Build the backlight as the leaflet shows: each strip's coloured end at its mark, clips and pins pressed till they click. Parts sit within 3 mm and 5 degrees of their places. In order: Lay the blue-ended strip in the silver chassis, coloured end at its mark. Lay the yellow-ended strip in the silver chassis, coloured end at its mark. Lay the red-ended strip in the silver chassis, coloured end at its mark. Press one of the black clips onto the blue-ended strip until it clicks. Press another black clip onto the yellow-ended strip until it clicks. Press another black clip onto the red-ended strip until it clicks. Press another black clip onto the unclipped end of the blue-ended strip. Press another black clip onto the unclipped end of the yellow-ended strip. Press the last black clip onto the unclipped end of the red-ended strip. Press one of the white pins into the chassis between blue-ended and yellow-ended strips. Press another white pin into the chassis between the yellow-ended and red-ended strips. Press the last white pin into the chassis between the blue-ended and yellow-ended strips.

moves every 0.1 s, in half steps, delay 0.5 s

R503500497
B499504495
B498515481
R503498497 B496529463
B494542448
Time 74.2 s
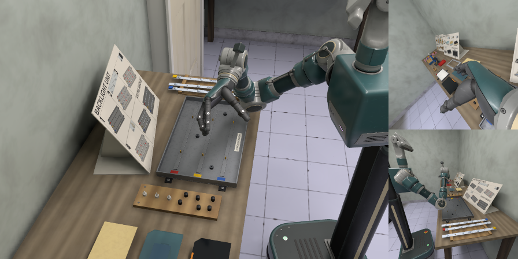C541 R519676458536544417408502461096t515488623i521606624m504606625r487607622l472604602e548722552

B493549440
B494551437
B494547441
B495539451
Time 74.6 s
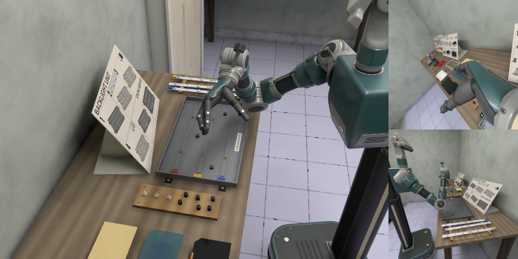C541 R519676458531543415406502467096t515488623i521606624m504606625r487607622l472604602e553722550

B497526467
B499512484
hold
hold
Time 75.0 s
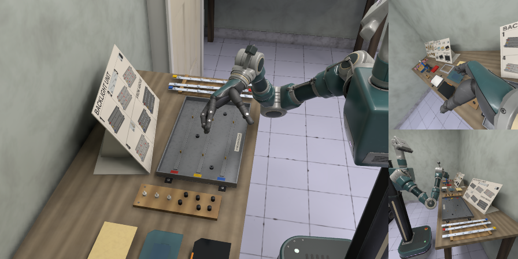C541 R521676456515544411401502484096t515488623i521606624m504606625r487607622l472604602e570722542

hold
hold
hold
hold
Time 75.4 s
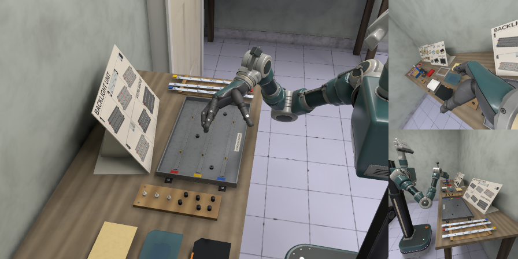C541 R520676457509544410400502491096t515488623i521606624m504606625r487607622l472604602e576722538

hold
hold
Ri499500500m500496500
Ri497500500m500476497r500484501l500495502
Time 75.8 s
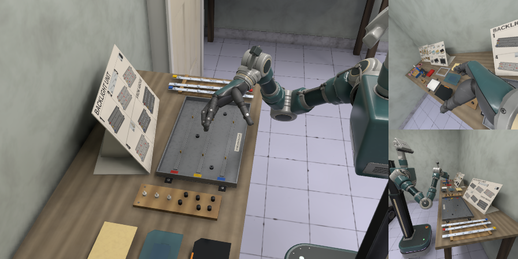C541 R520676457509543410400502491096t515488623i521606624m504606625r487607622l472604602e576722539

Ri496500500m501449480r500456492l502471507
Ri495500500m502445456r502438465l506442491
Rm502466457r503453448l507442463
Rm501488474r502479458l505468455
Rm501498492l501493470
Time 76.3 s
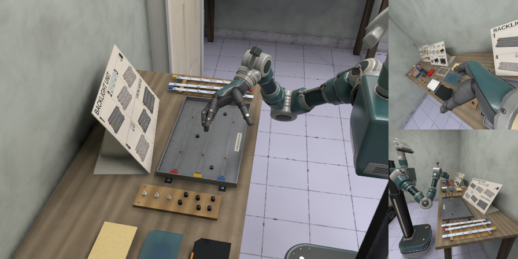C541 R521676457509543410400502491096t515488623i521606624m504603625r487606622l472604602e576722539

Rm500499495l500500490
Rr500500498l501500498
Rr500500498l501500498
Rr500500498
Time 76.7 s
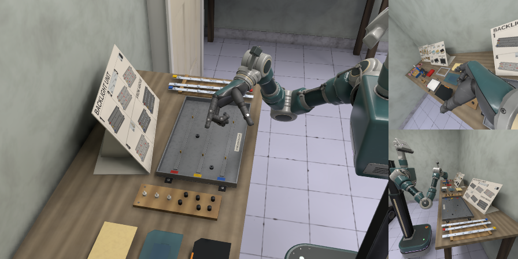C541 R521676457509543410400502491072t515488623i515605624m506545582r490540580l479539582e576722539

Rr500500498l500500498
Rl500500498
Rr500501499
Rr500501499
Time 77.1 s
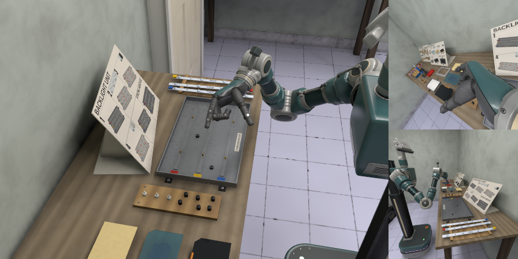C541 R520676457509543410400502491072t515488623i515605624m506543575r490539568l479539562e576722539

Rl500500499
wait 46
R502504513503506498500t500502501i500492502
R501508532508512494500t500507502i500487502
R499512553510518490500t500512501i500484497
R499516566513522488500t500513501i500488494
R499522576517526485500i500490487
R497522580517528485500i501489486
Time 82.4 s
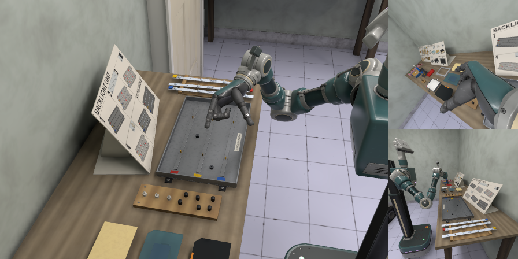C541 R520676457509544410400503491071t515488623i515605624m506543575r490540566l479539560e576722539

R498522581515528484500t500501497i501490489
R498522581517528483500t500505493i501490495
R496522582518528484500t500510485i501491499
R495520581518530484500t501511484i501495500
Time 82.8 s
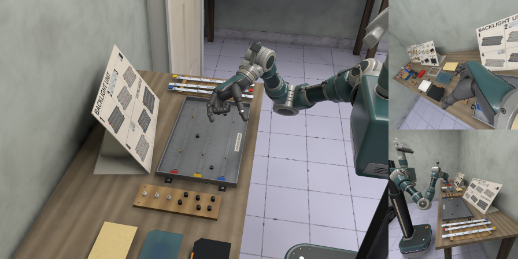C541 R519680470500551414401511506048t515501626i515586621m506543575r490540566l479539560e581718548

R495522581518530484500t501510488i501495500
R497522580518528484500t501510495i500496500
R496522582518528484500t501510499
R495520581518530484500i500499500
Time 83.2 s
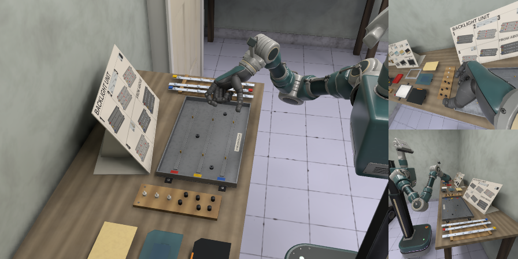C541 R518685487490560421406519526038t515505623i516574608m506543575r490540566l479539560e586715556

R495520581517530483500t500503498i501494497m500500498r500500499l500501499
R497522580517528483500t500498499i500499499m500501500r501500500l501500500e525462531
R495522581518528484500t500502500r500500501e524460529
R495520581517530485500m500500501r500500501e514468519
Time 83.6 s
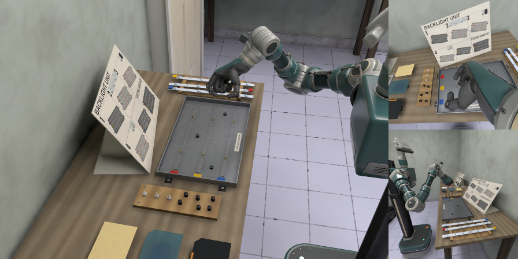C541 R516691508481573434418525552019t517521607i517566608m506543575r490540566l479539560e593707565

R494522579517530485500t501504500i500501501e513468518
R492524580518528484500t501506498i501493498m500500499r500500498l500500499e511462519
R493528582518528484500t500501500i500500501m500500501r500500499l500501500
R495530581518530484500m500500501
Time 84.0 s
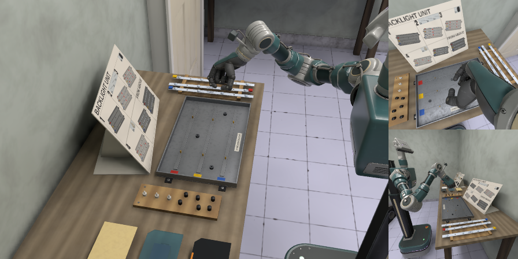C541 R515696527478583448435527571014t517525606i518563607m506544574r490540566l479539559e597700570

R495532581518530484500m500500501r500500501
R494536579517530485500i500501500
R492540580517530485500l500499500
R492546580518528484500
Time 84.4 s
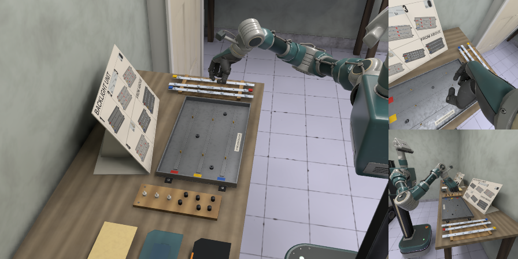C541 R513702546478591464455523586007t518530606i518561607m506544574r490540565l479539559e599694574

R492552580518528484500
R494558579518528484500
R493568575517526485500
R493574568516524488500
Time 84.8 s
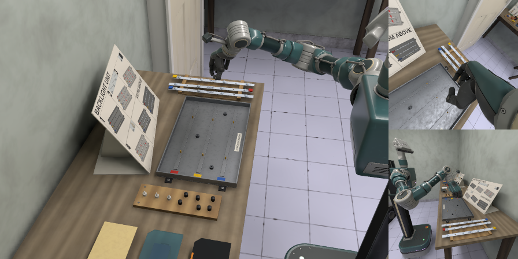C541 R511710565483597480479516596010t517529607i518564608m506543575r490540566l479540560e597693573

R495572554513520491500e478514484
R497564540510514493500e481510487
R497548527506510495500
R499532516505506496500
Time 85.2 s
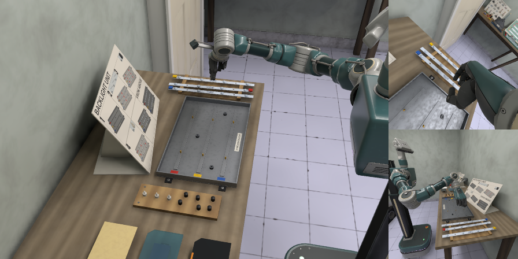C541 R509722584493600495501505600010t517529607i518564608m506543575r490540566l479539560e592695570

R499514506
hold
hold
hold
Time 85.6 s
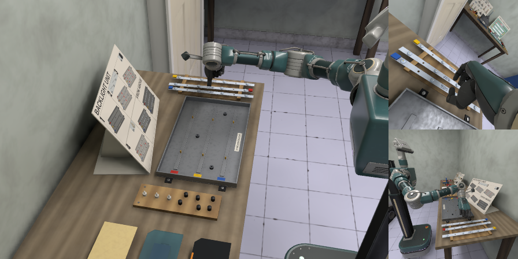C541 R508737595500600504514496599010t517529607i518564608m506543575r490540566l479539560e588698567

hold
hold
hold
R503498498
hold
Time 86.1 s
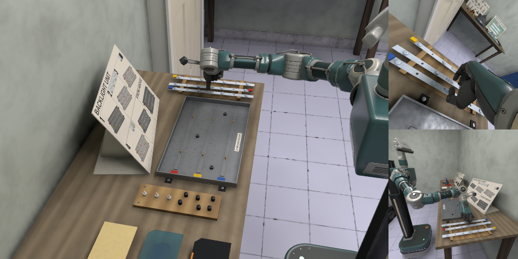C541 R508740597501600505516495599010t517529607i518564608m506543575r490540566l479539560e588698567

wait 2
R501508492
R501518487501502502500
R499528486
R501532487
R501528492
R502520496
hold
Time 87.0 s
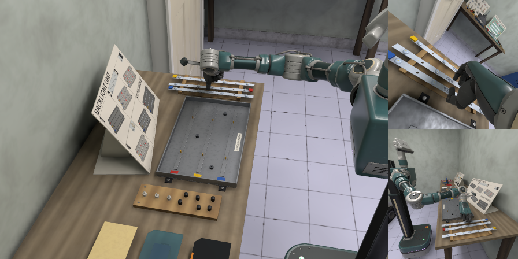C541 R508742596501600505516495598010t517529607i518564608m506543575r490540566l479539560e588699566

hold
hold
R502498499
hold
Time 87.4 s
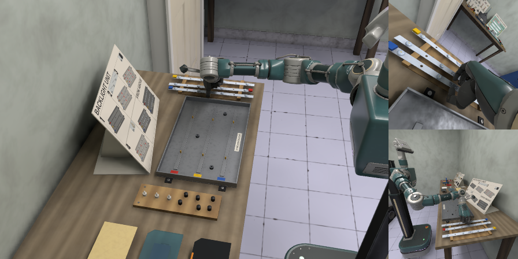C541 R508748594501600505517495598010t517529607i518564608m506543575r490540566l479539560e588702565

hold
hold
hold
R500500500
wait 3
Rt500505500i500495500
hold
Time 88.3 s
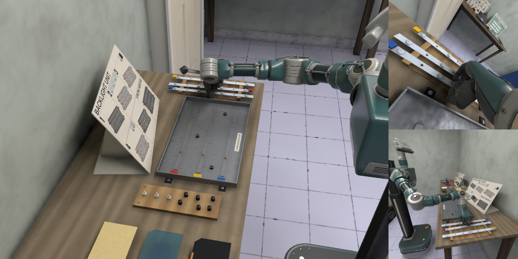C541 R508749595501600505517495598010t517529607i518564608m506543575r490540566l479539560e588702565

Ri500495500
Rt500499500i500499500
Rt501500499i501498499m500500498r500500499l500501499
Rt501502498i501496498m500500497r500500497l501500497
Rm500500497
Rt500504499i500496499m500500497r500500497l501500497
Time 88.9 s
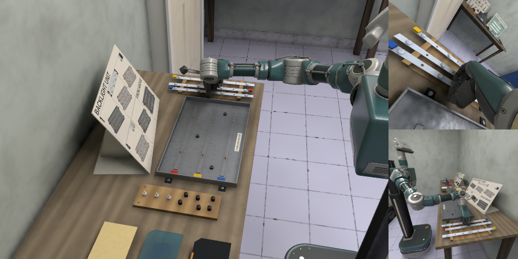C541 R508749595501600506517494598004t517533607i518561608m506543575r490540566l479539560e588702565

Rm500500497r500500497l500500497
Rm500500497r500500497
Ri501496498m500500497r500500497l500500498
R500492497
R500478497m500500497r500501498l500501499
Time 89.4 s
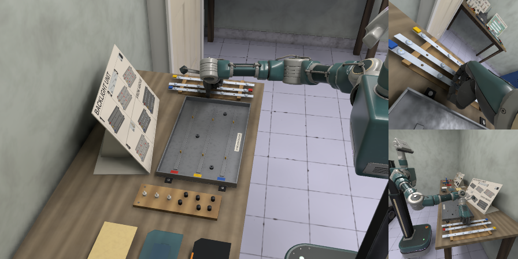C541 R508749595501600505517495598004t518533606i518560608m506543571r490540563l479539557e588702565

R505454494500498500500
R512434486500494500500
R523436471500486500500m500501499r499501499l500501499
R538454447500474500500
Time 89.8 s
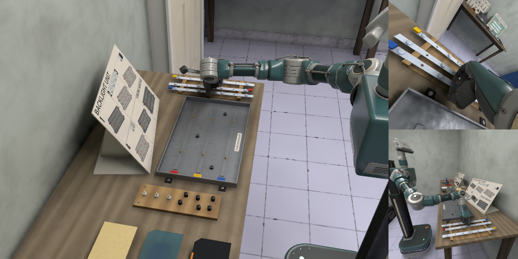C541 R508748595501600505517495598004t518533606i518560608m506544567r491540560l479539554e587702565

R546474434500466500500e560488530
R539488432500464500500e556486526
R527496433499462498500
R520500433499462498500
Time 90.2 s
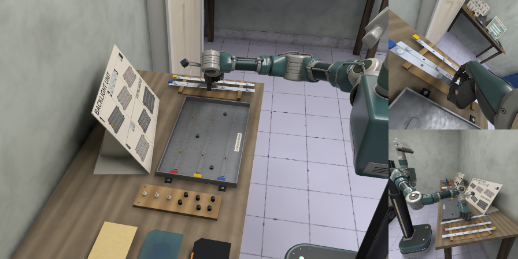C541 R510737592500600505511495599004t517533607i518559608m506544565r490541558l479540553e591699568

R517498435499462498500
R515498437498464501500
R513498436498464501500
R511498437500462500500
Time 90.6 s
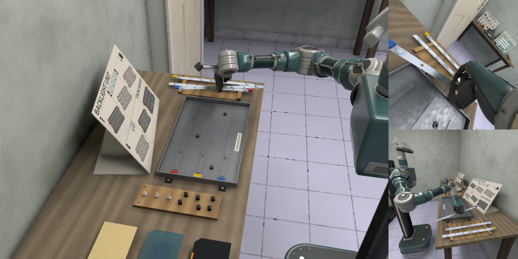C541 R518733578499600506485494599004t517533607i518559608m506545565r490541558l478541552e602696574

R508498437500462500500
R508500437499464498500
R508500440499464498500
R505498439498462501500
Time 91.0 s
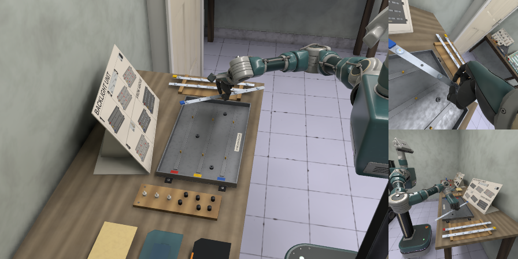C541 R521733564497600505458494591004t517533607i518559608m506545565r490541558l478541552e608695575

R507498438498462501500
R507498438500464500500
R507500438500464500500e502494503
R505500436500464500500
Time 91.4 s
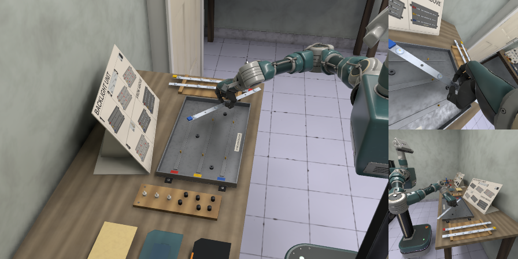C541 R523734551497600504434495575004t517533607i518559608m506545565r490541558l478541552e610695576

R507500438498464501500
R507502438498462501500
R506508444500466500500
R505516449500470500500
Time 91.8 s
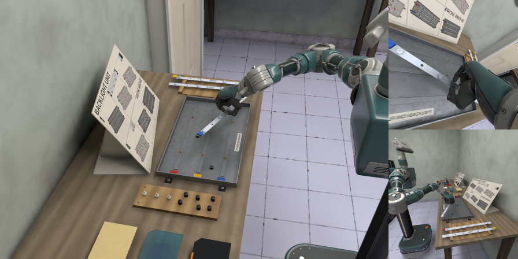C541 R524734538496600503416495554004t517533607i518559608m506545565r490541558l478541552e611695576

R504524462500478500500
R505528479498488501500
R501522492
R500510497
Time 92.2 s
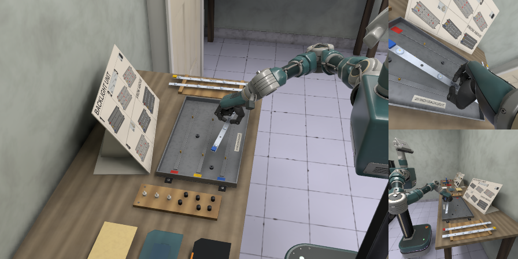C541 R525734525495600501405495529004t517533607i519559608m506545565r490541558l478541552e610696576

R500502497500500500500
hold
hold
hold
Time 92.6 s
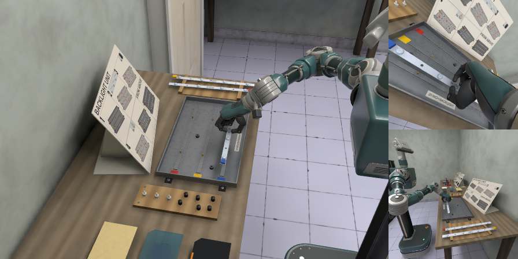C541 R525740520495600500402495519004t517533607i519559608m506545565r490541558l478541552e611698575

R503502498500500497500
R503506498502500493500
R500510497502502489500
R500514497501502487500
R502514499503502488500
R503514498502502489500
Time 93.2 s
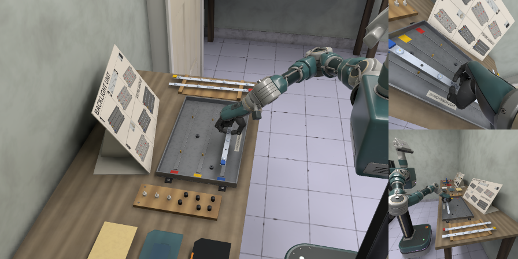C541 R526741520495600500402496519004t517533607i519559608m506545565r490541558l478541552e611698575

R500516497501500492500
R500516497
R502508499502500499500
R502502499
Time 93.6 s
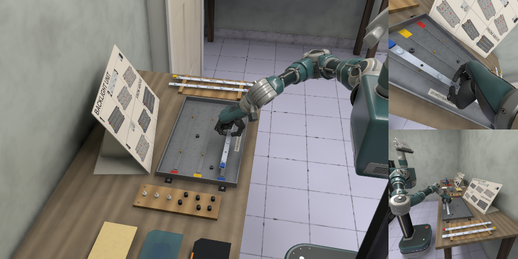C541 R526744520504600502402504520004t517533607i519559608m506545565r490541558l478541552e607700573

hold
hold
hold
hold
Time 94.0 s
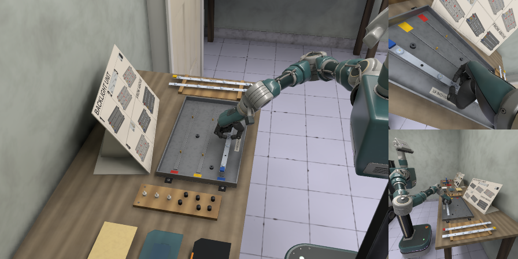C541 R526747520508600502402508520004t517533607i519559608m506545565r490541558l478541552e606702572

R503500498
R503502498
R502504499
R502506499
R502506499
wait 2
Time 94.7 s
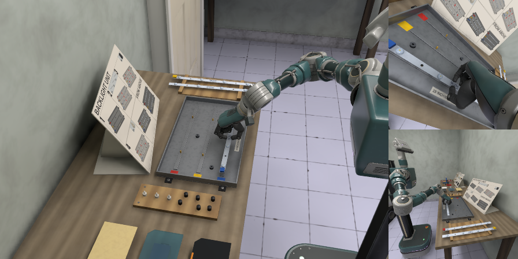C541 R526747520508600502402508520004t517533607i519559608m506545565r490541558l478541552e606702572

R500498497
hold
hold
R500502497
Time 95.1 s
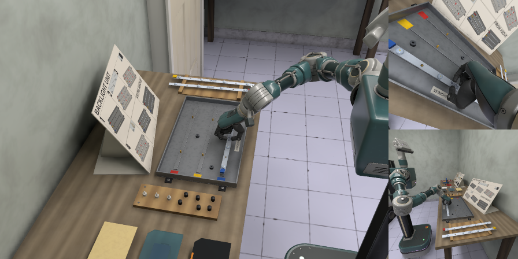C541 R526748520508600502402508520004t517533607i519559608m506545565r490541558l478541552e606702572

R500506497
R503508498
R502506499
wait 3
Rt500502499i500498499
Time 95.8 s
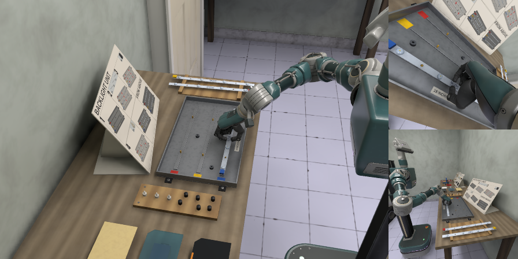C541 R526749520508600503402508520004t517533607i519559608m506545565r490541558l478541552e606703572

Rt500499500i500499500
Ri500501500
Rt500498500i500502500
Rt500497500i500503500
Ri499504500m500499503r500500502l500500502
Rm500499505r500500504l501498503
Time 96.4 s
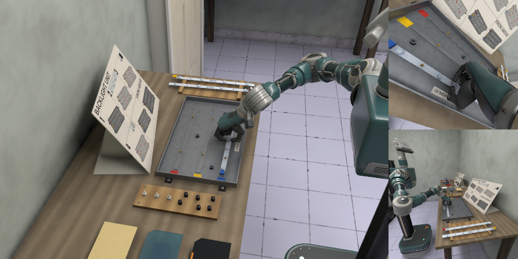C541 R526750520508600502402508520004t517533607i518559608m506545565r490541558l478541552e606703572

Rm500500506r500499503l501497503
Ri500501500m500500506r500500502l501498503
Rr500500502l500500502
Rr500500502l500500502
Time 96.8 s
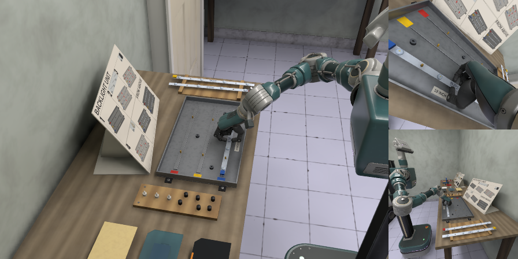C541 R526750520508600502402508520009t517529607i518562608m506544565r490541558l478541553e606703572

Rm500500501r500500502
Rm500500501r500500502l501500502
R502488496r500500502
R502470496r500500502l500501501
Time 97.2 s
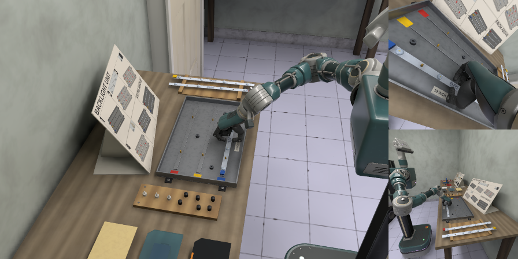C541 R526750520508600502402508520010t517529607i518564608m506543573r490541562l479539557e606703572

R498456511500506500500
R496448535503518500500e499470513
R493456555501528502500
R491476569501534502500
R488492578502536503500
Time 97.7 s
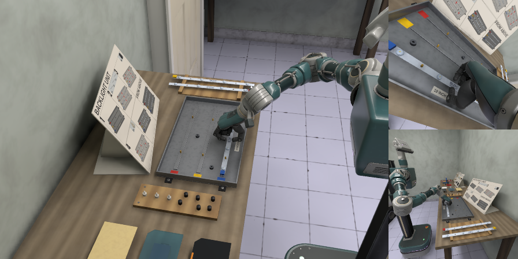C541 R526747520508600502402508520010t517529607i518564608m506543574r490541565l479539559e606702572

R489498580502538503500
R489498580504538502500
R488498578505538504500
R488498578504538505500
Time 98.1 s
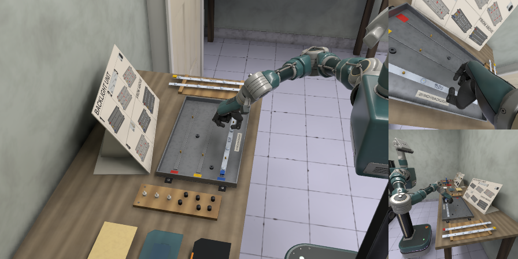C541 R524739531508600502408507538010t517529607i518564608m506543574r490541566l478539559e607697575

R489498580502538503500
R489498580504538502500
R490500577504538502500e493496500
R490498577504538505500
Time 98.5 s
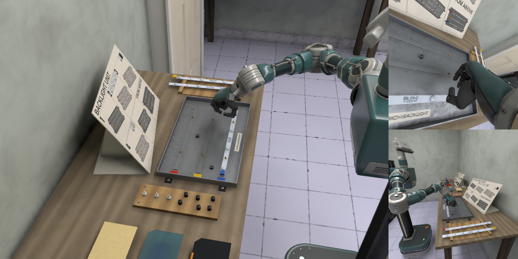C541 R521739549506600502422504563010t517529607i518564608m506543574r490541566l478539559e609695576

R491498579504538505500
R490498577504538502500
R488498578504538502500
R488498578502538503500
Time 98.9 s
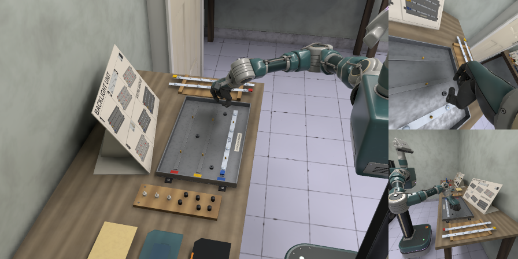C541 R518739567505600502443501582010t517529607i518564608m506543574r490541566l478539559e609694576

R490498577504538505500
R491498579505538504500
R489500580504538502500
R490504577502536503500
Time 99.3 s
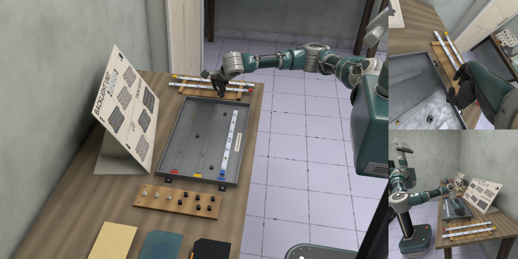C541 R516739584503600503469498595010t517529607i518564608m506543574r490541566l478539559e604695575

R489510573502532503500e451494481
R491516559504524502500
R495518541504514502500
R498514521
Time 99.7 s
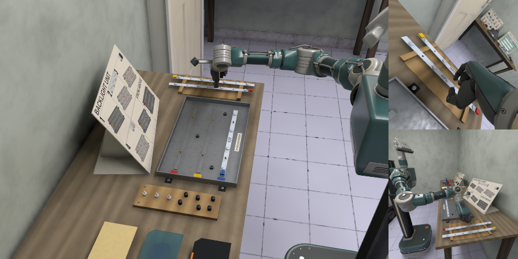C541 R513739602502600503498497600010t517529607i518564608m506543574r490541566l478539559e597696572

R500504507
hold
hold
hold
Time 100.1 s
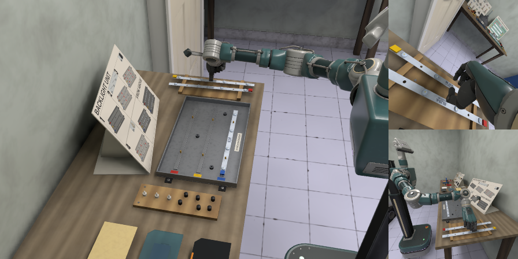C541 R510742616501600504517496599010t517529607i518564608m506543574r490541566l478539559e588696568

hold
R502510496
R502522493500502500500
R502526493
R502520496
R503510498
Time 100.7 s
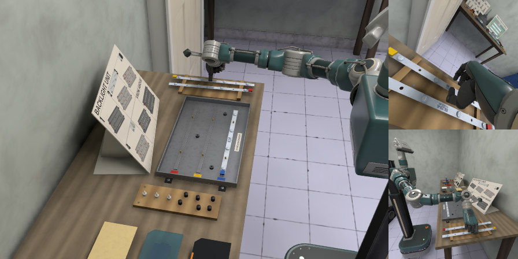C541 R510743617501600505517495598010t517529607i518564608m506543574r490541566l478539559e588696568

hold
hold
R500500497
hold
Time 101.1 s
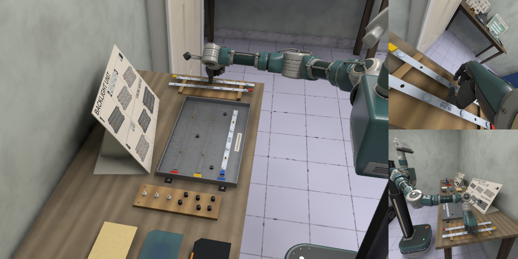C541 R510748616501600505518495598010t517529607i518564608m506543574r490541566l478539559e587698567

Rt500501499
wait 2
Rt500503500i500497500
Rt500505500i500495500
hold
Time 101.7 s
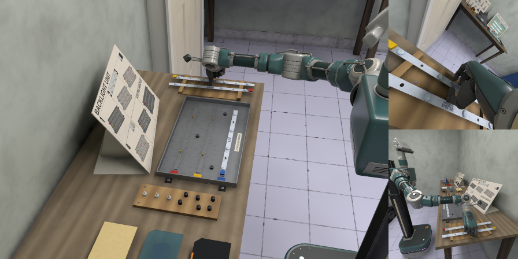C541 R510749616501600505518495598010t517529607i518564608m506543574r490541566l478539559e587698567

Rt500503500i500495500
Rt500499500i500498499
Rt501501498i501496497m500500497r500500497l501500498
hold
Rt501504499i501496499m500500497r500500497l501500497
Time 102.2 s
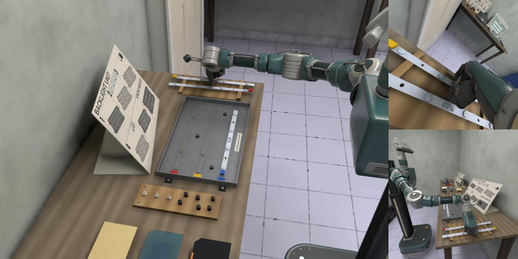C541 R510749616501600505517495598005t517533606i518561608m506543574r490541566l478539559e587698567

Rm500500497r500500497
Rm500500497l500500498
Rm500500497r500500497l500500498
R502496499
R502484499t500502499m500500497r500501497l501501498
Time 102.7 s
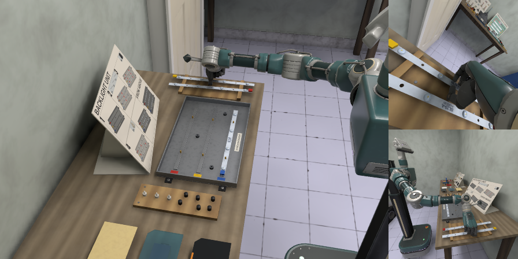C541 R510749616501600505518495598003t518533605i518560607m506543571r490541563l479539557e587698567

R502466496t499504498i500496498
R508442487500496500500
R517430475500490500500t500504499m500501499r500501499l500501499
R533444451501480502500
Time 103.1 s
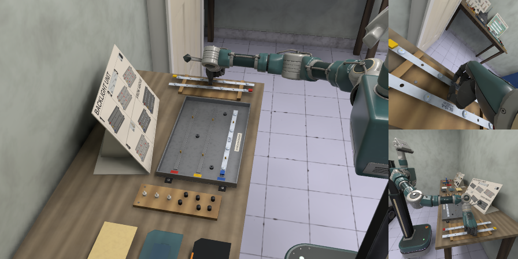C541 R510749616501600505517495598002t518534606i519559608m506543567r490541560l479539554e587698567

R547466426500470500500e583484538
R544482415499464498500e581484532
R533492413499462498500e563488521
R514498415499462498500e544492512
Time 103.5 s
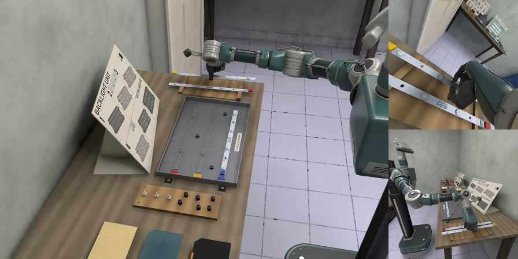C541 R512738614501600505514495599002t517534606i518559608m506544565r490542558l479541553e591695570

R502498419500462500500
R495500419500462500500
R492500422499462498500
R489500424497462500500
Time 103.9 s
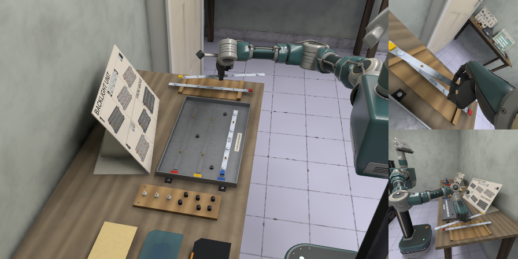C541 R520733597499600506489494599002t517534606i518559608m506544565r490542558l479541552e607692576

R487502422497462500500
R486502423500462500500
R483500423500464500500
R483500426500464500500
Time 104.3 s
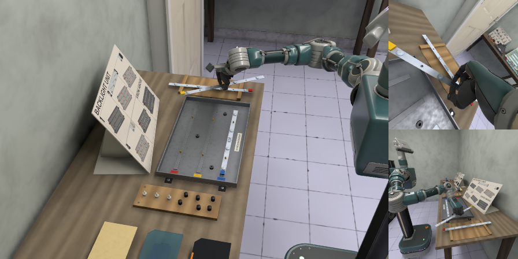C541 R520733580498600506461494592002t517534606i518559608m506544565r490542558l479541552e611692577

R481500424500462500500
R484500425500462500500e486504495
R484500425498462501500e486504495
R481500424498464501500e482508493
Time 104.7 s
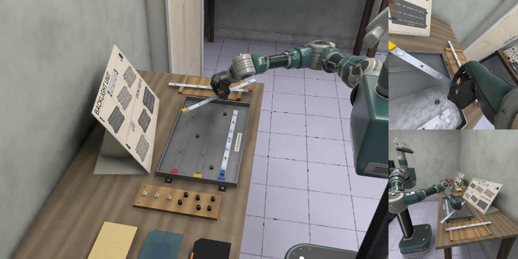C541 R517734564497600505437495578002t517534606i518559608m506544565r490542558l479541552e610694577

R481500424500464500500
R483502423500462500500
R484504427500464500500
R485512436500468500500
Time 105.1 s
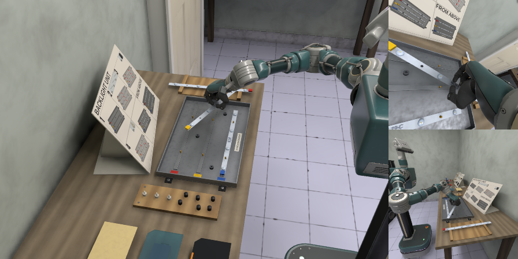C541 R513734548496600504418495557002t517534606i518559608m506544565r490542558l479541552e607695575

R487522445498472501500
R494528465498482501500
R500526483
R501516494
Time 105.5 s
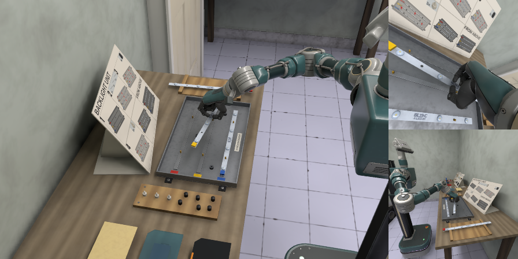C541 R509735532496600503405495532002t517534606i518559608m506544565r490542558l479541552e601699572

hold
hold
hold
hold
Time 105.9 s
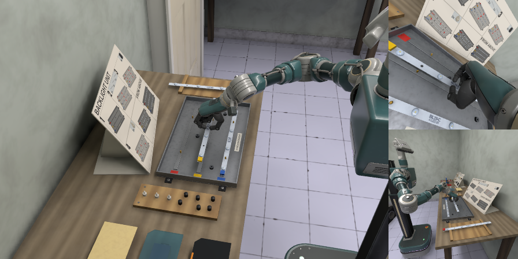C541 R507740524495600501402495518002t517534606i518559608m506544565r490542558l479541552e599702570

R502502499500500497500
R500508497500502493500
R499514496498504491500
R501518494500504493500
R502518496499502496500
R502518499499502496500
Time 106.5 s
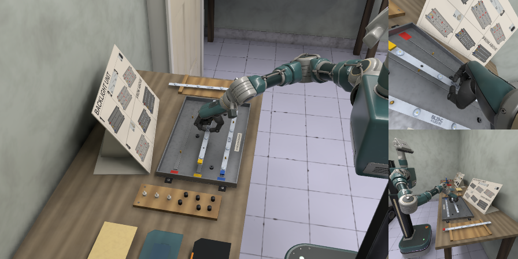C541 R507741524495600501402495519002t517534606i518559608m506544565r490542558l479541552e599702570

R502510499
hold
hold
Rt502504498i501497499
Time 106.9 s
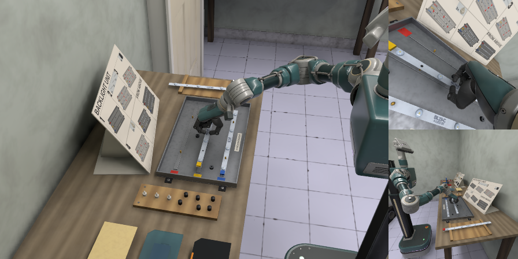C541 R507745523501600501402501521002t517534606i518559608m506544565r490542558l479541552e597704568

hold
hold
R500500497
hold
R502502496
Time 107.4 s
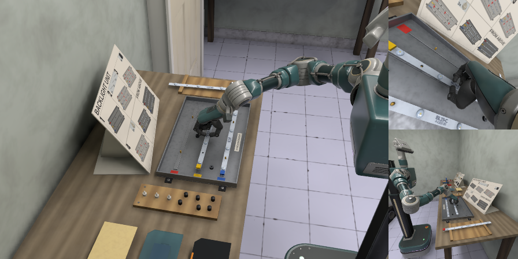C541 R507747523503600500402503522002t517534606i518559608m506544565r490542558l479541552e597704568

R503504498
R502506499
R500504500
R502504499
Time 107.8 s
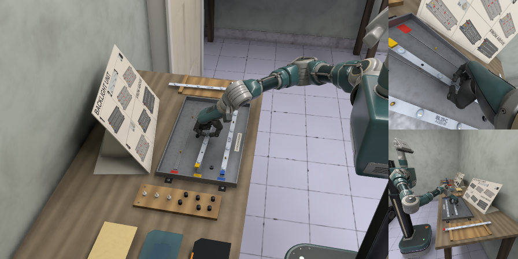C541 R507747523503600500402502522002t518534606i519559608m506544565r490542558l479541552e597704568

hold
hold
R502500499
R502496499
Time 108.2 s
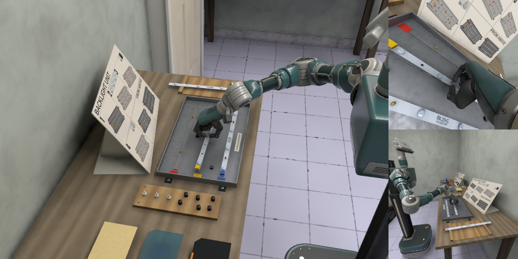C541 R507748523502600500402502522002t518534606i519559608m506544565r490542558l479541552e597705568

R502494499501496504500
R502492499500494507500
R503494498501496504500
hold
hold
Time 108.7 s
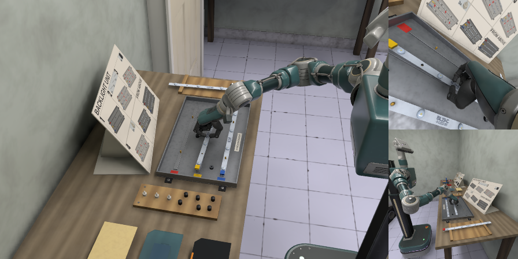C541 R507748523503600500402502522002t518534606i519559608m506544565r490542558l479541552e597705568

hold
hold
R502500499503500500500
R502502499504500502500
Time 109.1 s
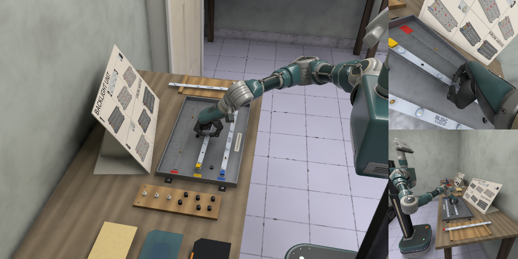C541 R507747523500600501402499519002t518534606i519559608m506544565r490542558l479541552e598704569

R500504497
hold
R502504499
R502504499
hold
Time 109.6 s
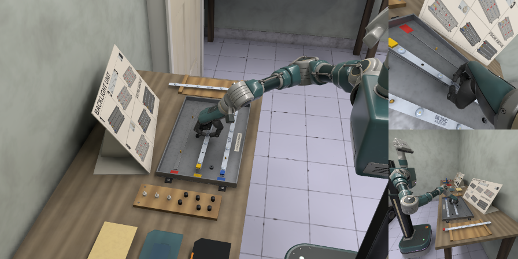C541 R507747524499600502402499519002t518534606i519559608m506544565r490542558l479541552e598704569

R500500497
hold
hold
hold
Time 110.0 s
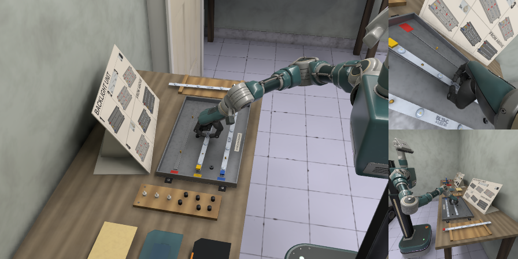C541 R507748524499600502402498519002t518534606i519559608m506544565r490542558l479541552e598705568

R502502499
R500506497
R500508497
R500506497
hold
R502500499
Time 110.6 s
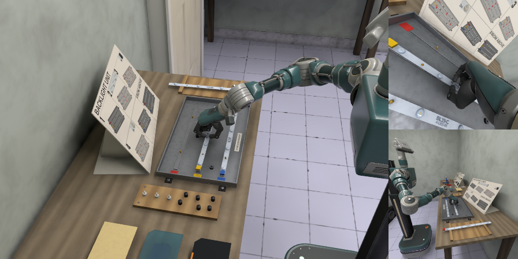C541 R507749524499600502402498519002t518534606i519559608m506544565r490542558l479541552e598705568

hold
hold
Rt500502499i500498499
Rt500500501i500499500
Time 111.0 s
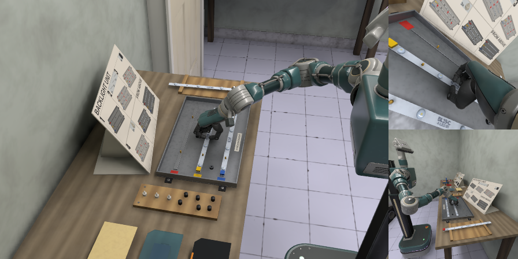C541 R506750523499600502402498519002t518534606i519559608m506544565r490542558l479541552e598706568

Rt500499500i500501500
Rt500498500i500502500
Rt500496501i500503500
Rt500496502i500504500
Rt500496500i500505500
Rt500499499
Ri499504500
Ri499503501
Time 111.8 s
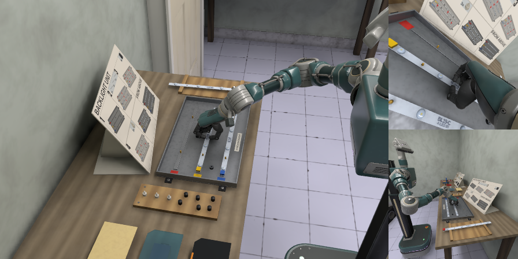C541 R506750524499600502402498519004t518533606i519560608m506544565r490542558l479541552e598706568

hold
hold
R502482499
R504460502500498500500e498478511
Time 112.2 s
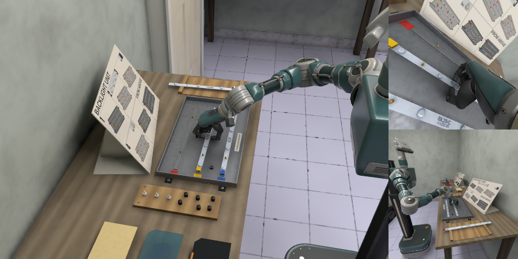C541 R507750523499600502402498519009t518530606i519563607m506544565r490542558l479541552e599706568

R511444519500490500500m500499503r500500502l500499502e515458527
R522442543500480500500i500499499m500499506r500497503l501498503e539448536
R531458566498470501500m500499507r500497504l500499505
R538480579498464501500m500500506r500498504l500499504
R541496586500462500500r500500502l500500503
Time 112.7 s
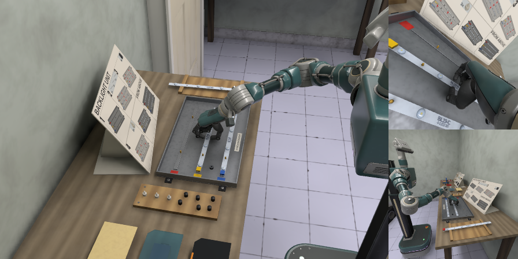C541 R506748524499600502402498519010t518530606i518566608m506544565r490542558l479541552e598704569

R540500588500460500500r500500502
R540500588498462501500m500500501r500500502l500500502
R540500588498462501500
R542500588500462500500
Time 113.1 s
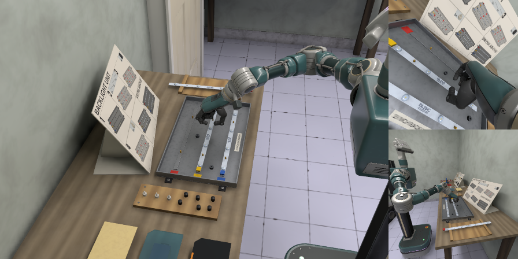C541 R512738535498600502400498501009t518530606i518565608m506543571r490539561l479539556e611691577

R541502586500462500500r500501501
R541500586498460501500
R540500585498460501500
R540500585498460501500
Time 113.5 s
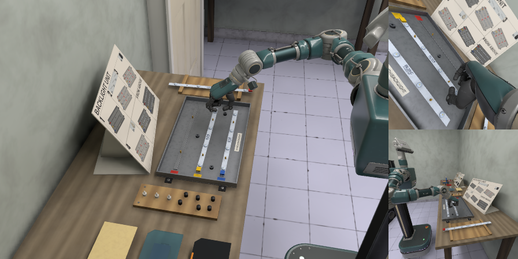C541 R520738554498600500404498473009t518530606i518565607m506543574r490539564l479539559e625680581

R542502584500460500500
R541502586500460500500
R540502585500462500500
R537502577500464500500
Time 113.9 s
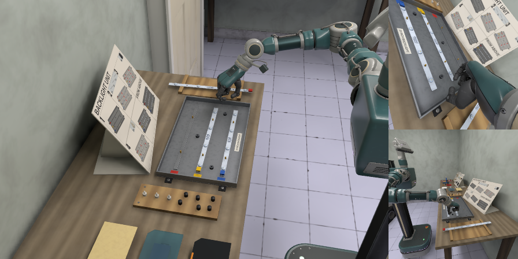C541 R529739574497600498416497446009t518530606i518565607m506543574r490540566l478539560e629676582

R534502567502468499500
R527502550502474499500
R518500531500482497500
R509500513
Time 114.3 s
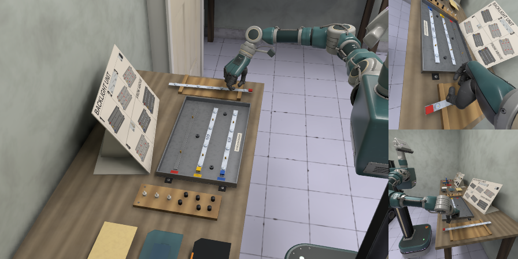C541 R537739593496600496435495424009t518530606i518565607m506543574r490540566l478539560e623681581

hold
hold
hold
B500499501
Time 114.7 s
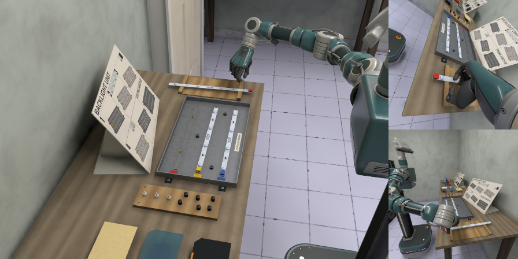C541 R543739607496600495453494412009t518530606i518565607m506543574r490540566l478539560e613685579

B499494508
B496485521
B493475536
B491467548
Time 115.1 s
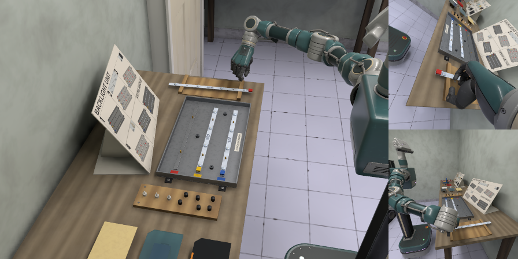C541 R544740608498600495454494411009t518530606i518565607m506543574r490540566l478539560e611685579

B490462555
R502498496 B490460559
B491461557
B492465552
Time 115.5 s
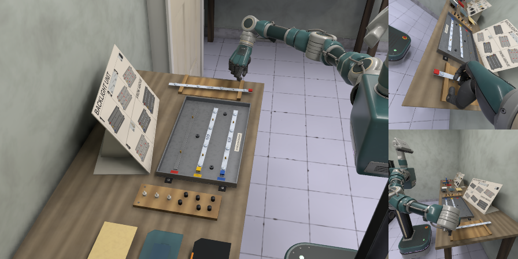C541 R539739608498600495458495409009t518530606i518565607m506543574r490540566l478539560e606686583

B493472542
B495481529
B498491514
hold
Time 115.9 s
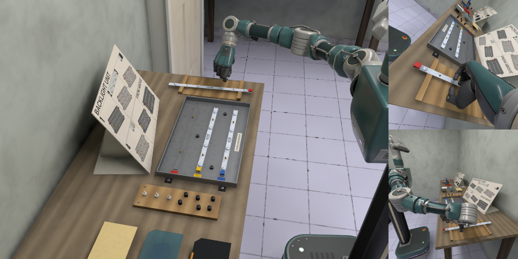C541 R521740606499600495474495404009t518530606i518565607m506543574r490540566l478539560e592686593

hold
hold
hold
hold
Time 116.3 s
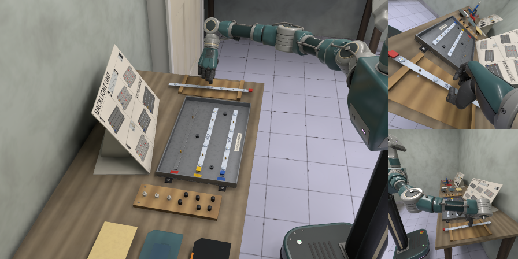C541 R509740603500600495485495401009t518530606i518565607m506543574r490540566l478539560e583685597

hold
hold
R505510496
R507522496
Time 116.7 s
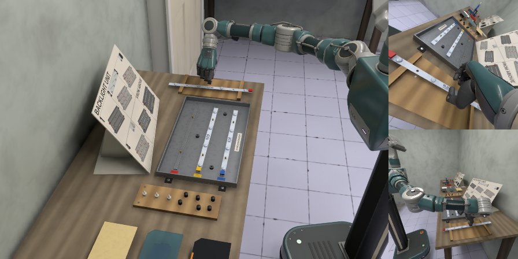C541 R509739603500600495485495401009t518530606i518565607m506543574r490540566l478539560e583685597

R509530495
R507532496501498502500
R505530496
R505520496
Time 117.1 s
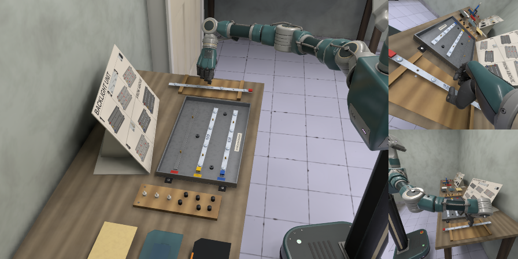C541 R509740603499600495485495401009t518530606i518565607m506543574r490540566l478539560e583686597

R506508498
R504500499
hold
hold
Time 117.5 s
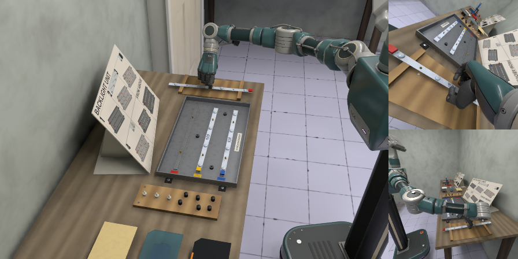C541 R510747602499600495486495401009t518530606i518565607m506543574r490540566l478539560e583688596

hold
hold
hold
R505498496
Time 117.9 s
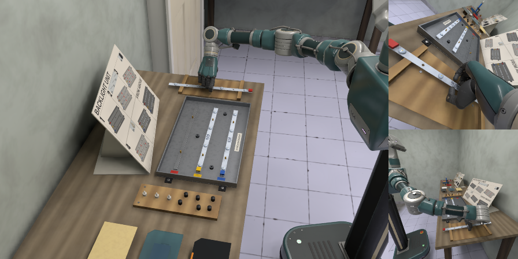C541 R510749602499600495486495401009t518530606i518565607m506543574r490540566l478539560e583689596

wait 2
R503498497
hold
Rt500502500i500498500
Rt499504500i500495500
hold
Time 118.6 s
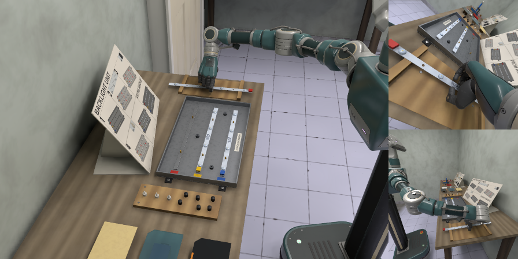C541 R510749602499600495486495401009t518530606i518565607m506543574r490540566l478539560e583689596

Ri500495500
Rt500497500i500499500
Rt500500499i500498499m500500499r500500499l500500499
Rt501502499i501497498m500500497r500500497l501500497
Ri501496498
Rt501503499m500500497r500500497
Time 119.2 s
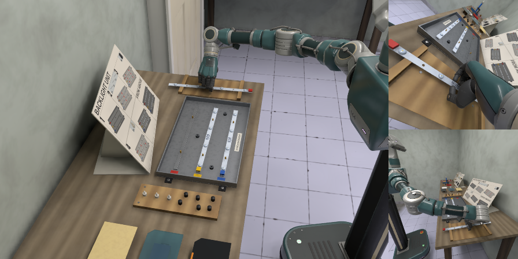C541 R510749602499600495486495401004t517532606i518561608m506543574r490540566l478539560e583689596

R503498497t500503499m500500497r500500497l500500498
Rm500500497l500500498
R503496497m500500497r500500497l500500498
R503482497m500500497l500501498
R503464495500502500500
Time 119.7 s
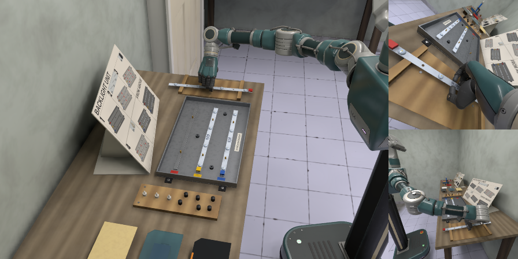C541 R510749602499600495486495401004t518533606i518560607m507543571r491540563l479539557e583689596

R500444487500506500500m500501498r499501499l500501498
R496434476500514500500
R489446459500524500500
R484466444500534500500m500500499r500501499l500501499
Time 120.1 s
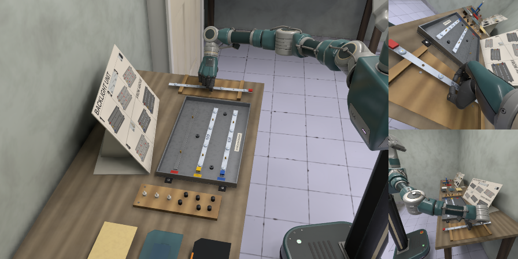C541 R510748602499600495486495401004t518533606i518560608m507543567r491540559l479540554e584688596

R482482437500538500500
R483490434499538503500
R483496434499538503500
R484498436499538503500
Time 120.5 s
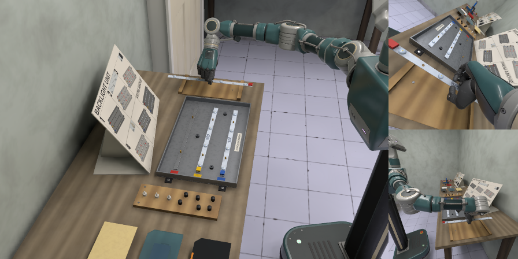C541 R509736597499600495475495403004t518533606i518560608m507544565r490541558l478541553e589683600

R482498437499538503500
R482500438498538501500
R482500438500538500500
R482500437501538502500
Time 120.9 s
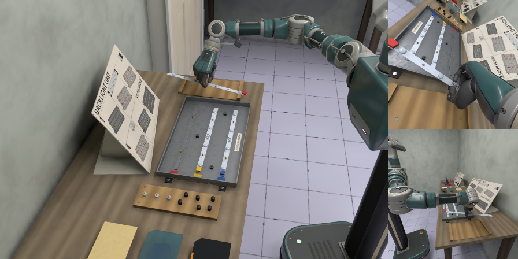C541 R505734584498600496449496414004t518533606i518560608m507544564r490541558l478541552e596679604

R483498434499538503500
R484498436498538501500e481506493
R484498436498538501500e474512490
R483498434500538500500e472528486
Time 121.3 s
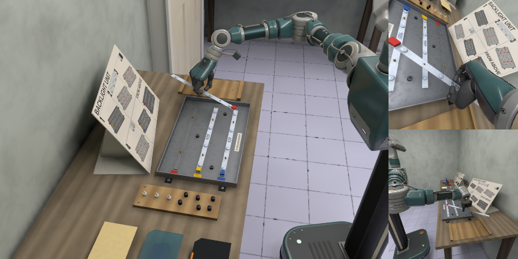C541 R501734570497600497427496432004t518533606i518560608m507544564r490541558l478541552e598677605

R484500436500538500500e464534480
R482500437500540500500e461536477
R482500437500540500500e454544469
R482500437500538500500
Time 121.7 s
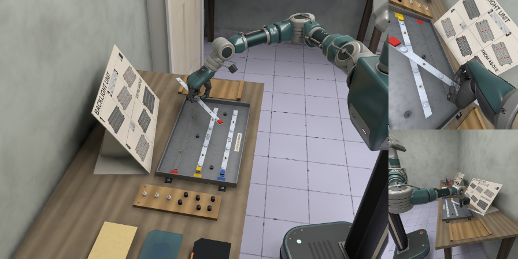C541 R496734557496600498411495455004t518533606i518560608m507544564r490541558l478541552e594679603

R482502438501538502500
R484504438501538502500
R485512442500534500500
R487520452500528500500
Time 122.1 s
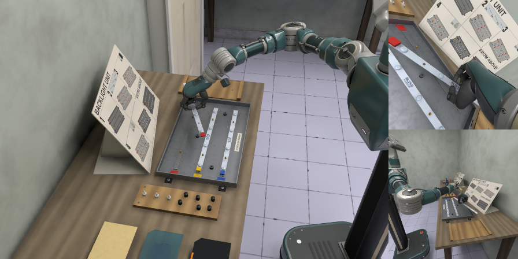C541 R492734543496600499402496483004t518533606i518560608m507544564r490541558l478541552e585688597

R493526471500518500500
R498526488500508500500
R503516495
hold
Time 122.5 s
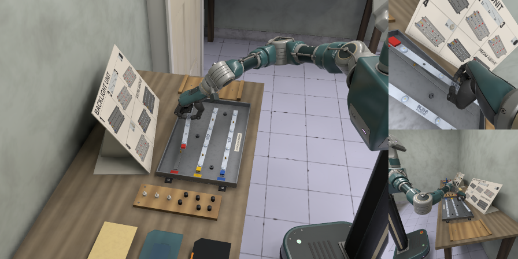C541 R488736530495600501401495510004t518533606i518560608m507544564r490541558l478541552e574697587

R501500497503500501500
hold
R502498499500500500500
hold
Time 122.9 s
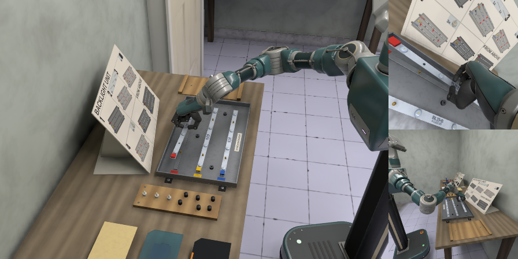C541 R487741526495600501402495519004t518533606i518560608m507544564r490541558l478541552e571702582

hold
hold
hold
hold
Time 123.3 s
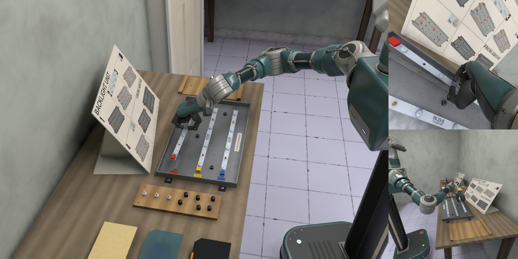C541 R487741526495600502402495519004t518533606i518560608m507544564r490541558l478541552e571702582

hold
R500500500
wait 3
R503504497502498499500
R502510499503498497500
R502514499505496496500
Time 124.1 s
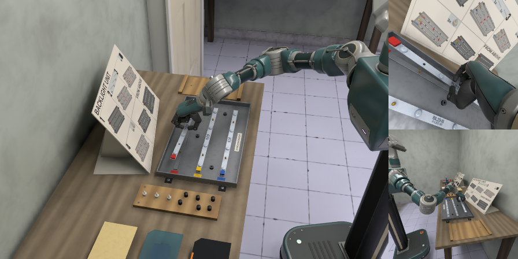C541 R486741527495600501402495519004t518533606i518560608m507544564r490541558l478541552e571702582

R502518499
R503518497504496499500
R503516497
R501508497
R502502499
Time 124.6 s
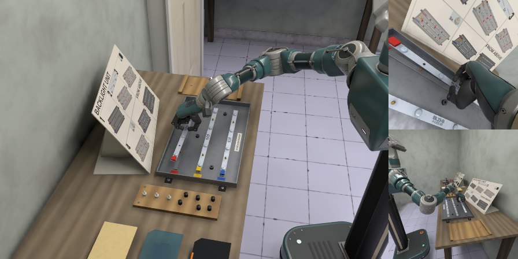C541 R487743527497600504402496517004t518533606i518560608m507544564r490541558l478541552e571702582

hold
hold
hold
hold
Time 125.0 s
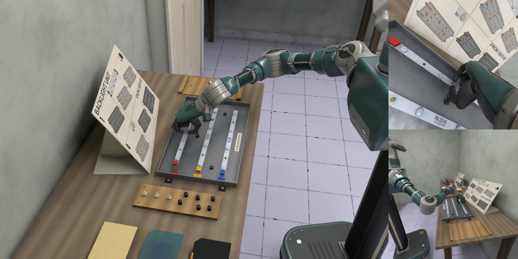C541 R487747527498600505401497515004t518533606i518560608m507544564r490541558l478541552e571703581

R504500499
R504502499
R503502497
R501502497
R501504497
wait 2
R502498499
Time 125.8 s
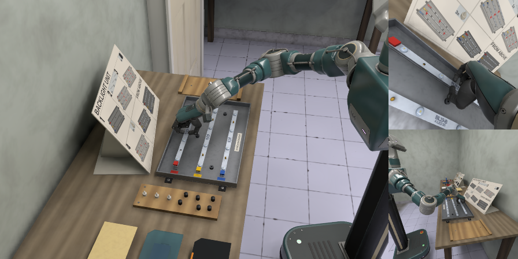C541 R487747527497600505401497515004t518533606i518560608m507544564r490541558l478541552e571704581

hold
hold
R502502499
R502506499t499504498i500496499r500501500
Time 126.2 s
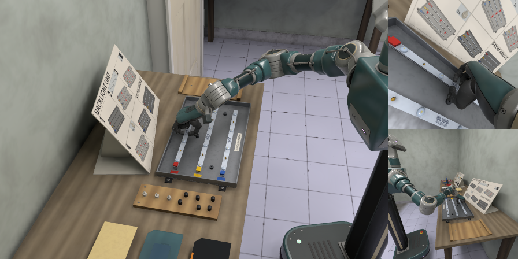C541 R487748527497600505401497515004t518533606i518560608m507544564r490541558l478541552e571704581

R503506497
R503504497
R502502499
R502500499
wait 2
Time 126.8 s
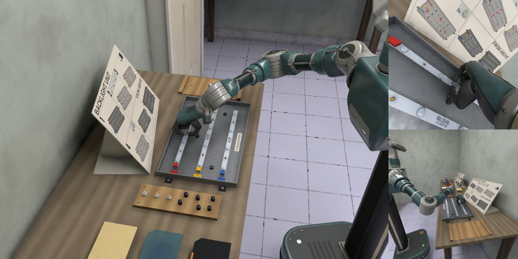C541 R487749527497600505401497515004t517533606i518560608m507544564r490542557l478541552e571704581

Rt500502499i500498499
Rt501500500i500499500
Rt500499500i500501500
Rt500498500i500502500
Rt500497500i500503500
Rt500496500i500504500
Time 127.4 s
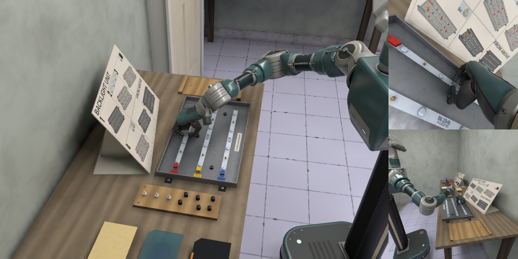C541 R487750527497600505401497515004t517533606i518560609m507544564r490542558l478541552e571704581

hold
hold
Rt499499500
hold
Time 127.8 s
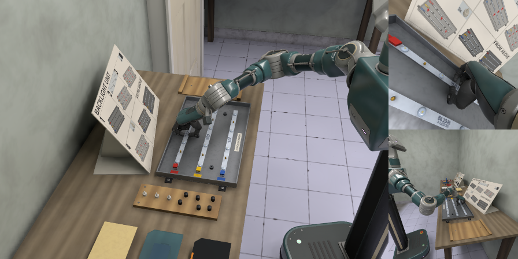C541 R487750527497600505401497515007t517532606i518562609m507544564r490542558l478541552e571704581

hold
R502482499t500499501
R503464495e490482503
R503450476496500501500t500501500m500500503r500500502l500499502
R504448455492500501500t501501500m500500506r500498503l500500503
R506464427486498502500i500500499m500499507r500497504l501498505
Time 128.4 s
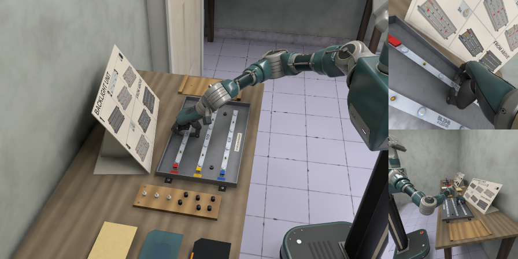C541 R487750527498600505401497515011t517528605i518565609m507544564r490542558l478541552e571704581

R509484409482496504500m500500506r500498504l500500503
R510496400482496504500r500499503l500500502
R510498400482498504500m500500502r500500502l500500502
R510498400482498502500r500500502e478524452
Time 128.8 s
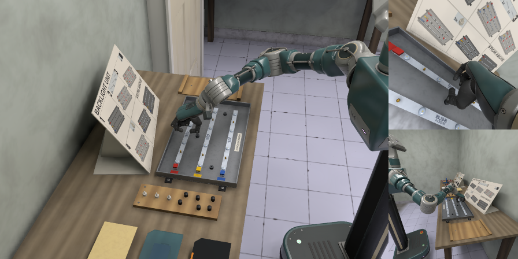C541 R487741522497600502401497515011t517529606i518565609m507544567r490542559l478541554e568702580

R510500400480496502500m500500501e480522452
R508500401480496504500r500500502l500500501e482522451
R508500401480498504500r500501501l500499501
R508498401482498504500r500501501
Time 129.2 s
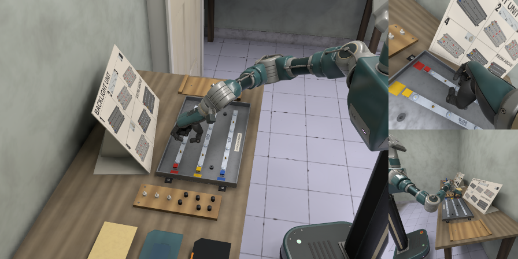C541 R488738504495599490401496513011t518529606i518565608m507544573r490539563l478540557e565706573

R511502404482496504500l501499501
R508508415487498504500
R507514431490498503500
R505514450494498502500
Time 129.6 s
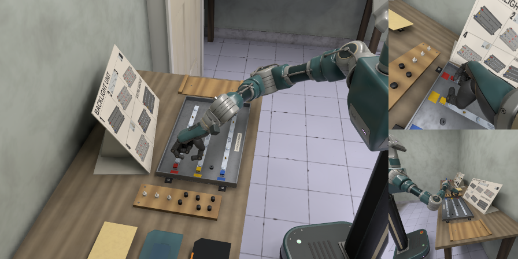C541 R490738479493596474401496512011t518529606i518565608m507544574r490540566l478540559e559712559

R505512469496500501500
R504508486e498500494
hold
hold
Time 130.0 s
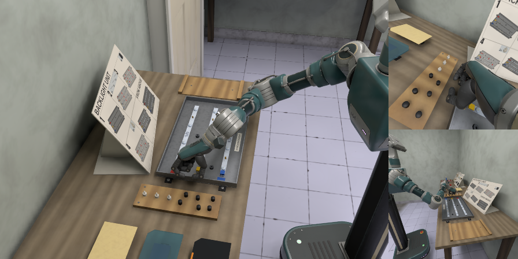C541 R492740460492593465401495510011t518529606i518565608m507544574r490540566l479539560e558718547

R501498497
hold
hold
hold
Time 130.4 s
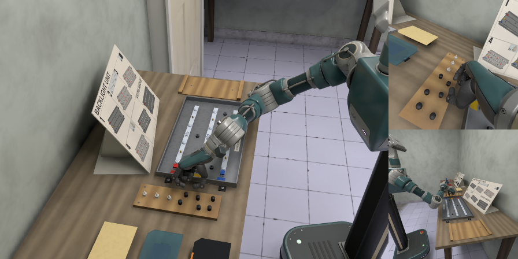C541 R492742456492593463401495510011t518529606i518565608m507544574r490540566l479539560e558718545

R493508490
R485516480
R488522481
R495522491
R501516497
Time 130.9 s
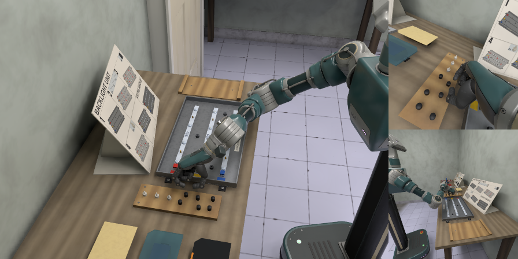C541 R492742456492593463401495510011t518529606i518565608m507544574r490540566l479539560e557718545

R502504499
hold
hold
Rt500505500i500495500
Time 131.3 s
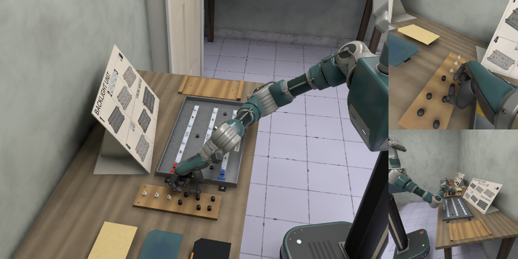C541 R489746453492593463401495510011t518529606i518565608m507544574r490540566l479539560e557719541

hold
Ri500495500
Rt500502500i501495500
Ri501495500
Ri500499500
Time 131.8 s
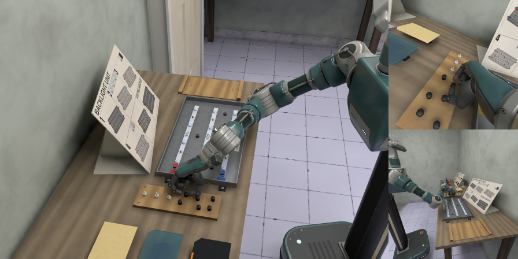C541 R489747453492593463401495510009t518530606i518564608m507544574r490540566l479539560e558720541

Rt500500499i500498499l500500499
Rt501504497i501496497m500500497r500500497l500500498
Rt501506496i501493496l501500497
Rm500500497r500500497
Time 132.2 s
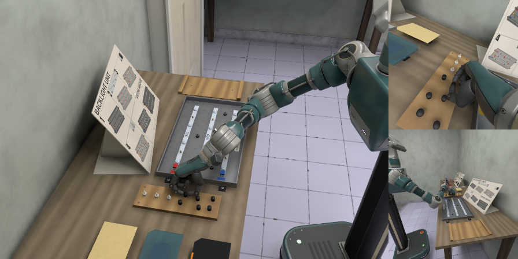C541 R489747453492592463401495510002t518534606i519558608m507544574r490540566l479539560e558720541

Rt500506498i501493497m500500497r500500497l501501497
Rt500504499i501495498m500500497r500500497
Rt499503499i500496499m500500497r500500497l500500498
Rm500500497r500500497l500500498
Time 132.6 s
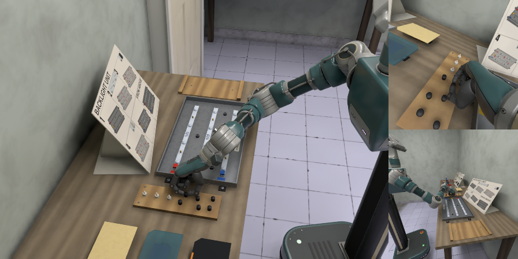C541 R489747453492593463401495510002t518534606i519558608m507544572r490540564l479539558e557720541

Ri501496498m500500497r499501498
R502492499l500501499
R502476499
R509458510
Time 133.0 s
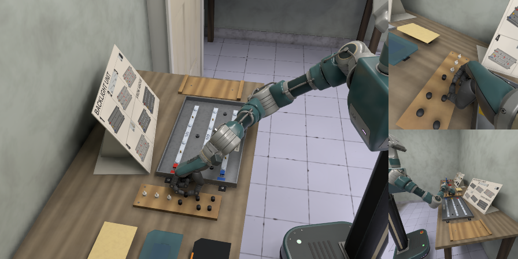C541 R489747453492592463401495510002t518534606i518557608m507544568r491540561l479540555e557720541

R524448528
R542458552
R557480572r500501499l500501499e530496581
R567498584t501504498i501495497m500501499e543496595
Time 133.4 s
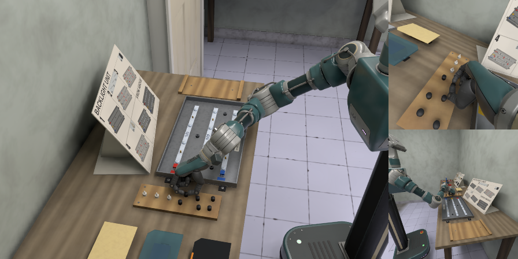C541 R489745453492593463401495510002t518534606i519557608m507544565r490541559l479540553e557719541

R570504587t501505498m500501498r500501498l500501498
R570506587t501506497i501494496r500501498
R568506587i501493496
R564512580t500508496i501492496m500500499r500501499
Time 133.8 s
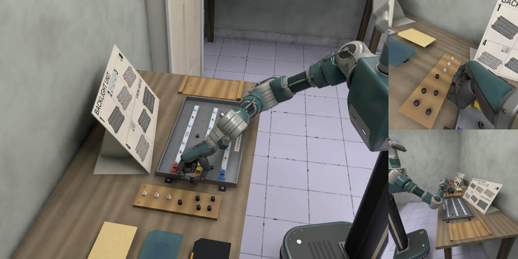C541 R497737464491592463401495510002t518534606i519557608m507544565r490541558l478541553e560718553

R556520570
R542524552t500506497i501494497
R527524531t500504498i501496498
R516518516t500503498m500500501
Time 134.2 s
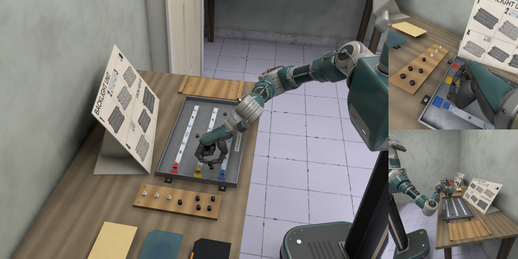C541 R512738483491592463401495510002t518534606i519557608m507545563r490542556l478542551e573715573

Rr500500501l501500501
Rm500500502
hold
hold
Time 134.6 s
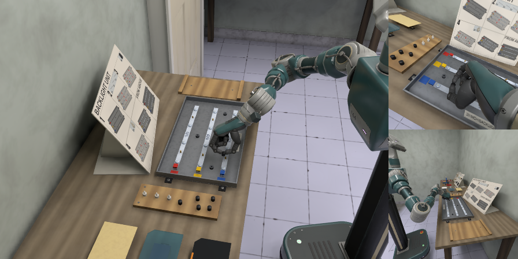C541 R521743495491592463401495510002t518534606i518557608m507545563r490543556l478542551e584711586

hold
R504504499
R504508499e502494506
R504508499
R501504497
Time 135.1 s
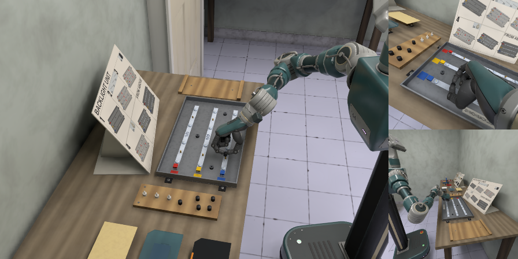C541 R521744496492592463401495510002t518534606i519557608m507545565r490543557l479542552e586711587

R501506497
R502506499
R504504499
hold
hold
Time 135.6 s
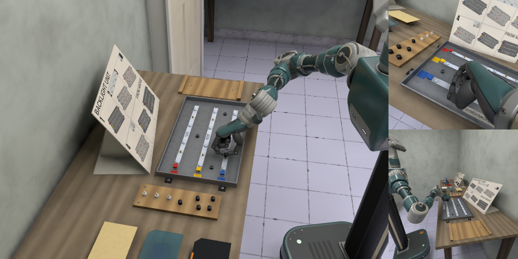C541 R522745496492592463401495510002t518534606i519557608m507545565r490543557l479542552e586710587

hold
R501502497t500504498i501495497
R501506497m500500499
R502510499r500500499l500500499
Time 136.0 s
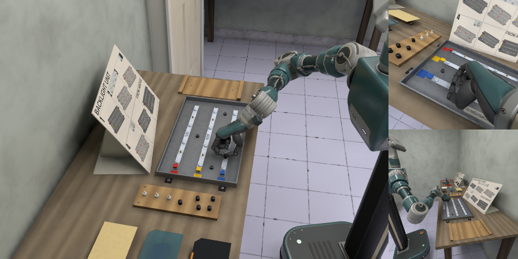C541 R522746496492592463401495510002t518534606i519557608m507545565r490543557l479542552e586711587

R502510499t500505498m500500498
R504512499i501494497
R504514499t500506497i501493496
R503516497t500507497i501492496
R503518497t500509496i501490495
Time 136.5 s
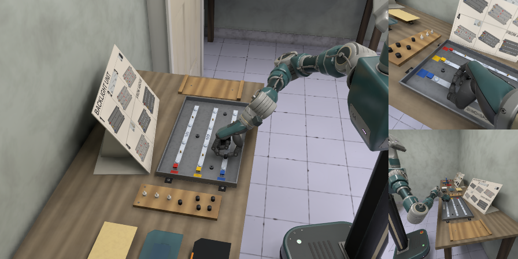C541 R522747496492592463401495510002t518534606i519557608m507545564r490543557l479542552e586711587

Ri502489495
Rt500511495i502488494
Rt500510496
hold
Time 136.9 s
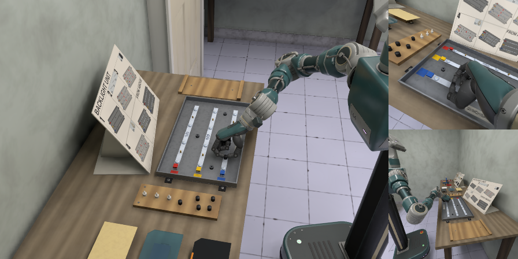C541 R522748496491592462401495510002t518534606i519558607m507545563r490543556l478542551e587711587

hold
R503512497
R503514497
hold
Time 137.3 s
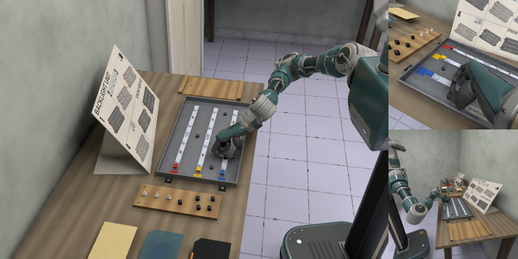C541 R522749496491592463401495510002t518534605i518558607m507545563r490543556l478542551e587712587

hold
hold
hold
hold
R503512497
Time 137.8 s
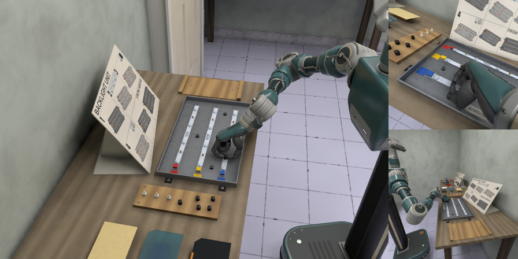C541 R522749496491592462401495510002t518534605i518558607m507545563r490543556l478542551e587712587

R503508497
hold
R504506499
R504508499
R503510497
R503512497
R503514497
R504516499
R504518499
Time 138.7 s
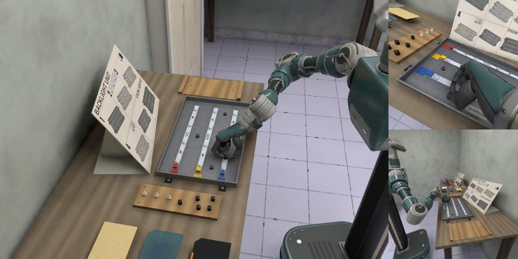C541 R522749496491592462401495510002t519534606i519557607m507545563r490543556l478542551e587712587

hold
R503518497
hold
hold
R503500497t500505498i501494498
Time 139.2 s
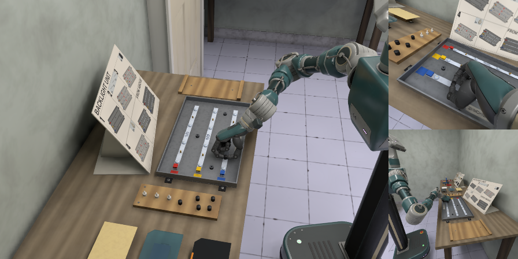C541 R522750496491592462401494510002t519534605i519557607m507545563r490543556l478542551e587712587

R503482495t499500500i500499500
R500460479500498500500t500499500i500501500
R495444459t501498500i500502499
R490458436502496499500t500495500i499506500m500499502r500499502l500499501
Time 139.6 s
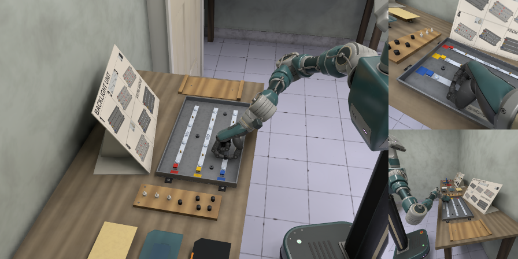C541 R522750496491592462401495510002t519534605i519558607m507545563r490543556l478542551e587712587

R483476415502494499500i499506500m500499506l501498503e437528428
R480486404503492501500m500498507r500498506l501498505e438526417
R480490404503492501500t499499501m500499507r500499504l500499504e443524413
R483494407502494499500m499500505e449520413
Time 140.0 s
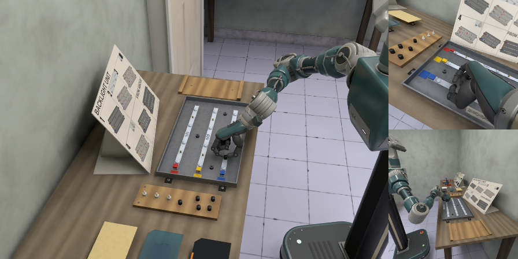C541 R521743492492592462401495510003t519533605i519558607m507545563r490543556l478542551e583713584

R483496409502494499500i500501501m499501504r500500502l500500502e457514417
R485502421503494501500e469510428
R490510436r500500502e480508443
R492514456r500500502l500500502
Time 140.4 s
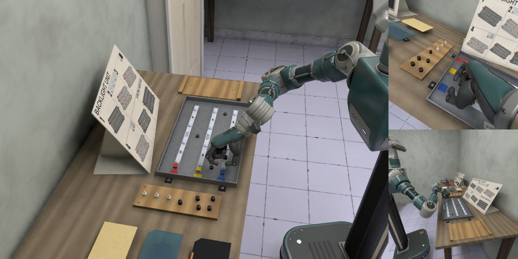C541 R517739473494593464400495504009t518529606i518564607m507543570r490541561l479539556e570719566

R497512472r500500502
R500506485r500500502
hold
hold
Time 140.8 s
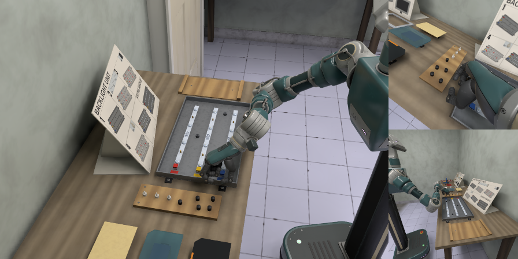C541 R514740456496594465400495500010t518529606i518565608m506543574r490541563l478539557e562721550

R502500499
hold
hold
R494510489
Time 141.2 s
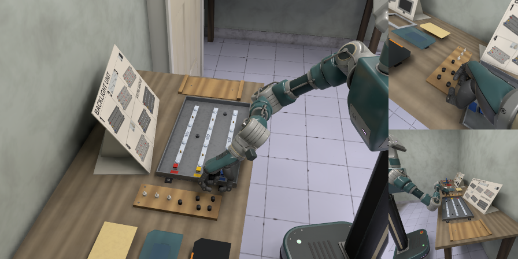C541 R513741452495594465400495500011t518529607i518565608m506544574r490540566l478539559e561722546

R488522483
R491526484
R498524492
R501514497
R502504499
hold
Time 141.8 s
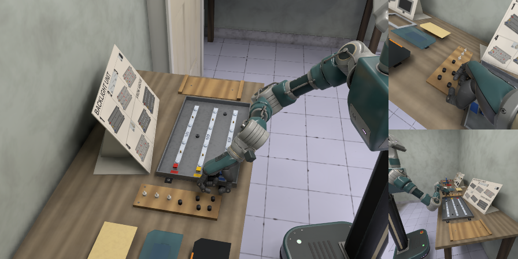C541 R511744450495594465400495500011t518529607i518565608m506544574r490540566l478539559e562723545

hold
Rt500505500i501494500
hold
Ri500494500
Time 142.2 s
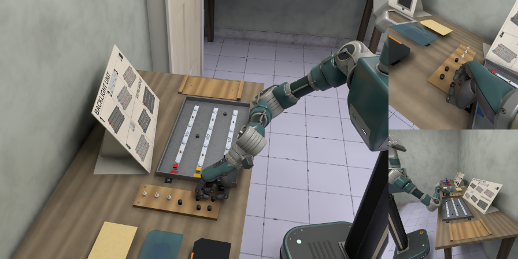C541 R511747449495594465400495500011t518529607i518565608m506544574r490540566l478539559e562724544

Rt500502500i500494500
Ri500494500
Rt500498499i500498498
Rt500502498i501497497m500500499r500500499l501500499
Rt500506496i501495495m500500497r500500497l501500497
Rt501507497i501494497
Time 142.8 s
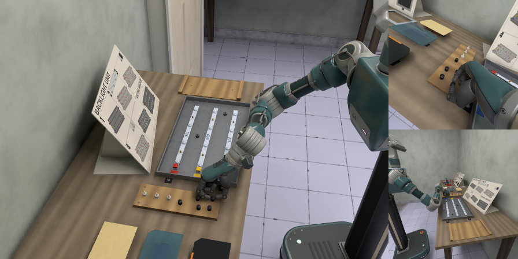C541 R511747449495594465400495500003t518533607i518559609m506544574r490540566l478539559e562724544

Rt501507497i502492497m500500497r500500497
Rm500500497r500500497l501500498
Ri501491496m500500497l501501498
Rt500507497m500500497r500500497l500501498
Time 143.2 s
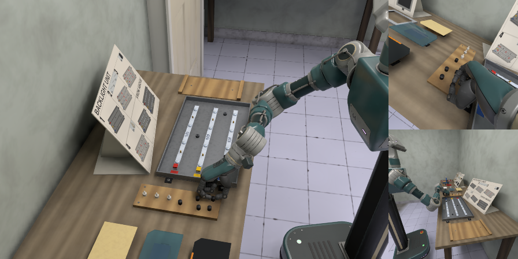C541 R511747450495594465400495500002t517533606i519557608m506544573r490540565l479539559e562724544

R502492499m500500497r500500497l500500498
R502476499
R499460511m500500497r499501498l500500498
R497452528
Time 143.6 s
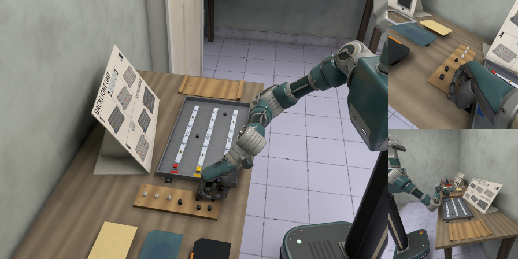C541 R511747450495594465400495500001t518534606i520557609m506544569r490540561l479539555e562724544

R491460557e498474553
R488478586m500501498r500501499l500501499e513474580
R484492602e527476592
R486502605e536474593
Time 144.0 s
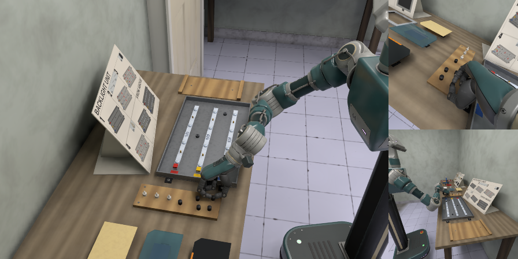C541 R511744450495593465400495500001t518534606i518557609m506544566r491540558l479540553e561723545

R485504604r500501499l500501499
R484506602
R484510595
R488518581
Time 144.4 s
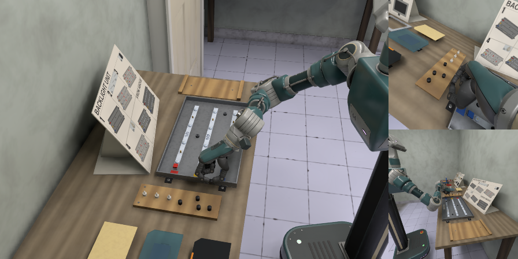C541 R508737465495594465400495501001t518534606i518556609m506544563r490542557l478541552e564717560

R492524559
R493522538
R498516520
hold
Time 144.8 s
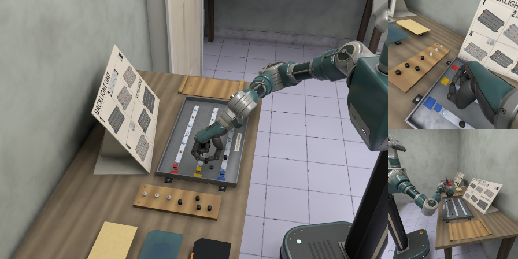C541 R504738487495594465400495500002t518534606i518557609m506545562r490542556l478542551e573711577

R503502501
hold
hold
R501498497
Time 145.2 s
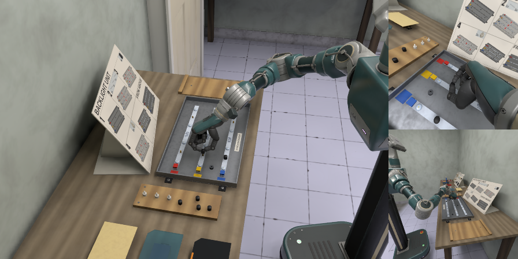C541 R502743499496593465400495500002t518534606i518557609m506545562r490543556l478542551e578709584

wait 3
R502502499502500499500
R503506501503500497500
R502508499503500497500
R504506499
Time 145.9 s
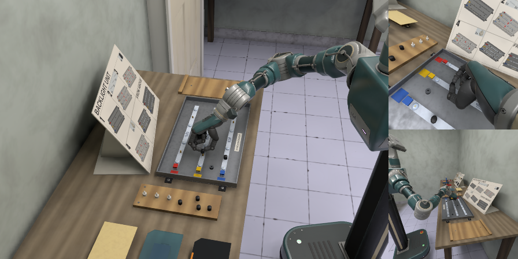C541 R502744500496594465400495500002t518534606i518557609m506545562r490543556l478542551e578709584

R504506499
R502506499
hold
R501500497
hold
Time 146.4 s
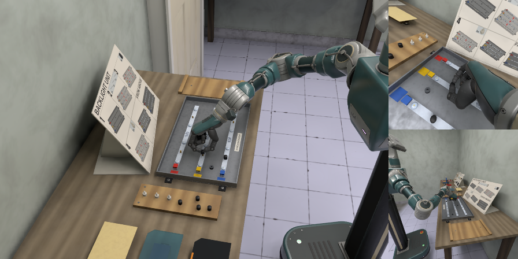C541 R502745500497594466400497500002t518534606i518557609m506545562r490543556l478542551e578709583

hold
R501502497t500508496i502490493
R501506497t501510495i503488492
R504510499
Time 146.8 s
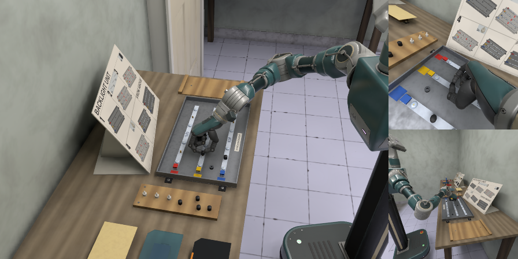C541 R502746500497594467400497500002t518534606i518556609m506545562r490543556l478542551e578709583

R504510499t501511494
R502510499
R503514497
R503518497
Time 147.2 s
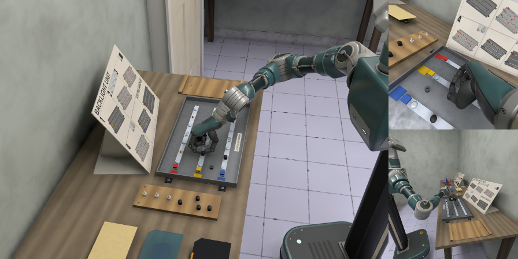C541 R502747500497594467400497500002t518534606i518556608m506545562r490543556l478542551e578710583

R503520497
R503520497t500510495
hold
R503518497
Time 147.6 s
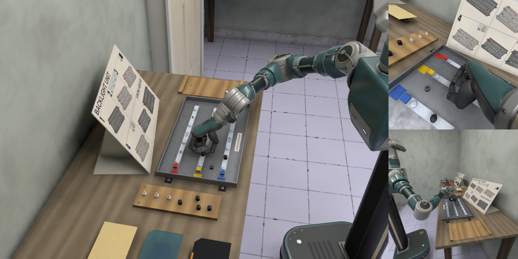C541 R502748500496594466400496500002t519534606i519556608m506545562r490543556l478542551e579710583

hold
R503516497t500508497i502491496
R503502497t500503499i501497499
R502482493t500499500i499500500e492488502
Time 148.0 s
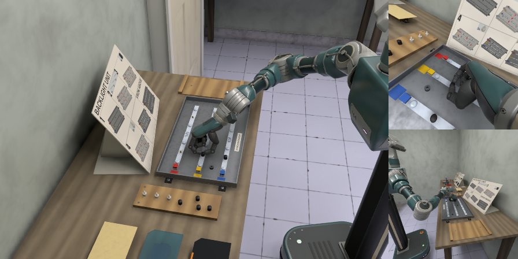C541 R502748500496594466400496500002t519534606i519557607m506545562r490543556l478542551e579710583

R503460476t500498500i500501500
R502446453t500498499i499502499
R502460428498502501500t500495500i499508500m500499503r500499502l500499502
R500480410t499496500m500499506r500499504l500499503
R499492399498504501500t499498501r500497505l501498506
R499494398497504503500m500500506r500499506l500499504e455526420
R499496399m500500506
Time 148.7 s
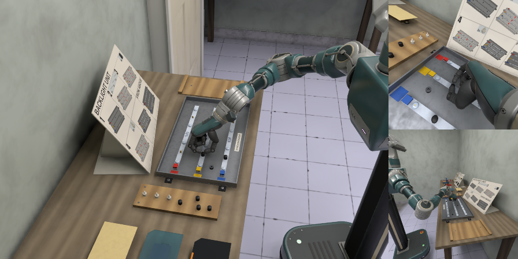C541 R502743497497594466400497500003t519533606i519557608m506545562r490543556l478542551e575709580

R499498406499502503500m500500505r500501503l500500502
R500504416498502501500m500500502r500500502
R503512430498502501500m500500501r500500502
R501514451m500500501l501500501
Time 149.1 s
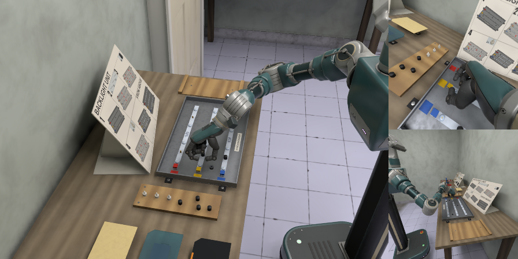C541 R502739477496594465400497503011t518529606i518565608m506544568r490540561l478540555e565716564

R500514468
R501508485l500500501
Rl500499501
hold
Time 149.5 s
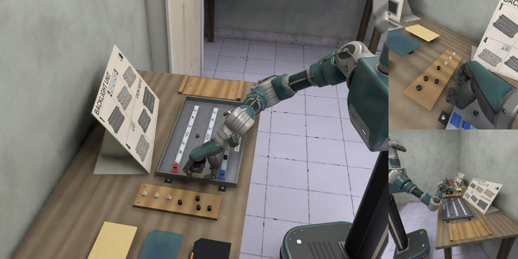C541 R501739458495593464400496504010t518529606i518565608m506543573r490540565l478540558e560720548

hold
hold
R494510489
R488520481
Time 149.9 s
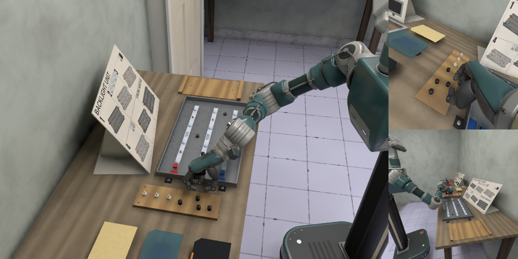C541 R501741452494593463400495504010t518529606i518565608m506543574r490541566l478540559e559721544

R488526483e498500488
R496524493
R501514497
hold
hold
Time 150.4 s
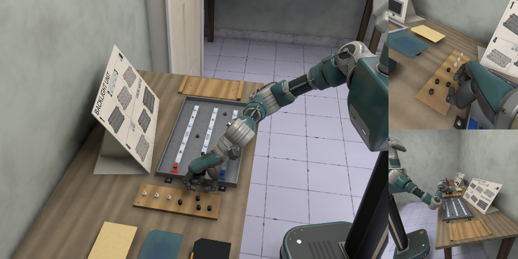C541 R500743451494593463400495504010t518529606i518565608m506543574r490540566l478539559e559722542

hold
Rt500505500i501495500
hold
R502500499
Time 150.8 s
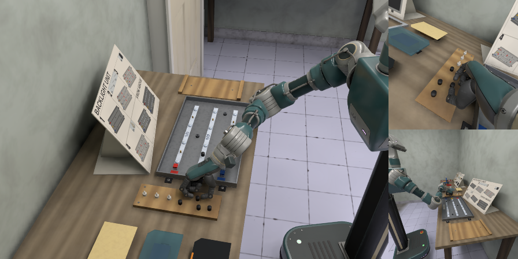C541 R499747450494593463400495504010t518529606i518565608m506543574r490540566l478539559e559722542

Rt500502500i500495500
Ri500495500
Rt500502500i500498500
Rt500500499i500499499
Rt501503497i501496497m500500497r500500497l500501498
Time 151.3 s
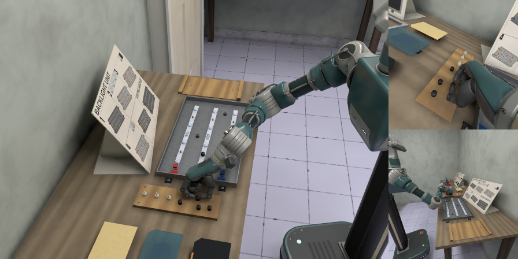C541 R499747450494593463400495504004t518533607i519561608m506543574r490540566l478539559e559722542

Rt500506496i501493496l501500497
Ri501494497m500500497r500500497l501501497
Rt500507497i501493497m500500497r500500497l501501498
Rm500500497r500500497l501501498
Rm500500497r500500497l500500498
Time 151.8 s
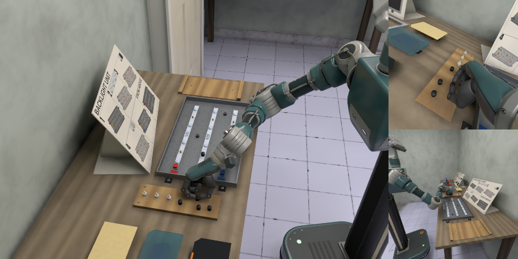C541 R499747450494593463400495504002t518534606i518558607m506543573r490541565l478539559e559722542

Rm500500497r500500497l500500498
hold
Ri502492496m500500497r500501497l500501498
hold
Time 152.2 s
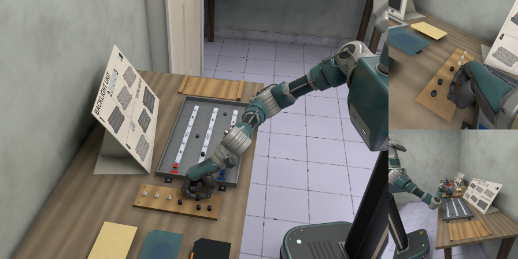C541 R499747450494593463400495504001t518534606i518557608m506543569r490541561l479540555e559722542

hold
Rm500501498r499501499l500501499
hold
hold
R501488497
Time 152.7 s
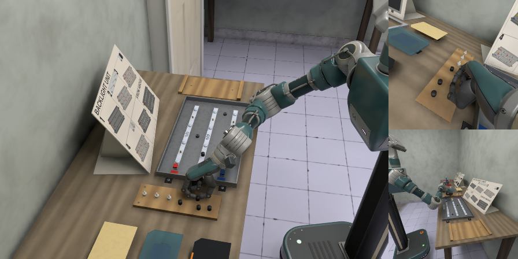C541 R499747450494593463400495504001t518534606i519557608m506543565r490541557l479541552e559722542

R500472500
R498454513
R491450532
R484464560
R476484583
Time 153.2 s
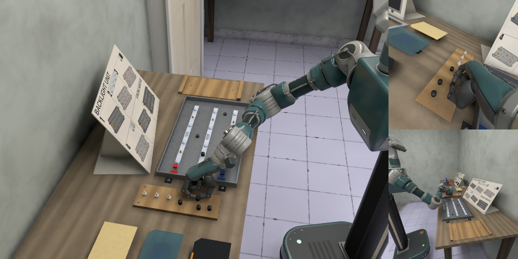C541 R499747450494593463400495504001t518534606i520557608m506544563r490542556l478542551e559722542

R473496593e518480574
R473500593e519478574
R474500595e525478570
R474502595e527478565
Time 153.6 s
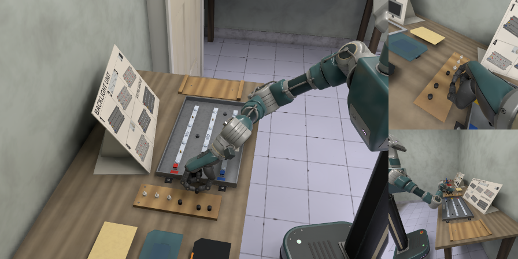C541 R497738455494593463400495504001t518534606i520557608m506544563r490542556l478542551e558718547

R473504593e528478560
R474508590e528480554
R478516576e526484542
R484520560e522490531
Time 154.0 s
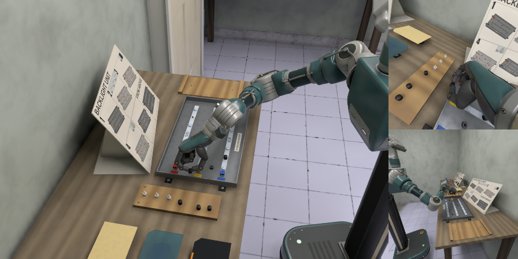C541 R491737475494593463400495504001t518534606i520557608m506544563r490542556l478542551e563714563

R489522539e517496520
R495518525501502502500
R499510511t501507497m500501500r500501499
hold
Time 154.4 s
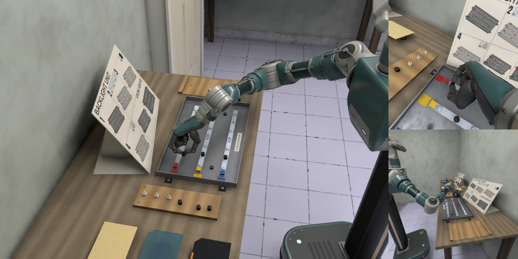C541 R485739495494593463400496504001t518534606i520557608m506544563r490542556l478542551e568709574

hold
hold
hold
R504504499
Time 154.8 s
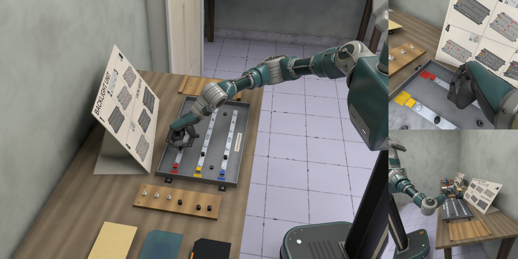C541 R482743503494593463400495505001t518534606i520557608m506544563r490542556l478542551e571709577

R504508501
R503508501
R503506501
R504506499
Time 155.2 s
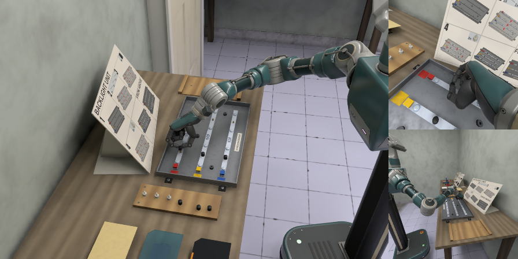C541 R482744503493593463400495505002t518534606i520557608m506545563r490543556l478542551e571709577

R501506497
R501504497
hold
hold
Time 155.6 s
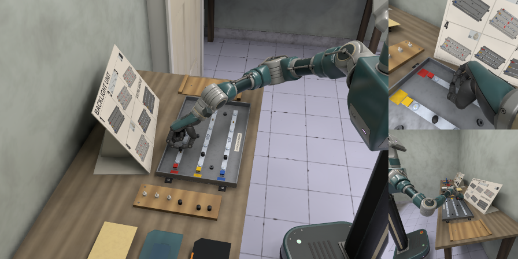C541 R482745504494593463400495505002t518534606i520557608m506545563r490543556l478542551e572710577

hold
hold
hold
R504496499
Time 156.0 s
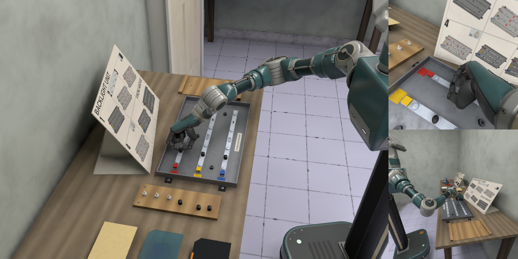C541 R482747504493593463400495505002t518534606i520557608m506545563r490543556l478542551e572710577

hold
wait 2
R501502497t502510495i501490493
R501506497t502511495i501489493
R504510499t502512495i502488493
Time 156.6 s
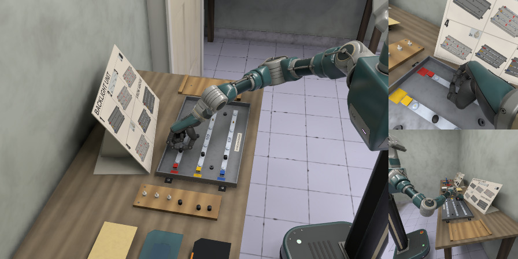C541 R483746504493593463400495505002t518534606i520557608m506545563r490543556l478542551e572710577

R504510499
R504512499
R504516499
R504518499
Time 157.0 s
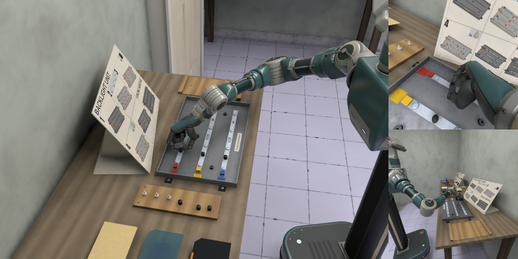C541 R483747504493593463400495505002t518534606i519557607m506545563r490543556l478542551e572710577

R506522498
hold
hold
R505522496
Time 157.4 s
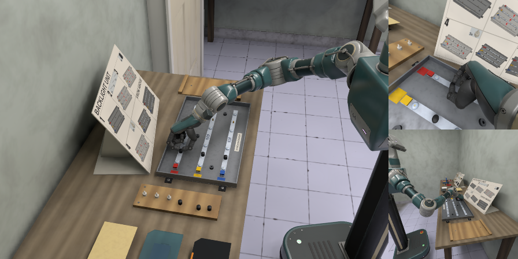C541 R483747504493593463400494505002t519534606i519557607m506545563r490543556l478542551e572711577

R505524496
hold
Rt499513494i502489495
hold
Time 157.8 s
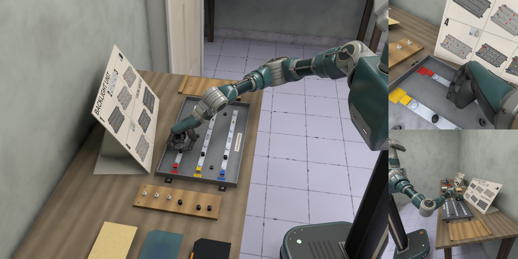C541 R483748504492592463400494505002t520534606i519557607m506545563r490543556l478542551e572711577

hold
hold
R505502496t500509496i501491496
R506482492t500503499i500497499
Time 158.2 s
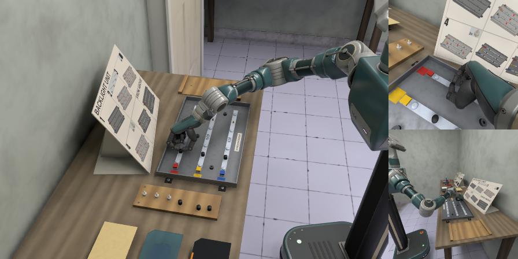C541 R482748504492592463400494505002t520534606i519557606m506545563r490543556l478542551e572711577

R506460467500498500500t500499500i500500499
R509442436498496501500t501498500i500501499
R511456410500496500500t500495500i499506500m500499502r500499502l500499501
R511482396500496500500t499495501i499508501m500498506r500499504l500498503e458512440
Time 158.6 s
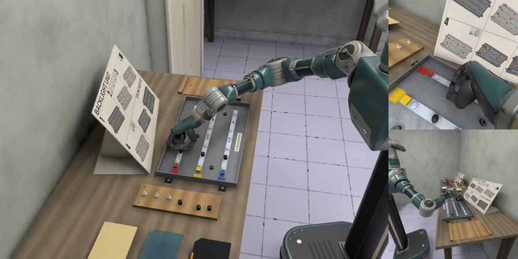C541 R483748504493593463400494505002t520534606i520557607m506545563r490543556l478542551e572711577

R509494390500494500500i498506501m500498507l501498506
R509494390500494500500m500499507r500499506l500499504
R510494388498494501500t499499500m500500505r500500504l500500502
R511496391m500501504r500500503l500500502
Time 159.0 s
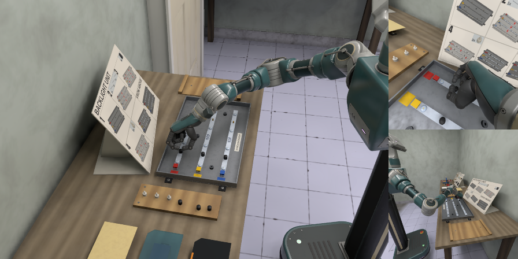C541 R484740495494593463400495504003t520533606i520557607m506545563r490543556l478542551e567711571

R511502402500496500500m500500502r500500502
R509510417m500500501r500500502e482502438
R506514441m500500501l501500501
R505514463r500499501
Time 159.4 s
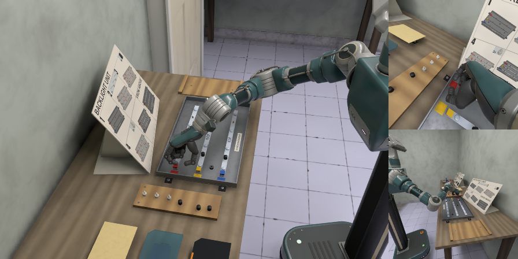C541 R486739471496593462400496499010t519529607i518564608m506543571r490541562l478540556e558715555

R505510482r500499501l501500501
Rl500499501
hold
hold
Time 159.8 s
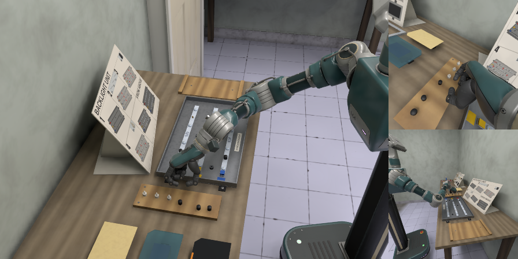C541 R487739452497593462400496497010t518529606i518565608m506543574r490541565l478540558e554716541

hold
R494510489
R488520481
R492526482
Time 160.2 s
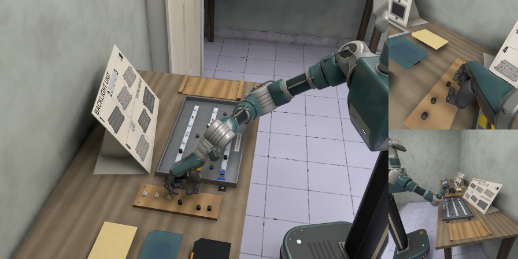C541 R488741448497592462400496497010t518529606i518565608m506543574r490540566l478539559e555716539

R497524490
R501516497
hold
hold
R502502499500500500500t500505500i501495500
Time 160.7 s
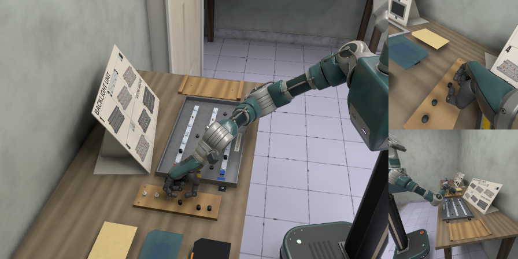C541 R486744446497592462400496497010t518529606i518565608m506543574r490540566l478539559e554717536

hold
Ri501495500
Ri500495500
Rt499501500i500495500
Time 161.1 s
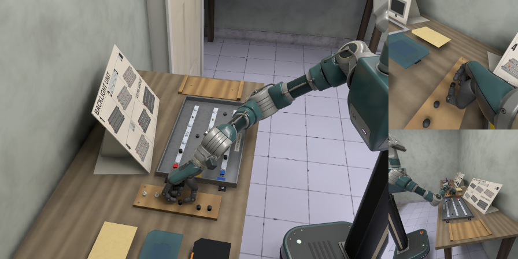C541 R485747445497592462400495497010t518529606i518565608m506543574r490540566l478539559e555718536

Rt499502500i500495500
Rt500500499i500499499
Rt501502498i501497498m500500498r500500498l501501498
Rm500500497r500500497
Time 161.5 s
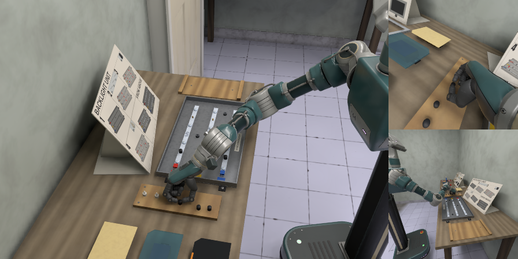C541 R485747445496592462400495497003t518534607i519559608m506543574r490540566l478539559e555718536

Rt500504498i501496498m500500497l501500497
Rm500500497r500501497l500500498
Rm500500497l500500498
Rt500504498i501495498m500500497r500501498l500501498
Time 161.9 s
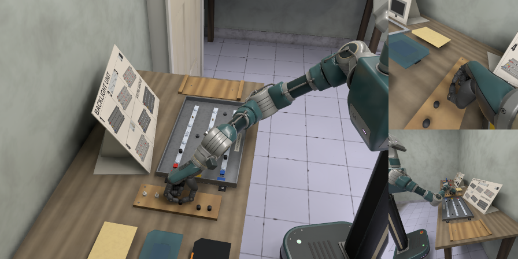C541 R485747445496592462400495497002t518533606i518557608m506543574r490540565l479539559e555718536

Rt500505498i501494497m500500497r500501498
R502494499
R502480499t500506497i501493496m500500497r500501498l500501498
R507460508r500501497
R516448529500502500500t500504498i500495498m500501497l500501498
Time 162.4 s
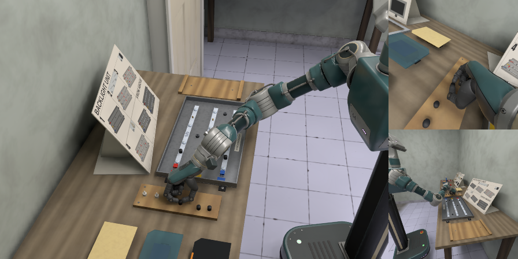C541 R485747445497592462400495497001t518534606i519557608m506544569r490541561l479540555e555718536

R528456554500506500500t500503499i500496498e504490553
R538474578500508500500i500495498m500501500
R545492593500508500500t500504498i501494497m500501500
R548498596500508500500t500505498l500500499
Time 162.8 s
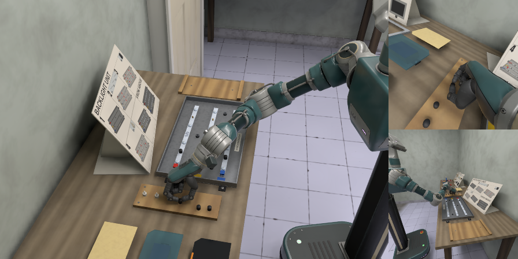C541 R486743446497592462400495497001t518534606i519557608m506544566r490542559l478541553e554717536

R548500596502508499500t500506497i501493496m500500499r499501499
R548502596502508499500t500507497e550488591
R548502596500508500500t501508496i502492495m500500499e555478592
R548500596500510500500r500500499
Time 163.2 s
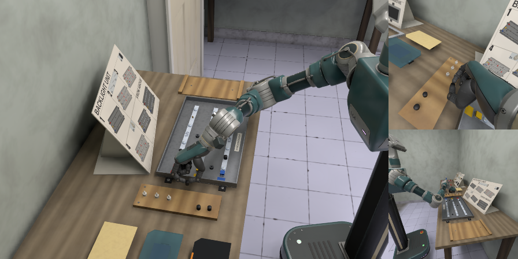C541 R493736462494592462400495502002t518534606i518557608m506545564r490542557l478542552e559716551

R548500596501510497500
R548500596501508497500
R546500597500508500500
R545500595500508500500t500506497i500493496
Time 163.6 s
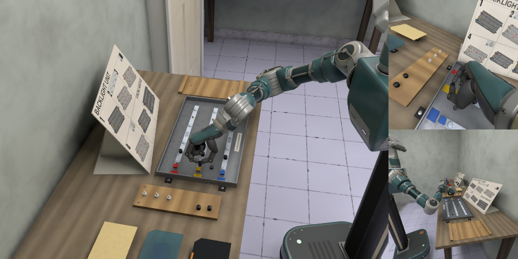C541 R503737483491592462401494509002t518534606i518557608m506545563r490543556l478542551e570715571

R547500594500508500500t500504498i500495497
R547500594502510499500t500503499
R545500595502510499500i501496498m500500501r500500501l501500501
R545502595500508500500m500499502
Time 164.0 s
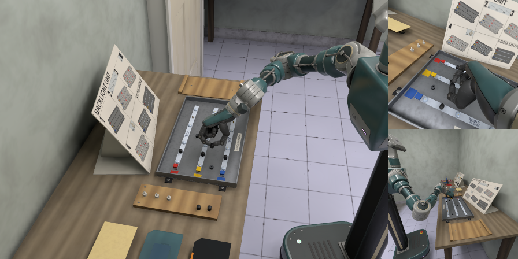C541 R512737505489592463401495516002t518534606i519557608m506545563r490543556l478542551e585706590

R543508587500506500500r500499501
R538516572500504500500e528376502
R528522554499504498500
R519522538
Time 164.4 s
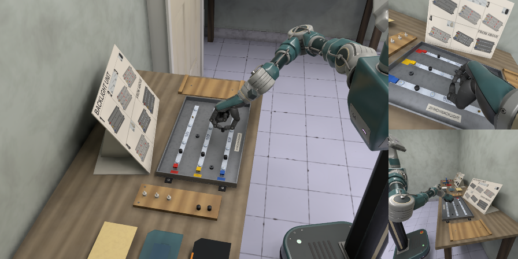C541 R522737527486592464403495524002t518534607i518557608m506545563r490543556l478542551e601682605

R512516519
R506506506502500499500
hold
hold
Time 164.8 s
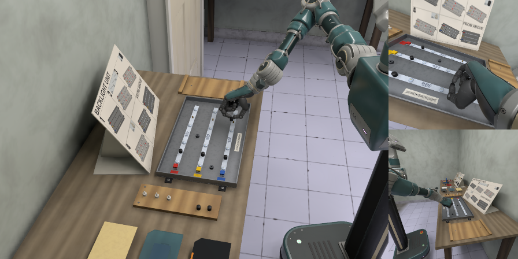C541 R529740543485592464404495527002t518534607i519557608m506544565r490542557l478542552e608656607

hold
hold
R500506500
R501512502
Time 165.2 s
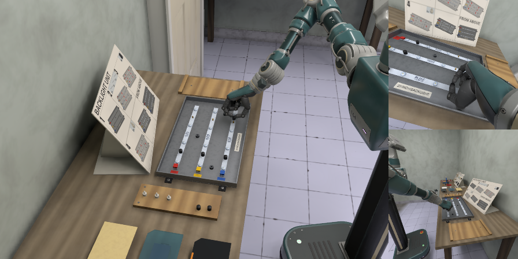C541 R531743546486592465404496528002t518534607i519557608m506544565r490542557l478542552e609654607

R501512502
R502508499
R501506497
R501506497
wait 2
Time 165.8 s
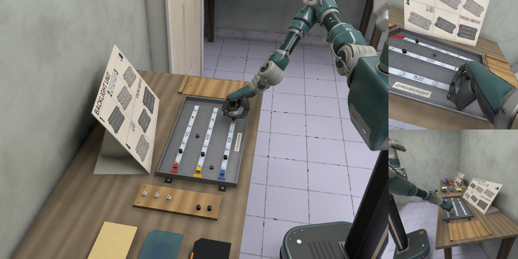C541 R531744546486592465404496528002t518534607i519557608m506544565r490542557l478542552e609656607

hold
R502502499t500505498i501494497
R502508499m500501499r500501499
R501510497t500506497l500500499
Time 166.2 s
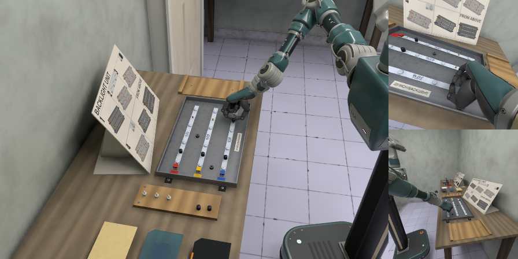C541 R531746546486592465404496528002t518534607i519557608m506544565r490542557l478542552e608657607

R501508497m500501498
R502512499t500507497i501493496
R502516499t500508496i501491495r500500499
R504518499t501509496i502490495
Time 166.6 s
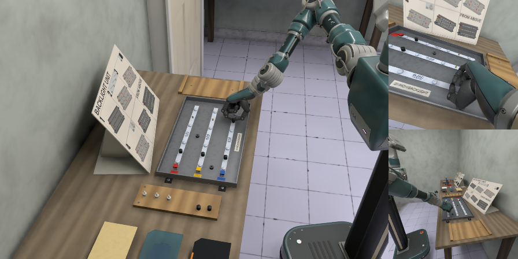C541 R531746546486592465404496528002t518534607i519557608m506544565r490542557l478542552e608658607

R504520499t500510496i502489495
Rt500511495i502488494
Rt500512495i502487495
hold
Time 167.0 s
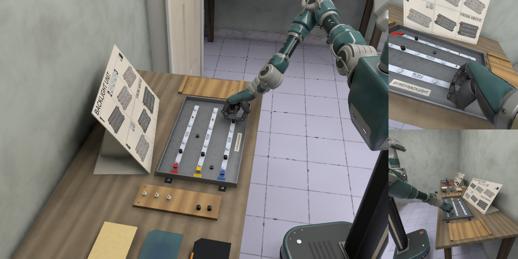C541 R531747546485592465404495528002t518534606i519557608m506545563r490543556l478542551e608659607

hold
R504502499t500506498i501493498
R503482495t500500499i500499500
R496462476500496500500t500499499i500501499
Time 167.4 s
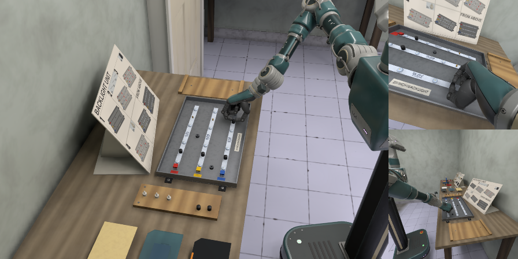C541 R531748546485592465404494527002t519534606i519557607m506545563r490543556l478542551e608659607

R488446449501492502500t501498499i500502498
R480462425500488500500t500494502i499508500m500499504r500500503l500499503
R473484408500484500500t499496501i499507501m500498507r500499504
R469496403500484500500m500498507r500498507l501498506
R469498403500484500500m500500506
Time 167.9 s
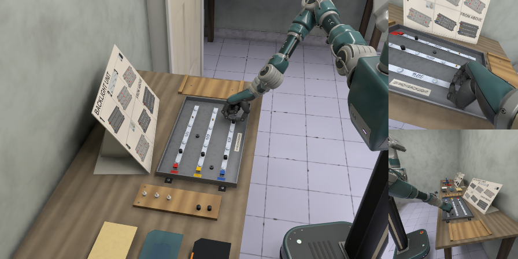C541 R531746546486593465404496528002t518534606i519556608m506545563r490543556l478542551e608657607

R470498400501482502500i500501500m500500505r500500503l500500503
R471498398501482502500r500500502l500500502
R471498398500484500500r500500502l500500502e431584436
R472498400500484500500
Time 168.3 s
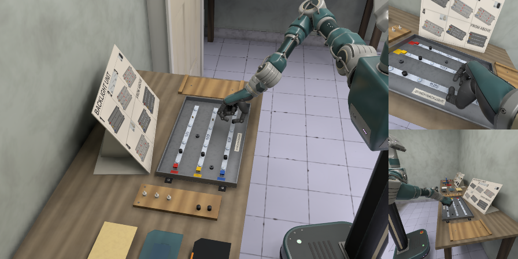C541 R526739529489593464402496518009t518529606i518564607m506544568r490542559l478541554e603679606

R473498402501484502500r500499501
R473498402501484502500r500499501
R472498400500482500500
R470498400500482500500
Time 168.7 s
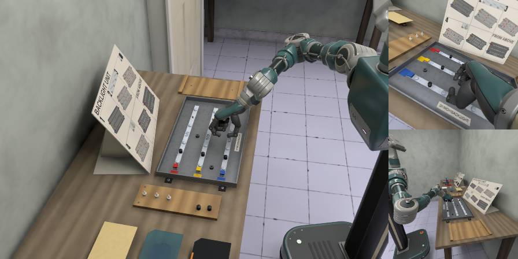C541 R519739507494593463400496504010t518529606i518565607m507543574r490541564l478539558e589704593

R470496400500484500500
R473496402499484503500
R473498402499484503500e450502424
R473500404500484500500
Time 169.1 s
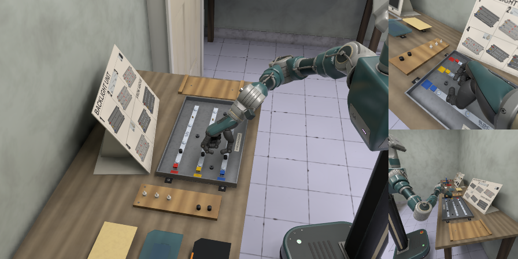C541 R513739485499593463400495492010t518529606i518565607m506543574r490540566l478539559e575715576

R477506415500486500500
R482512430501490502500
R487516452
R492512469498498501500
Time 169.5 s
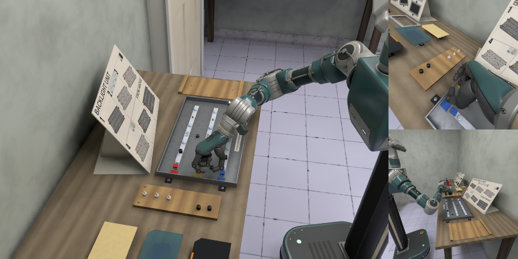C541 R507738464504593463402495478010t518529606i518565607m506543574r490540566l478539559e563718558

R498508486
hold
hold
hold
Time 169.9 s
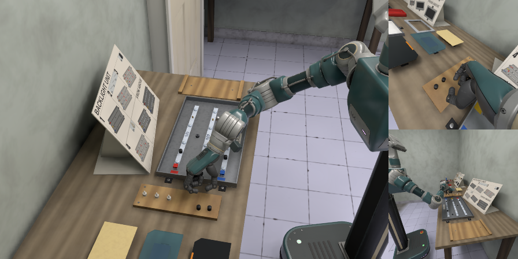C541 R502740448507593464405496470010t518529606i518565607m506543574r490540566l478539559e557718546

hold
R498510488
R495520477
R498526480
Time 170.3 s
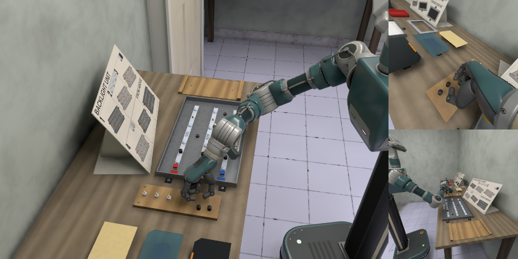C541 R501742444508593463405495469010t518529606i518565607m506543574r490540566l478539559e557718543

R501526489
R501516497
hold
hold
hold
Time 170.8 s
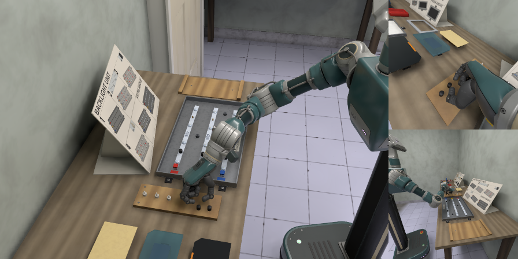C541 R500744441508593463405496469010t518529606i518565607m506543574r490540566l478539559e557720540

Rt500505500i500495500
hold
hold
Ri501495500
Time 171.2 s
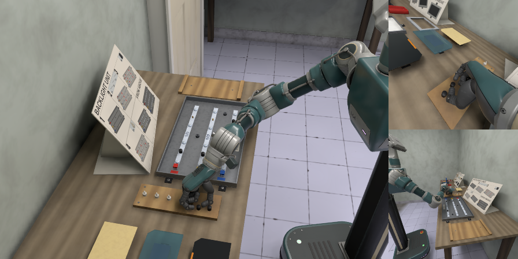C541 R500747441507593463405495469010t518529606i518565607m506543574r490540566l478539559e558720539

hold
Rt500499500i500499500
Rt500500499i500499499r500500499
Rt501504497i501496497m500500497r500500497l501500498
Rt501506496i501494496
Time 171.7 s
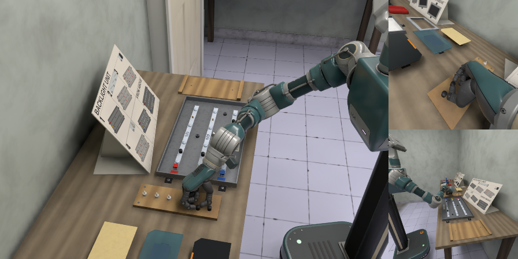C541 R500747441508593463405495469003t518534606i518560608m507543574r490540566l478539559e558720539

Rt501506497m500500497r500500497l501500497
Rt500507498i501493498m500500497r500500497
Rm500500497r500500497l500500498
Ri501493497m500500497r500500497l500500498
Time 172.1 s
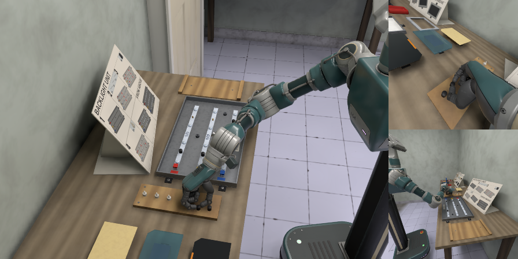C541 R500747441508593463405495469002t518534606i519558607m507543573r490540565l479539559e558720539

Rt501507497i501493496m500500497r500500497l500501498
hold
Rm500500497r500501498l500501498
hold
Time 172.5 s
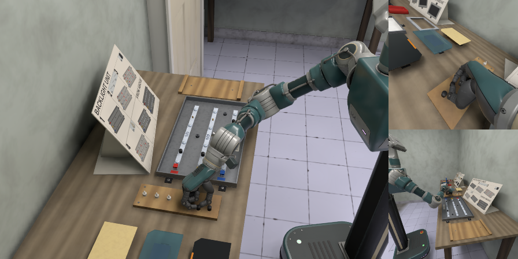C541 R500747441507593463405495469001t518535606i519557608m507543569r490540561l479539556e558720539

hold
R501500497m500501498r499501499l500501498
hold
hold
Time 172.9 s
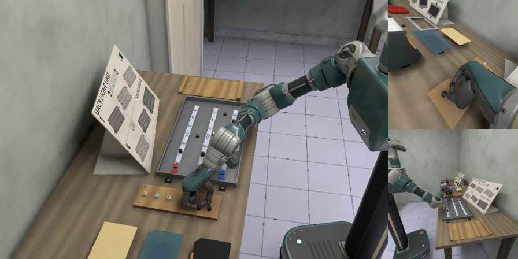C541 R500747441508593463405495469001t518535606i518557608m507543565r490540558l479541553e558720539

R502486499m500501500r500502499
R503468501
R504452520501504502500
R508450544501508502500
R511466574500512500500e511486561
R514486594500514500500e526492580
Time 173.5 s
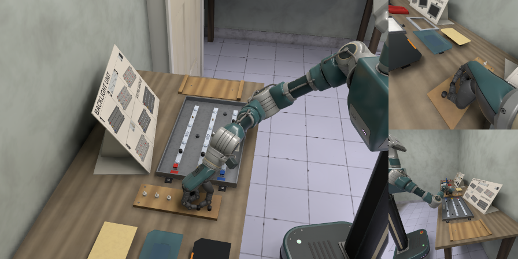C541 R500746441508593463405495469001t518535606i518557608m507545563r490542556l478542551e557720539

R513498605500516500500e536496585
R515500605500516500500e541494583
R515500605500516500500e545488582
R515500605502518499500e549482581
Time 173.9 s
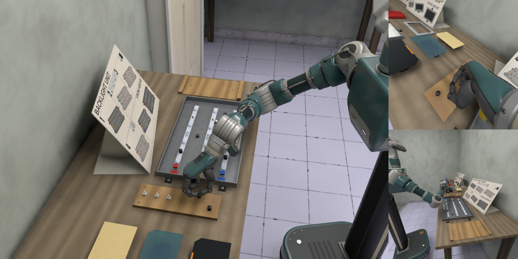C541 R501737450505593463404495474002t518535606i518557608m507545563r490543556l478542551e558717547

R515502605502518499500
R514502603500516500500
R515502605499516498500
R515500605500516500500
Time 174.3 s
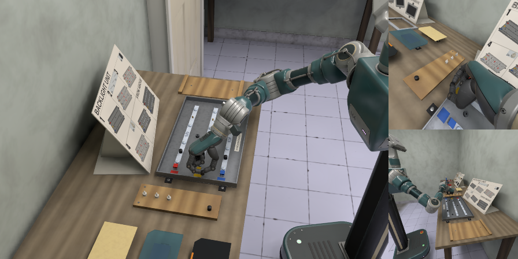C541 R503737473500593462401494487002t518535606i518557608m507545563r490543556l478542551e567716566

R514500603500518500500
R514500603502518499500
R515500605502516499500e558422563
R515500605500516500500
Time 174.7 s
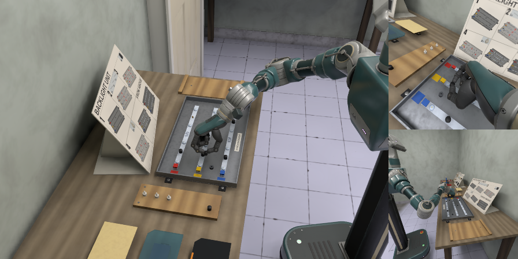C541 R505738497495593463400495500002t518535606i518557608m507545563r490543556l478542551e579710583

R515502605500518500500
R513504601500516500500
R511512587500512500500
R510520570502510499500
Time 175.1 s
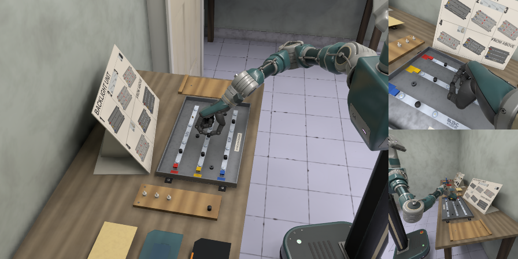C541 R508738520491593464401495513002t518535606i518557608m507545563r490543556l478542551e592697597

R507524548502506499500
R505520530500504500500
R504510511
R503502503
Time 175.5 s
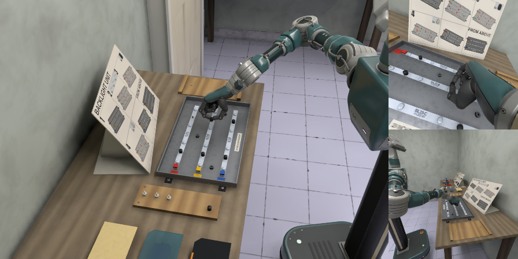C541 R510740542486593465403495524002t518535606i518557608m507545563r490543556l478542551e603678606

hold
hold
R501500497
hold
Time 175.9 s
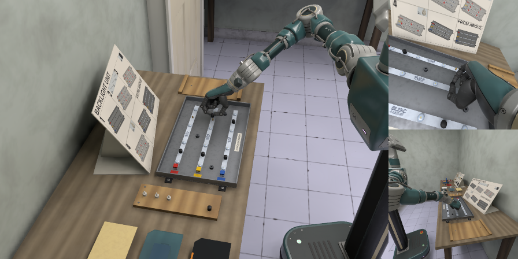C541 R511744550485593465404495528002t518535606i518557608m507545563r490543556l478542551e604672607

hold
hold
R504506499497500499500
R504514501495500497500
R504512499496500499500
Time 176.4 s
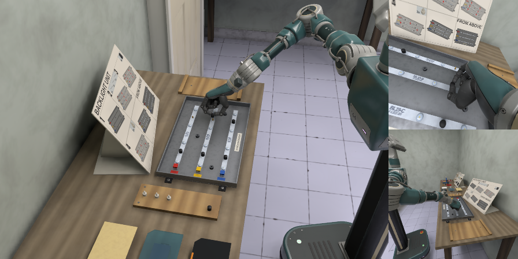C541 R511744550486593465404495528002t518535606i518557608m507545563r490543556l478542551e604673607

R503506497
R503506497
R502506499
hold
hold
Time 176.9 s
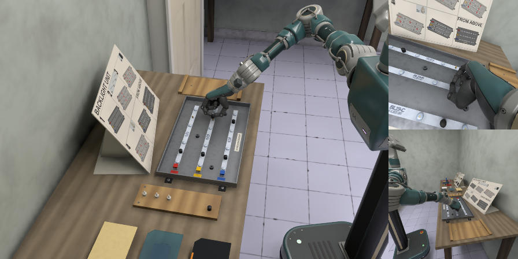C541 R511746550487592463404497528002t518535606i518557608m507545563r490543556l478542551e604673607

hold
R501504497t502510495i502490494
R501508497t502511495i502489493
R502510499
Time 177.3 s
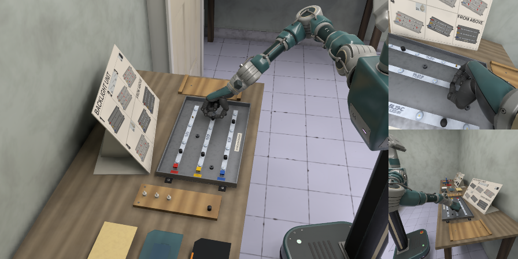C541 R511748550486592463404497528002t518535606i518557608m507545563r490543556l478542551e604674607

R504512499
R503514497
R503518497
R503520497
R503522497
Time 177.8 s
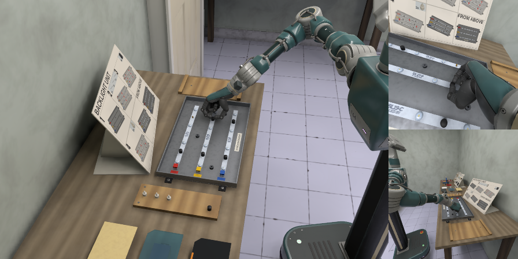C541 R511748550486592463404497528002t518535606i518557607m507545563r490543556l478542551e604675606

R503520497
hold
hold
R503500495t500506498i501494498
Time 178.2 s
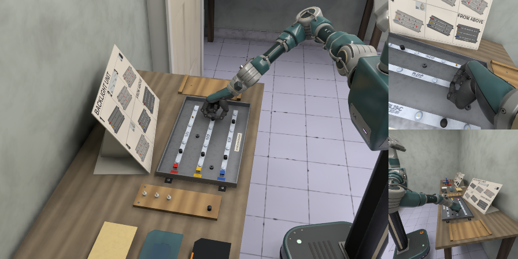C541 R511749550485592463404496528002t519534605i519557606m507545563r490543556l478542551e604675606

R504482492t499500500i500499500
R502460472499498498500t500499500i500501500
R502446447500496500500t501497500i500501499
R502460422501496502500t501496501i500504500m500499502r500499501l500499501
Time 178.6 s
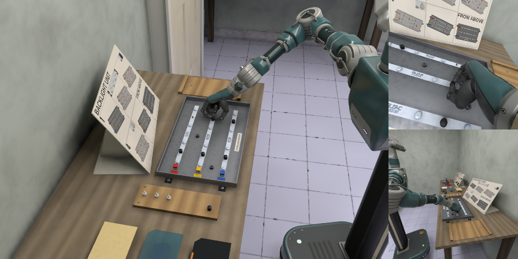C541 R511749550485592463404496528002t519534605i519557606m507545563r490543556l478542551e604675606

R501482405503496501500t499496501i499506501m500499505r500499502
R499494398502494499500m500498507r500498506l500499504
R500496395500494500500t499498500i499503501m500499507r500499504l501499504
R500498395501494502500m500500506l501499506e448582449
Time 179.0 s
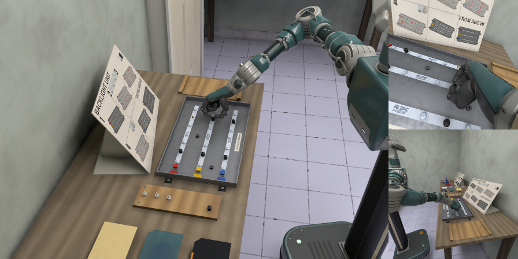C541 R511743544487592463404497527003t519533605i519558607m507545563r490543556l478542551e604675606

R500496395503494501500i500501500r500498503
R500496395502494499500r500498503l500499504
R500498395500494500500r500499503l500500502
R500498395501494502500
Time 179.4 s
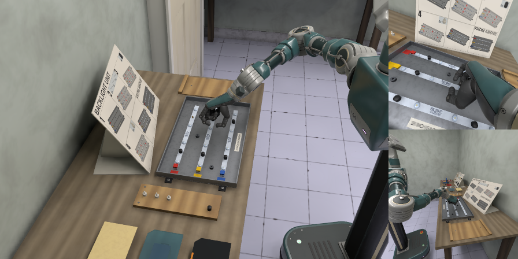C541 R511740523488592463403497523009t518529606i518564608m507543570r490541561l478540554e596696599

R500496397503494501500r500501501
R500496397503494501500r500501501
R500496395500494500500r500501501e450528417
R500496395500494500500e452520417
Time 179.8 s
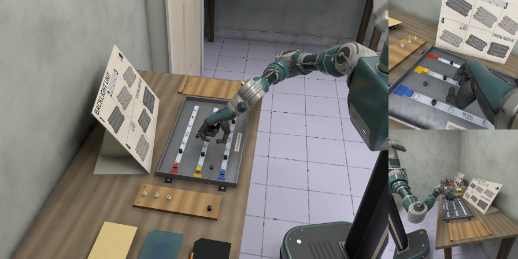C541 R511739500490592463402496518010t518529606i518565608m507544574r490539564l478539559e583712584

R499496398501494502500r500500501e457516413
R500498397501494502500e463514411
R501500399503494501500e468508414
R501506411502494499500
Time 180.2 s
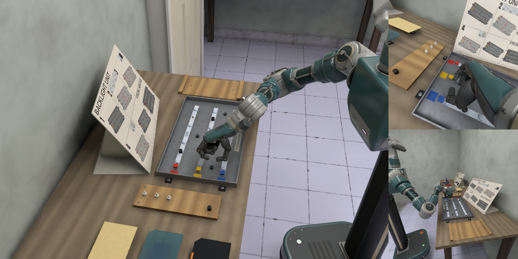C541 R511739478491593464401496513010t518529606i518565608m507544574r490540565l478539559e571721565

R501512426500496500500
R501514449
R502512468
R501508485
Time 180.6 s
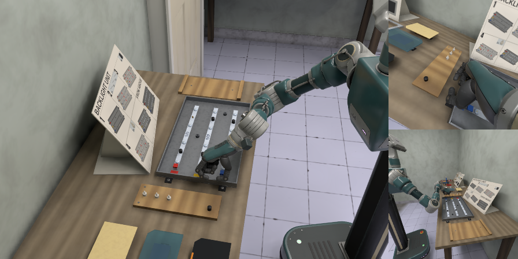C541 R511739458492593464401495509010t518529606i518565608m507544574r490540566l478539559e565724551

hold
hold
hold
hold
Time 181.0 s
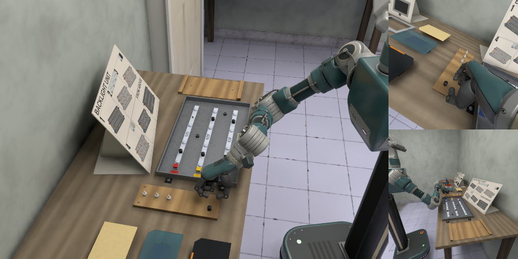C541 R510741444493593465400495507010t518529606i518565608m507544574r490540566l478539559e561725535

R494508487
R485518480
R486524483
R496524493
R501516497
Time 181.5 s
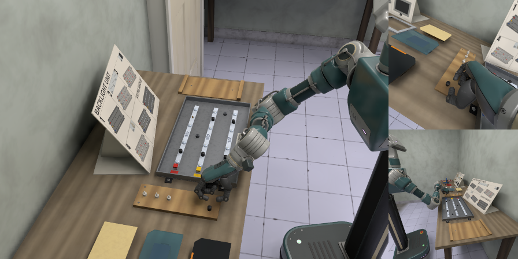C541 R510742443493593464400495507010t518529606i518565608m507544574r490540566l478539559e562726535

hold
R502500499
hold
Rt499503500i500497500
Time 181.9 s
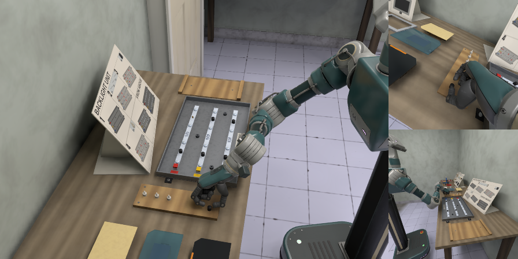C541 R508747440493593465400495507010t518529606i518565608m507544574r490540566l478539559e562727532

Rt499505500i500495500
hold
Rt500503500i500495500
Ri501495500
Rt501501500i501495500
Rt500499499i500499499
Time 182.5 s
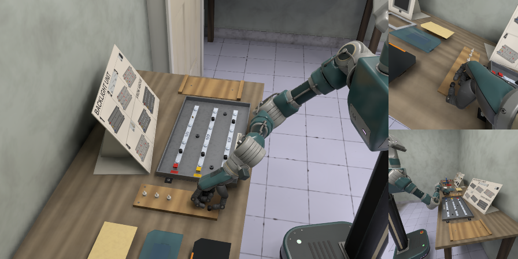C541 R508747440493593464400495507009t517530606i518564608m507544574r490540566l478539559e562727533

Rt501503498i501497498m500500498r500500498l501500498
Rt501506496i501495496m500500497r500500497
Rm500500497r500500497l501500497
Rt501507497i501493497m500500497r500500497
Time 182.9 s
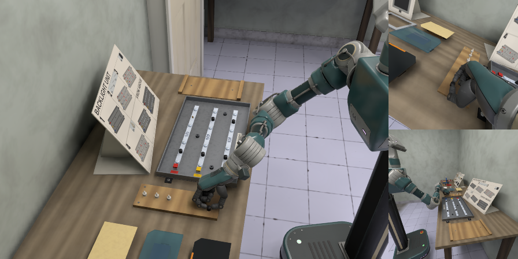C541 R508747440493593464400495507002t517533606i518558608m507544574r490540566l478539559e562727533

Rt500507498m500500497r500500497l500500498
Rm500500497r500500497l500500498
Rt500507497m500500497r500500497l500500498
Rm500500497r500500497l500501498
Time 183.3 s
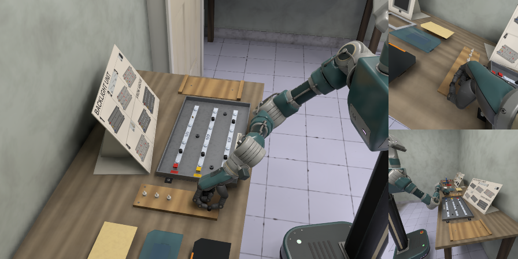C541 R508747440493593464400495507001t518534605i519557607m507544571r490540564l479539558e562727533

R501496497
R501482497i501492496m500500497r500501498l500501498
R501466502e484486503
R499454521e483480518
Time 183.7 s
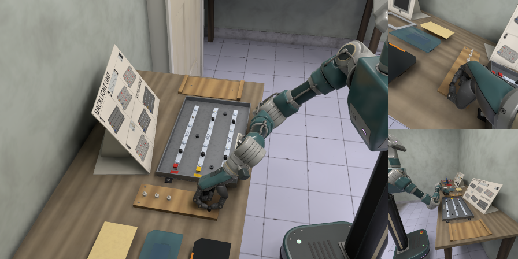C541 R508747440493593464400495507001t518534606i519557608m507544568r490540561l479540555e562727533

R495452550500502500500m500501499r499501499l500501499
R492466578500504500500
R489488598500506500500
R486500607500506500500r500502499e525488591
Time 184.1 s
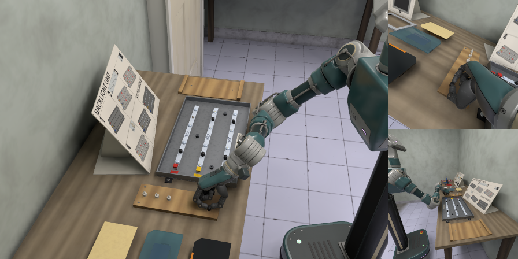C541 R508745440493593464400495507001t518534606i518557608m507544564r490540558l479541552e561725533

R486502607502504499500e527482592
R486500607502504499500e533480588
R488502607500506500500e538478586
R488500607500506500500e540474586
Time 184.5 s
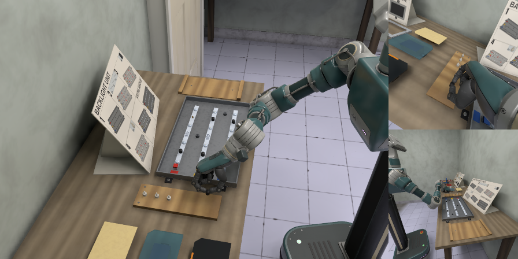C541 R506737454492593464401495509001t518534606i518557608m507545563r490541557l478542551e562723545

R486500607500506500500e543470581
R486500607500506500500e545464576
R486502607501506502500e547458573
R486502607501506502500
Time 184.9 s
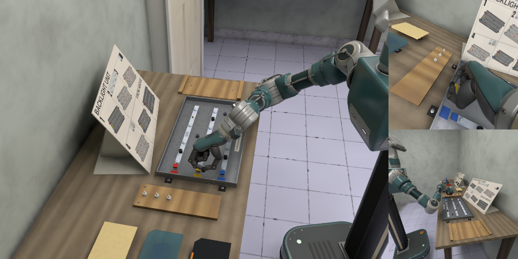C541 R502737477491593465401495513001t518534606i518557608m507545563r490543556l478542551e569719565

R486500607500506500500
R486500607500506500500
R486500607502506499500
R488502607502506499500
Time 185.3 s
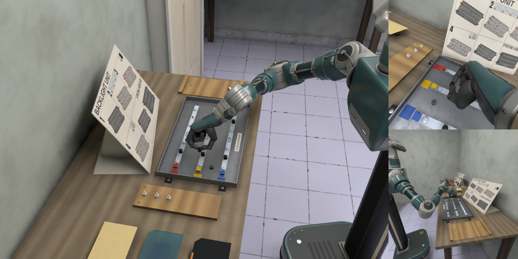C541 R499738501489593465402495517001t518534606i518557608m507545563r490543556l478542551e578711582

R487504605501506502500
R490512594501506502500
R491520576
R493522551500502500500
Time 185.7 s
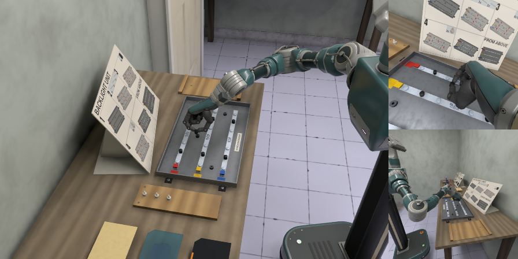C541 R495739525487593466403495522001t518534606i518557608m507545563r490543556l478542551e588701594

R497520530
R500512513
hold
hold
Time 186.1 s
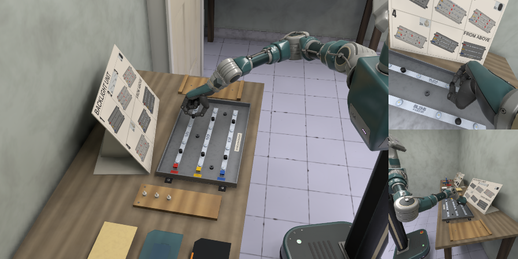C541 R492740545486593467403495526001t518534606i518557608m507545563r490543556l478542551e594694599

hold
hold
hold
hold
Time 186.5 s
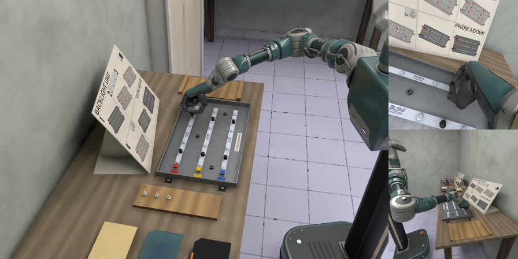C541 R491744553486593467404495526001t518534606i518557608m507545563r490543556l478542551e596692601

R504496499
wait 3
R504504499
R505506503
R505506503
R503504501
R501506497
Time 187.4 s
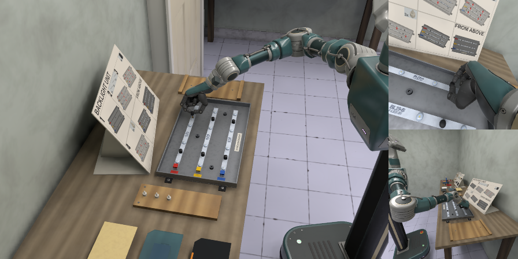C541 R491744553486593467404495526001t518534606i518557608m507545563r490543556l478542551e596692601

R501506497
hold
R504500499
hold
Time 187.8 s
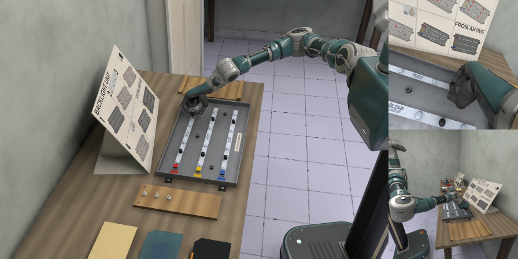C541 R492746554486593467404495526001t518534606i518557608m507545563r490543556l478542551e596692601

hold
R501502497t500508496i502491494
R501506497t500510495i502489493
R501510497t500511495
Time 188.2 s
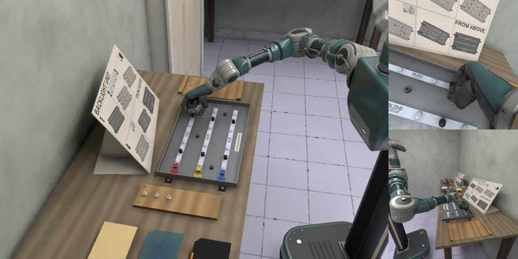C541 R492747553486593467404495526001t518534606i518557608m507545563r490543556l478542551e596692601

R504510499i503488493
R504508499
R503512497
R505516496
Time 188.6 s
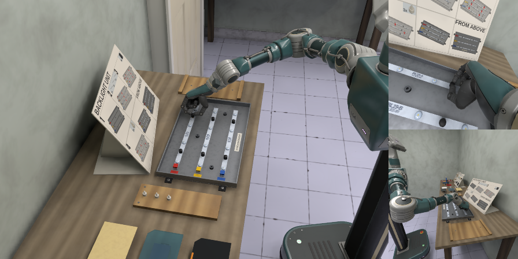C541 R492748553486593467404495526001t518534606i518557608m507545563r490543556l478542551e596693601

R505520496
hold
hold
hold
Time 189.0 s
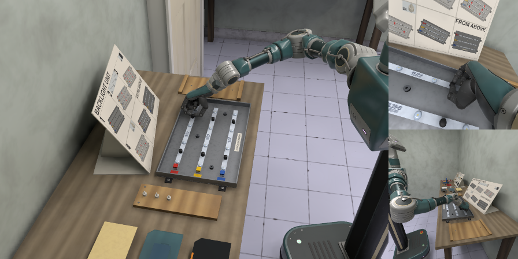C541 R492748553485593467404494526001t517534606i518557608m507545563r490543556l478542551e596693600

R505496496t500506498i501494497
R504474492t499500500i500499500e497482505
R500454466504502499500t500499500i500501500
R496444436506504498500t501498500i500502499
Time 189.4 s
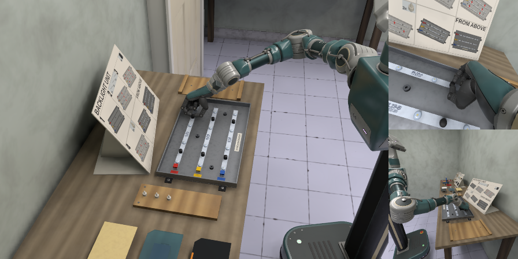C541 R492749553485593466404494526001t517534606i519557607m507545563r490543556l478542551e596694600

R492464410510504497500t501494500i499508500m500499504r500499502l500499501
R487486395511506496500m500499506r500498506l501498505
R487496387511508496500t500497500m500500506r500499505l500499503
R487496387510508497500i500502500m499500506r500499503l501498504
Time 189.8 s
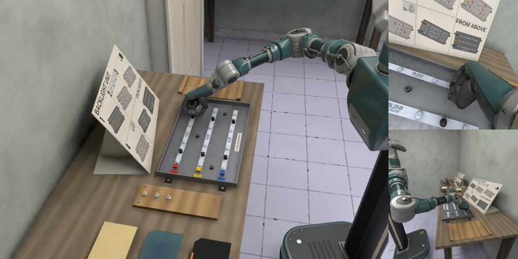C541 R491744551486594468404495527001t516534606i519557608m507545563r490543556l478542551e595692600

R487496387511506494500i500501500m499500505r500500502l501498503e425540417
R487496387511506494500m500500504r500500502e425530411
R487496387511506496500m500500502r500500502l500500502e429524403
R489498388511508496500r500500502e433518397
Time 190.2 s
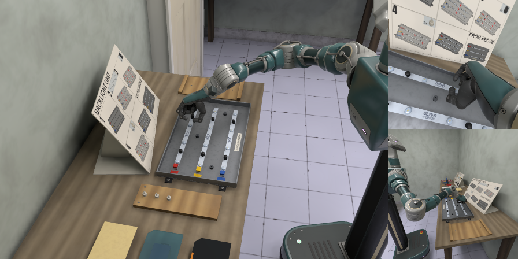C541 R489740530487596475405495531010t517529606i518564608m507544568r490541561l478540555e582705588

R487498389511508496500m500500501r500500502e439510394
R487498387511506496500r500500502l500500501e444502390
R487498387511506496500e451494386
R489496388511508496500r500499501e458488383
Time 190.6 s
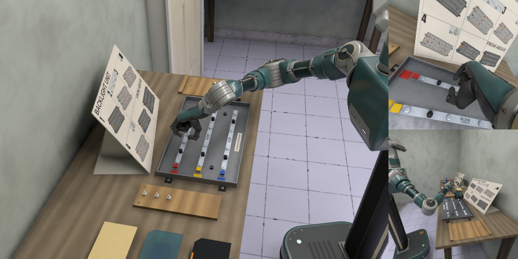C541 R486739506489598483406496535010t517529606i518565608m506544573r490541563l479538558e566713568

R489498388509508495500e466480381
R488500390509506495500
R489504401510504497500
R492510416508504499500
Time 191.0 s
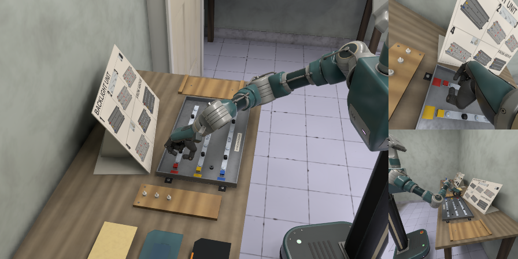C541 R483739482492599493408495540010t517529606i518565608m506544574r490541565l478539559e553713544

R494514441
R497516463500502500500
R499510484
hold
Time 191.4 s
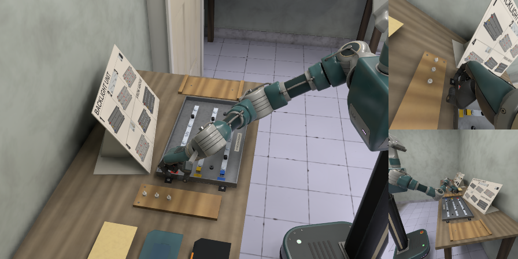C541 R480739459495600500410496544010t517529606i518565608m506544574r490540566l478539559e548708518

hold
hold
hold
R495508504
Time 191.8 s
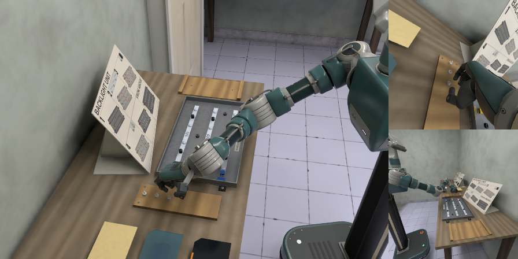C541 R479742450495600502411495545010t517529606i518565608m506544574r490540566l478539559e548706508

R488520508
R489524506
R498522501
R502512499
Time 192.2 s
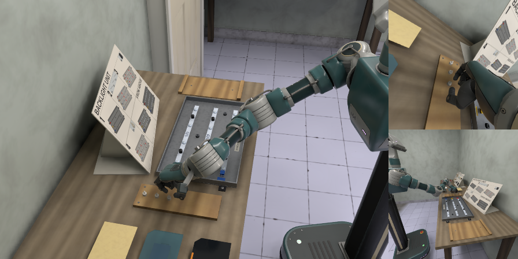C541 R479742450495600502411495545010t517529606i518565608m506544574r490540566l478539559e548706508

hold
hold
hold
hold
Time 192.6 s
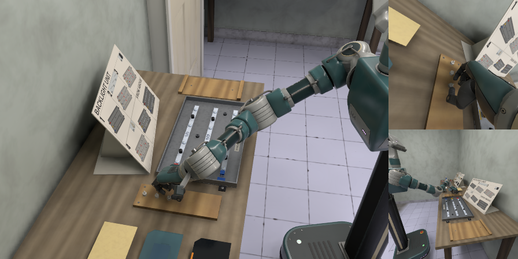C541 R476747451495600502411495545010t517529606i518565608m506544574r490540566l478539559e549707508

R504500499t500502500i500497500
Rt500505500i500495500
hold
Ri501495500
Ri501495500
Ri501495500
Rt500498500i500499500
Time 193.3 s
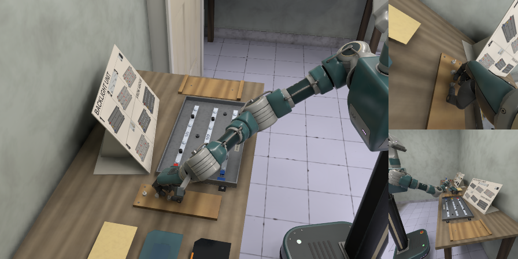C541 R477747451495600502411495545009t517530606i518564608m506544574r490540566l478539559e549708508

Rt500502498i500497498m500500499r500500499
Rt501506497i501495496m500500497r500500497l501501498
Rt501509496i501493495
Rt501505498i501495498m500500497r500500497l501501497
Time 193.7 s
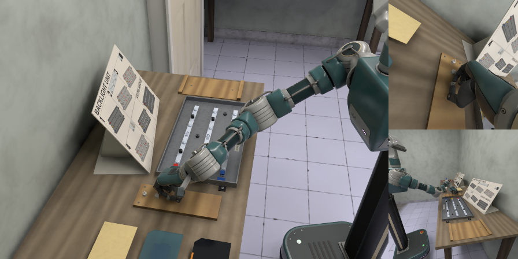C541 R477747451495600502411495545002t517534606i519558608m506544574r490540566l478539559e549708508

Rt501507497i501493497m500500497r500500497
Rm500500497r500500497l500500498
Rt501508496i502492496m500500497r500500497l500500498
hold
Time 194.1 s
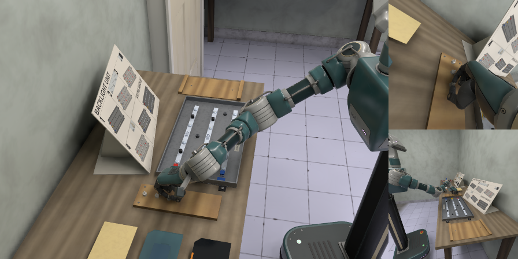C541 R477747451495600502411495545001t517534606i519557607m506544572r490540564l479539558e549708508

Rt501509496i502491496m500500497r500501497l500501498
hold
R501492497i501490495m500500497l500501498
R501478497
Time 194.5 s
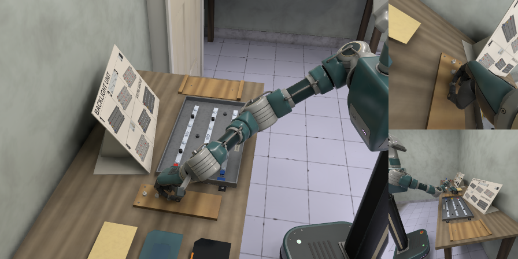C541 R477747451495600502411495545001t517534606i518557608m506544569r490540561l479540555e549708508

R510460505m500501498r499501499l500501498
R523448520e489490531
R541456542
R558476561t502510495r500501499
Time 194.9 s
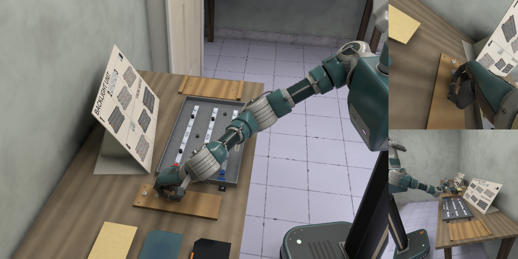C541 R477747451495600502411495545001t517534606i520557608m506544565r490541558l479541553e549708508

R569494572502500499500
R573500575
R575502577
R574504575e529524585
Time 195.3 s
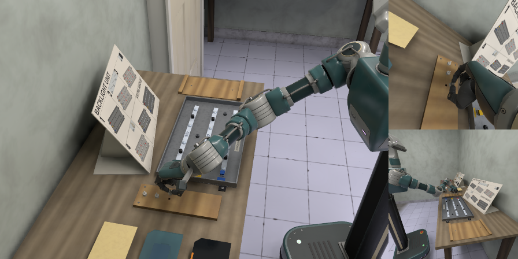C541 R480739454495600502411495545001t517534606i520557608m506545563r490542557l478542551e547707515

R568512568e529518577
R558520557
R543524543
R528522527
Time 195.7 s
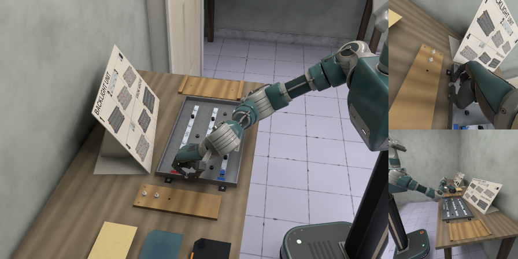C541 R494737470494600502411494545001t517534606i520557608m506545563r490542556l478542551e552715533

R515516514
R508508504
hold
hold
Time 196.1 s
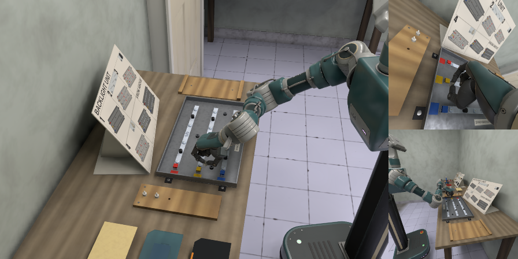C541 R508740484495600502411494545001t517534606i520557608m506545563r490542556l478542551e559719548

R502498499
hold
hold
hold
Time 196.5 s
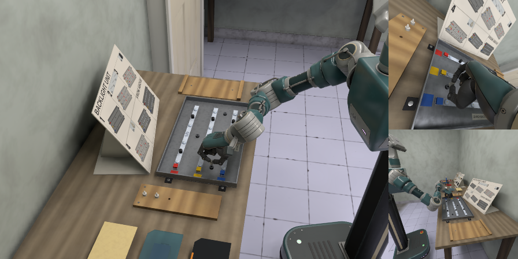C541 R510743487495600502411495545001t517534606i520557608m506545563r490542556l478542551e561720550

R501504502499500496500
R501510504500500494500
R501510502501500496500
R502506499
R502506499
R502506499
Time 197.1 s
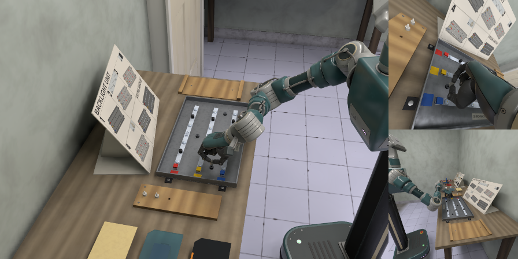C541 R510743487496600502411496545001t517534606i520557608m506545563r490542556l478542551e561720550

R502504499
hold
hold
R502506499t503509495r500501500
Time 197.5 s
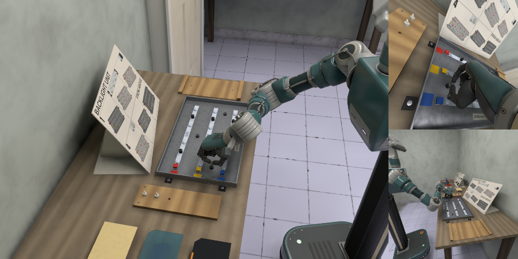C541 R510745487499600502411498545001t517534606i520557608m506545563r490542556l478542551e562721550

R502508499
R504510499
R503514497
R503516497
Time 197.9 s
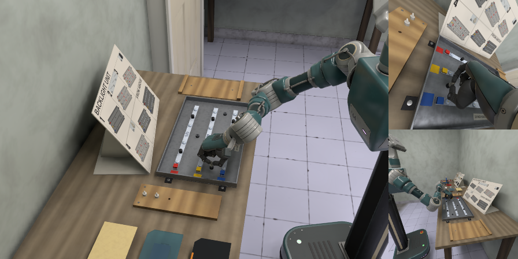C541 R510746487498600502411498545001t517534606i520557608m506545563r490542556l478542551e562721550

R504516499
R504518499
R504520499
hold
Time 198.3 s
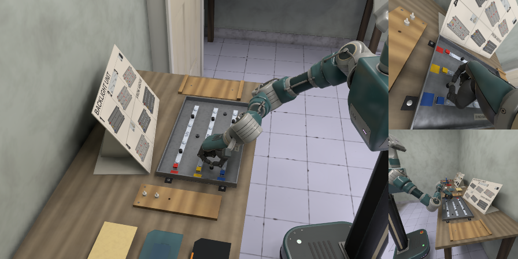C541 R510746488498600502411497545002t519534606i520557608m506545563r490543556l478542551e562721550

hold
Rt500504499i500495498
R503512497t500500501i500499500
R503510497t500499500i500501500
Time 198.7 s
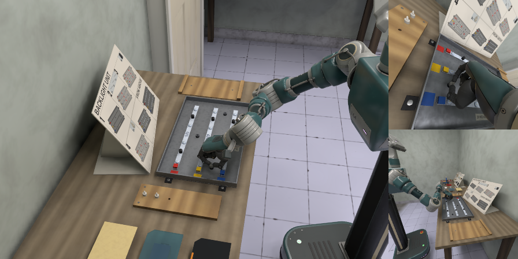C541 R510748487498600502411497545002t519534605i520557608m506545563r490543556l478542551e563722551

R504504499t500498500i500502500
R502490499t501496501i500502500
R499470496t501496501i500503500
R483452478t499495501i499506500m500499504r500498503l500499503
R460450460501498502500t499498500m500499507r500497504e460470460
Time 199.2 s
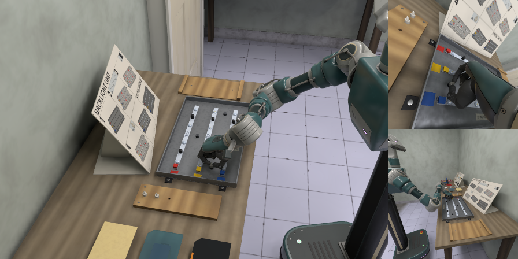C541 R510748487498600502411497545002t518535605i519558608m506545563r490543556l478542551e563722550

R438468444501496502500t499499500m500498507r500497504l501498506
R424486434501496502500i499501500m500500506r500499505l500499504
R420496429499496503500t499500501m500500504r500500504l500500503
R420498429499496504500r500501503l500500502
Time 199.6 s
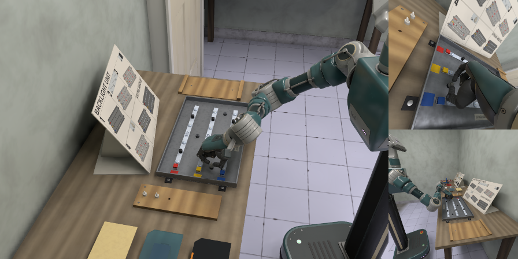C541 R510744487498600502411498545007t519530606i519561608m506545563r490543556l478542551e560720548

R419498430499496504500m500500502r500500502
R420500429499494504500r500500502e474458420
R429506437l501500501
R441512448r500500501
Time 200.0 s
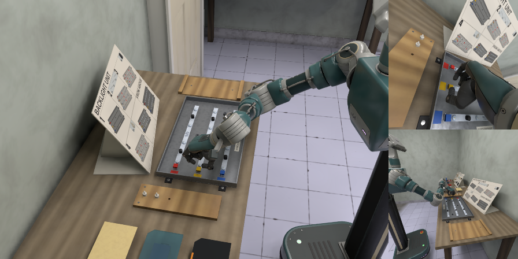C541 R495738474498600503410497543011t518529606i518565608m506543572r490540562l478540557e551714533

R459516463499498503500
R476514476l500499501
R490510489
hold
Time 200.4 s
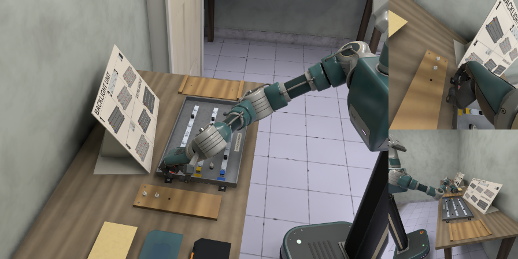C541 R477738459496600503408496540011t517529607i518565608m506543574r490540565l478540558e546705516

hold
hold
hold
hold
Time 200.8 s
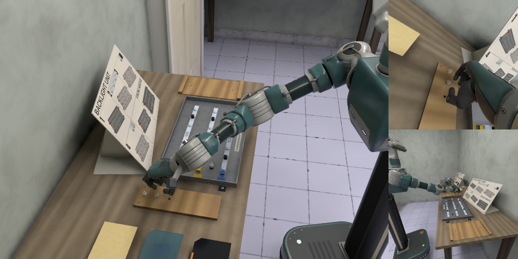C541 R469741452496600502408495539011t517529607i518565608m506543574r490540566l479539559e546702508

R495510504
R487522506
R491526505
R496522501
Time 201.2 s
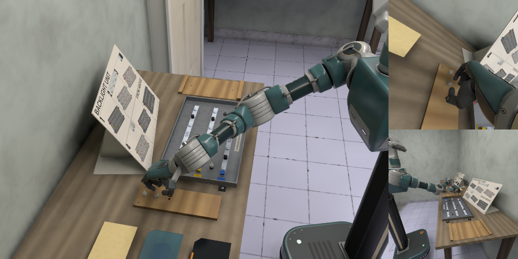C541 R469742452495600502408495539011t517529607i518565608m506543574r490540566l479539560e546702508

R500512500
R502504499
hold
hold
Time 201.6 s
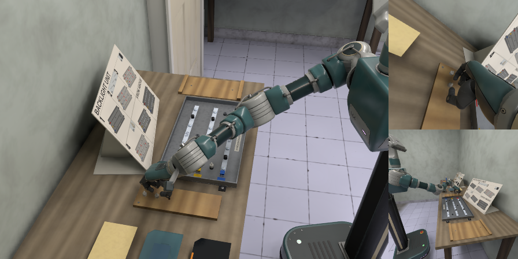C541 R467746453495600502408495539011t517529607i518565608m506543574r490540566l479539560e547703507

hold
hold
hold
R503498501
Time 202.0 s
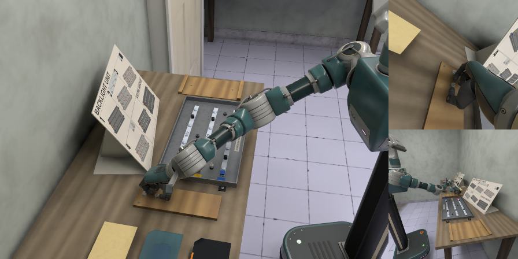C541 R467747453495600502408495539011t517529607i518565608m506543574r490540566l479539560e547703507

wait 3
Rt500505500i500495500
hold
Ri500495500
Rt500502500i500495500
Ri500495500
Rt500496500i500495500
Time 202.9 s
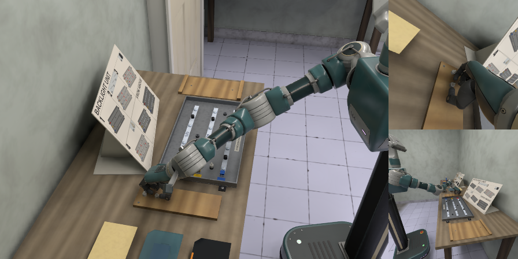C541 R467747453495600502408495539009t517529607i518564608m506543574r490540566l479539560e547704507

Rt500500499i500499499
Rt501505497i501497497m500500498r500501498l500501498
Rt501510495i501494496m500500497r500500497l501500497
Rt501509496i501493496m500500497r500500497l501501497
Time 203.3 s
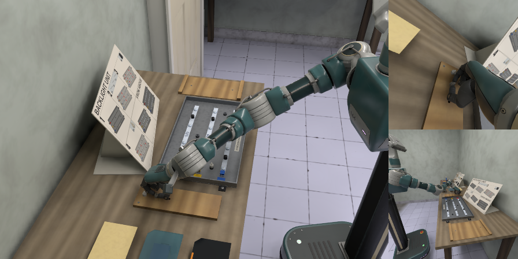C541 R467747453495600502408495539002t517533607i518558608m507543574r490540566l479539560e547704507

Rt501509496i502492496m500500497r500500497l501501497
Ri502491496m500500497r500500497
Rt501508497i501492497m500500497r500500497l500500498
Rt501505498i500495498m500500497r500500497l500500498
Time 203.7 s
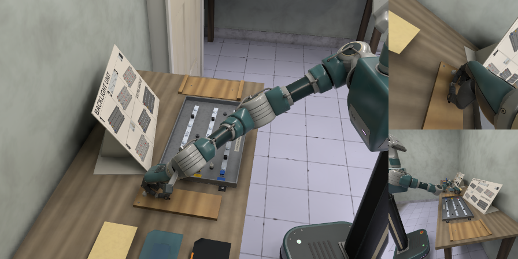C541 R467747453495600502408495539001t517534606i519557607m507543573r490540564l479539558e547704507

Rm500500497l500500498
R502492499t501504498i501496498m500500497r500501497l500501498
R502478499m500500497l500501498
R507462508m500501498
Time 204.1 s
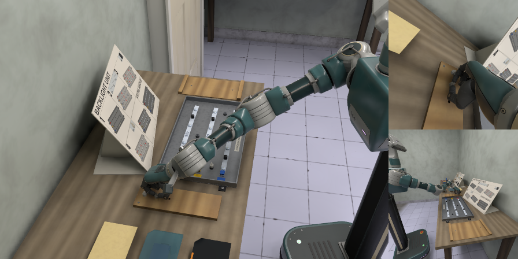C541 R467747453495600502408495539001t517534606i519556608m507543569r490540561l479540555e547704507

R514450523t500504498i500497498r499502499
R522456548
R532474574t500505497i501495497e500516584
R538492591m500501499e508524598
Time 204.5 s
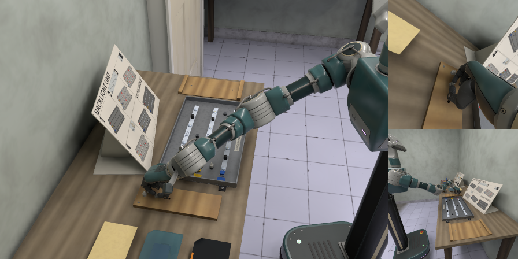C541 R467745453495600502408495539001t518534607i519556608m507544565r490541557l479541552e547703507

R541498594t500507497i501493497e517524598
R543502593e522522596
R542502592t501508496i502492496
R541502594502500499500t501509495i502491495m500499501
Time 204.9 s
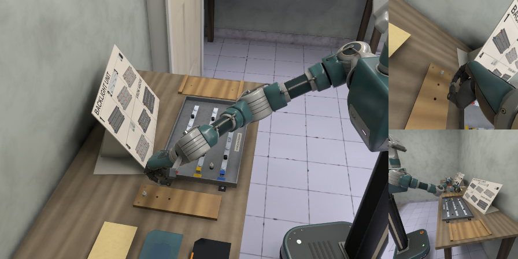C541 R471737463495600502408494539001t518534606i518557608m507544564r490543557l478541552e546705520

R541502594t501510495i502490495
R541502594t501511495i501490494
R540500592m500500499e543496589
R540502592e547490588
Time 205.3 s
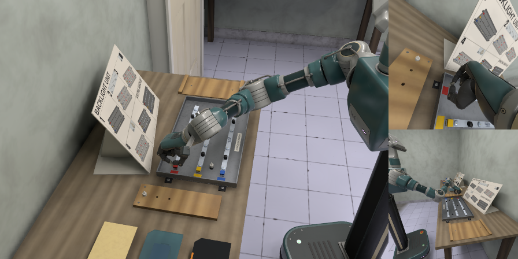C541 R479737484495600502408494539002t517534607i519556608m507545563r490543557l478541552e551710541

R540504592e553486586
R537510583t501508496i502493496r500501499l500501499
R530518568t501505497i501495497m500501500
R522522550
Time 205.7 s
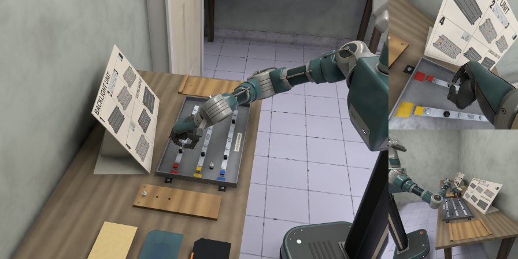C541 R487738502495600502408494539001t517534607i518556609m507544564r490543557l478541552e557711556

R517520532
R510514518m500500501r500500501l500499501
R504506505
hold
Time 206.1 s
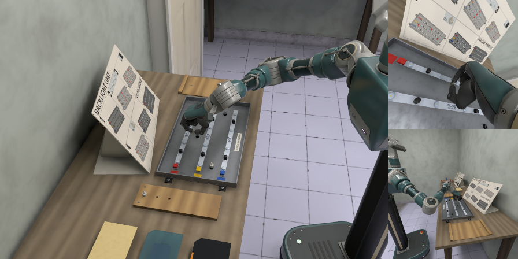C541 R495740523495600502408495539001t517534607i519556609m507545563r490543556l478542551e571708578

hold
hold
hold
R504500499501500504500
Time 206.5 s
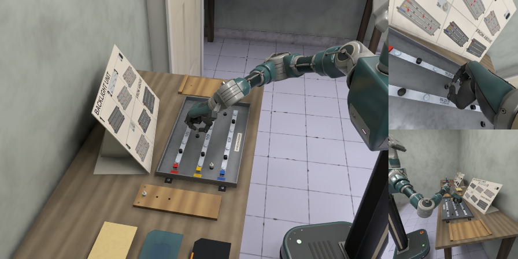C541 R497744528495600502408495539002t518534607i518556609m507545563r490543557l478541551e575708582

R504500499503500510500
R504502499506500513500
R503502497507500515500
R503502497507500515500
R504502499506500513500
R504502499504500511500
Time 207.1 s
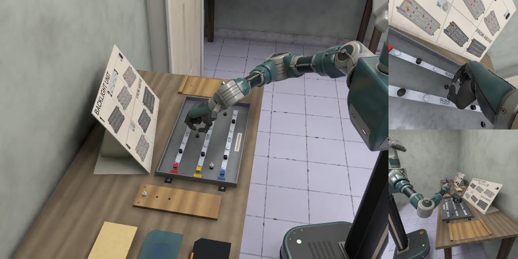C541 R497744528493600503408493539002t518534607i518556609m507545564r490543557l478541552e576708582

R503500497503500510500
hold
hold
R502500499
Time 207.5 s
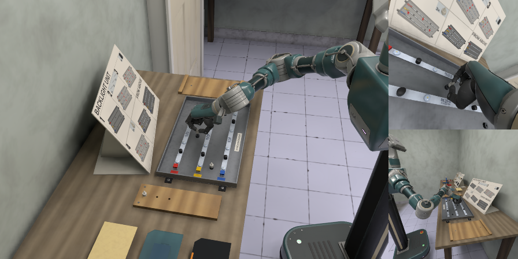C541 R497744528484599507409483538002t518534607i518556609m507545564r490543557l478541552e577709582

hold
hold
hold
Rt500505498i501494496l501500500
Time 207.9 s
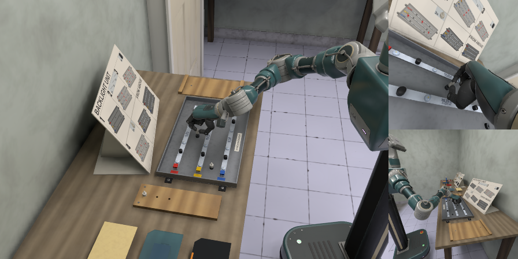C541 R497745528478597509411476538002t518534607i518556609m507545564r490543557l478541552e578710583

R502500499
R502502499
R502504499
R502506499
R502506499i501497499
Rt500503499i500498500
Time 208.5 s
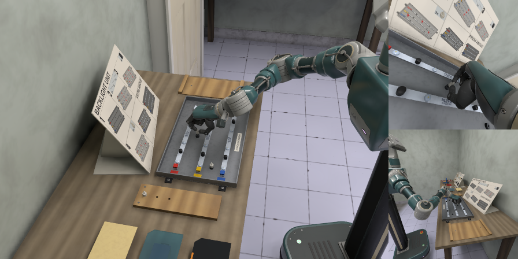C541 R497745528478597509411476538002t518534607i518556608m507545564r490543557l478541552e578710583

R501500497t500499501i500501502m499498511r500497509l501498508
Rt500503501i500500502
hold
Rt500504501m500501502l500500502
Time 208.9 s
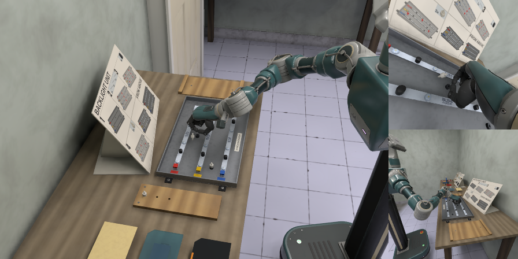C541 R497746528478597509411476538000t518538605i520551605m507545564r490543557l478541552e579710583

Rt500501499i500498499
Rt500502498i500497498m500500498r500500498l500500498
Rm500500497r500500497
Rr500500498
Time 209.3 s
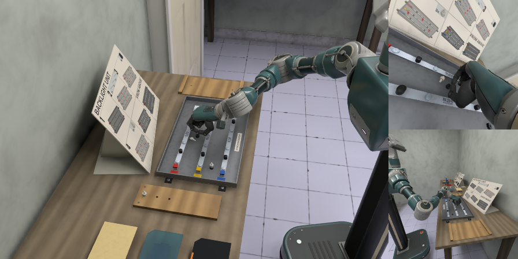C541 R497746528478597509411476538000t518539606i520552608m506543574r490540565l479539559e579710583

R502484499t500500499i500500499r500500499
R502466499t500495500i499506500m500500501r500500501l500500501
R501452496504494501500t500491501i498512500m500500502r500500502l500500502
R499446492511484501500t500490502i498512501m500500502
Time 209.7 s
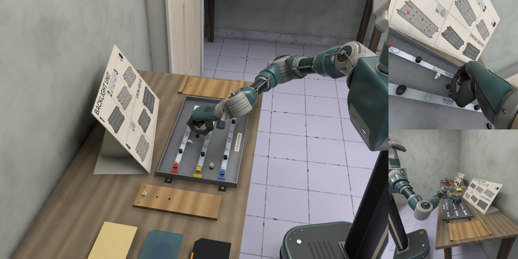C541 R497746528478597509411476538000t517540606i519551607m506543572r490540564l479539558e579710583

R499456490516476499500m500500502r500500502
R498472488519472500500t500497500
R498486486521470500500
R498492486521470500500
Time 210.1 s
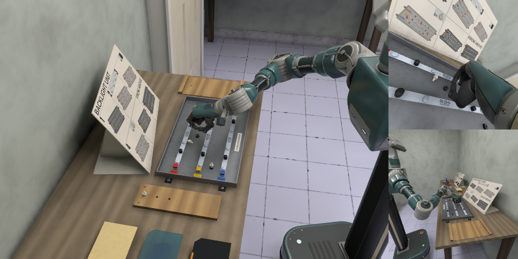C541 R497740528478597510410476536000t517536606i519557607m506544572r490540564l478539558e578709583

R498494486519468500500
R498496488519468500500
R498498488521470500500
R498500486521470501500
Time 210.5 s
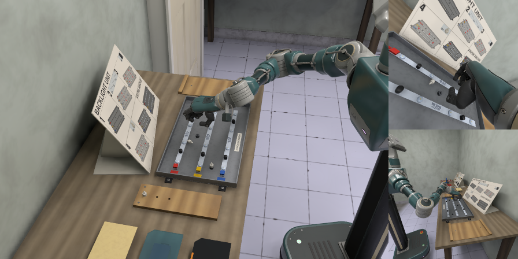C541 R496734526475595518405473514010t517529607i517565608m506544574r490540566l478539560e576705584

R498500488520470502500e502480512
R498498488519470500500
R498498488519468500500
R498500488521468500500
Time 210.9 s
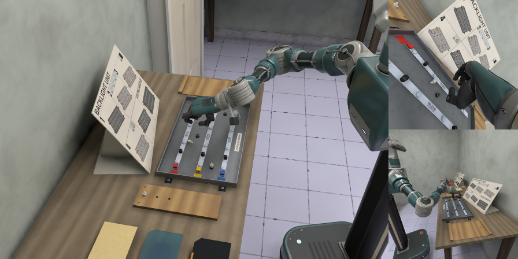C541 R495733524470592526405473487010t517529607i517565608m506544574r490540566l478539560e576702586

R499498490521470500500
R498498488519470500500
R498500488519470500500
R498500488521470500500
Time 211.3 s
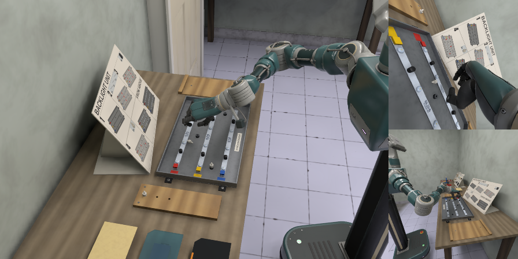C541 R494733522463587532411476461010t517529607i517565608m506544574r490540566l478539560e576699588

R498502488521470500500
R499504490519470500500
R498506492517472501500
R499510492516474499500
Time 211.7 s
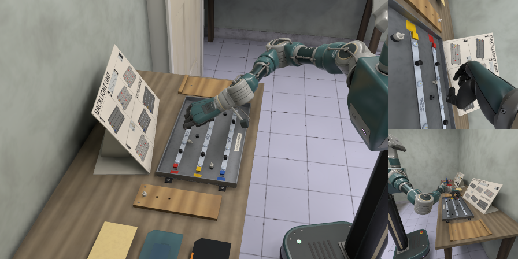C541 R493733520455582536422484439010t517529607i517565608m506544574r490540566l478539560e576696589

R499512492513482500500
R500516494506490500500
R503516497502494499500
hold
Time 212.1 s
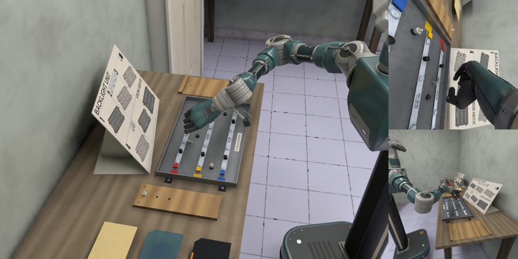C541 R491734518447576537438495422010t517529607i517565608m506544574r490540566l478539560e575694589

hold
hold
hold
hold
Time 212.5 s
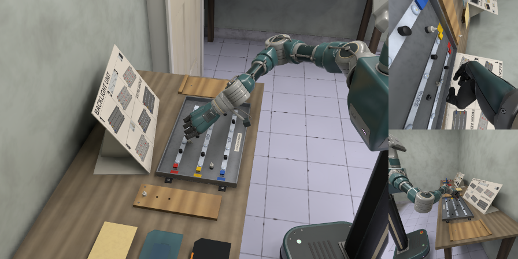C541 R491737517444574536446500416010t517529607i517565608m506544574r490540566l478539560e575694589

Rt500499502i499502503
Rt501491511i498512513
Rt501477517i497527517
Rt499466514i499535511
Rt500470506i500524503
Rt498482500i501513498
Rt498492498
hold
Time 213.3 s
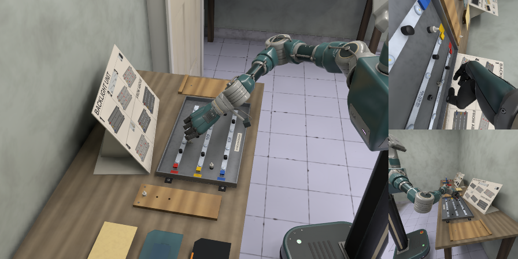C541 R491737517444574536446500416019t518524614i516573618m506544574r490540566l478539560e575694589

Rt499502500i500499500
Rt500508501i500493501
Rt500513501i500488501
Rt500515501i500490500
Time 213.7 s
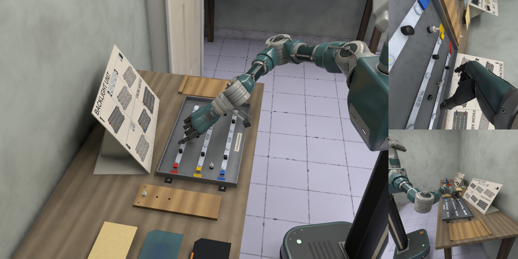C541 R491737517444574536446500416068t517491624i515604624m506544574r490540566l478539560e575694589

Rt500512500i500493499
Rt500512500i500492499
Rt500513500i500489500
Rt500512500i500488500
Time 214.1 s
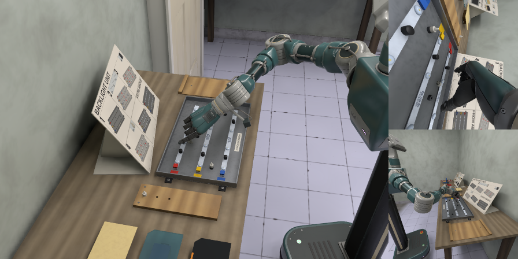C541 R491737517444574536446500416062t515494624i515598626m506544574r490540566l478539560e575694589

Rt500510500i500488500
Rt500508500i500488500
Rt500508500i500488500
Rt500499500i500499500
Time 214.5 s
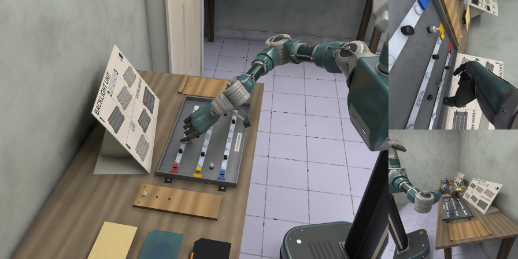C541 R491737517444574536446500416040t515510624i515586625m506544574r490540566l478539560e575694589

Rt500505499i500494499m500500499r500500499l501500499
Rt500502500i500496500m500500501r500500499l501500500
Rt500504500m500500501r500500501
Rt500501500i500499500m500500501r500500501
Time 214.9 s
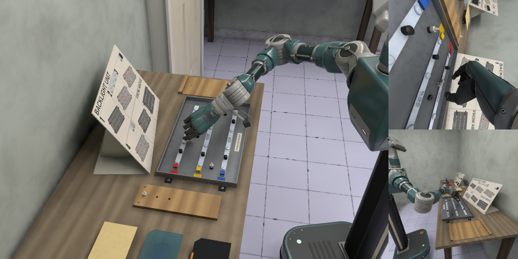C541 R491737517444574536446500416020t515523625i515571626m506544574r490540566l478539560e575694589

Rt501509498i501492498m500500498r500500499l500500499
Rt500502500i499500500m500500499r500500499l499500500
Rl500500501
Ri499504501m500500501r500500501l500500501
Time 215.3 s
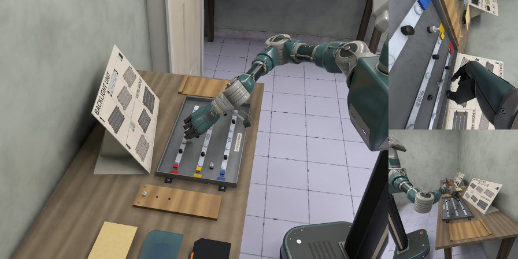C541 R491737517444574536446500416013t515527624i515565625m506543574r490540565l479539559e575694589

hold
hold
R501506497
R502518499
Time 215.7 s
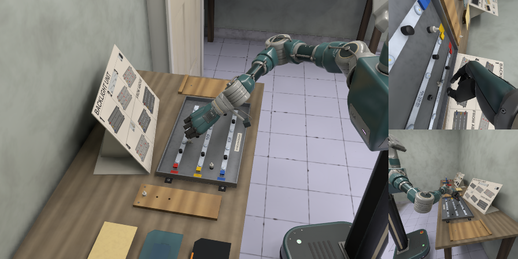C541 R491737517444574536446500416008t516531624i515563625m506543574r490540565l478539559e575694589

R504530499
R504536501
R503534501
R502524499
R503512497
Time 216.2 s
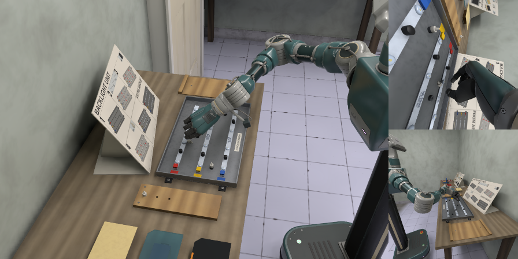C541 R491739517444575536446500416009t515529624i515564626m506543574r490540566l479539560e575694589

hold
R500502500
Ri500502500
hold
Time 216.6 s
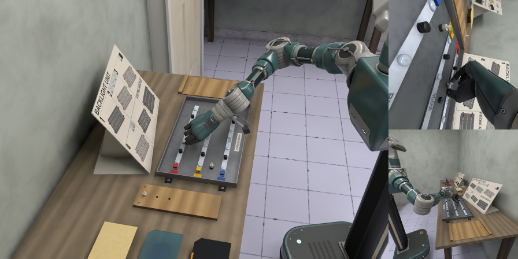C541 R491746517443574535446500416009t515529624i515563625m506543574r490540566l479539560e576697589

hold
Rt500501500
Rt500505500i500498501
hold
Rt499505500i500497500
Rt500505500i501495500
Ri501495500
R502500499t500502499i500498499
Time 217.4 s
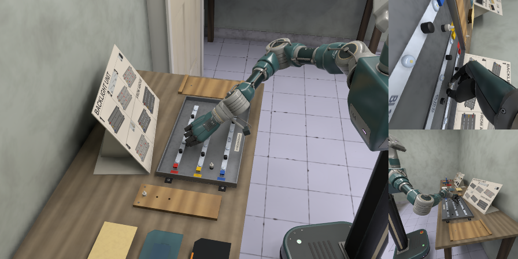C541 R491746517443574535447499416008t515530624i515563625m506544574r490540566l479539560e576698588

Rt501507497i501494497m500500497r500500497l500500498
Rl501500497
Rt501506499i501495499m500500497r500500497
Rt500504499i500496499m500500497r500500497l501501497
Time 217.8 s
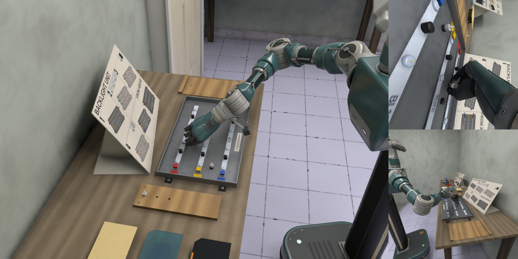C541 R491746517443574535447500416001t515535625i516559626m506543574r490540566l479539560e576698588

Rm500500497
Rm500500497r500501498
Rl500500499
R502488499
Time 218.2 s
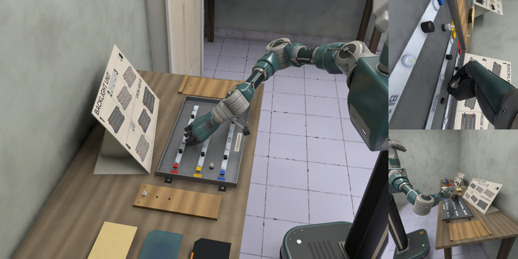C541 R491747517444574536446500416000t515536624i516559625m506544572r490540564l479539558e576698588

R501472497
R500450494498502501500
R499434490494506500500e488474502
R494442481486512496500
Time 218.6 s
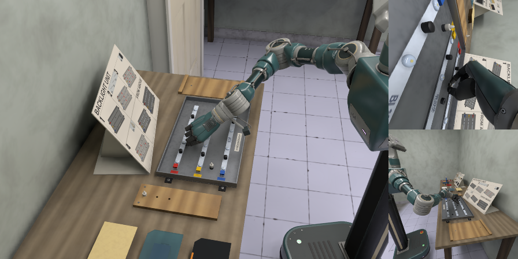C541 R491747517444574536446500416001t515536624i516559625m507544568r490541561l479540555e576698588

R488464470477518493500
R484482463472520492500
R484492463472522492500
R486496464472522492500
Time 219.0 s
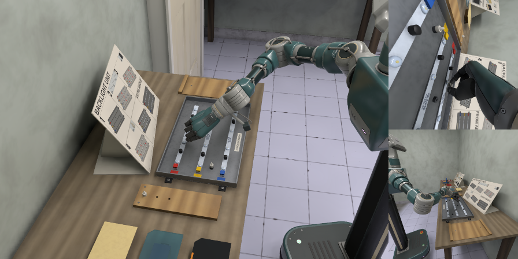C541 R491737516444575535445498417001t515535624i516559625m507544568r490541561l479540555e575694589

R486496464472522492500
R486496464473522494500
R486498463471522495500
R486498464472522492500
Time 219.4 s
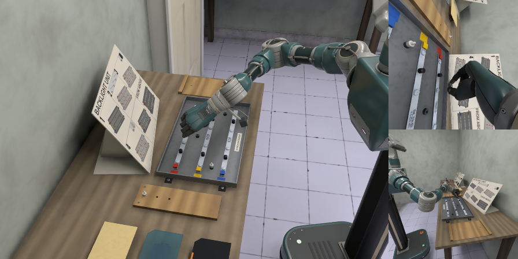C541 R488733509454584528433487427001t515535624i516559625m507544568r490541561l479540555e570696584

R485496465472522492500
R486498464473522494500
R487498466473522494500
R487498466470522493500
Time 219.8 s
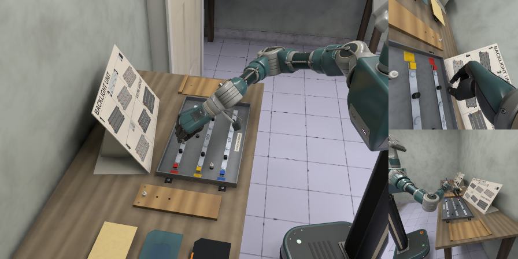C541 R485733501463591515421477444001t515535624i516559625m507544568r490541561l479540555e566702578

R486498464470522493500e488518470
R486498464472522492500
R487498466473522494500
R487500466473522494500
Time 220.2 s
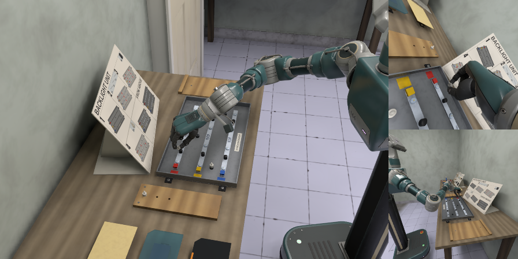C541 R482732493470595501411472463001t515535624i516559625m507544568r490541561l479540555e563707571

R487500466472522492500
R486498464472522492500
R488498464472522492500
R489500466473522494500
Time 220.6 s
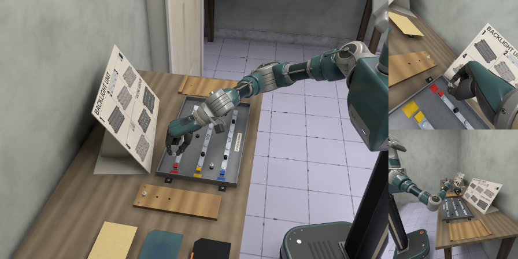C541 R479732485474596485405472485001t515535624i516559625m507544568r490541561l479540555e561711563

R489500466473522494500
R487500466470522493500
R488500464470522493500
R489504466473522494500
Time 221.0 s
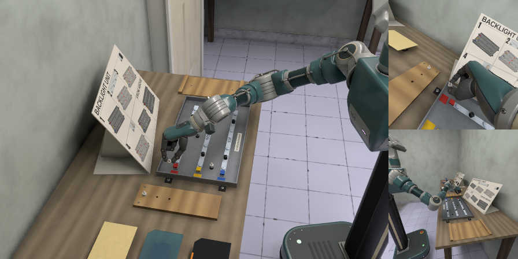C541 R475732477477592469403478506001t515535624i516559625m507544568r490541561l479540555e560716555

R489506466473522494500e500514460
R490518470475520493500
R491532473479516494500
R496538482488510495500
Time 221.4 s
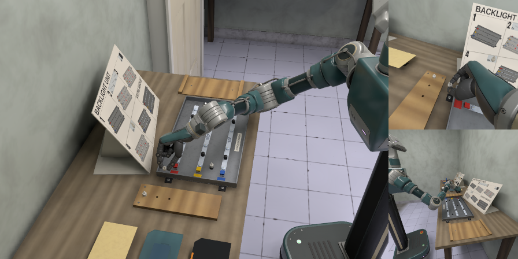C541 R472732469476585453404487527001t515535624i516559625m507544568r490541561l479540555e560721546

R499532492496506499500
R502520499
hold
R502500499
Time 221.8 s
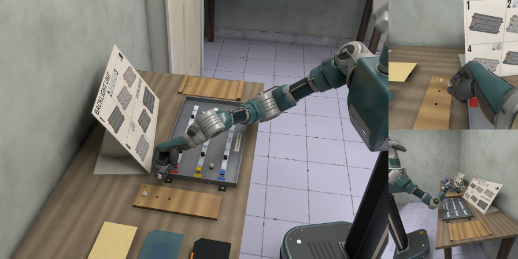C541 R470736462472577442409498541001t515535624i516559625m507544568r490541561l479540555e561725538

hold
hold
R500502485
R495508470
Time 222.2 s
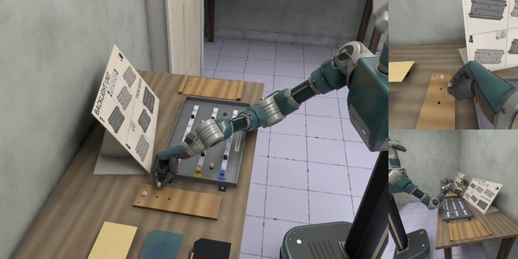C541 R469741461471576441410500544001t515535624i516559625m507544568r490541561l479540555e563727536

R491512459
R491514459
R495518472
R499518490
R502514499
hold
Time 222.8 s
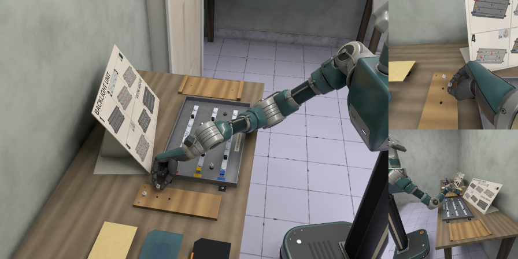C541 R468742457471576441410500544001t515535624i516559625m507544568r490541561l479540555e562727531

hold
R499500498500500500500i501495499
Rt498505499r500501499
hold
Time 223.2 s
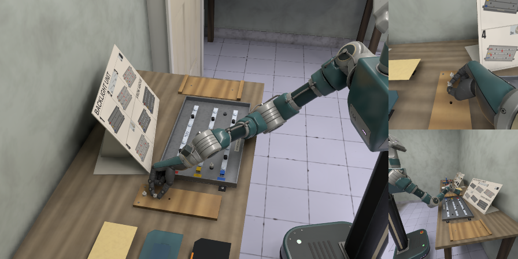C541 R467744453471575441410499544001t517535624i516559625m507544568r490541561l479540555e562727528

Rm500500499
R502498499
hold
hold
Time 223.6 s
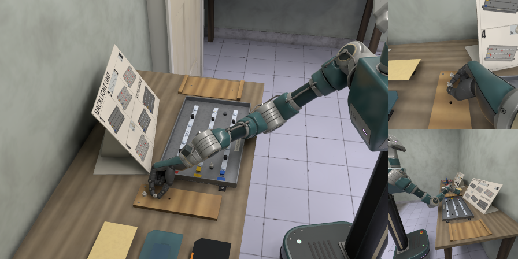C541 R467744453471575441410500544001t516535624i516558625m507544568r490541560l479540555e561727528

hold
hold
Rt500503499i500498499
Rt501500500i500501500
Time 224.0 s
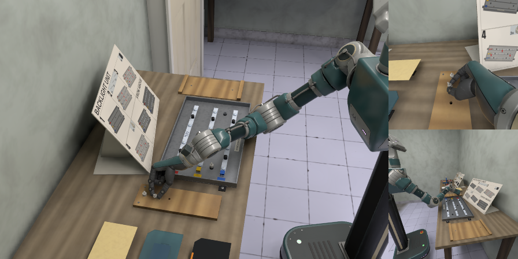C541 R467744453471575441410500544001t516535625i516558625m507544567r490542560l479540555e561727528

Rt500499500
Rt500498500i500502500
Rt500498500i500502500
Rt500497500i500503500
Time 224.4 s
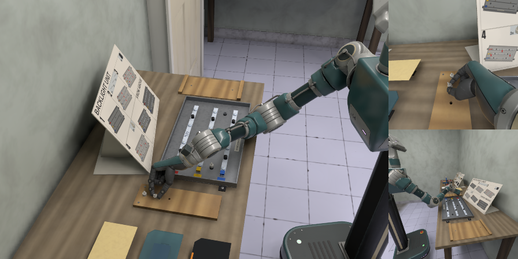C541 R467744453471575441410500544001t516535625i516558625m507544567r490542560l479540555e561727528

Rt499495500i499505500m500500502r500500502l500500502
Rm500499504r500498503l500499502
Rm500498504r500499505l500499503
Rm500499503r500499503
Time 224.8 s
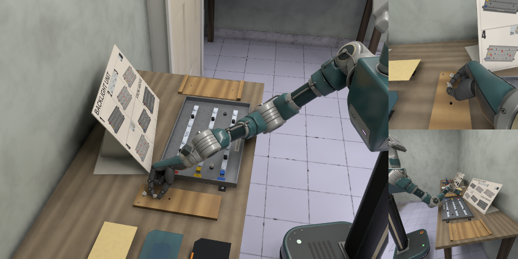C541 R467744453471575441410499544004t516533625i516560625m507544567r490542560l479540555e561727528

Rm500500502l500500502
Rm500501502r500500502
Rt499499499l500500501
Rm500501502
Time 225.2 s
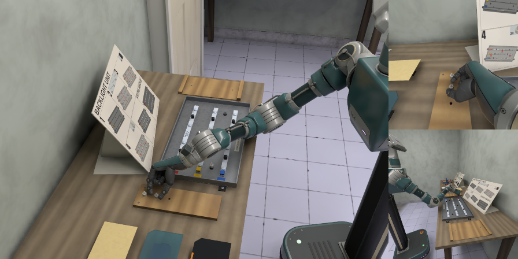C541 R467744453471575441410499544010t516528625i515565625m507543571r490540563l479539557e561727528

hold
R504494499502500499500
R504486499504498499500t500501501
R501478497508494499500
R501478497516486499500
R501484497523480499500
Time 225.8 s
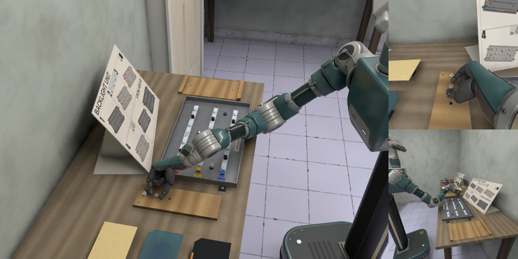C541 R467744453471575441410499544011t515528624i515565625m507543574r490540566l478539559e561727528

R499488498527478500500
R501490496527476498500
R501492496527476498500
R501492496527476500500
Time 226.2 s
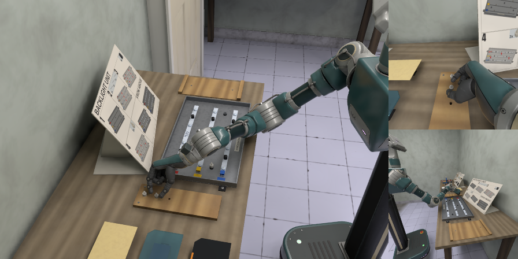C541 R467741453473578443409498541011t515528625i515565625m507544574r490540566l478539559e559724528

R501494496527476500500
R502496493527476498500
R502496493527478498500
R502498493527478500500
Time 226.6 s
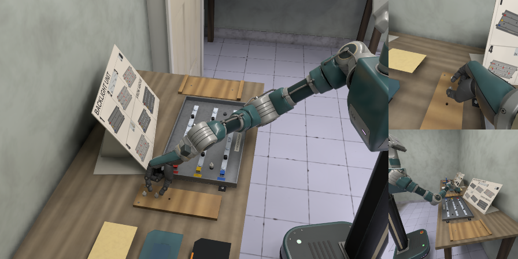C541 R467739453483588456403493523011t515529625i515565625m507544574r490540566l478539559e554718529

R503498495527476500500
R503498495525478498500
R503500495523480499500
R503500495519484500500
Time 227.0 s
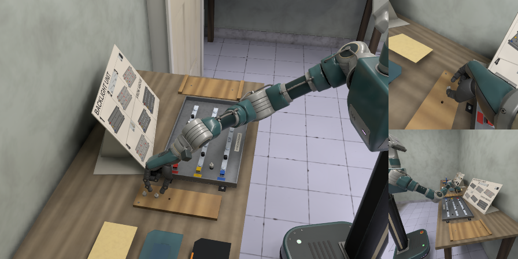C541 R467739452490596473400491504011t515529625i515565625m507544574r490540566l478539559e550712527

R503500497515488500500
hold
R502498499502498499500
hold
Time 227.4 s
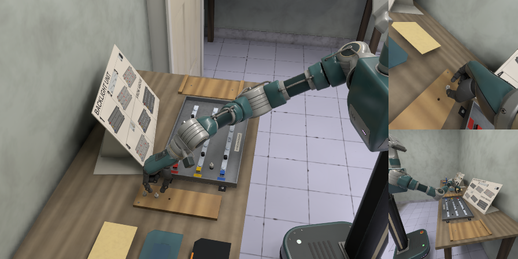C541 R467739452494599490401493486011t515529625i515565625m507544574r490540566l478539559e547707524

hold
hold
Rt500498500i500502501
Rt500490501i499512502
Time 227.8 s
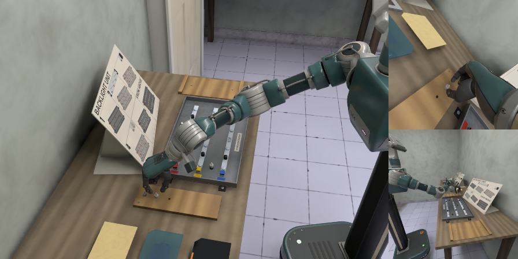C541 R467739452495600499403494478011t515529625i515565625m507544574r490540566l478539559e546705523

Rt500476502i499526502
Rt500466500i500532499
Rt500470497i501527496
Rt500482496i501515496
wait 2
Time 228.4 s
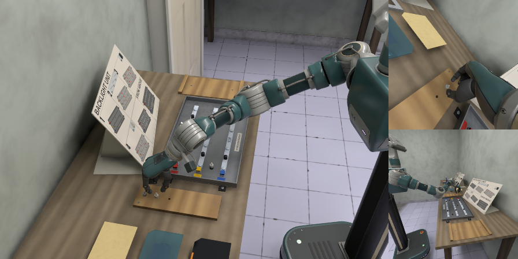C541 R467739452495600499403495478020t515523625i515573627m507544574r490540566l478539559e546705523

hold
hold
hold
hold
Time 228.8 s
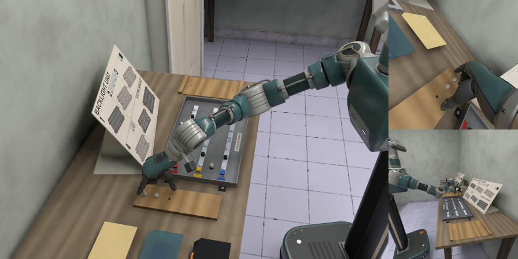C541 R467739452495600499403495478069t515490624i515603624m507544574r490540566l478539559e546705523

Rt500504501i500499500
Rt500512502i500493501
Rt500515501i500489501
Rt500514496i500493499
Rt500511491
Rt501511484i500495491
Rt501510486i500489483
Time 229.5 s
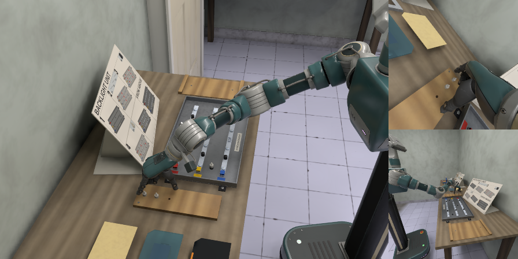C541 R467739452495600499403495478067t515490623i515600626m507544574r490540566l478539559e546705523

Rt501511491i501489484
Rt501511496i501491490
Rt501510499i501490497
Rt501508499i501490499
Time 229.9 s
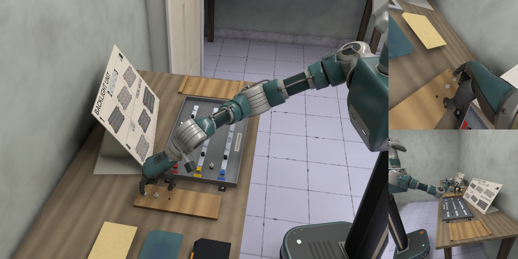C541 R467739452495600499403495478043t515509618i515590625m507544574r490540566l478539559e546705523

Rt499498500i500499499
Rt499493500i500501500
Rt500498500i501496500
Rt501503500i501495501
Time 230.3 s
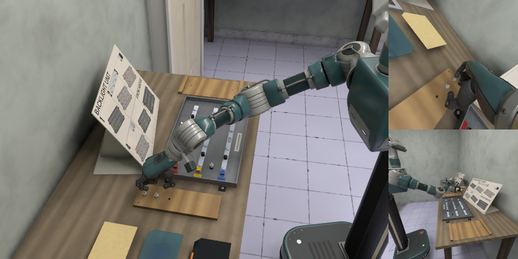C541 R467739452495600499403495478022t517522607i516575608m507544574r490540566l478539559e546705523

hold
Rt501504500i500499500
Rt500503500
Rt500499499i500498499
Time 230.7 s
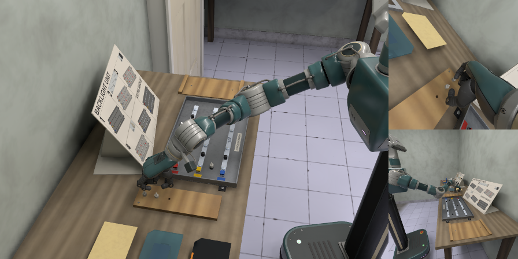C541 R467739452495600499403495478020t516522606i517571607m507544574r490540566l478539559e546705523

Rt500498500i500499500
Rt500499500i500499500
Rt500503499i500498499m500500498r500500498l501500499
Rt499500500i500501500m499500499r500500499l501500500
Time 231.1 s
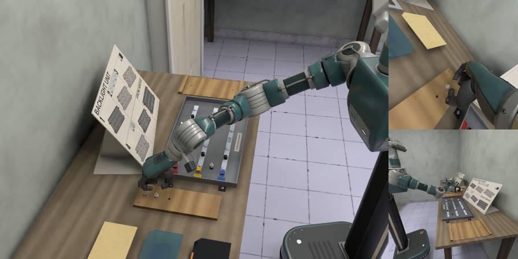C541 R467739452495600499403495478013t518527607i518566608m507544574r490540566l478539559e546705523

Rt500501500m499500500r499500500
Rt500501501r500500501l500500501
Rm500500501r500500501
R501506497
R503514497
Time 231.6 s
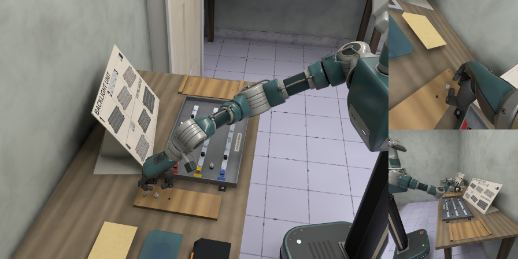C541 R467739452495600499403495478011t517528606i518564607m507544573r490540565l479539559e546705523

R504518499e500500500
R502516499
R502508499
hold
hold
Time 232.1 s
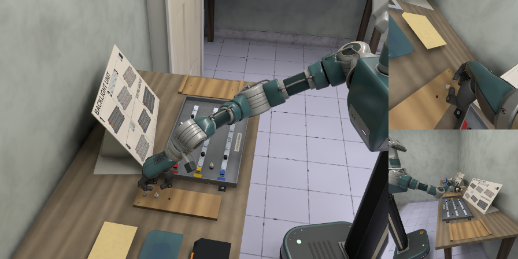C541 R467740452495600499403495478011t517529607i518566608m506544574r490540566l479539559e546706523

R502498499
hold
hold
R496508501
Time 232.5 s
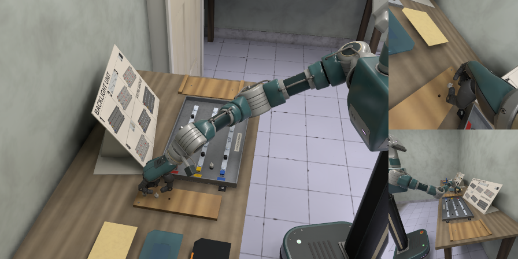C541 R467743452495600499403495478011t517529607i518566608m506544574r490540566l479539559e546706523

R492518502
R496522501
R500518500
R502510499
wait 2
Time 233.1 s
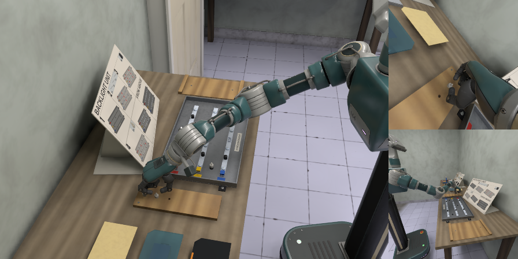C541 R466745453495600499403495478011t517529607i518566608m506544574r490540566l479539559e546706523

Rt500502500i500497500
Rt500504500i500495500
Rt500504500
Rt500503500i500495500
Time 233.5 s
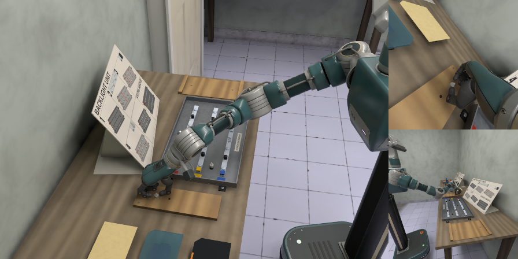C541 R466748453495600499403495478011t517529607i518566608m506544574r490540566l479539559e547707523

Rt500502500i501495500
Rt500499500i501495500
Rt500497500i501495500
Rt500501499i500498499
Rt500505497i500497497m500500498r500500498l500501498
Rt501506497i500499498m500500497r500500497l501500497
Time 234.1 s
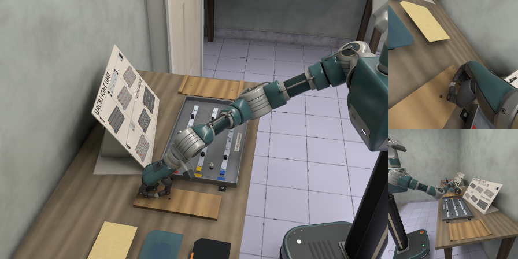C541 R466748453495600499403495478004t517533607i518560608m506543574r490540566l479539559e547707523

Rt501505498i501496498m500500497l501500497
Rm500500497r500500497l501501498
Rm500500497r500500497l500500498
Rm500500497r500500497l500500498
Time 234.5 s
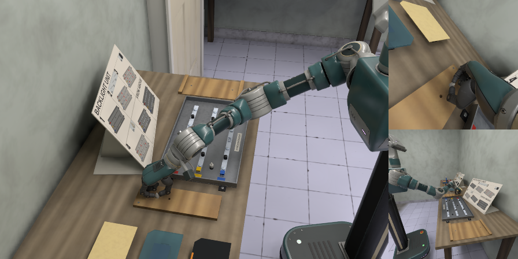C541 R466748453495600499403495478003t517532607i519556608m506543574r490540566l479539559e547707523

Rt500505498i500495498m500500497r500500497l500500498
R501496497m500500497r500500497l500501498
R501484497t500506497i501494497m500500497l500501498
R504470501m500500497r500501498l500501498
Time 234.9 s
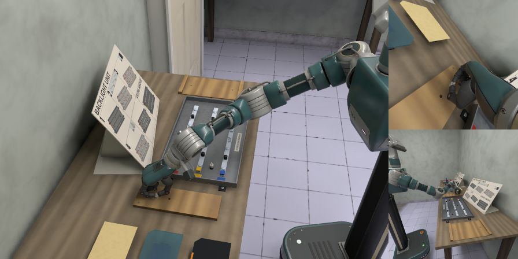C541 R466748453495600499403495478001t518534606i519557608m506544570r490540562l479540556e547707523

R509456516500502500500
R516450537500504500500t501507497i501493497m500501498r499501498l500501499
R528464562500508500500r499501499l500501499
R537484583502510499500m500501499
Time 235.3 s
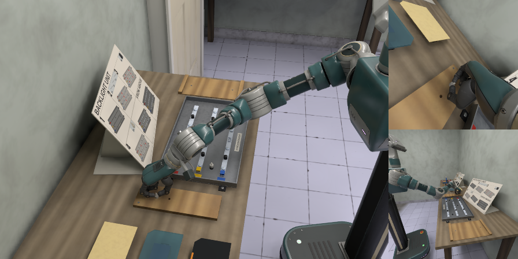C541 R466747453495600499403495478001t518534606i518557608m506544566r490540559l479540553e547707523

R540496592502512499500t501509496i502492496r500502499e524514587
R541500594500512500500t501510495i502491495e528512588
R543504593500512500500e534512586
R543504593499512498500
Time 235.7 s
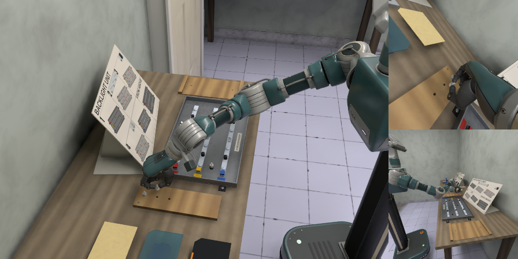C541 R468738458495600499402494480001t518534607i518556608m506544563r490541557l478541552e547706531

R543502593501512497500
R541502594502512499500
R541502594502512499500
R541502594499512498500
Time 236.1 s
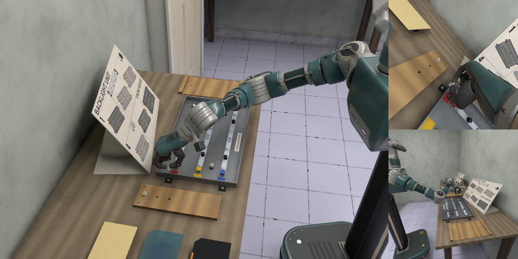C541 R476737479494600499401494488002t518534607i519556608m506545563r490543556l478542551e553710551

R541504594500510500500
R540508590500510500500e557476574
R535514577502510499500e551474561
R528520560
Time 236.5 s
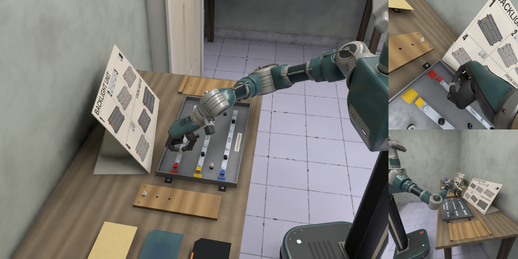C541 R485738500494600500400494498002t518534607i519556608m506545563r490543556l478542551e563710568

R519522540
R512518525499502498500
R506510511
hold
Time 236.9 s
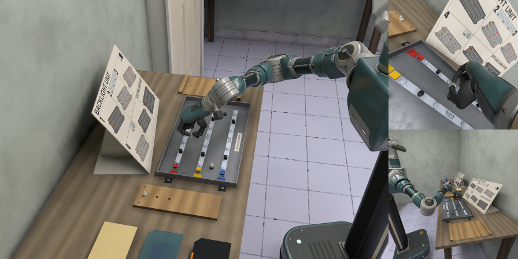C541 R493740520494600500400494506002t518534607i519556608m506545563r490543556l478542551e575706583

hold
hold
hold
R503500497501500504500
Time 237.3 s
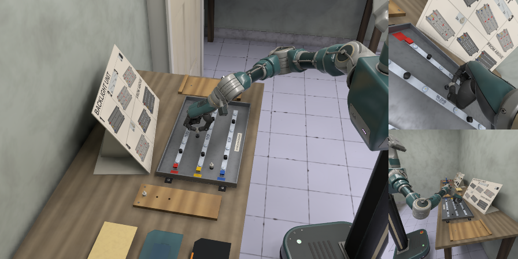C541 R497744528495600500400495508002t518534607i519556608m506545563r490543556l478542551e580704588

R504502494502500508500
R504504494501500508500
R503504495501500508500
R501502497
R501504497
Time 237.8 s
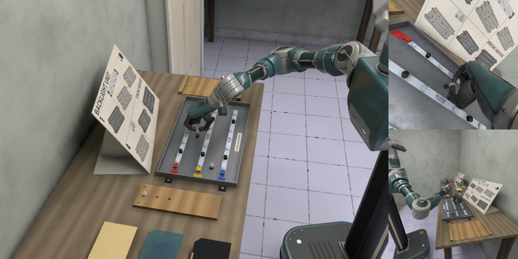C541 R497744528495600500400495508002t518534607i519556608m506545563r490543556l478542551e581704588

R501506497
R502506499
R502504499
hold
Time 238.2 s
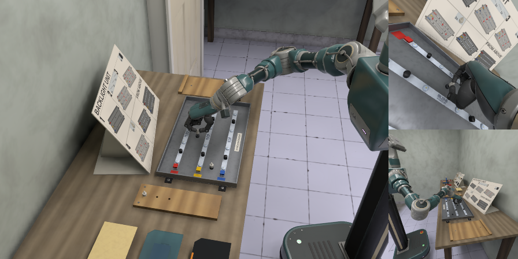C541 R497745528489599501401489508002t518534607i519556608m506545563r490543556l478542551e582705588

hold
R504506499
R504508499
R504512499
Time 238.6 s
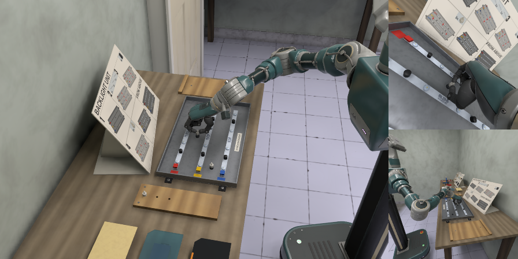C541 R497746528489599501401489508002t517534607i519556608m506545563r490543556l478542551e582705588

R504514499
R504516499
R504516499
R504518499
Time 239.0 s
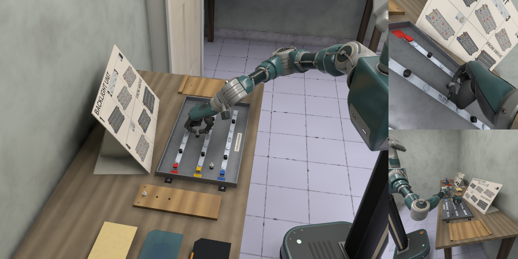C541 R497746528489599501401489508002t517534607i519556608m506545563r490543556l478542551e582706588

R504520499
hold
hold
hold
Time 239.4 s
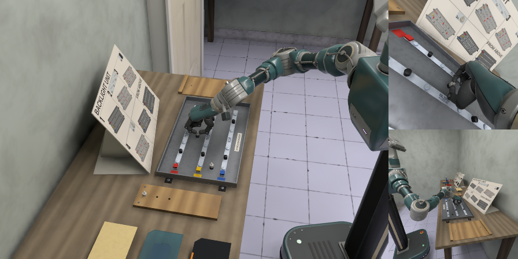C541 R497747528488599501401488508002t517534606i519556608m506545563r490543556l478542551e582706588

R504510499t501505499i500495498
R504508499t500500501i500499500
R504506499t500499500i500501500
R504502499t500498500i500502500
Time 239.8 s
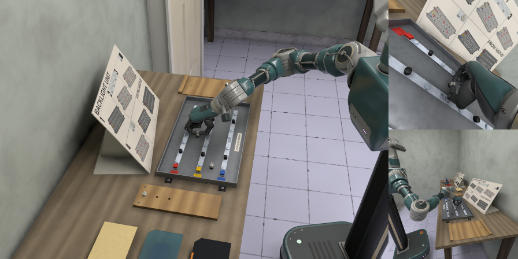C541 R497749528488599501401488508001t517534606i519557608m506545563r490543556l478542551e583706588

R504490499t500497501i500502500
R501472496t500496501i500502500
R491454480500502500500t500496500i499506500m500499504r500499504l500499503
R480448458500504500500m500499506
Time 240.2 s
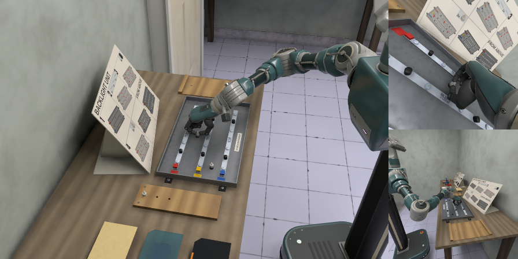C541 R497749528489599501401489508002t517534606i519557608m506545563r490543556l478542551e583706588

R468464433499506498500m500500506r500498507l501498506
R459484417499506498500m500500506l500499503
R454494410501508497500m500500505r500501503l500500503e431520415
R456496409501508497500m500499504r500500502l500500502
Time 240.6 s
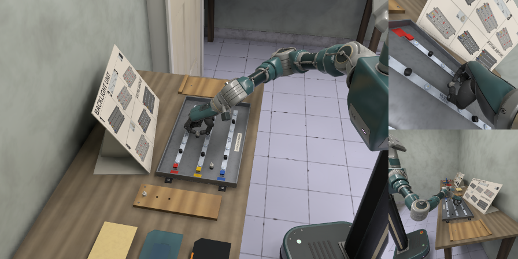C541 R497745527489599501401489508007t517530607i519560608m506545563r490543556l478542551e580706587

R456494409499508498500r500500502
R456496409500508500500r500499502
R456496409500506500500m500500501l501500501
R456496409499506498500
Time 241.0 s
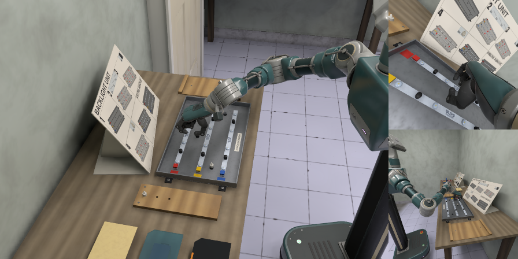C541 R489739512491600501401491512011t517528606i518565608m506544571r490541563l478540556e566711571

R454496410499508498500
R454498410500508500500l500499501
R456498409500506500500e470468400
R457500413498506501500e474462399
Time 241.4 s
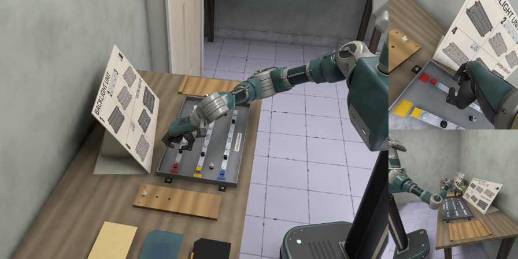C541 R479738492492600502402492518011t517528606i518566608m506543574r490541565l478540558e554712550

R461504424498506501500
R469512436
R480514456501502502500
R490514474501502502500
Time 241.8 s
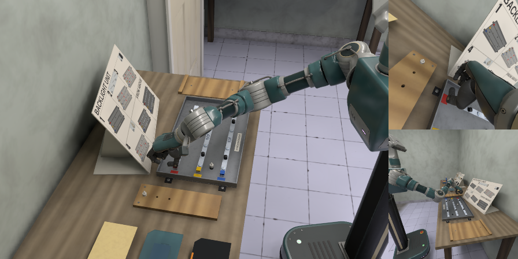C541 R469738473495600502403494523011t517528606i518566608m506543574r490541566l479539559e547707527

R496508489
R499502496
hold
hold
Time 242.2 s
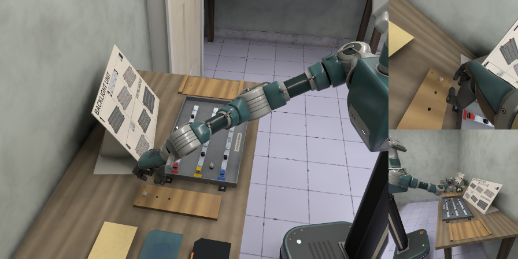C541 R461739457495600502404495527011t517528606i518566608m506543574r490541566l479539560e545700509

hold
R494512500
R487524498e498488482
R489528497e499486484
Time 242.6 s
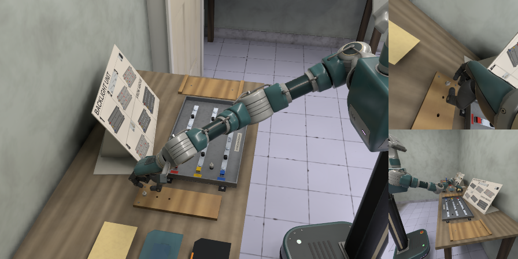C541 R459741455495600502404494527011t517528606i518566608m506543574r490541566l479539560e545700507

R496524499e499492490
R502514499
hold
hold
Rt500505501i500495500
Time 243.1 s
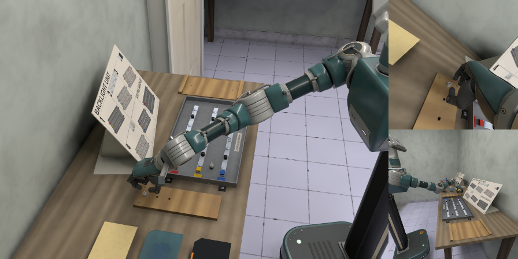C541 R457744455495600502404494527011t517528606i518566608m506543574r490541566l479539560e545698505

R502500499
Ri500495500
Ri501495500
Rt501496500i501495500
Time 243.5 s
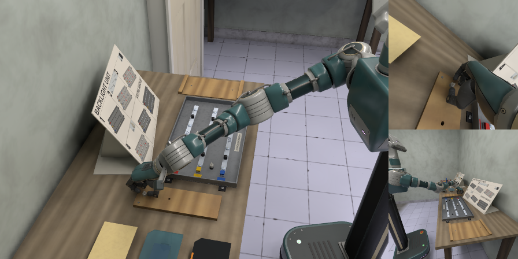C541 R456747455495600502404494527011t517528606i518566608m506543574r490541566l479539560e545698505

Ri501495500
Ri500495500
Ri501495500
Rt500502499i500498499
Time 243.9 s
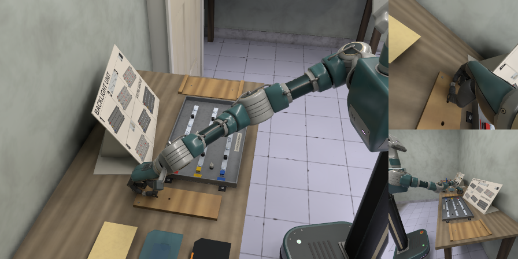C541 R456747455495600502404494527004t517533607i518560608m506543574r490541566l479539560e545698505

Rt500507497i501496496m500500498r500500498l500501498
Rt500510496i501493495m500500497r500500497l501500497
Ri501492495m500500497l501501497
Rt500508496i502489494m500500497r500500497l501501497
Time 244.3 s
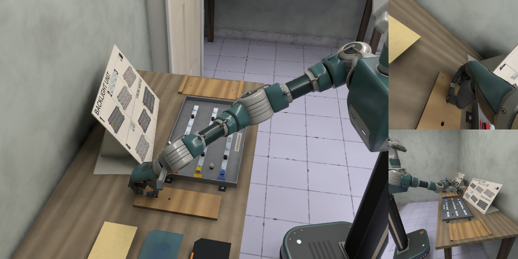C541 R456747455495600502404494527005t518529607i519554609m506543574r490541566l479539560e545698505

Rm500500497r500500497
Rm500500497l500500498
Rm500500497r500500497l500500498
hold
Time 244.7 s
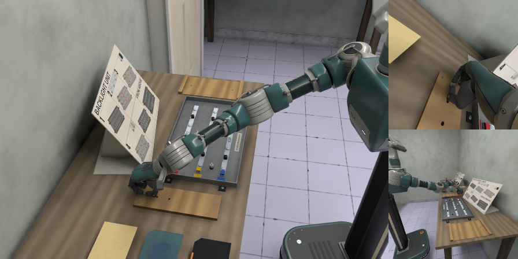C541 R456747455495600502404494527001t518533606i519555608m506543572r490541563l479539557e545698505

R504490499m500500497r500501497l500501498
R504474499e493482504
R509458510t501507496m500500497l500501498e488480527
R520448529500502500500m500501498r499501498
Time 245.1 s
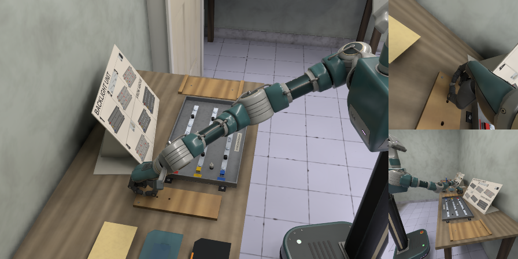C541 R456747455495600502404494527001t518533607i520556609m506543568r490541560l479540555e545698505

R537458555
R552476578500502500500
R561494592500504500500
R562500594
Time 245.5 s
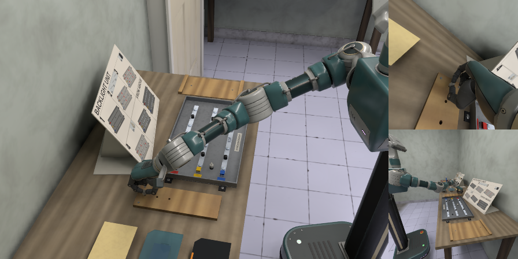C541 R457742455494600502404494527001t518533607i520556609m506543565r490541557l478541552e543696508

R561502592499502498500
R561502592501504497500
R562500594
R562500594500504500500
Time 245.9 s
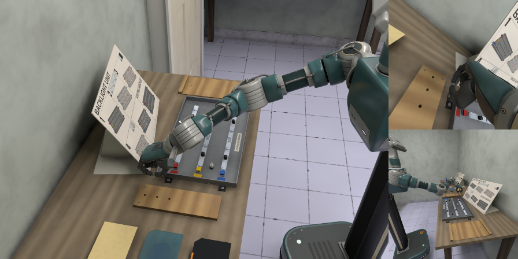C541 R467737471494600502405494530002t518533607i520556609m506544563r490542556l478542551e544701529

R562502594500504500500
R561502592501504497500
R561500592501504497500
R561500592e563480591
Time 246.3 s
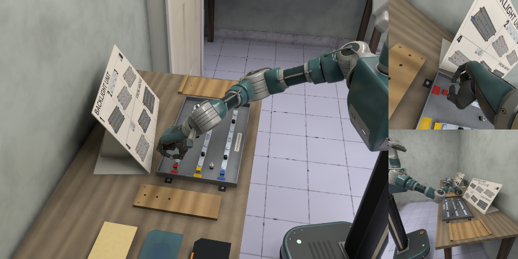C541 R480737491494600502405494531002t518533607i520556609m506544563r490542556l478542551e552706551

R562502594500502500500e569470591
R561500592500504500500e574462587
R563500591
R560500590502504499500
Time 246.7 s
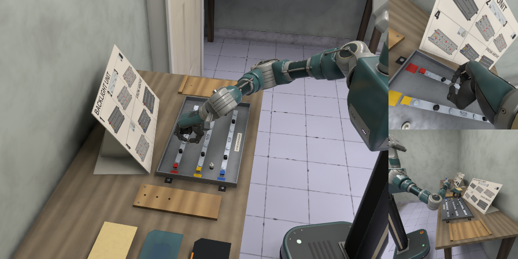C541 R493738512495600502406494534002t518533607i520556609m506544563r490542556l478542551e564707571

R560502590
R560502590500504500500
R557506585
R550516572
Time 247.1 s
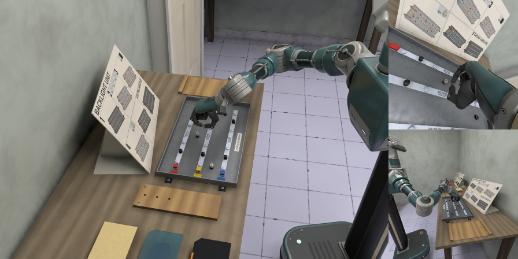C541 R506738532494600502407494536002t518533607i520556609m506544563r490542556l478542551e580698591

R536522554
R524522534
R514516517
R506506506
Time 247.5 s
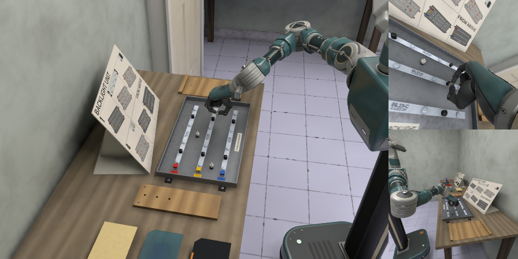C541 R518739552494600502408494539002t518533607i520556609m506544563r490542556l478542551e598681604

hold
hold
hold
R501500497500502500500
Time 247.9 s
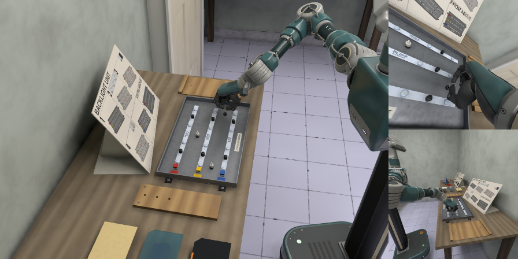C541 R524744561494600502408494539002t518533607i520556609m506544563r490542556l478542551e605670607

hold
R501498497
hold
R502502499
R500508500
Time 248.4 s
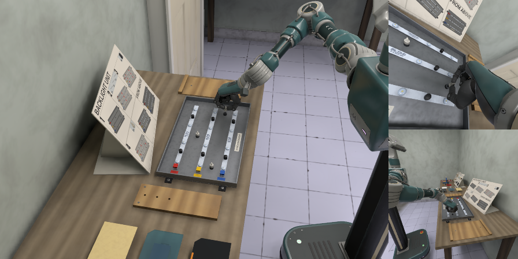C541 R524744561495600502408494539002t518533607i520556609m506544563r490542556l478542551e605670607

R500510500
R499508498t502507496i501488492m500501499r500501500
R501506497
R502506499
R502506499
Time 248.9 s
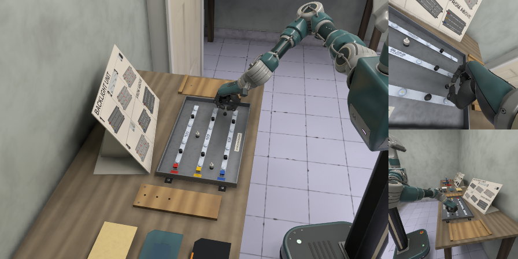C541 R524745561495600502408494540002t518533607i520556609m506544563r490542556l478542551e605671607

hold
hold
hold
R501508497
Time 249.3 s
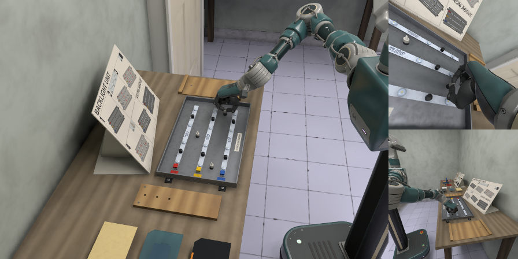C541 R524746561495600502408494540002t519533607i519556609m506545563r490543556l478542551e604671607

R503512497
R504514499
R504516499
R504518499
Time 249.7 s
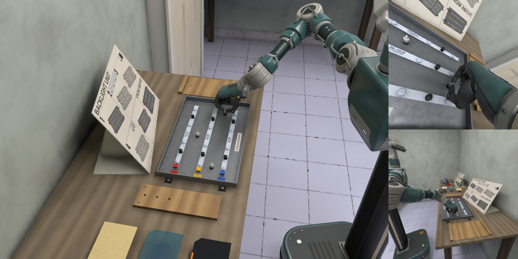C541 R524747561494600502408494540002t519533607i519556609m506545563r490543556l478542551e604671607

R504520499
R503518497
R503518497
hold
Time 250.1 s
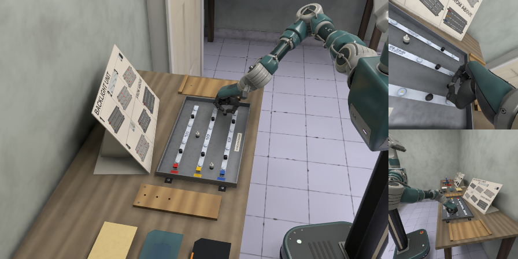C541 R524747561494600502408494540002t519533606i519556609m506545563r490543556l478542551e604672607

R503518497
hold
Rt499508496i501489495
Rt499506497i501491496
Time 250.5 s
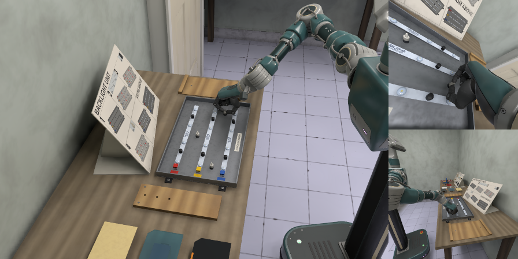C541 R524748561494600502408493540002t519533606i519556608m506545563r490543556l478542551e604672607

Rt500502499i501497499
R503514497t501499500i501500500
R503510497t501498501i501501500
R501504497t500497501i500501500
R503488497t500496501i500502500
R504468499t500493501i499507500m500499502r500499501l500499501
R511438503499500503500t498489500i498514499m500499505r500499504l500499504
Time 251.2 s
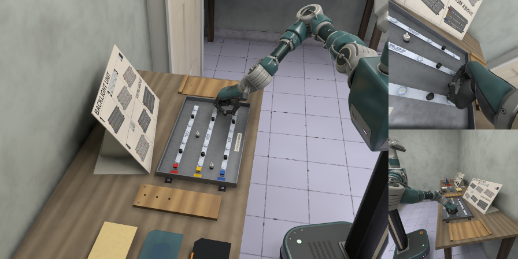C541 R524749561494600502408494540002t519534605i519557608m506545563r490543556l478542551e604673607

R521418508493500504500t496487501i497517499m500500506l500499503
R540412519487500506500t495485508i497517504m500500506r500499507l501499506
R555414528482500508500t497488511i498513509m500500506r500499505l501499504e591354483
R569420537478498509500t499494506m500499505r500499505l501499504e615354465
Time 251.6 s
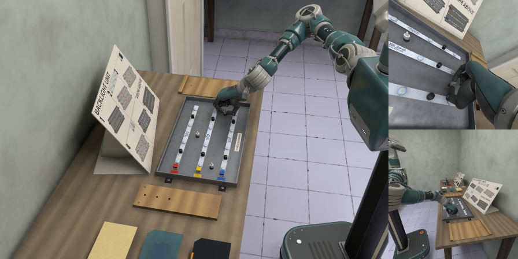C541 R524748561495600502408495540007t519530606i519559608m506545563r490543556l478541551e604671607

R574428539474498510500t499498502r500500502
R571440538475500508500
R564452534477500507500t501499500m500500501r500500501
R546464525483500507500
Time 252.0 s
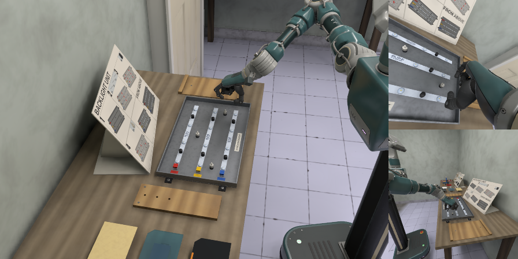C541 R530731564491600495409494540033t515514611i516579611m506544570r490541562l478540557e618647606

R528474516489500506500
R513488508
hold
hold
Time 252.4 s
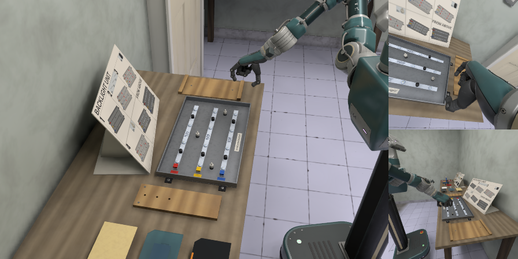C541 R545716572484596478409495541039t514510616i515585617m506544574r490541565l479539559e642623594

R501500497
hold
hold
hold
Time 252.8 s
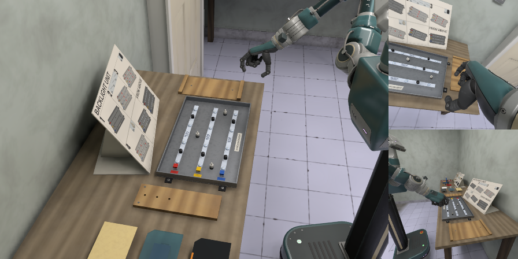C541 R550712575481594471409494542040t515509616i515585617m506544574r490540566l479539559e646618589

hold
hold
hold
hold
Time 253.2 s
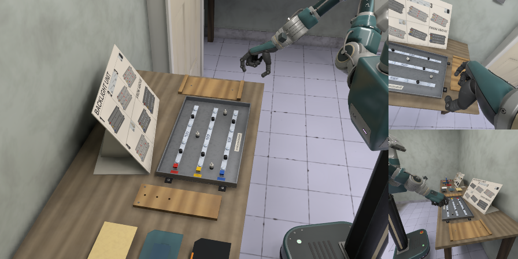C541 R550712575481594471409495541040t515509616i515585617m506544574r490540566l479539559e646618588

hold
hold
hold
hold
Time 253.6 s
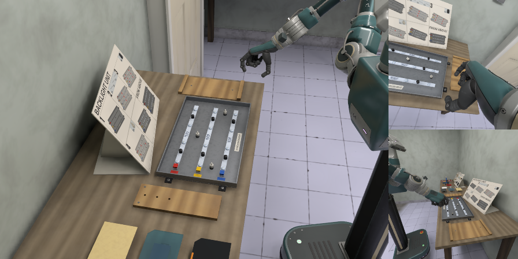C541 R550712575481594471409495541040t515509616i515585617m506544574r490540566l479539559e646618588

hold
hold
hold
hold
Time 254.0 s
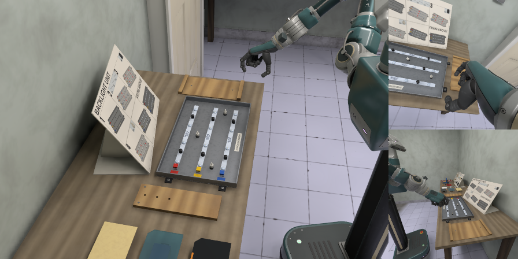C541 R550712575481594471409495541040t515509616i515585617m506544574r490540566l479539559e646618588

done
